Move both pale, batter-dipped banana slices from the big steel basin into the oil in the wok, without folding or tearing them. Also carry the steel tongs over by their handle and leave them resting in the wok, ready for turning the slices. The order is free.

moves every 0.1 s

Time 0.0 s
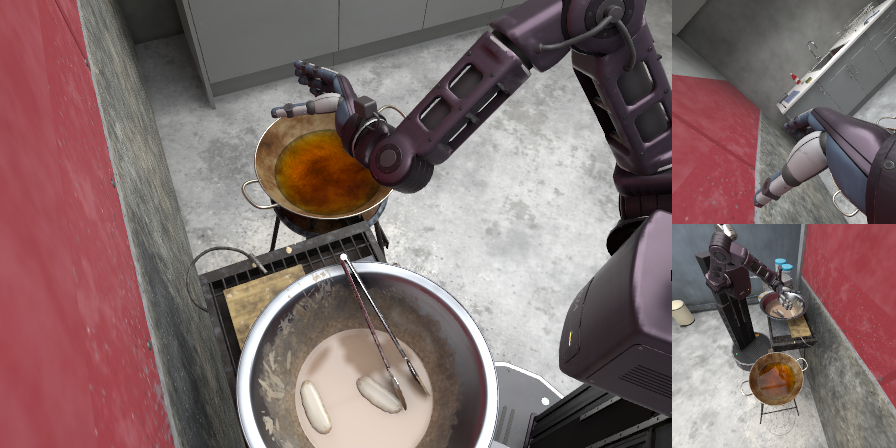C558 R487629382404509526526507596081t513490603i518589604m503590605r489590602l476588586e571588370

R500499499
hold
Ri501500500r500491501l500498501
R501500498m501500500r500464495l502480506
Ri502500500m502500500r502447473l505455497
Rr502457456l506449473
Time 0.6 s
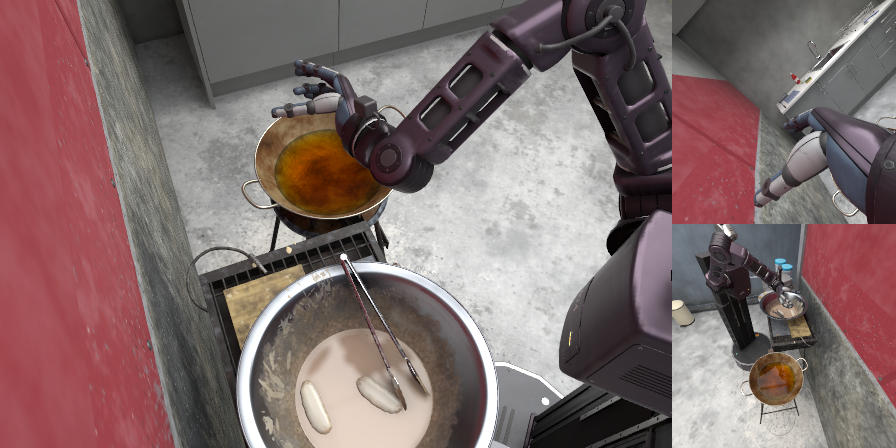C558 R487629382404509526526508596081t513490603i519589604m504590605r489552595l478565591e571588371

Rr502481463l503469461
Rl502490471
Rl500500487
Rr500500496l501500495
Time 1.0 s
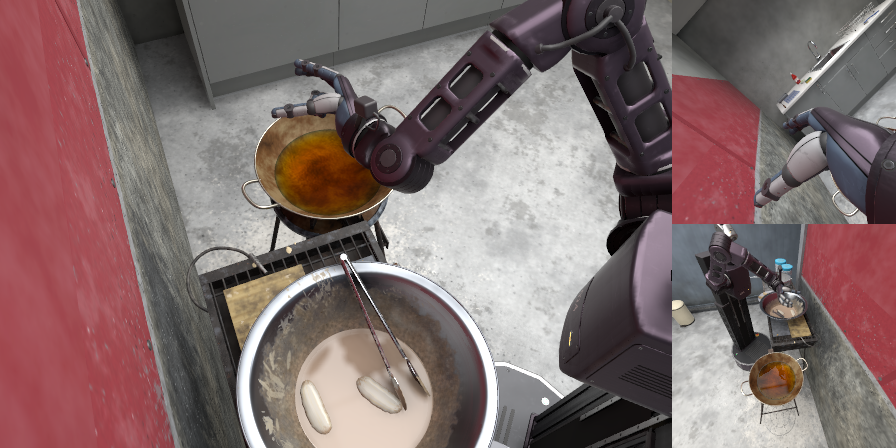C558 R487629382404509526526508596081t513489603i520589604m505590605r491533559l482532553e571588371

R500500499r500500498l501500498
R501503499498500499500r500500498l500500499
R503508499495501498500l500500499e501500500
R505514499491502496500e501499500
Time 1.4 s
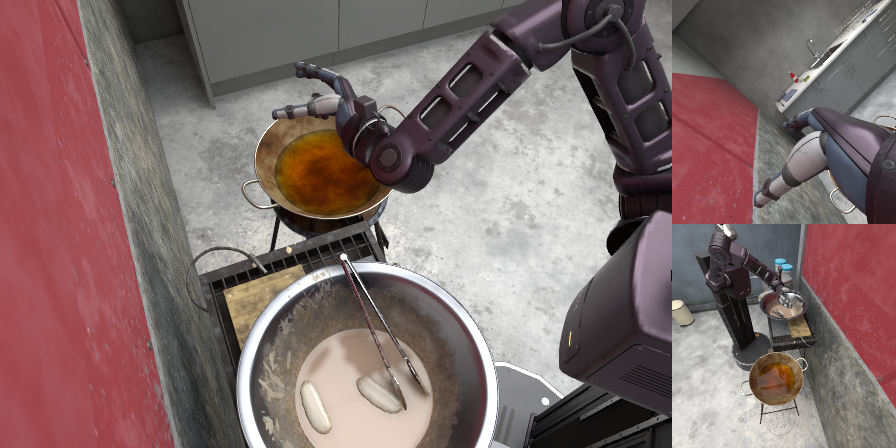C558 R487630382404511526527510596081t513489603i520589604m505590605r491533556l482532551e571588371

R508520499487503495500e502499500
R510527497483504493500e502499502
R513533495478505492500e503499502
R516537491474506492500e503498502
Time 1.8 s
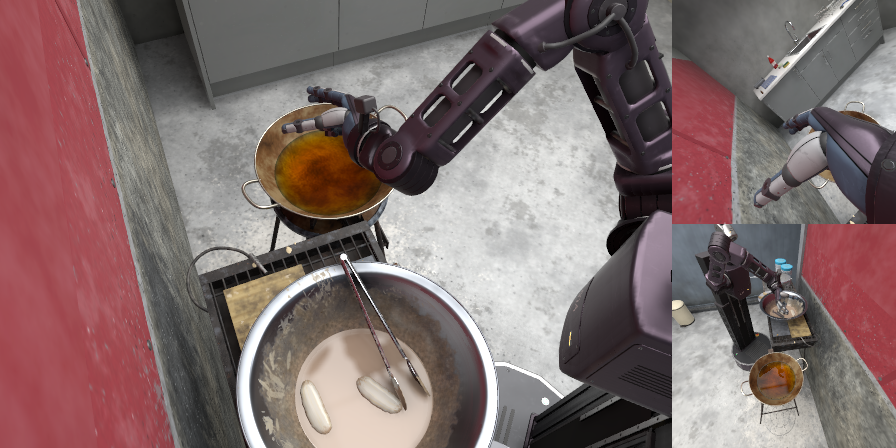C558 R491641381407525527533528590081t513489603i520589604m505590605r491533556l482532550e571587371

R520539487471508491500e504498503
R524541481467510491500e504498503
R527541474464511491500e505498504
R528539467461514492500e505498504
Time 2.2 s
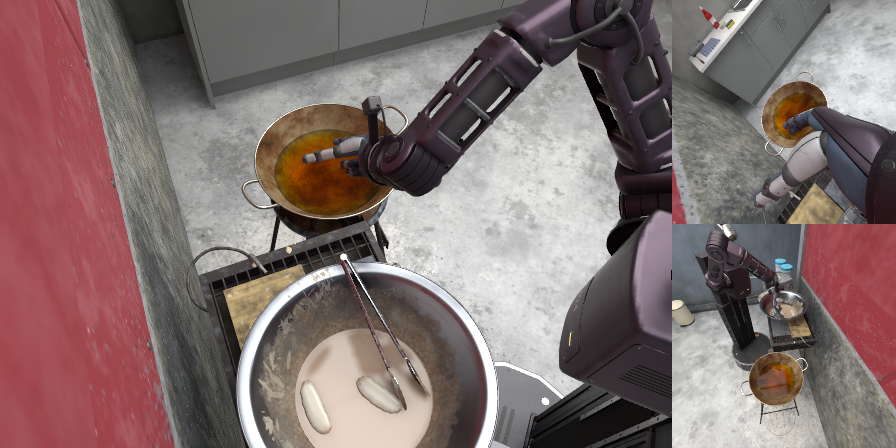C558 R500658375414546523548558566081t513489603i520589604m505590605r491533556l482532550e573586372

R529535460460516493500e505499504
R529530453457519494500e505499505
R527522448456522495500e506498505
R523513445456525495500e506498506
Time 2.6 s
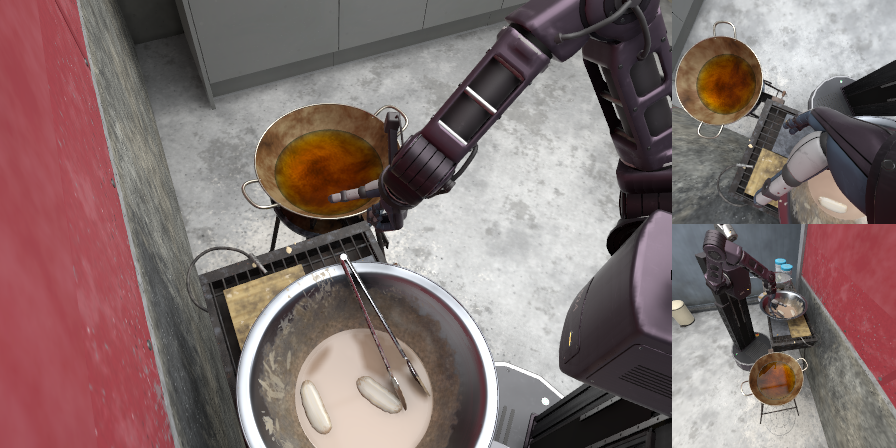C558 R512670358423562512563576513081t513489603i520589604m505590605r491533556l482532550e575585373

R518505443455528496500e506499506
R513498445456531497500e506499507
R507491449458534497500e506499507
R501485457460536497500e506500507
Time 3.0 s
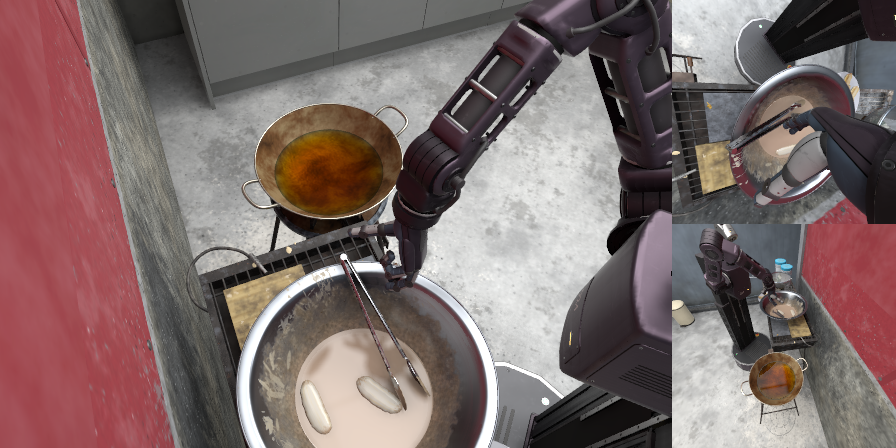C558 R517671339428570504560565452081t513489603i520589604m505590605r491533556l482532550e577585375

R496481464462538497500e507500507
R491480473465540496500e506500507
R489481482468540495500e505500507
R488483491471541494500
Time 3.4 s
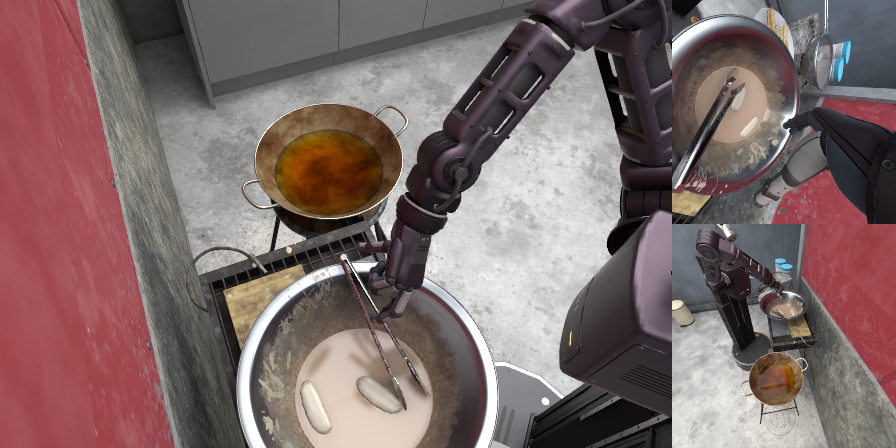C558 R515663325435576505517521404081t513489603i520589604m505590605r491533556l482532550e580584377

R489486499475540493500
R491489504478539493500
R493493509482537492500e505499504
R496497512485534491500e505500504
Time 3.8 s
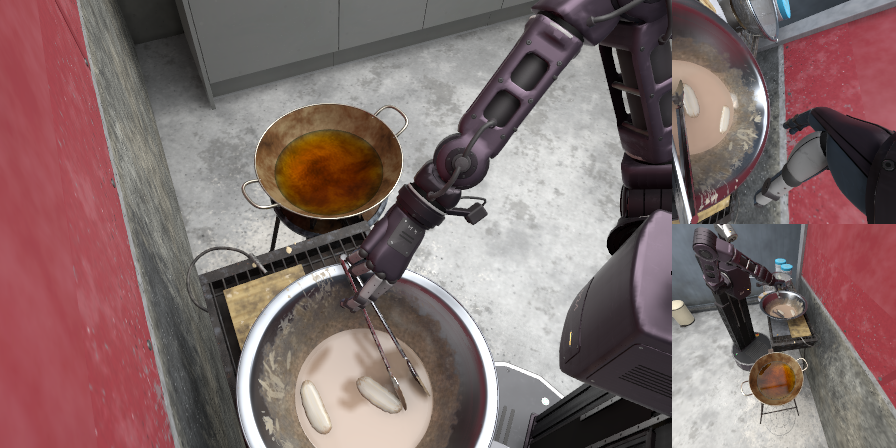C558 R512659327448585512465492407081t513489603i520589604m505590605r491533556l482532550e582584378

R499501514487531491500
R502503514489529491500
R504504513491526491500e504499501
R505504511493522492500e503499502
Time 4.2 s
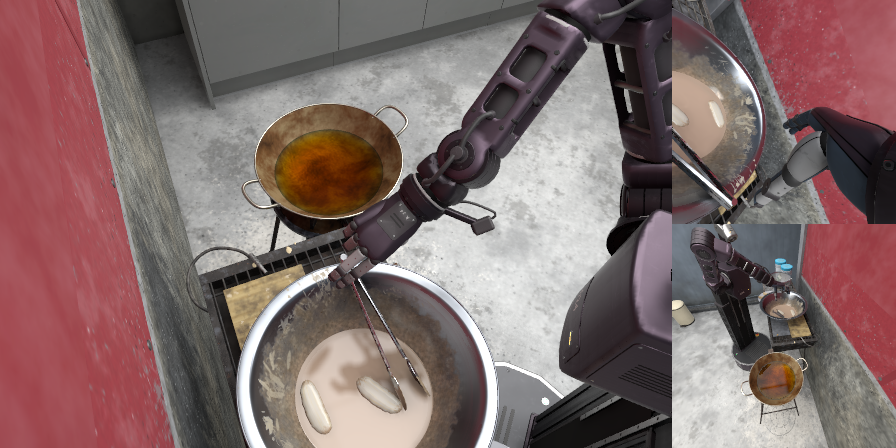C558 R513660333465592516430486430081t513489603i520589604m505590605r491533556l482532550e584584379

R506504509495517493500e502500503
R505503507497513495500e502499501
R504502504498509496500e502499500
R503501502498506498500
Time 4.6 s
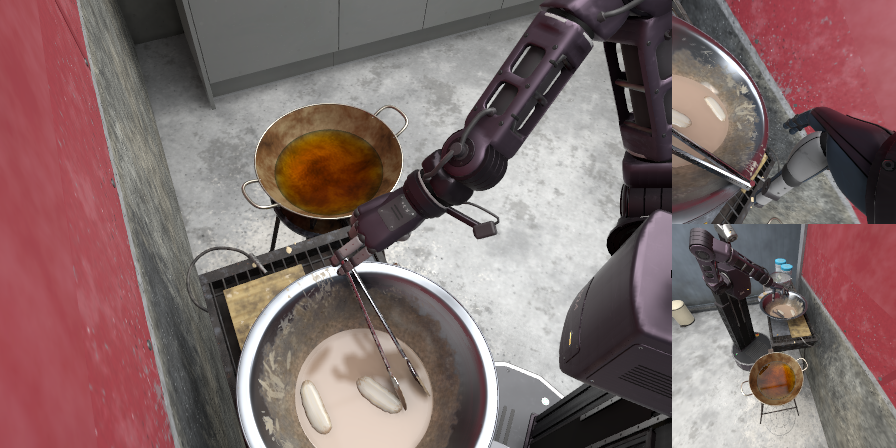C558 R515662336476596516417488445081t513489603i520589604m505590605r491533556l482532550e584584380

hold
hold
hold
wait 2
R500500498
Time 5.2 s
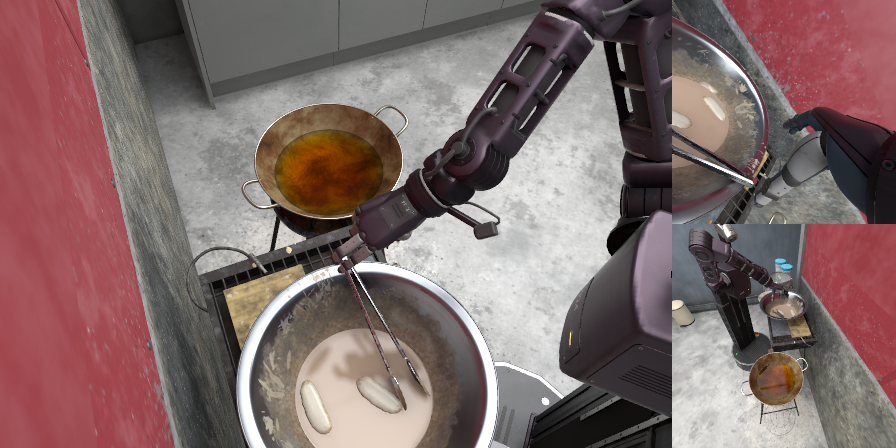C558 R515662337477596516416488448081t513489603i520589604m505590605r491533556l482532550e584584381

R500500497
hold
hold
hold
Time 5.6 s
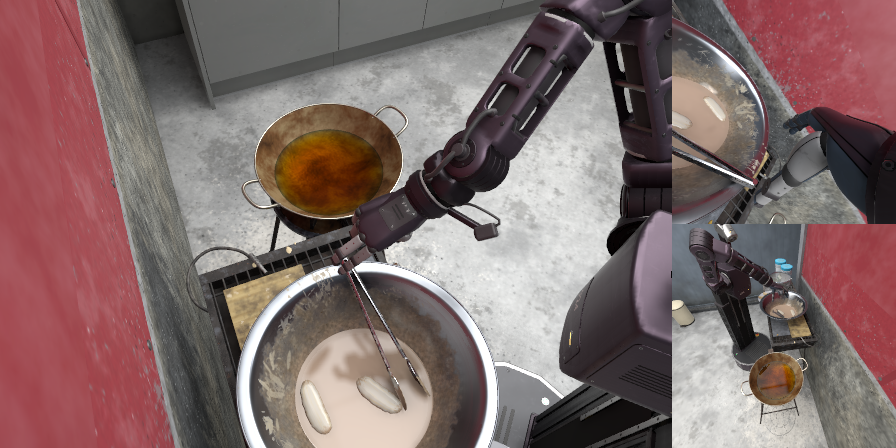C558 R515662336477596516416488448081t513489603i520589604m505590605r491533556l482532550e584584381

R503507493501500499500t500505501i500495501m500495500e492505503
R507516487t500511501i500489501m500489500e483513507
R511527480502500498500t500513501i500488501m500488500e472519505
R513534477502500498500t500510500i500491500m500488500e466521498
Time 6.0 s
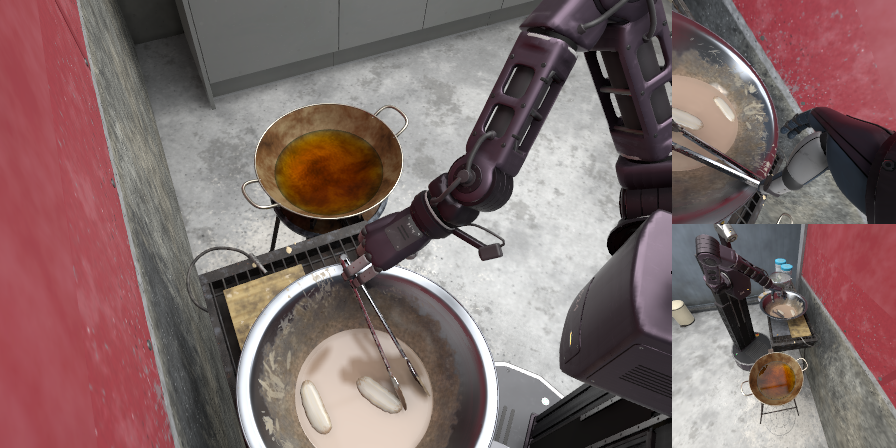C558 R518669332478596518415491448064t513501605i520577606m505578605r491533556l482532550e578588382

R513539477502500498500t500505500i500498500m500497500e462524493
R511540480501500498500t501518499i500491500m500492499r500500498l500501498e461531496
R508534485t500505500i500496500m500495500r500501500l500501500e466534502
R505524490i500496500l500500501e475531506
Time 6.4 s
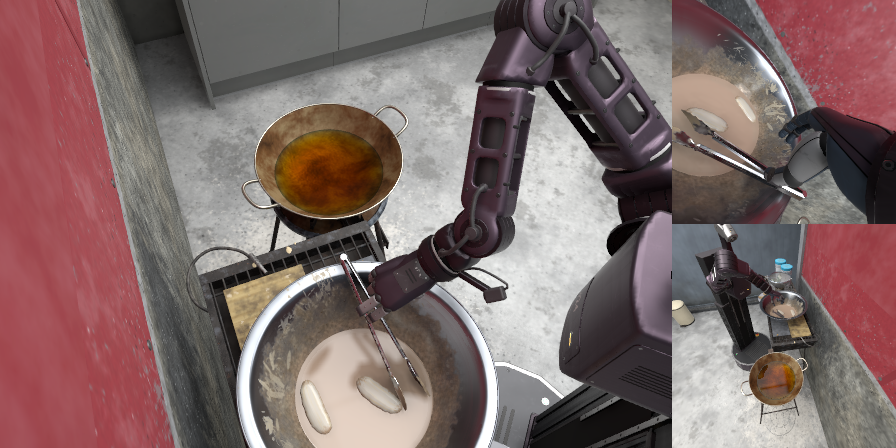C558 R522683325480596519415493448046t513512604i520570606m505570605r492534555l482533549e564599381

R503513495l500500501e486519504
Re495508502
hold
hold
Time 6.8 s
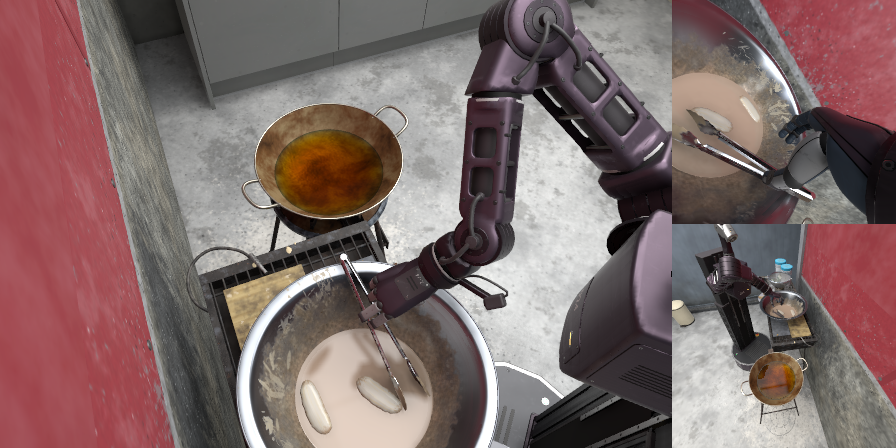C558 R523685324480596519415493447048t513509605i520570606m505570605r491534556l482533550e560604382

hold
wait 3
R500500500
hold
hold
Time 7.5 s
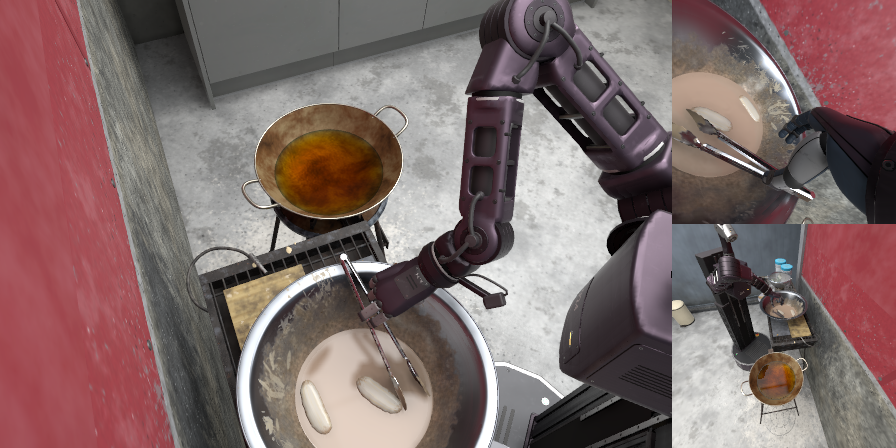C558 R523685324480596519415493448048t513509605i520570606m505570605r491534556l482533550e561604382

hold
R500506499504500501500t500502500m500499500e494505496
R499513499507500501500t500501500e487511492
R498520499511500502500t500506500i500498500m500497500r500500499e480519488
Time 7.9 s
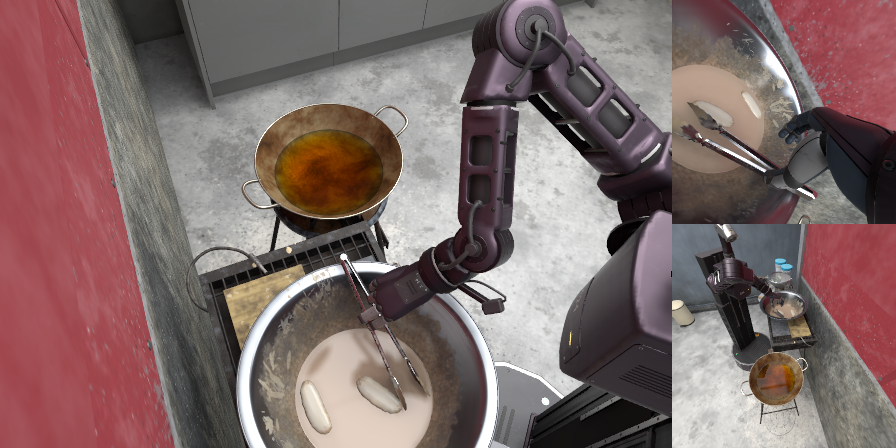C558 R523689325479595524415495447047t513510605i520570606m505569605r491534556l482533550e558606381

R497524500512500503500t499500500i500499500m500499500e477524486
R497525502511501503500t500499500e479524487
R497524504508501502500m500501500e484520489
R497521505505500501500
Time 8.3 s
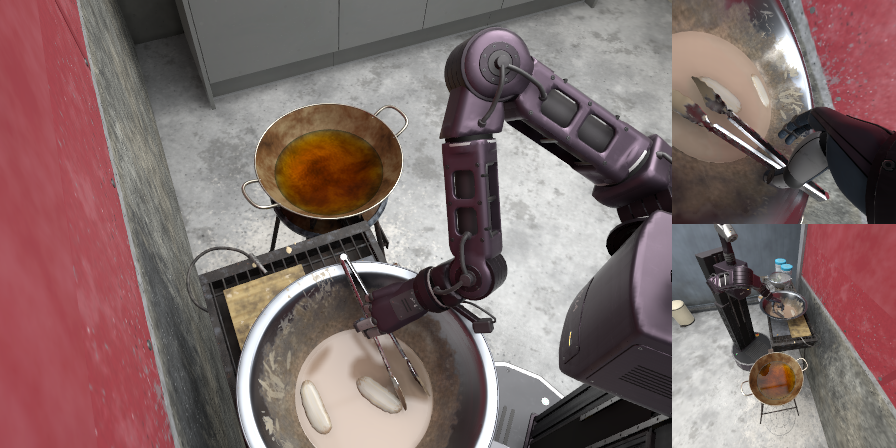C558 R521698326477590537415499448046t513510605i520569606m505568605r492534555l482533550e551614376

R497518506
R497511504
hold
hold
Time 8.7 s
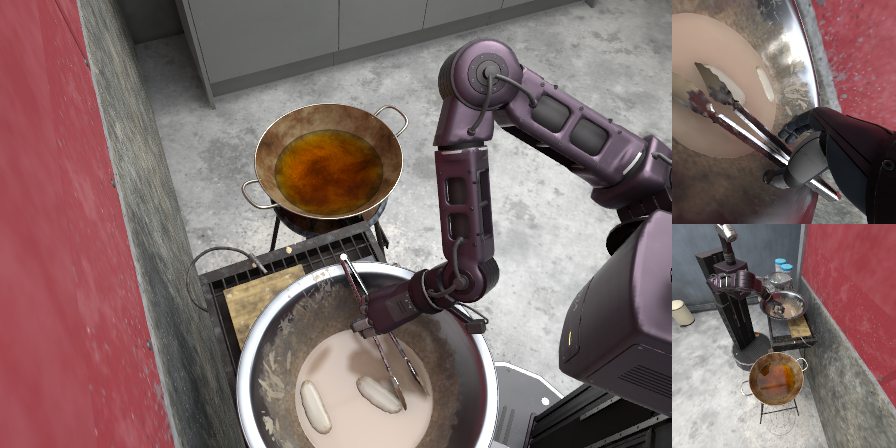C558 R520702328476590538415500447046t513510605i520569606m505569605r492534555l482533550e549618376

hold
Rt500505500i500495500m500495500
hold
Rt500505500i500495500m500495500
Rt500504500i500494500m500495500
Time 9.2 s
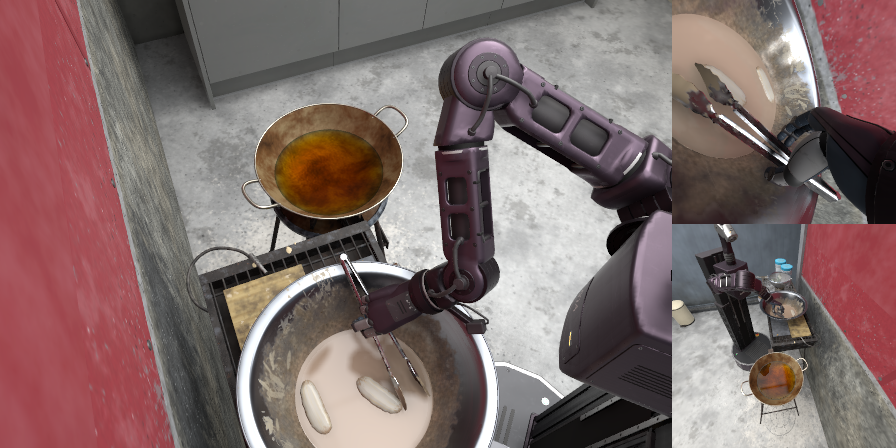C558 R520702328476590538415500447037t513514605i520564606m505564605r492534555l482533550e549618376

Rt500504500i500494500m500495500
Rt500504500i500494500m500495500
Rt500504500i500500499m500495500
Rt500505500m500495500
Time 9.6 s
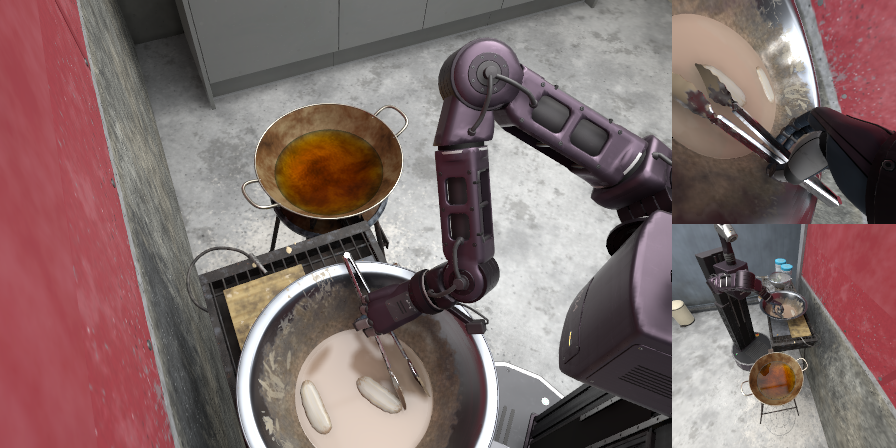C558 R520702328476590538415500447027t513519605i520559606m505558605r492534555l482533550e549618376

Rt500505500i500502500m500495500
Rt500506499i500495500m500497499
Rt501518494i499489498m500491496r500500498l501500498
Rt503529488i498484495m499486492
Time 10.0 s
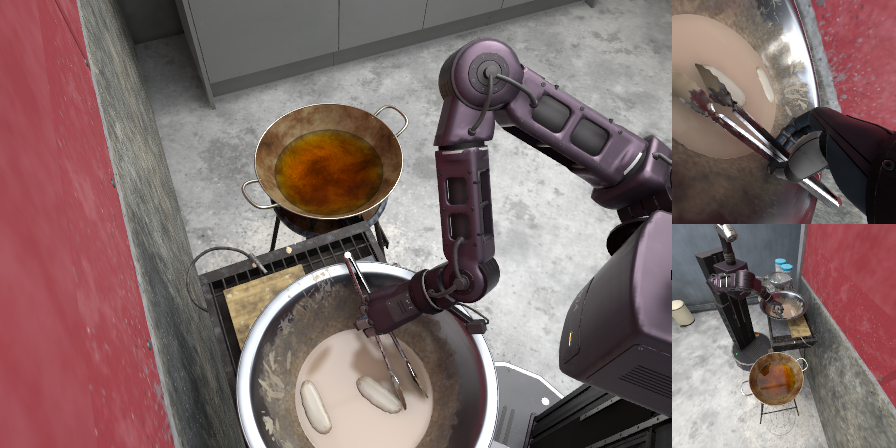C558 R520702328476590538415500447020t513523604i520557605m505555605r492534555l482533550e549618376

R501497499498500500500t503528488i498486495m499486493r500500498
R501493500495499502500t502519491i499487496m500488495r500500498l500500498e506503516
R500486501491497504500t501517493r500500498e512508530
R500481503488496506500t501518492i499487496m500488496r500500498l500500498e518510540
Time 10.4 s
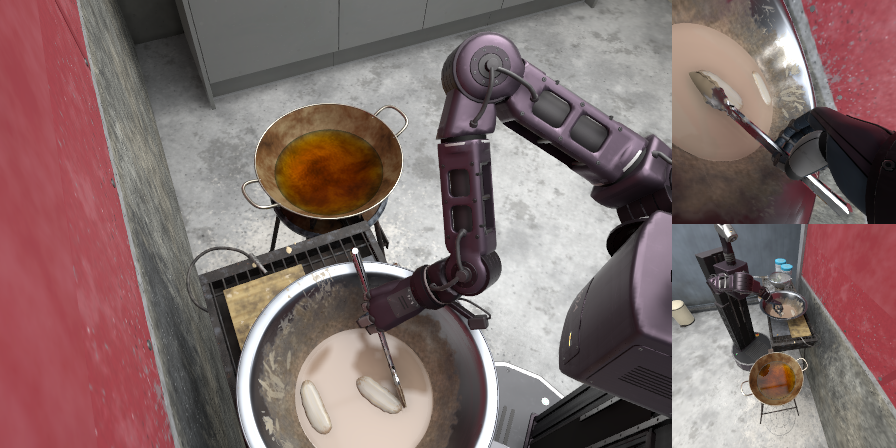C558 R520699328474591532416495446005t514532602i520550604m506549603r492534552l482533547e551620382

R500477504486495507500t501521490i498487495m498487495r500500498l501501498
R501477504485495507500t501523489i498487495m498487495r500500498
R500480503486495506500
R500486502490496504500t502524488r500501498l500500498
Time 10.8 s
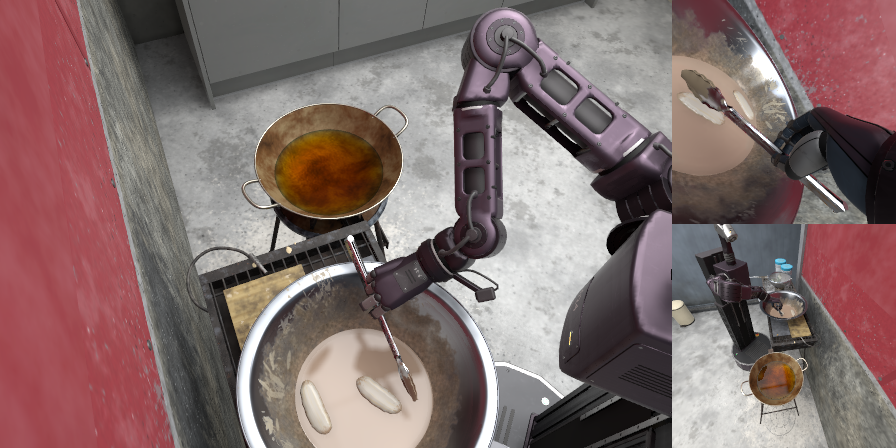C558 R520691329464593512421477443005t513531603i520549604m505548604r492534550l483534545e560623397

R500491500494498502500
R500496499497499501500
hold
Rm499487493r500501499l500501499
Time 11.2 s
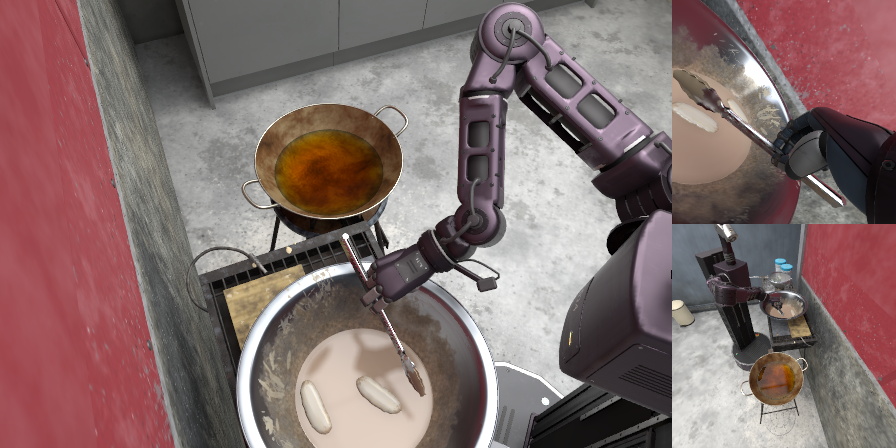C558 R520689329462592505423472443005t513531603i521548604m505548604r492535548l482534543e563624400

hold
R501498500500501500500
R500490506498502500500
R499481515495505499500
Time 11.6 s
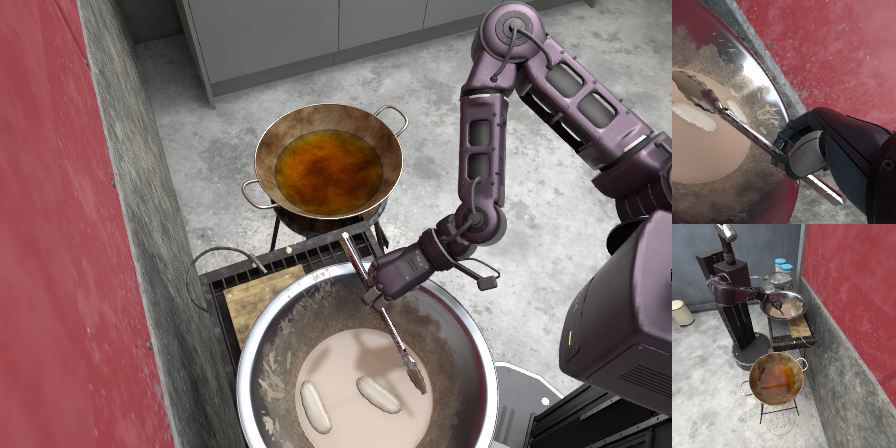C558 R520688330462592505422471444005t513531603i521548604m506548604r492536547l482535543e565623401

R498474528493508499500e536482521
R497472539492511499500
R496475548493514500500
R495482553494516500500
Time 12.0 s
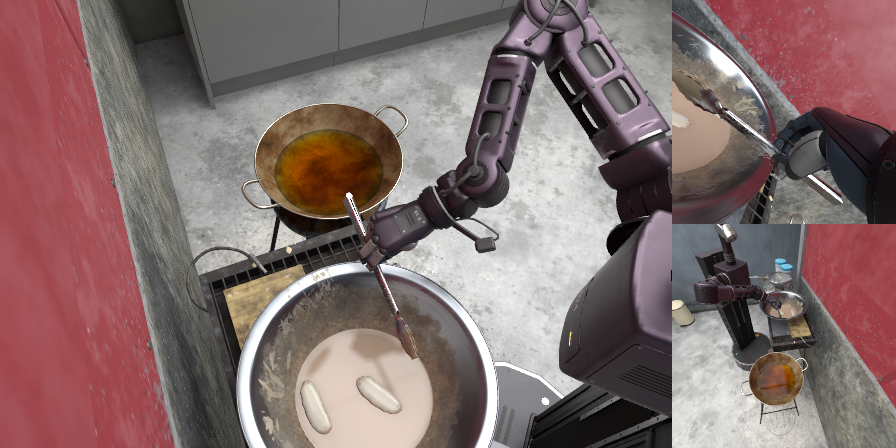C558 R518678345464593501415467459005t513531603i521548604m506548604r492536547l482535543e581618411

R494490555495517500500
R493493556496517500500e539506517
R493496557496516500500e536512515
R493499556497516500500e532517514
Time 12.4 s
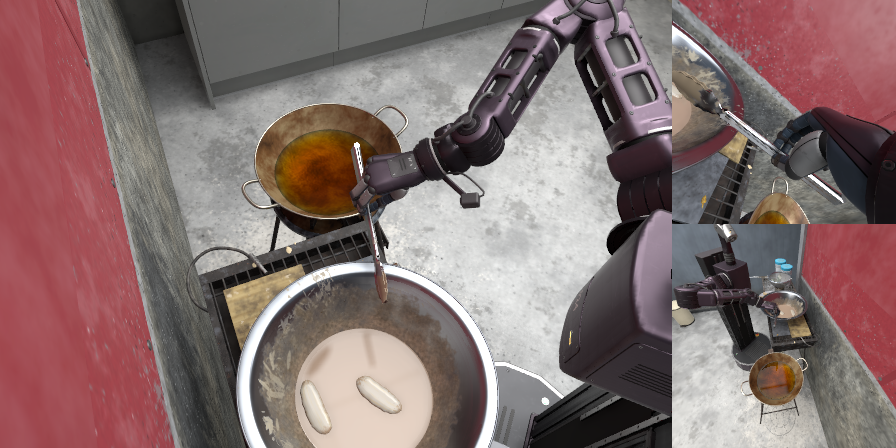C558 R516675367464593503408465481005t513531603i521548604m506548604r492536547l482535543e596621418

R494505555498515500500e527523513
R494509555499514500500e521523509
R494513554500513499500
R493517553501512499500
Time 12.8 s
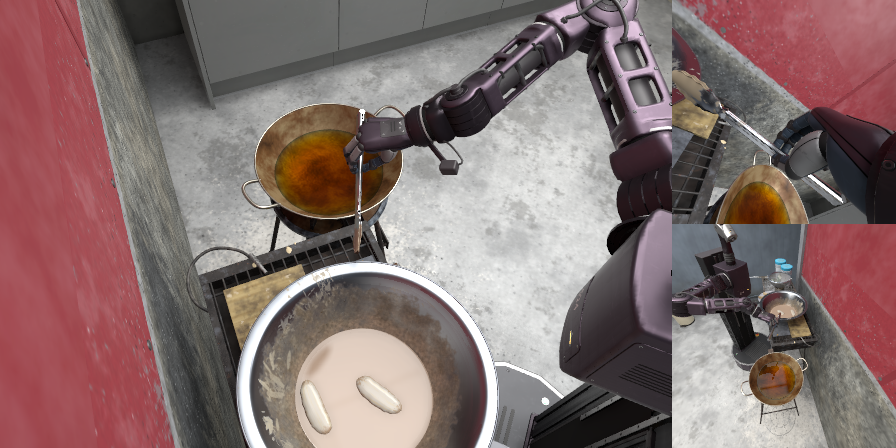C558 R513678389465594507406465499004t513531603i521548604m506548604r492536547l482535543e605629422

R493521552501511499500
R494524550502510499500e505521504
R495527549503510499500e501520503
R495528548503509499500e499515502
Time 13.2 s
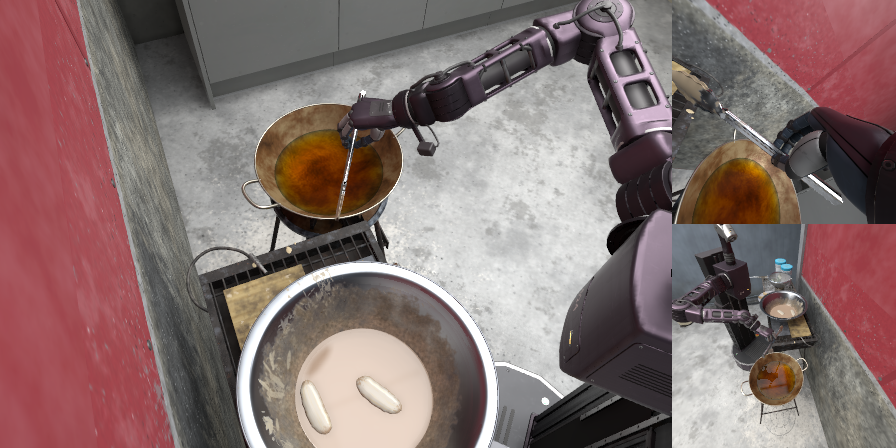C558 R511687410469594514406467512004t513531603i521548604m506548604r492536547l482535543e607636424

R494529547503508498500
R494529547503508498500
R494529547504509498500t504525488
R494529547504509499500
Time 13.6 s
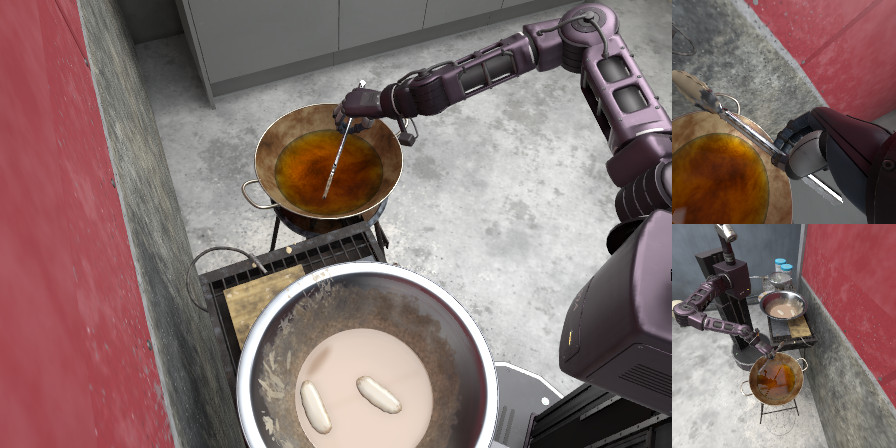C558 R508698427472594520407469520004t513531603i521548604m506548604r492536547l482535543e604641424

R494529547503508499500
R494529547503508499500
R494527545503508499500e477512495
R494526543503508499500e474513493
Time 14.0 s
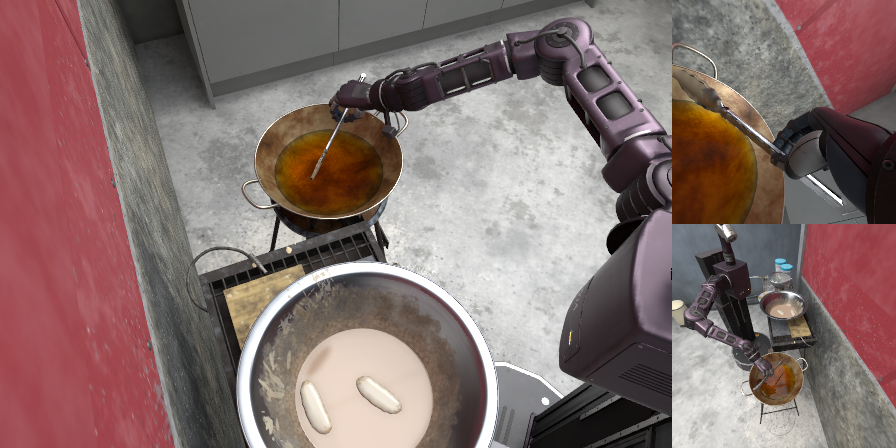C558 R506711449478594527410470530004t514531603i521548604m506548604r492536547l482535543e597647423

R495520535503507499500e478513493
R497515525502505499500
R498506512
hold
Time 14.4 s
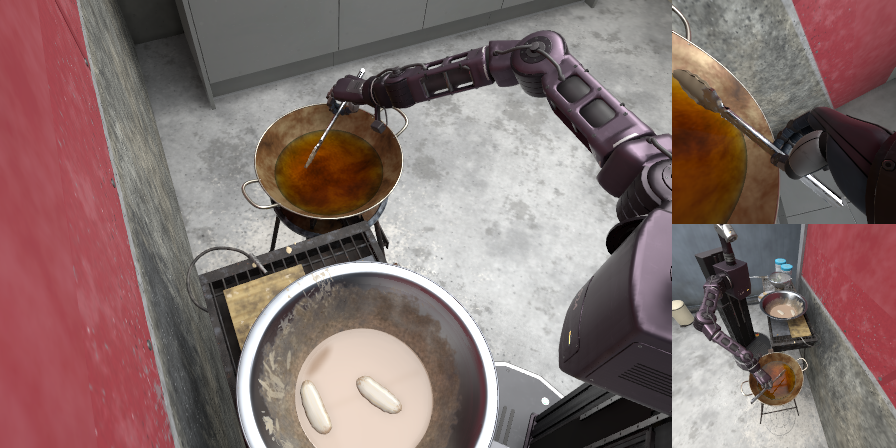C558 R505718460481593530411470536004t514531603i521548604m506548604r492536547l482535543e589651420

R500498499
hold
hold
hold
hold
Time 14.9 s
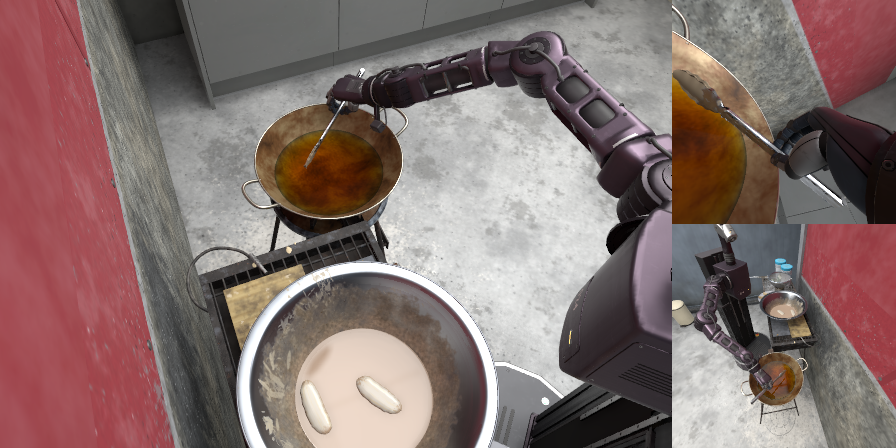C558 R504718460481593531411470536004t514531603i521548604m506548604r492536547l482535543e589651420

hold
R501498498
hold
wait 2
R500509498502500499500
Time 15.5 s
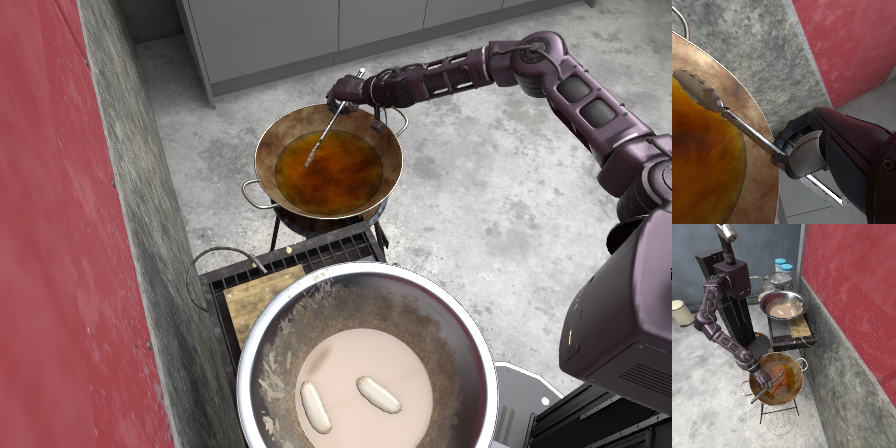C558 R504718460481593531412470536004t514531603i521548604m506548604r492536547l482535543e589651420

R500520497503500499500
R500530496504500498500
R501532497504500498500
R500528497504500498500
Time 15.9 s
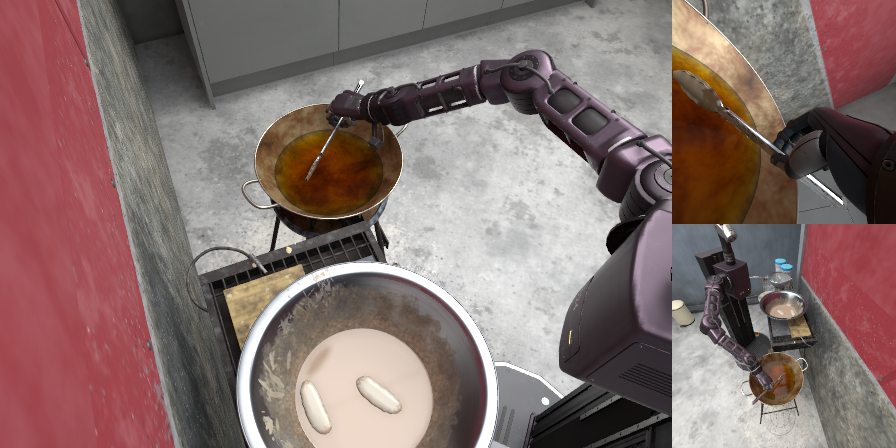C558 R504729460483592536411471534004t514531603i521548604m506548604r492536547l482535543e587659419

R501520498
R500514498
R501511498
R501507498
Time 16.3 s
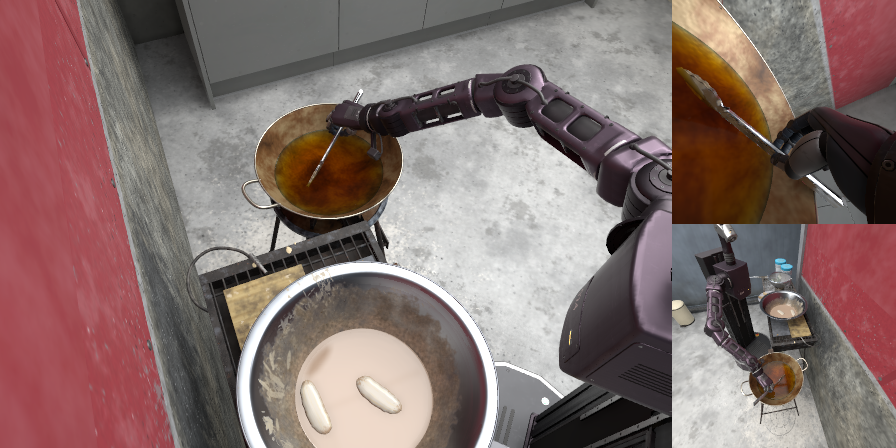C558 R505736459484592537411471534004t514531603i521548604m506548604r492536547l482535543e586665417

R501502499t502524489m498486493
hold
hold
hold
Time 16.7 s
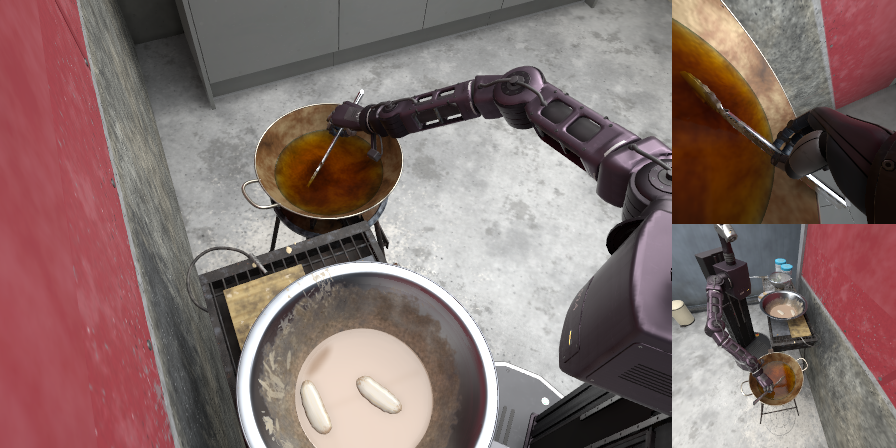C558 R505736459484592537410471534005t513531603i521548604m504547604r492536547l482535543e586666416

Rt502513495i498494498m500493497
Rt500501500i500501500m501500500
Rt500498500i500502500m500502500
Rt500497500i501504500m500504500
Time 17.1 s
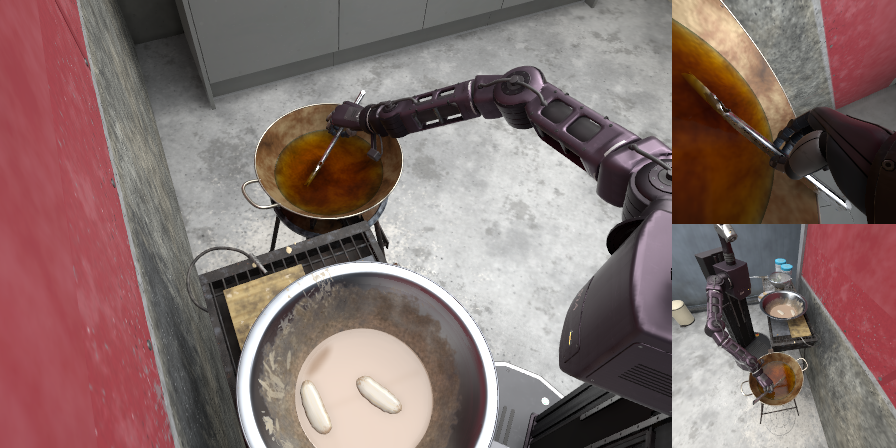C558 R505736459484592537411471534011t514527604i521551605m505550605r492536547l482535543e586666416

Rt500490500i501510500m500511500r500500501l500499501
Rt499485500i500516500m500517500r500499504l500498504
Rt499485500i499516500m501516500r500499503l500499503
Rt499491500i498509500m501509500r500499505l501498503
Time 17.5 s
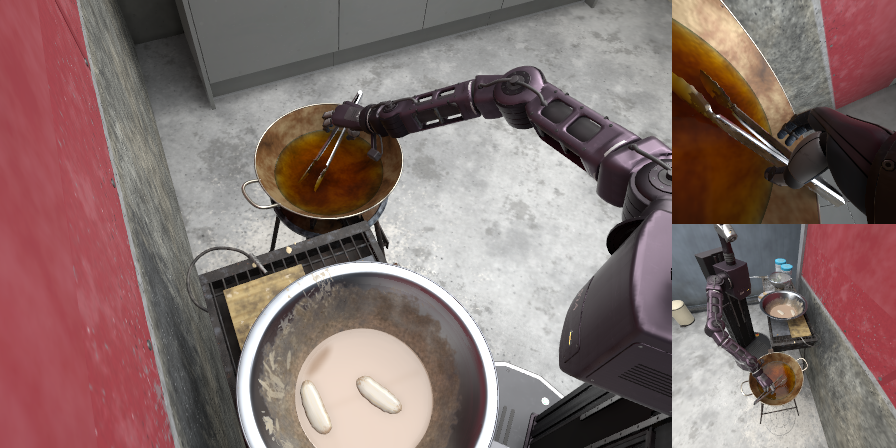C558 R505736459484592537411471534044t513512604i521568605m505568605r492535551l482533546e586666416

Rt500499500i499500500m501500500r500499504l501499504
Rt500503500i500496500r500499504l500500503
R501493497t500502500l500500502
R502482494l500500501
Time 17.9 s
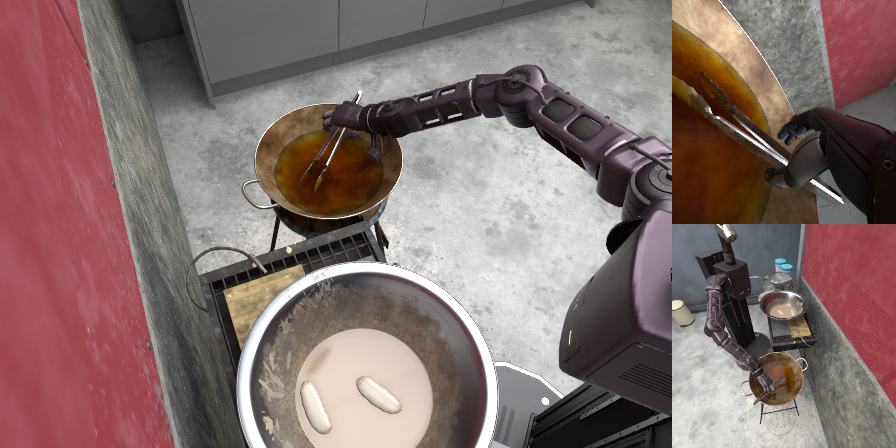C558 R505735459484592537410471534041t513513604i520566605m506566605r492533555l482533549e586665417

R504468489500499500500t500498500i500502500m500502500l500500501
R506458482500498500500e519467513
R507456471500495500500e523465512
R507461460499491500500
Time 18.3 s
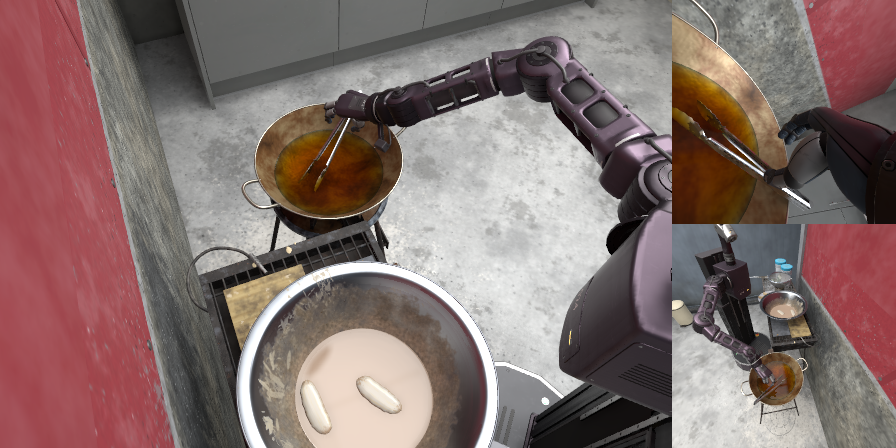C558 R507719451482591536409470530044t513511604i520568605m506568605r492533555l482533550e593654421

R506469452499488500500
R506475447499487501500
R506477445499486501500
R505477445498486501500
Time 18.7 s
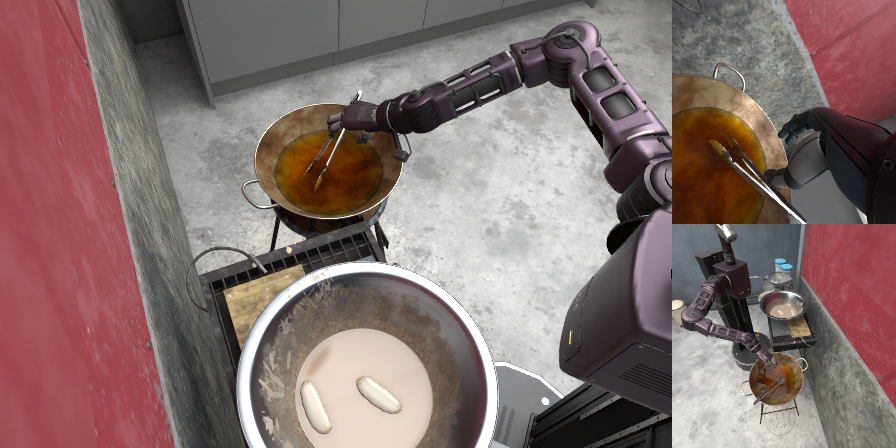C558 R509710433476592532406470516045t513511604i520568605m506568605r492533555l482533550e602648424

R505478445498486500500
R505478445498486500500e506487500
R505478445499486500500e503487500
R505478445499486501500e502489500
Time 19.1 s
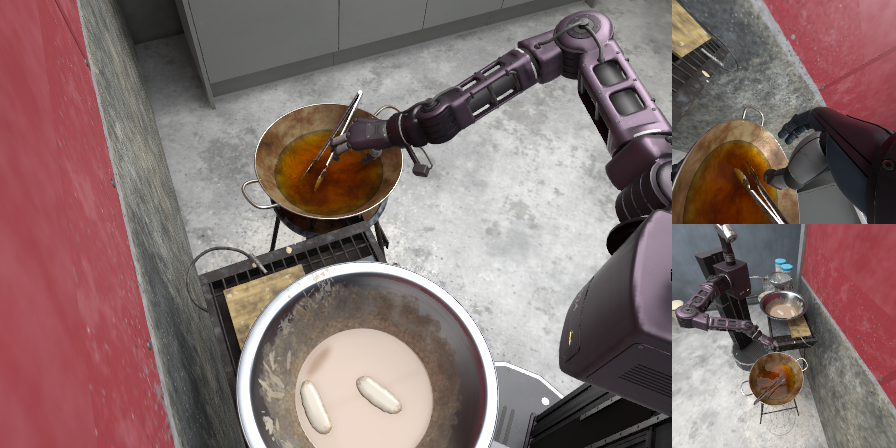C558 R511701410470592525405469497045t513511604i520568605m506568605r492533555l482533550e604644424

R505478445498486501500e498489499
R505478445498485500500e497489499
R505479446498486500500e493490498
R505481446499486500500e489489497
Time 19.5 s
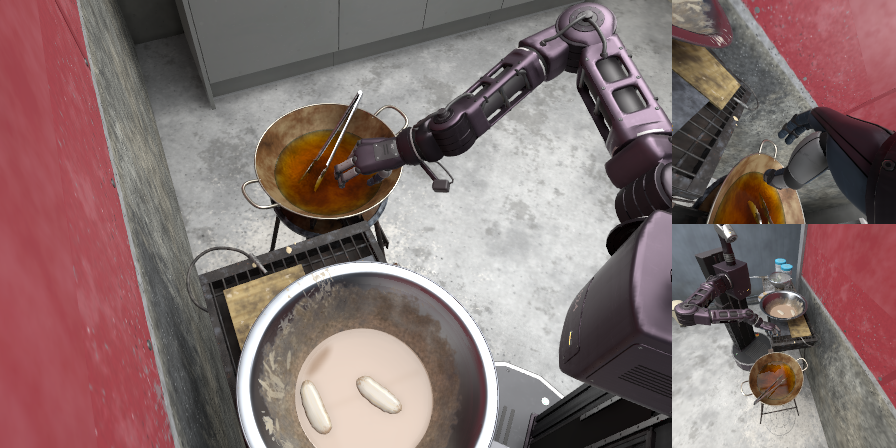C558 R513692388465592516407468479045t513511604i520568605m506568605r492533555l482533550e603640424

R505482444499486500500
R505485444498486499500
R506487443498486499500
R506488443498486499500
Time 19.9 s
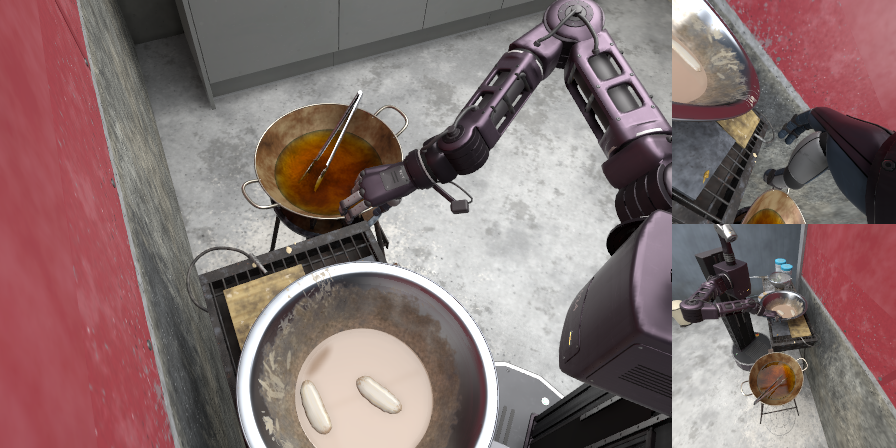C558 R515687369464593509412469465045t513511604i520568605m506568605r492533555l482533550e595636421

R506491443499487498500e468488488
R505494443498487497500e465488485
R505496442498487497500e462490481
R506498441498487497500e460493477
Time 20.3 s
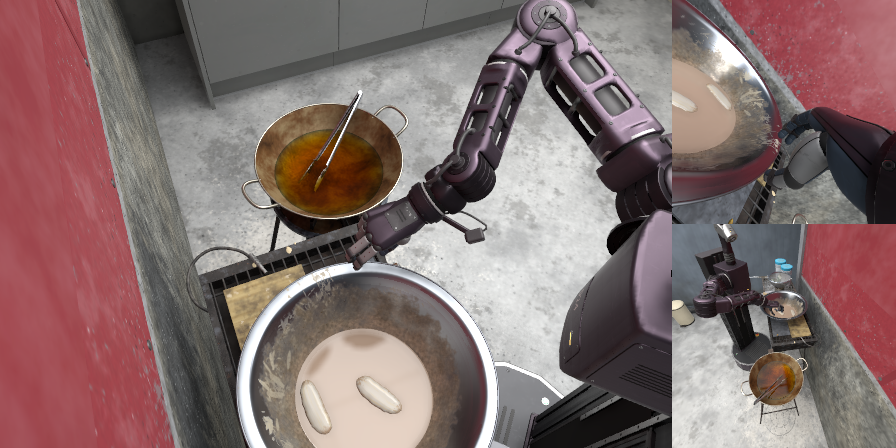C558 R517684344466594500419471449045t513511604i520568605m506568605r492533555l482533550e582631415

R506500441499487497500
R506502442499487496500
R505508444500486495500
R505515444502485493500
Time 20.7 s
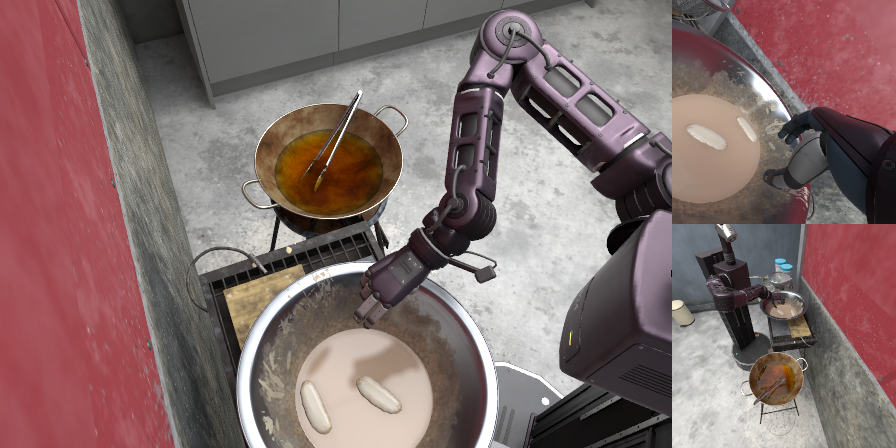C558 R520686321473596494428475435045t513511604i520568605m506568605r492533555l482533550e565630404

R504523449504485492500e462498461
R504530455506485492500e465500458
R503531465506487493500
R502525474505490494500
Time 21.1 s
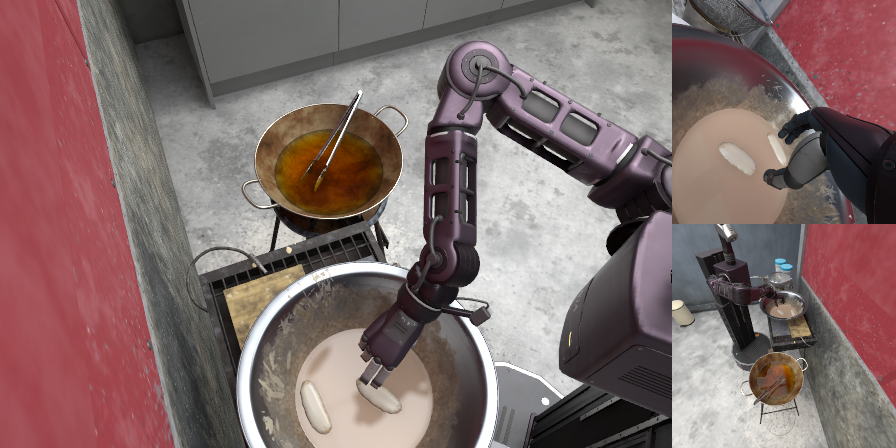C558 R522698305484599497440488421045t513511604i520568605m506568605r492533555l482533550e551630388

R502516484503493496500
R501507492
hold
hold
hold
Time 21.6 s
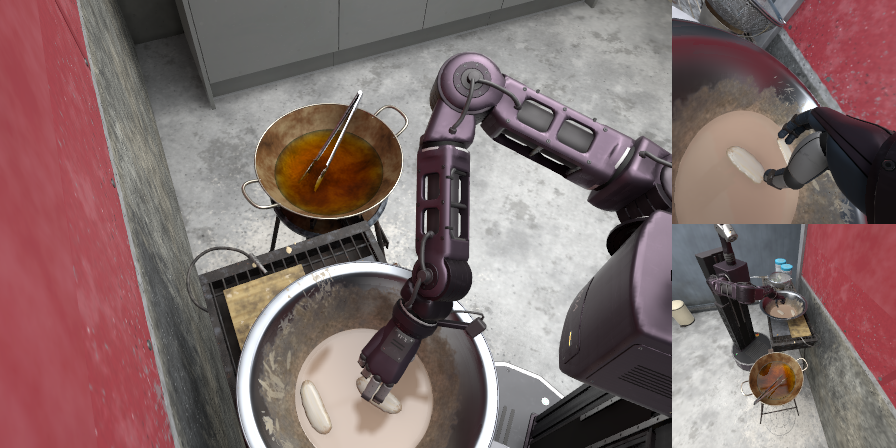C558 R522701303486599498443491418045t513511604i520568605m506568605r492533555l482533550e548631383

hold
hold
R501500500
hold
hold
R500500499
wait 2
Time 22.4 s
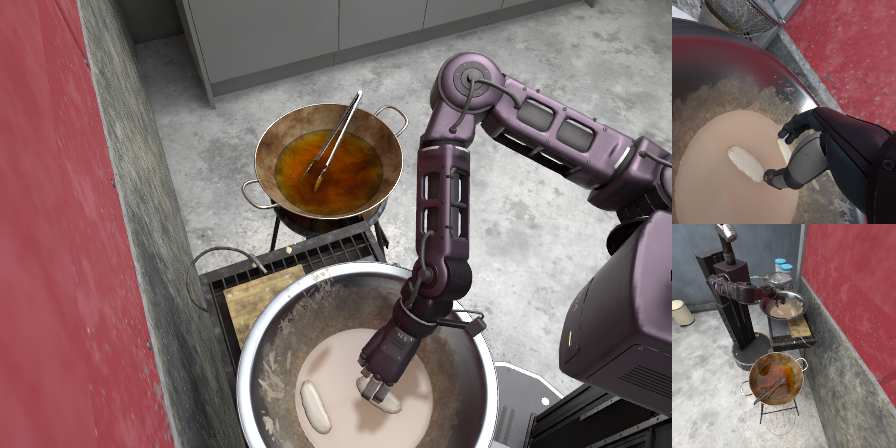C558 R522701303486599498443491418045t513511604i520568605m506568605r492533555l482533550e548631384

R500512499502500498500
R500523498504501497500
R499533498505501496500
R499535498505501497500
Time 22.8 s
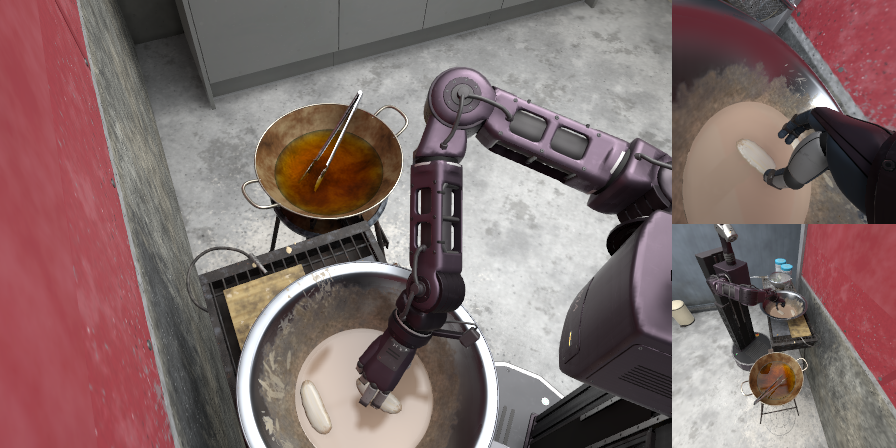C558 R522710303490599503442497418045t513511604i520568605m506568605r492533555l482533550e546635381

R499532499504501498500e493520491
R500524499
R501518498
R501514499e500518502
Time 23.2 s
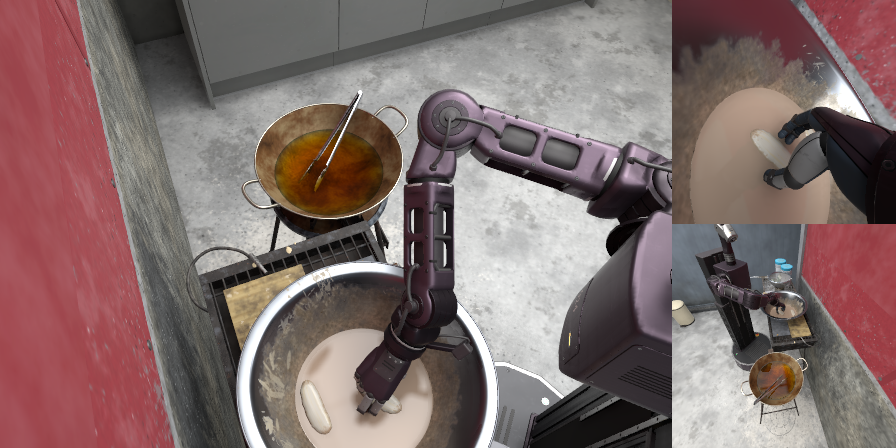C558 R522719302492599506442500419045t513511604i520568605m506568605r492533555l482533550e544643378

R501508499e499513502
hold
hold
Ri499500501
hold
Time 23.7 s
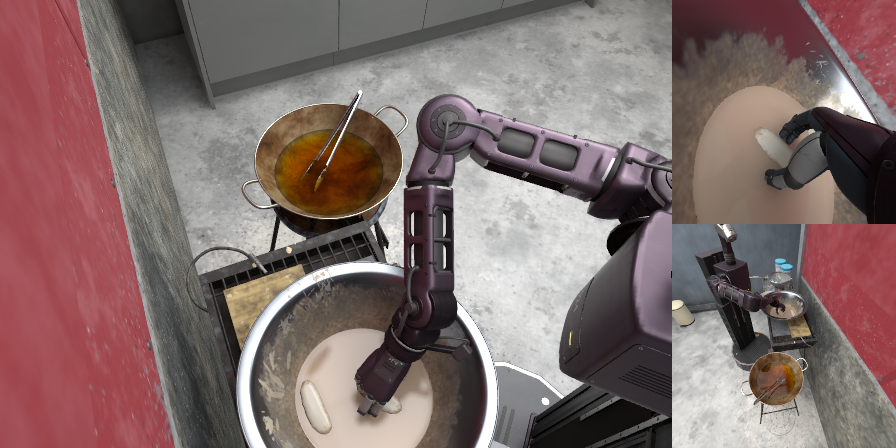C558 R522720302491599506442499419045t513511604i520568605m506568605r492533555l482533550e544646379

Rt500512500i500488500m500489500
Ri500488500
Rt500511500i500488500m500489500
Rt500503499i500498499m499499499
R500496501t500505499i500497499m499498499r500501498l500500499
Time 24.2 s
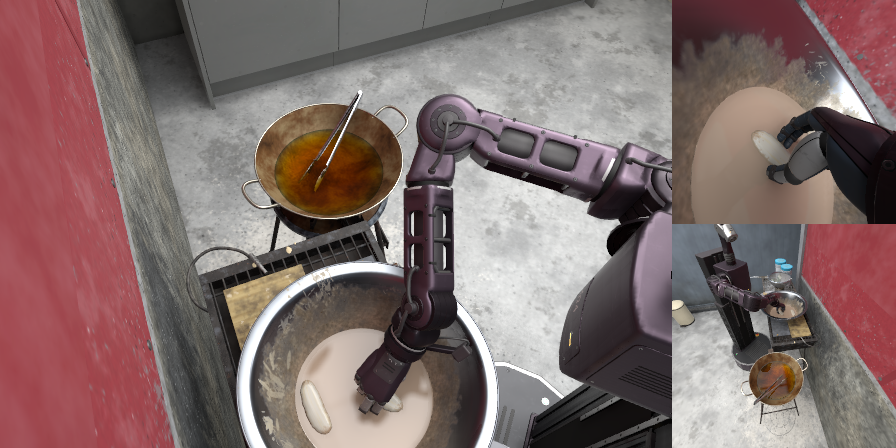C558 R521720302491599505442499419033t512516605i520562606m506561606r492533555l482533550e544646379

R498484501t500506499l500500498
R497473499m500497500
R497470498r500500499
R498478498l501501499
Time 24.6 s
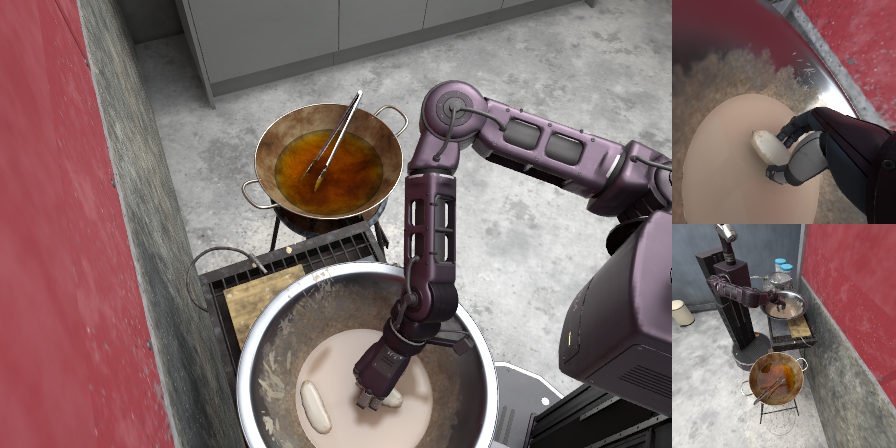C558 R521712302491599506442500419033t512516605i520562605m505561606r492534553l482533548e545638379

R498488499
R500496499
hold
hold
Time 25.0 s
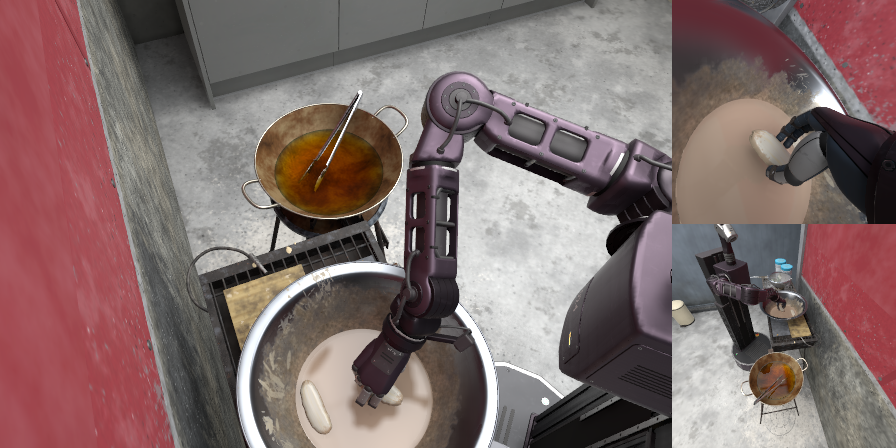C558 R520709302491599506442500419033t512516605i520562605m505561606r492534553l483534547e545635379

R501489506498501502500
R501477514495504505500
R501463523493507508500e522489536
R502457530491508510500e530487542
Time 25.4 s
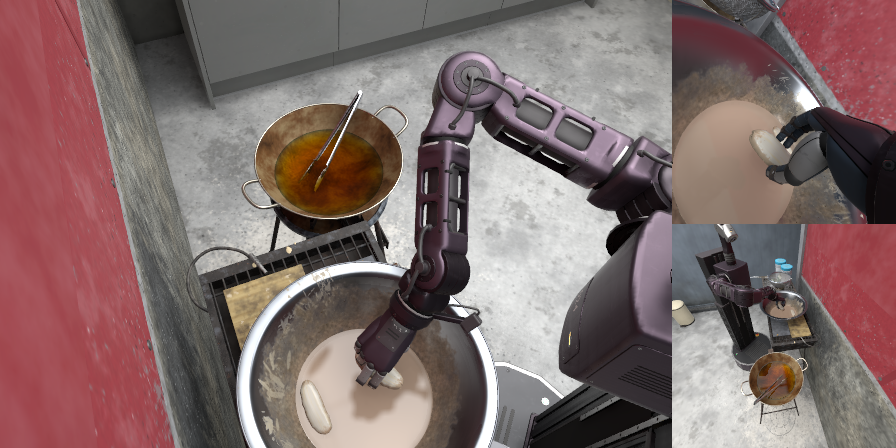C558 R520701307486599501438492422033t512516605i520562605m505561606r492534553l483534547e550633387

R501456537492509511500
R499462544493510511500
R497473549496511509500
R495484555499511507500
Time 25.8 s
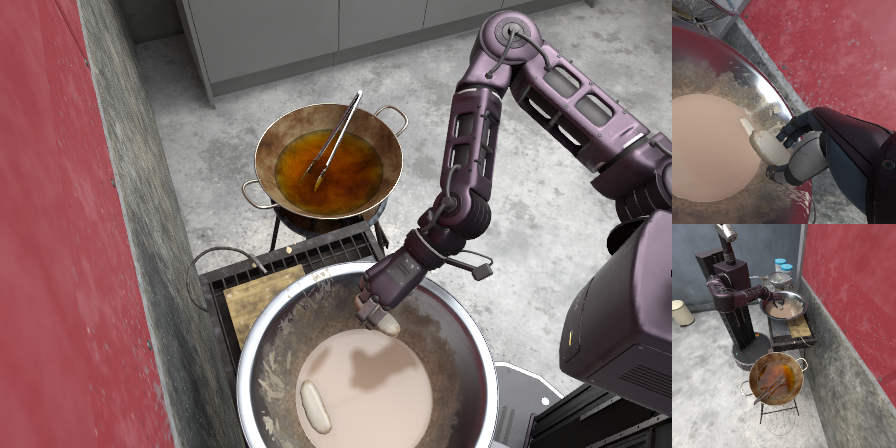C558 R519686326470595494430474434033t512516605i520562605m505561606r492534553l483534547e565630404

R494493557501511505500e545498532
R493499557502511503500
R493502557502511503500
R494504558503511503500
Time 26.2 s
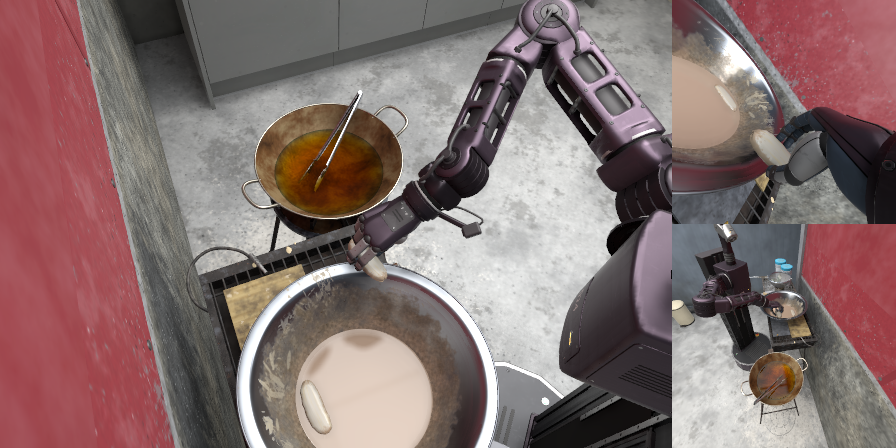C558 R516685350465594501422472444033t512516605i520562605m505561606r492534553l483534547e582631416

R496507558503511502500
R497510557503511501500
R498514556503511500500e531507510
R499518556503511500500e528508508
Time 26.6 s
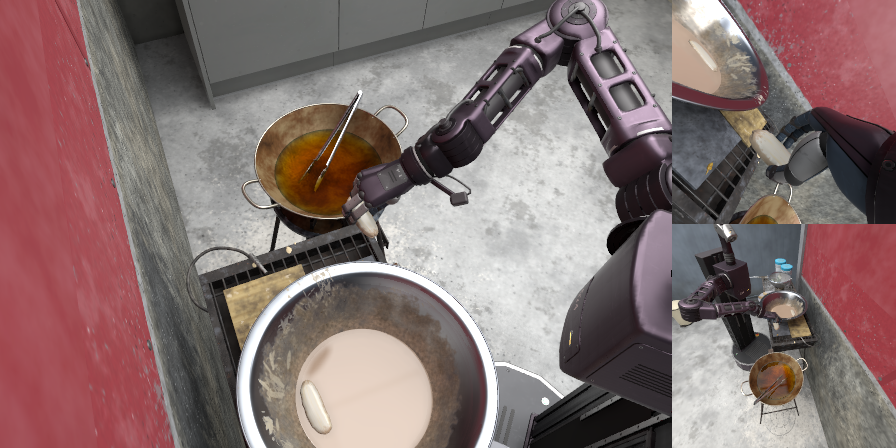C558 R515690373465593509415472455033t512516605i520562605m505561606r492534553l483534547e596634421

R500521554503511499500
R502525553503510498500
R504527551503510498500
R505529550503510498500
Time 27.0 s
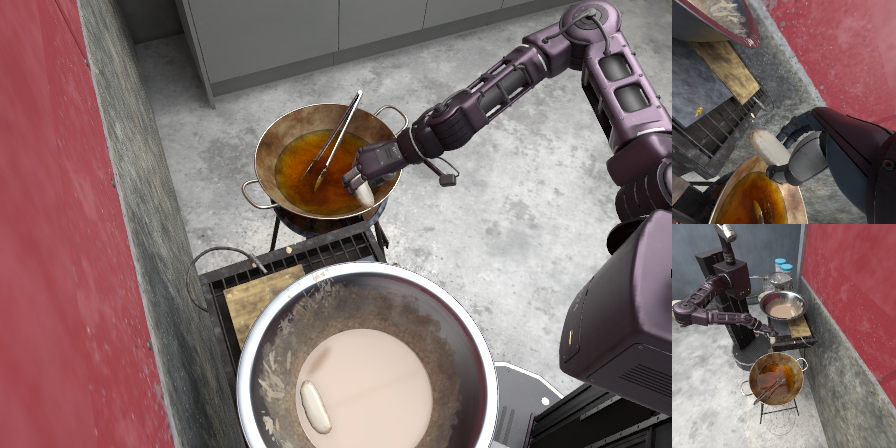C558 R515700394468593517409475466033t512516605i520562605m505561606r492534553l483534547e605639424

R505531550503510497500
R505531550502510497500
R504531549502510497500
R504530549503510497500
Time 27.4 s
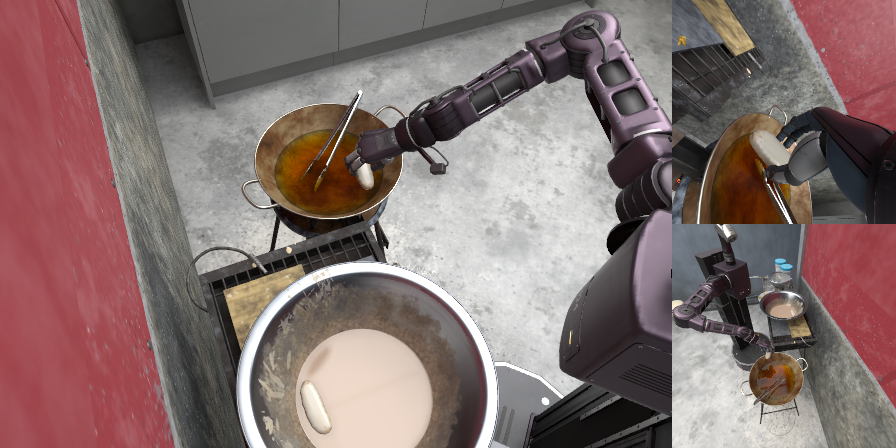C558 R517712414475594523405480478033t512516605i520562605m505561606r492534553l483534547e608644424

R505531550503510497500
R505531549503510497500
R504534542502509497500
R503538534502507498500
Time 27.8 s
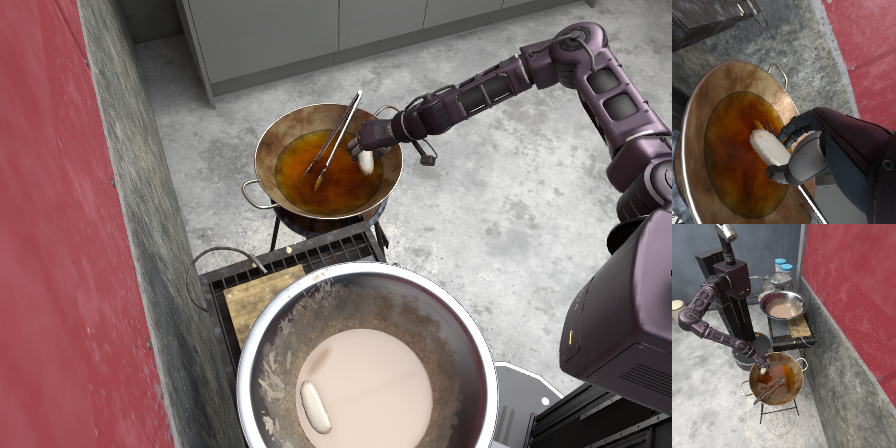C558 R519725433482594529402484490033t512516605i520562605m505561606r492534553l483534547e606649424

R502540520501504499500
R501538508
R500530500
R501522499
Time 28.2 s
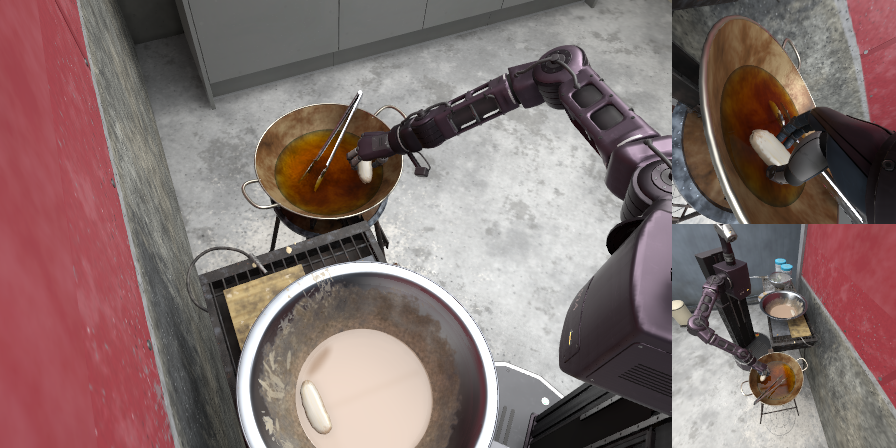C558 R519739437483594530401485492033t512516605i520562605m505561606r492534553l483534547e603660423

R500511499
hold
R500499498
hold
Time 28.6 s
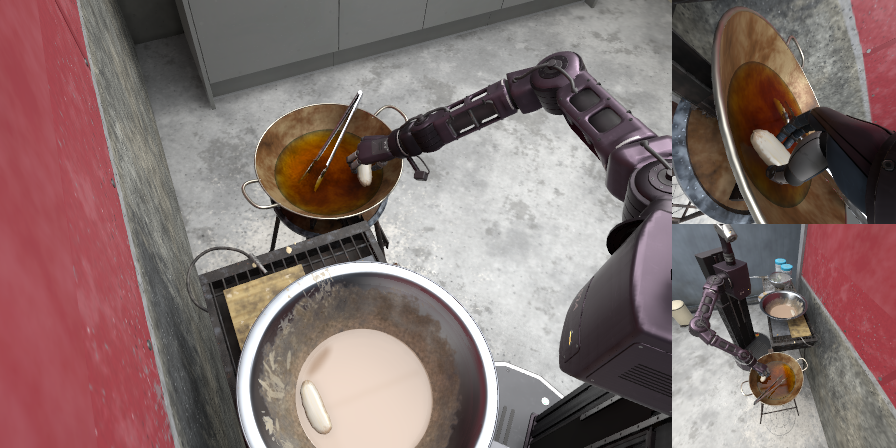C558 R520741437483594530401485492033t512516605i520562605m505561606r492534553l483534547e602663422

hold
Rt501505499m500498499
Rt501501500i499500500m500501500r500500501l500500501
Rt500498500i500503500m500504500r500500502
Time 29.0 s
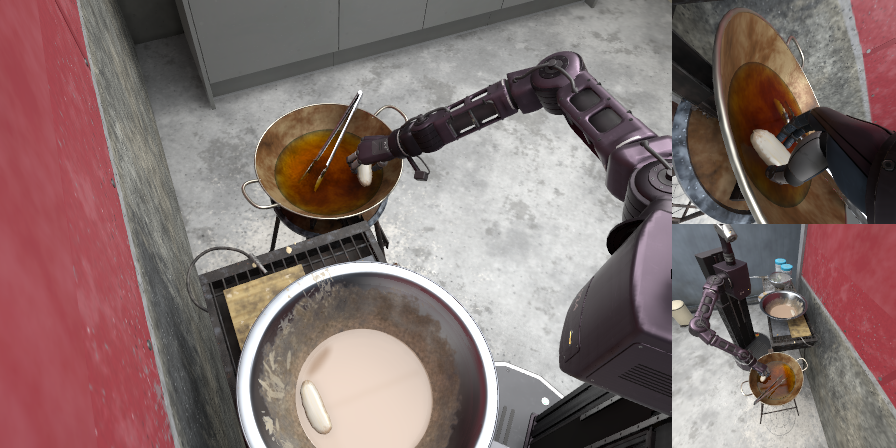C558 R520741437483594530401485492034t513516605i520563605m505562606r492534553l482534548e602663422

Rt500496500i500504500m500505500l500500501
Rl500500501
Rr500500501
hold
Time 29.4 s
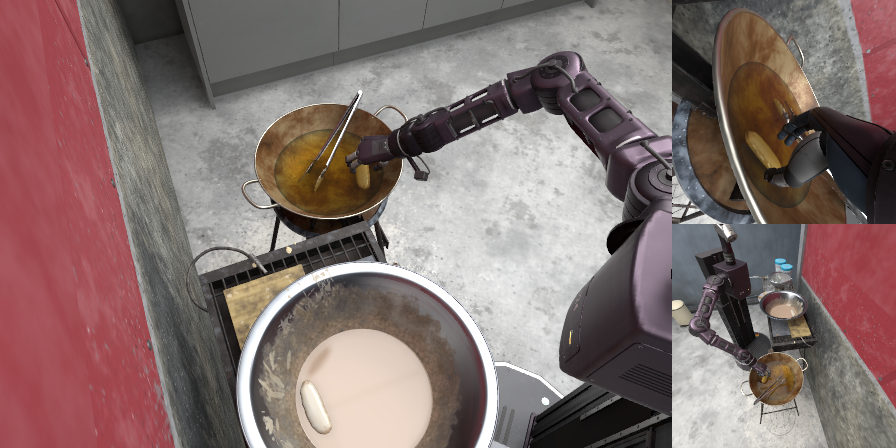C558 R520741437483594530401485492041t512512605i520566605m505566606r492534555l482534549e602663422

Rl500499501
R501493498i500501500
R502482496
R502468491t500499500i500502500m500501500
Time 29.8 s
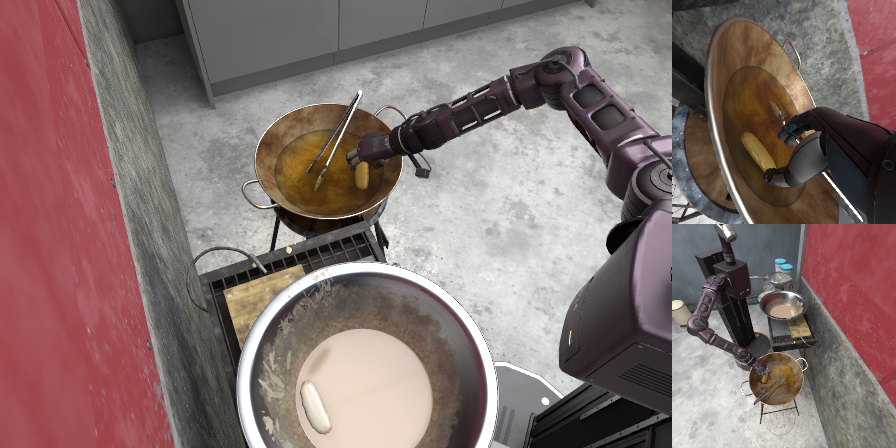C558 R520737436483594530401485492042t512512605i520567605m505566606r492534555l482533550e603660423

R502458485
R499454476499499501500
R494457466498497502500
R489463458497496503500e501485501
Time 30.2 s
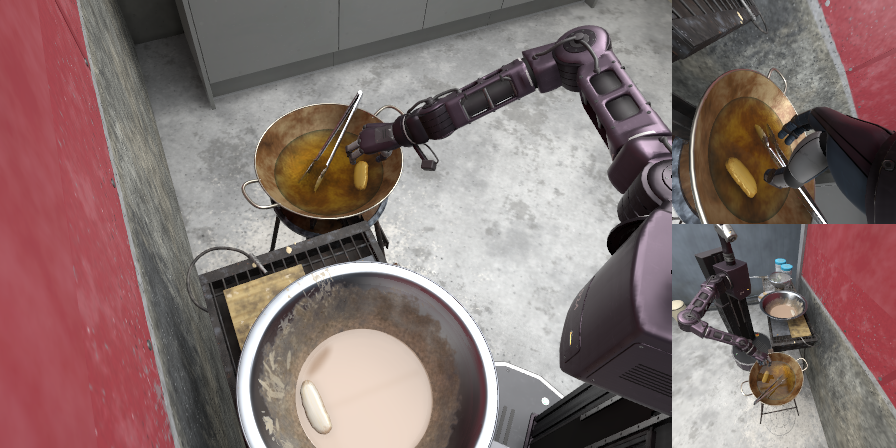C558 R519720426481594528402483490044t512511605i520568605m505567606r492534555l482533550e608651424

R486468454496496504500e495489500
R485470452496495504500e491492499
R484471452496495504500e489492500
R484470453496495504500
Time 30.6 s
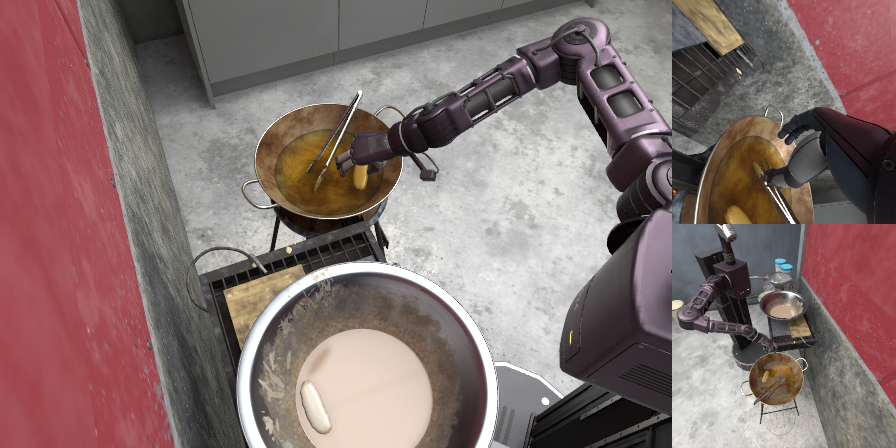C558 R513709408474594522404477485044t512511605i520568605m505567606r492534555l482533550e605647424

R484471452496495504500
R485471451496495504500
R485472451496495504500
R486473451496495504500e475491493
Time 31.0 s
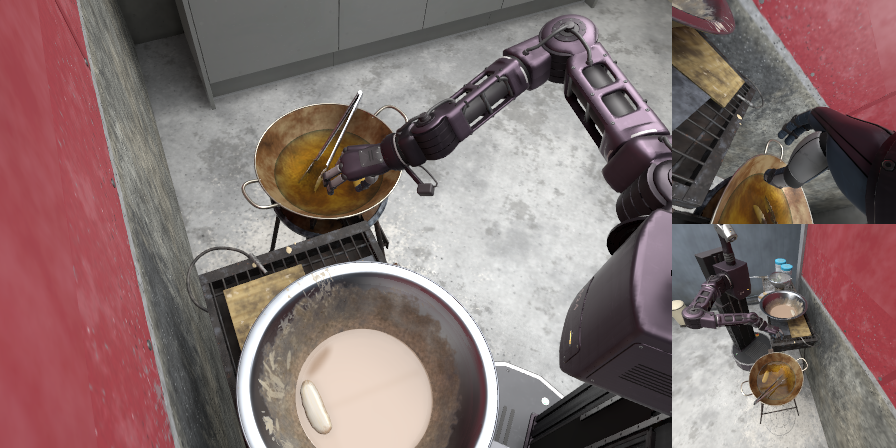C558 R507697389468594515406471480044t512511605i520568605m505567606r492534555l482533550e598645423

R486474450497495503500
R488477448497495502500
R490480446496495502500
R492484444496495501500
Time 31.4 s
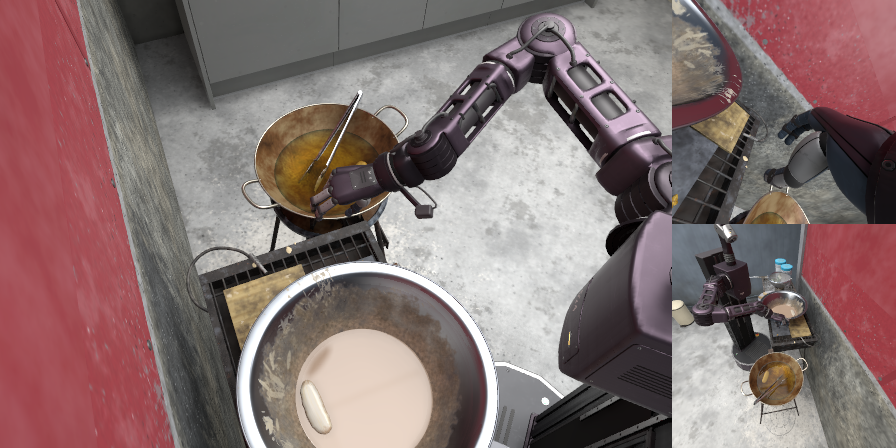C558 R502689368465593508409467476044t512511605i520568605m505567606r492534555l482533550e586641419

R494487444496495500500
R496490443496496499500e464494481
R498494442496496498500e463496478
R499496441496496498500e462497474
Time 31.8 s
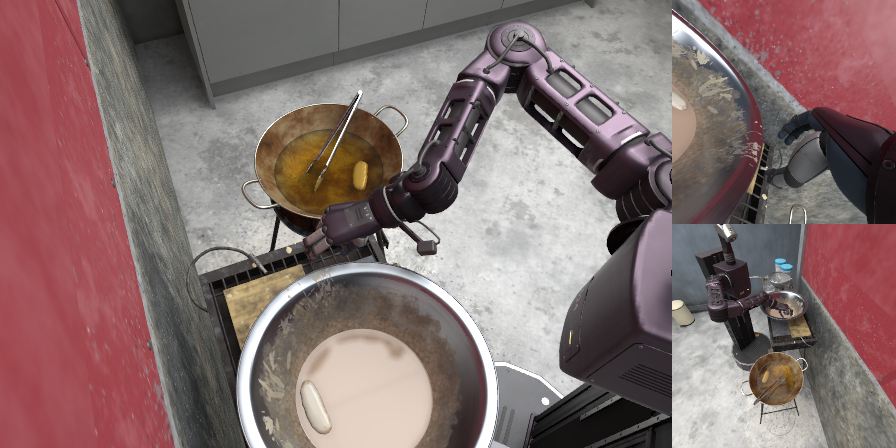C558 R501685346466594501410468472044t512511605i520568605m505567606r492534555l482533550e572640411

R500499442496496497500e464499472
R501501443496496496500
R501504442497495495500
R499510443498495494500
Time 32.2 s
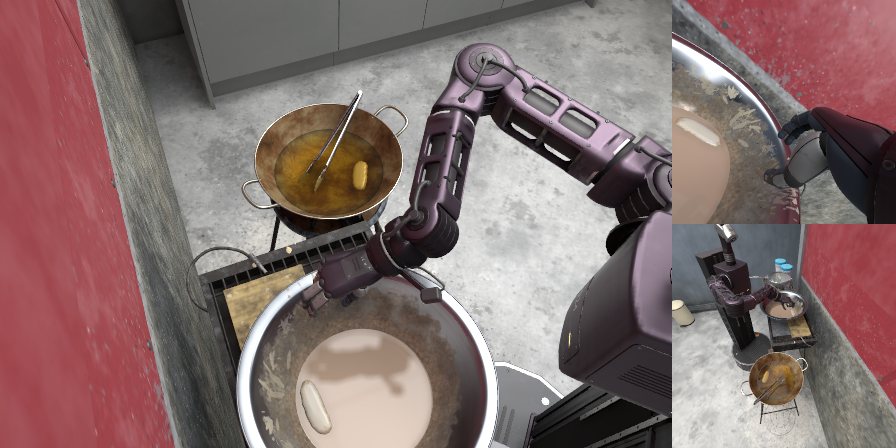C558 R501686326471596495409471469044t512511605i520568605m505567606r492534555l482533550e558640399

R497517445500495492500e467505458
R495524450501496490500e471507458
R494530453502496489500e474508456
R494530462502496490500
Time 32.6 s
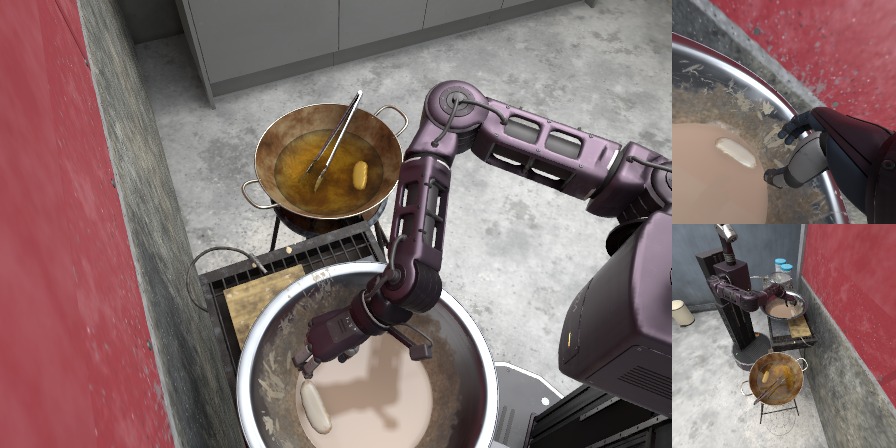C558 R500695306484599495408483464044t512511605i520568605m505567606r492534555l482533550e546643382

R495524471502497492500
R497515482501498495500
R499506492
hold
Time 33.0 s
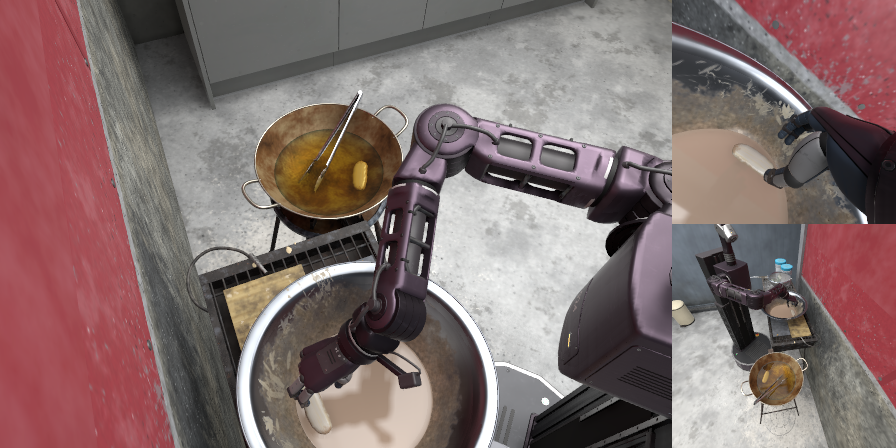C558 R498702298492600496409491460044t512511605i520568605m505567606r492534555l482533550e542646373

R501500500500500500500
hold
hold
R498510498501500498500
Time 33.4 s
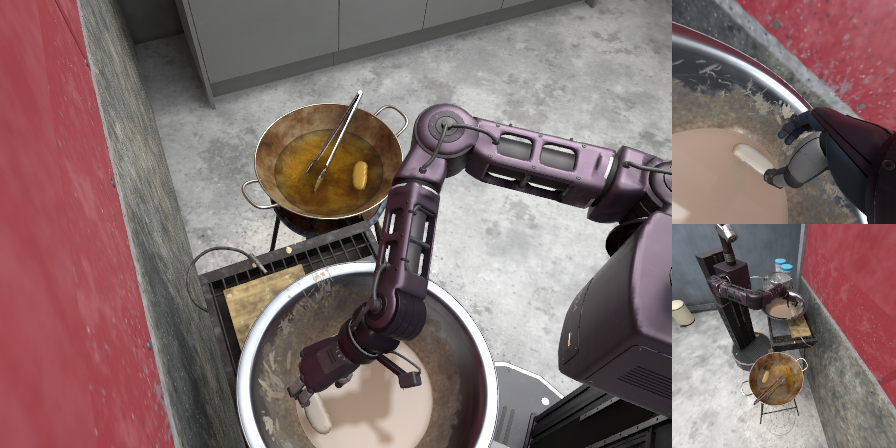C558 R498702298492600496409491460044t512511605i520568605m505567606r492534555l482533550e542646373

R496521497502500496500
R494531497502500495500
R493533497502500495500
R496530498502500496500e500528492
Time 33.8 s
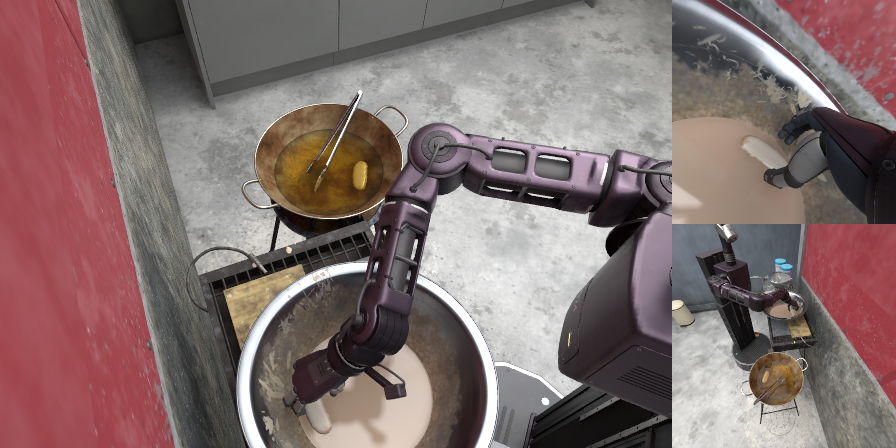C558 R496714298499600499408499460044t512511605i520568605m505567606r492534555l482533550e541652370

R499523499e503530497
R502513500e504524501
R504505501e504513505
R507501503m500502500e503507506
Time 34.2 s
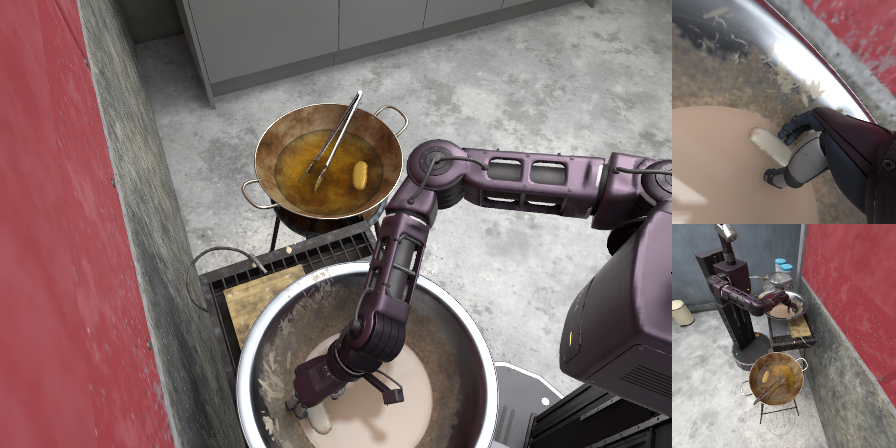C558 R497719298500600500408500460043t512511605i520568605m506567606r492534555l482533550e542661369

R509499503m500502500
R510499504m500501500
R509500502
R504502501
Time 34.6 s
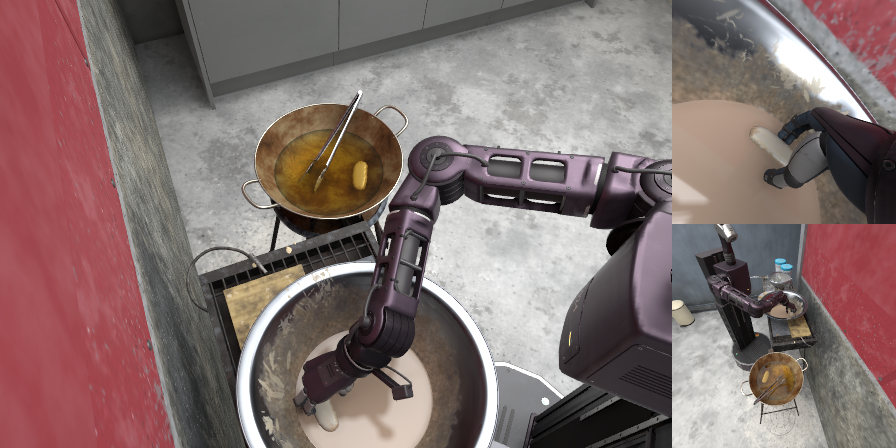C558 R500719299500600500408500460044t512511605i520568605m506568605r492534555l482533550e543662372

R500504499
R498506499
R499507498
hold
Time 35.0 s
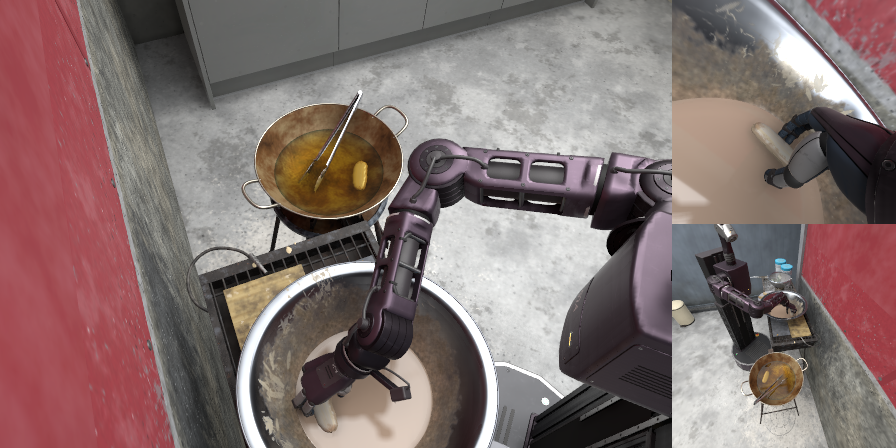C558 R499720299499600500408499460045t512511605i520569605m506568605r492534555l482533550e543663372

Ri500499500m500499500
hold
hold
hold
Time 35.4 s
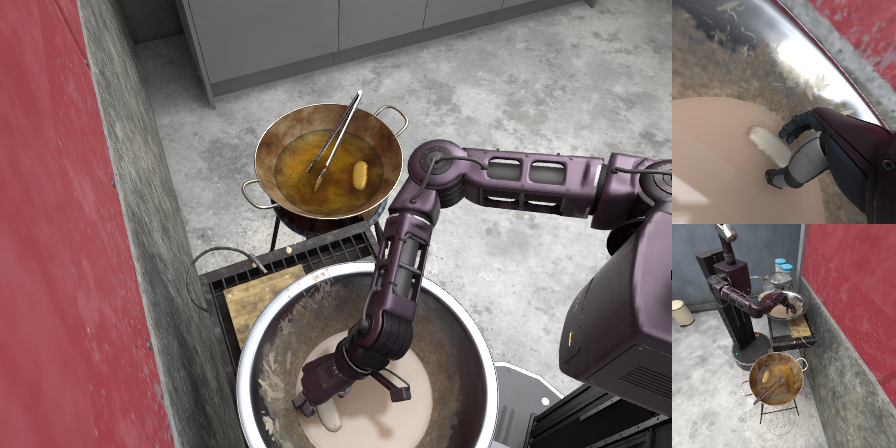C558 R499720299500600500408500460044t512511605i520568605m505568605r492534555l482533550e543663372

Rt501499500
Rt501502500i500498500m500497500
Rt500512500i500488500m500488500
Rm500488500
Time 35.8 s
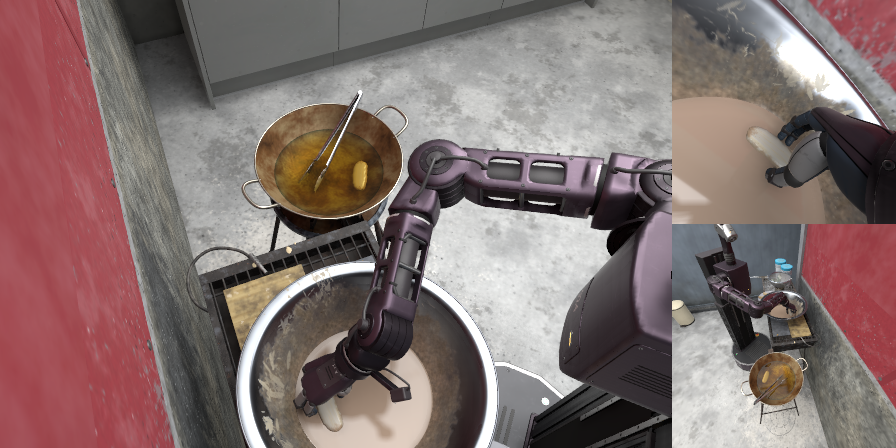C558 R500720299500600500408500460034t512515605i520561606m505561605r492534555l482533550e543663372

Rt500509500i500495500m500492500
Rt501505499i499498499m500499499r500500499l500500499
R500497500t501506499i499497499m500498499r500500498
R501490500l500501498
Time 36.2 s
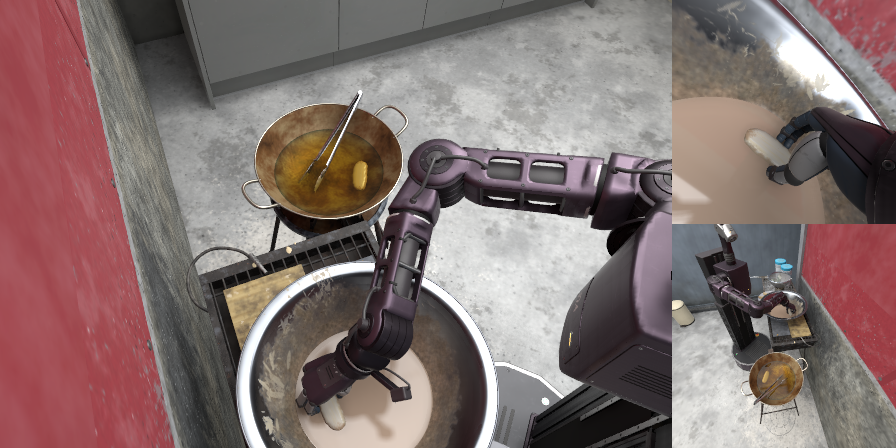C558 R500720299500600500408500460032t512516605i520560605m506559605r492534554l482533549e543663372

R502481499
R504476499r499500499
R504477500
R503480500
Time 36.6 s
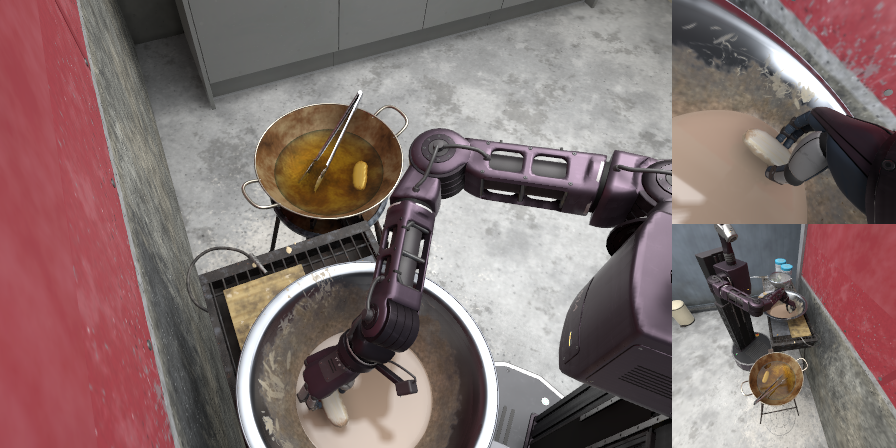C558 R501711299500600500408500460032t512516605i520560605m506559605r491534553l482534548e543659373

R502488500
R501494499
Re499495499
hold
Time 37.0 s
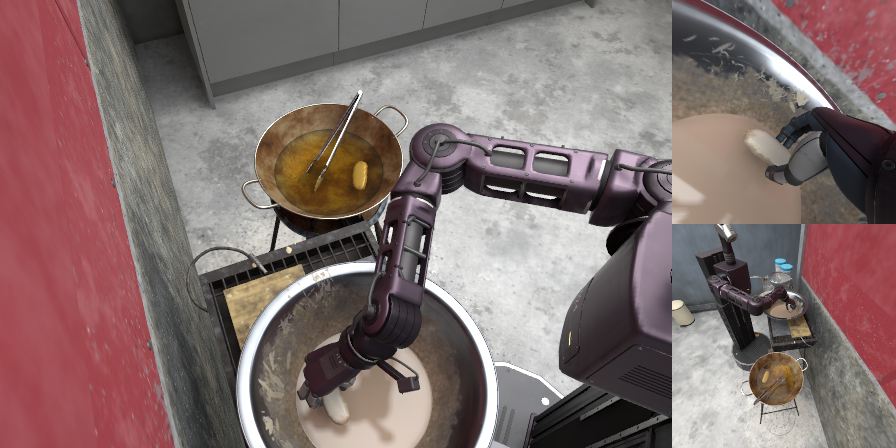C558 R501709299500600500408500460032t512516605i520560605m506559605r491534553l482534548e543656373

hold
hold
R501490506499501503500
R502479513498503507500
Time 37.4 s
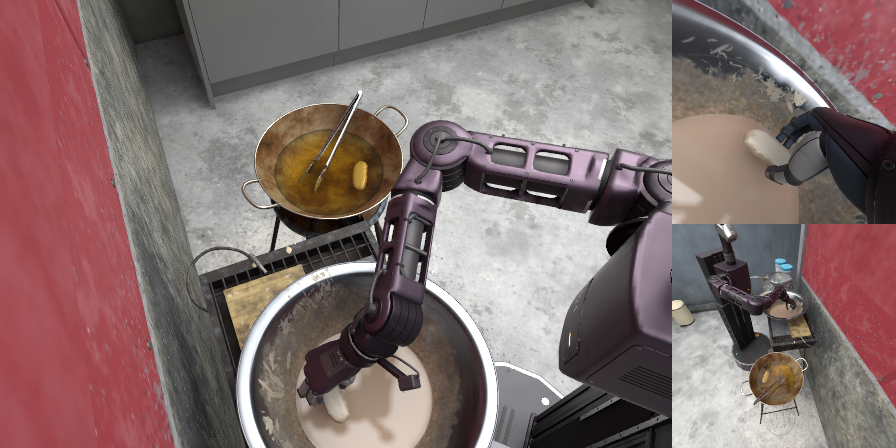C558 R501708300499600500408499461032t512516605i520560605m506559605r491534553l482534548e543655374

R503466522496506511500
R503459529495508513500
R503458536495508514500
R503462541496509514500e523486539
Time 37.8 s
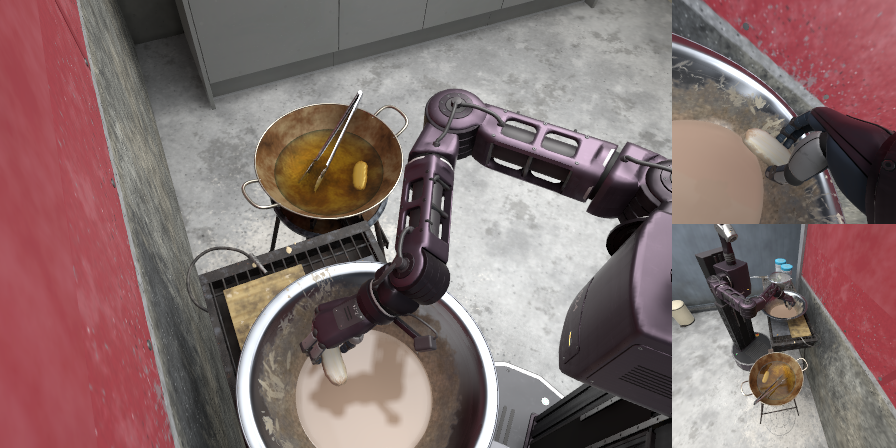C558 R501692313480598494407479471031t512516605i520560605m506559605r491534553l482534548e548651386

R502471547498510512500
R501480551500510509500
R500490554501510506500
R499496556502509504500e533498533
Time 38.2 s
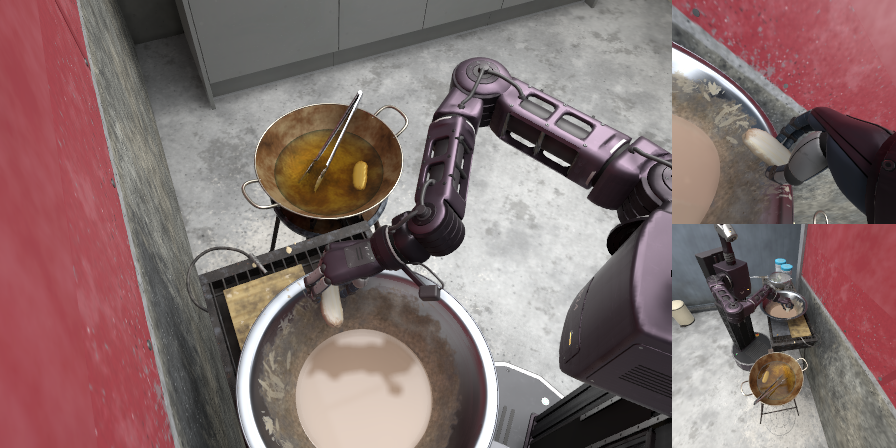C558 R501685333468595497407468484031t512516605i520560605m506559605r491534553l482534548e559648401

R499501556502509503500e534499530
R499502556502509503500
R500505555503510502500
R500509555503510501500
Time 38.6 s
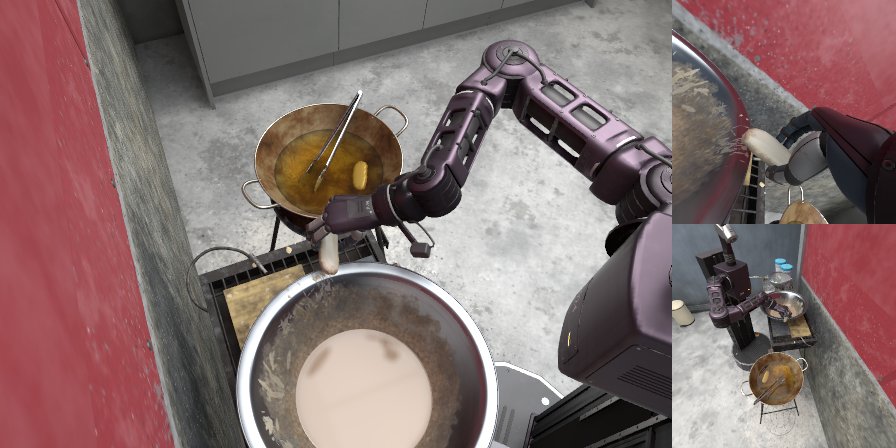C558 R500686356465593504407465495031t512516605i520560605m506559605r491534553l482534548e573649412

R500514554504510499500e530504517
R501517552504509498500e527502514
R501521551504509497500e524503511
R502524549504509496500e521506509
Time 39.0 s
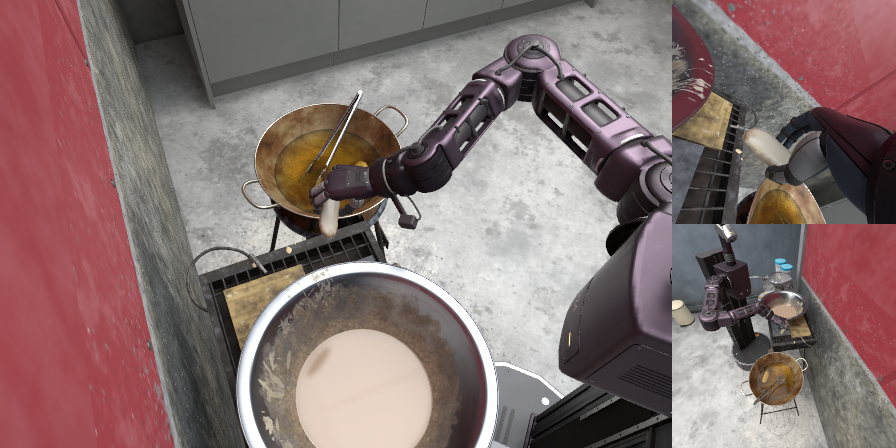C558 R500693377468594512406467505031t512516605i520560605m506559605r491534553l482534548e583651418

R502527548505509495500e516506506
R503531546505509495500e514508505
R503531545505509494500
R504532545505509493500
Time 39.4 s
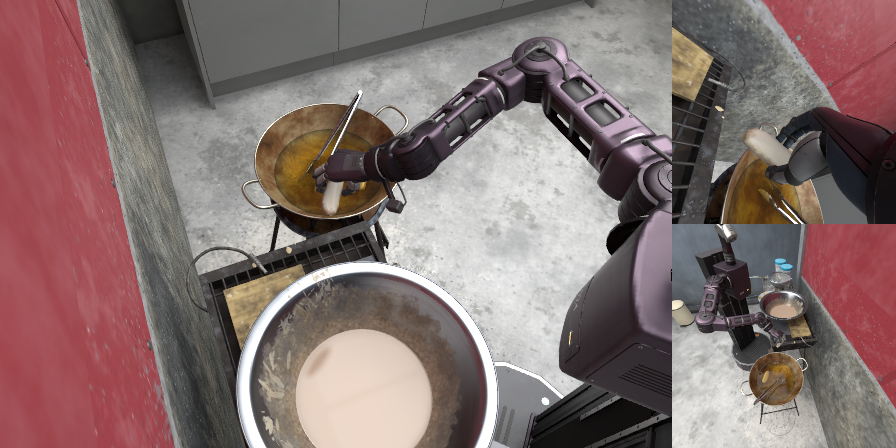C558 R502705396478595522404474514031t512516605i520560605m506559605r491534553l482534548e589653420

R503532545505509493500
R503533545505509494500
R503533544505508494500
R503534543505508494500e495508497
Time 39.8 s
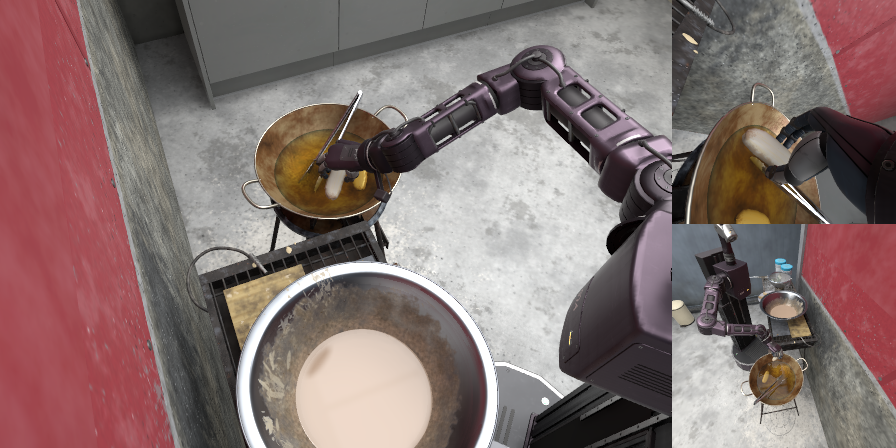C558 R503719415489595530405482524031t512516605i520560605m506559605r491534553l482534548e590658420

R503535536505507495500
R502538528504506496500
R502539515
R501536506501501499500
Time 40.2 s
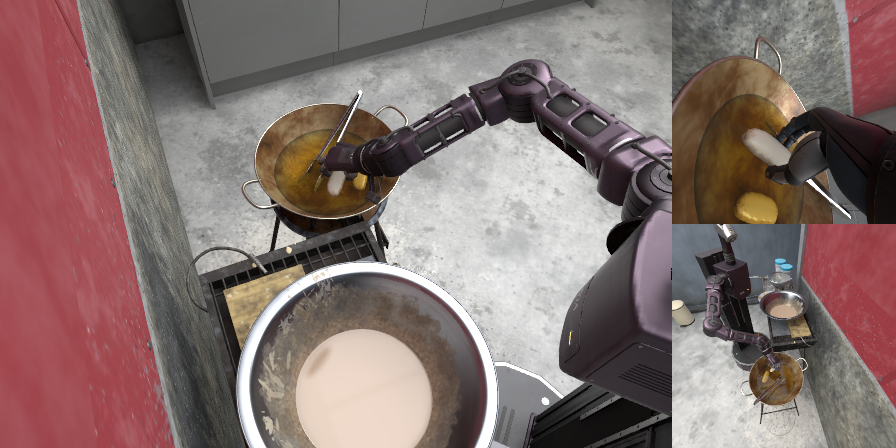C558 R504734425496594534406485530031t512516605i520560605m506559605r491534553l482534548e587663418

R501528499
R500520498
R500511498
hold
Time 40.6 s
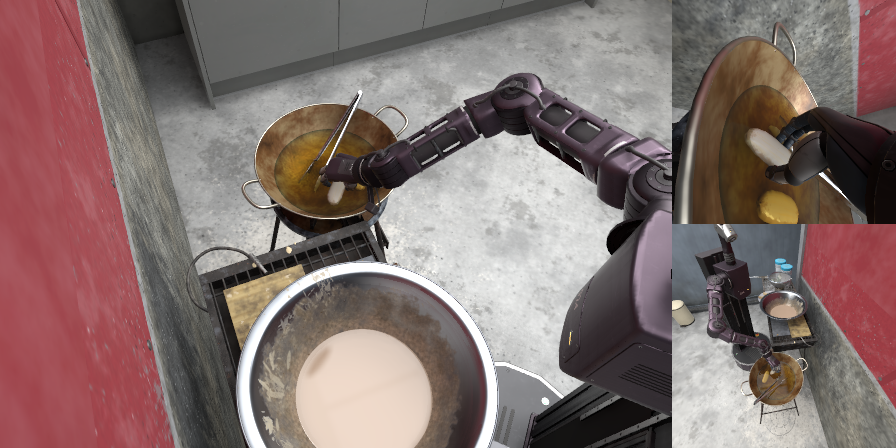C558 R504741425496594534406485530031t512516605i520560605m506559605r491534553l482534548e585669415

hold
hold
hold
hold
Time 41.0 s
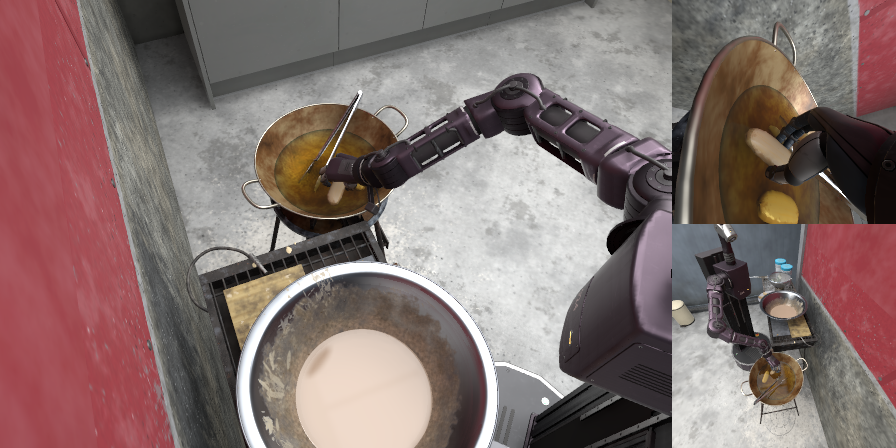C558 R504741425496594534406485529031t512516605i520560605m506559605r491534553l482534548e585669415

R500498499
hold
hold
hold
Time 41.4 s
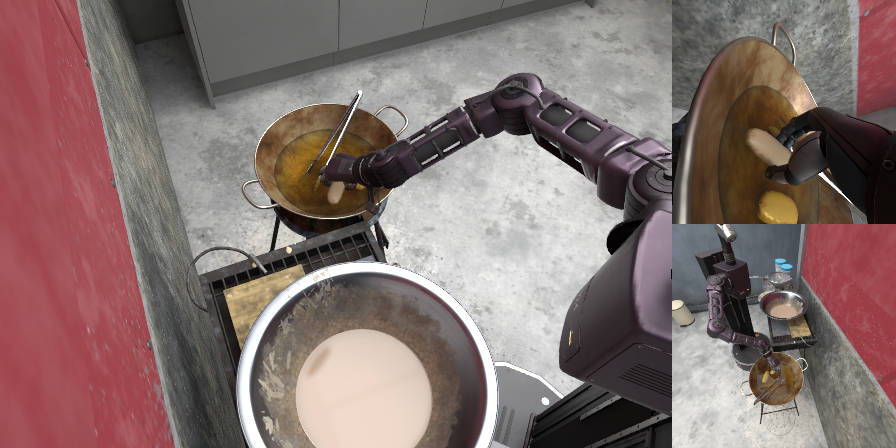C558 R504741425496594534406485529031t512516605i520560605m506559605r491534553l482534548e585669415

hold
hold
Rt501505499i500498500m500499500
Rt500501499i500501500m500503500r500500501l500500501
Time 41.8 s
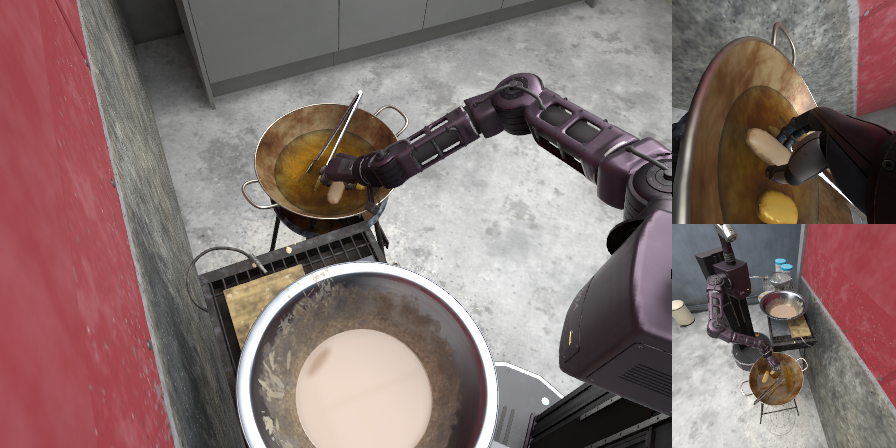C558 R504741425496594534406485529032t512516605i520560606m506560606r491534553l482534548e585669415

Rt500498500i500505500m500506500r500500502
Rt500497500i500505500m500506500l500500501
Rt500497500i500505500
Ri500502500r500500501l501500501
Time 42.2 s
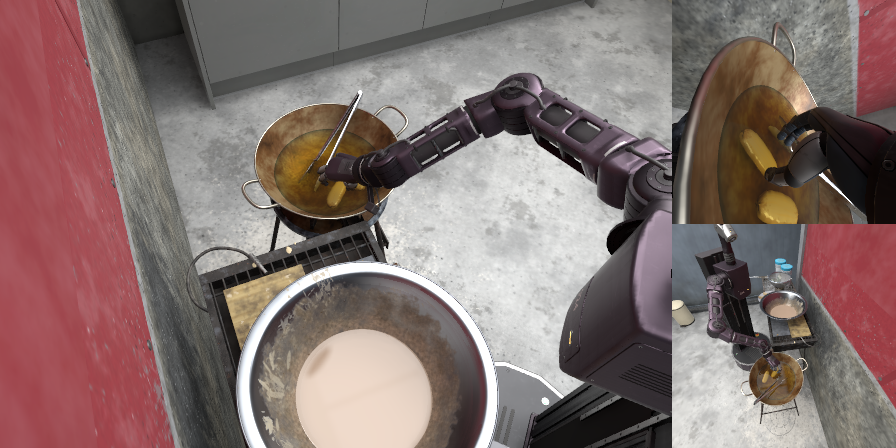C558 R504741425496594534406485529040t512513605i520566606m506566605r491534555l482534549e585669415

hold
hold
R501493499t500498500i500501500m500502500l500499501
R501484499t500499500m500501500
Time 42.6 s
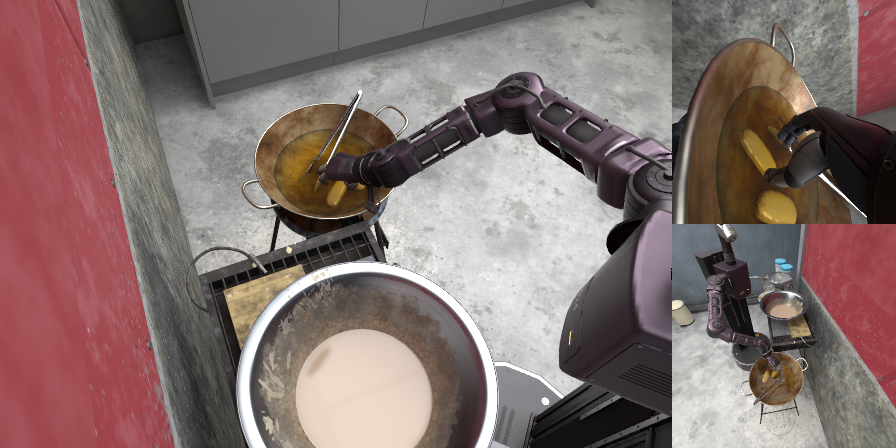C558 R504740425496594534406485529042t512512604i520566605m506567606r491534556l482533550e585668415

R502472499500500501500t500496500i500504500m500504500e507482508
R504463497498499503500t500499500i500501500m500501500
R507456495496498506500t500492500i500508500m500508500
R512454492494497509500t500497500i500502500m500503500
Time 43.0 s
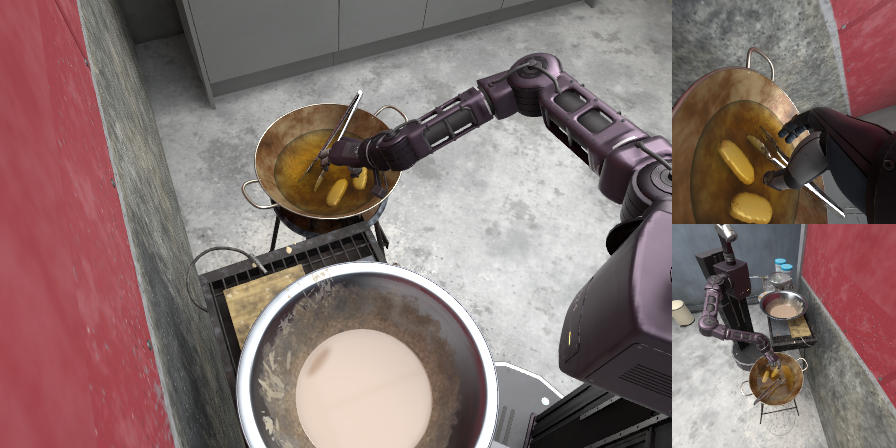C558 R506725424490595531406481528052t512507605i520572606m506572606r491534556l482533550e590661419

R514455491494497511500t501491500i500509500m500509500
R515457491493497512500t501496500i500503500m500502500
R512465492494497510500t500493500i500507500m500507500
R509473494495498508500
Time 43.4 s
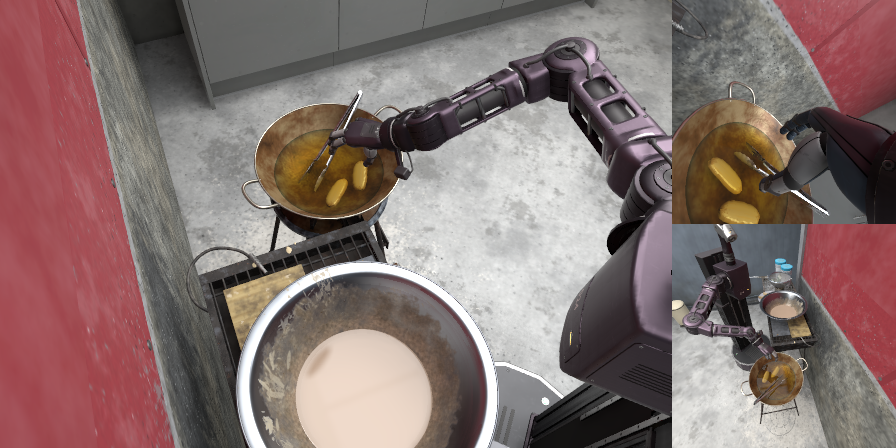C558 R510710421475594522409470527066t512500605i520578606m506578606r491534556l482533550e604656423

R506484496497499505500
hold
hold
hold
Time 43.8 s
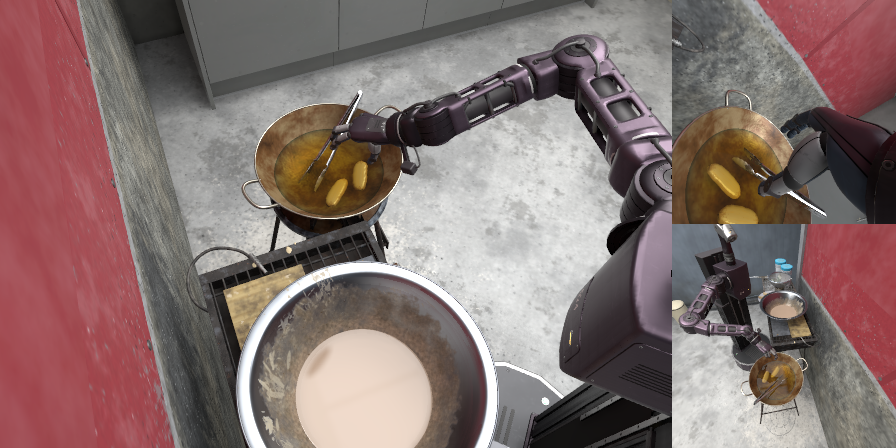C558 R511707420472594520409467527070t512498605i520580606m506581606r491534556l482533550e607655424

R500500499
hold
R500500499
hold
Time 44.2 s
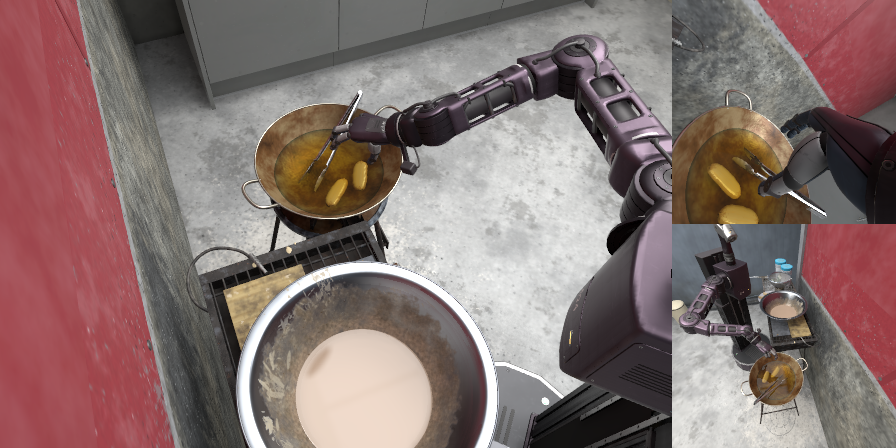C558 R511707420472594520409467527070t512498605i520580606m506581606r491534556l482533550e607655424

hold
R500500498
Re498497500
hold
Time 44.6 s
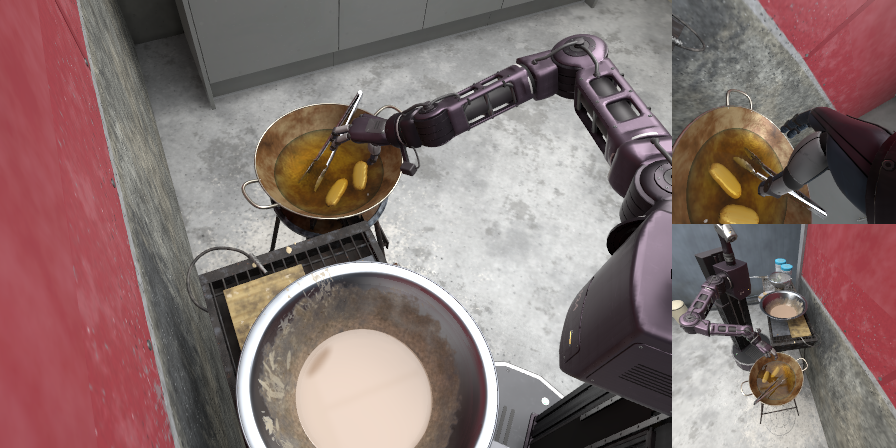C558 R511707420472594520409467527070t512498605i520580606m506581606r491534556l482533550e607655424

hold
hold
hold
hold
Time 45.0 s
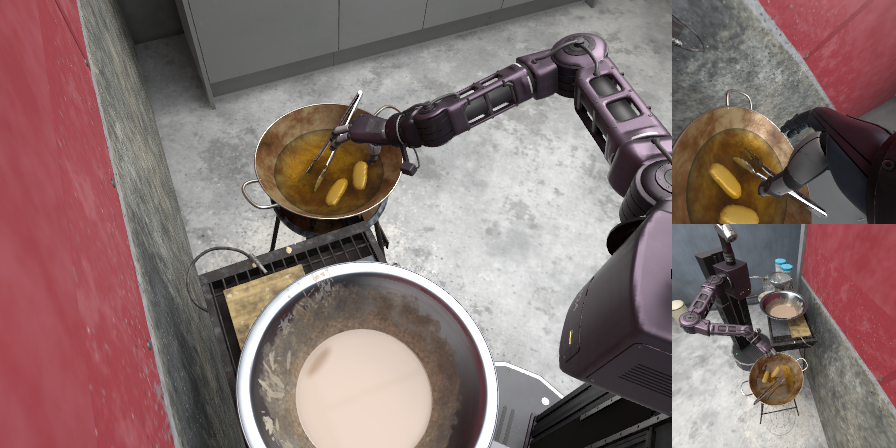C558 R511707420472594520409467527070t512498605i520580606m506581606r491534556l482533550e607654424

hold
hold
hold
hold
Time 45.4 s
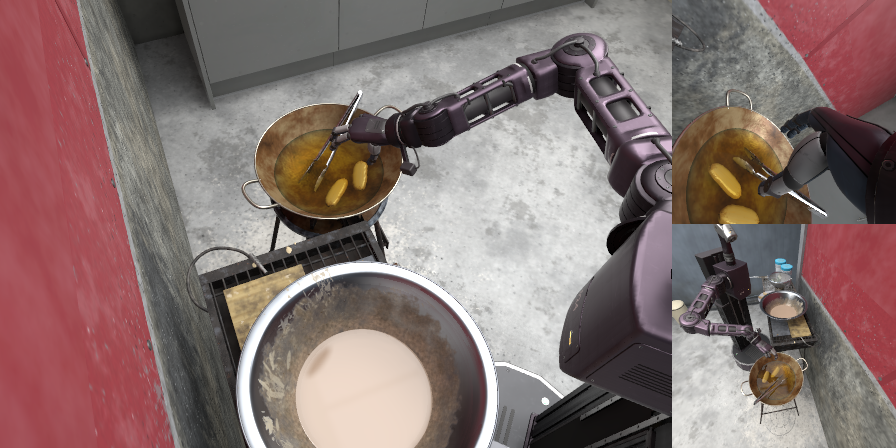C558 R511707420472594520409467527070t512498605i520580606m506581606r491534556l482533550e607654424

hold
hold
hold
hold
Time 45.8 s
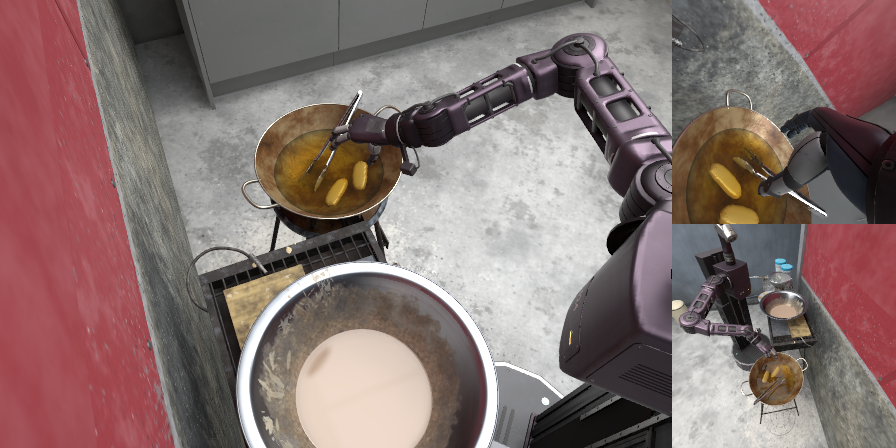C558 R511707420472594520409467527070t512498605i520580606m506581606r491534556l482533550e607654424

done
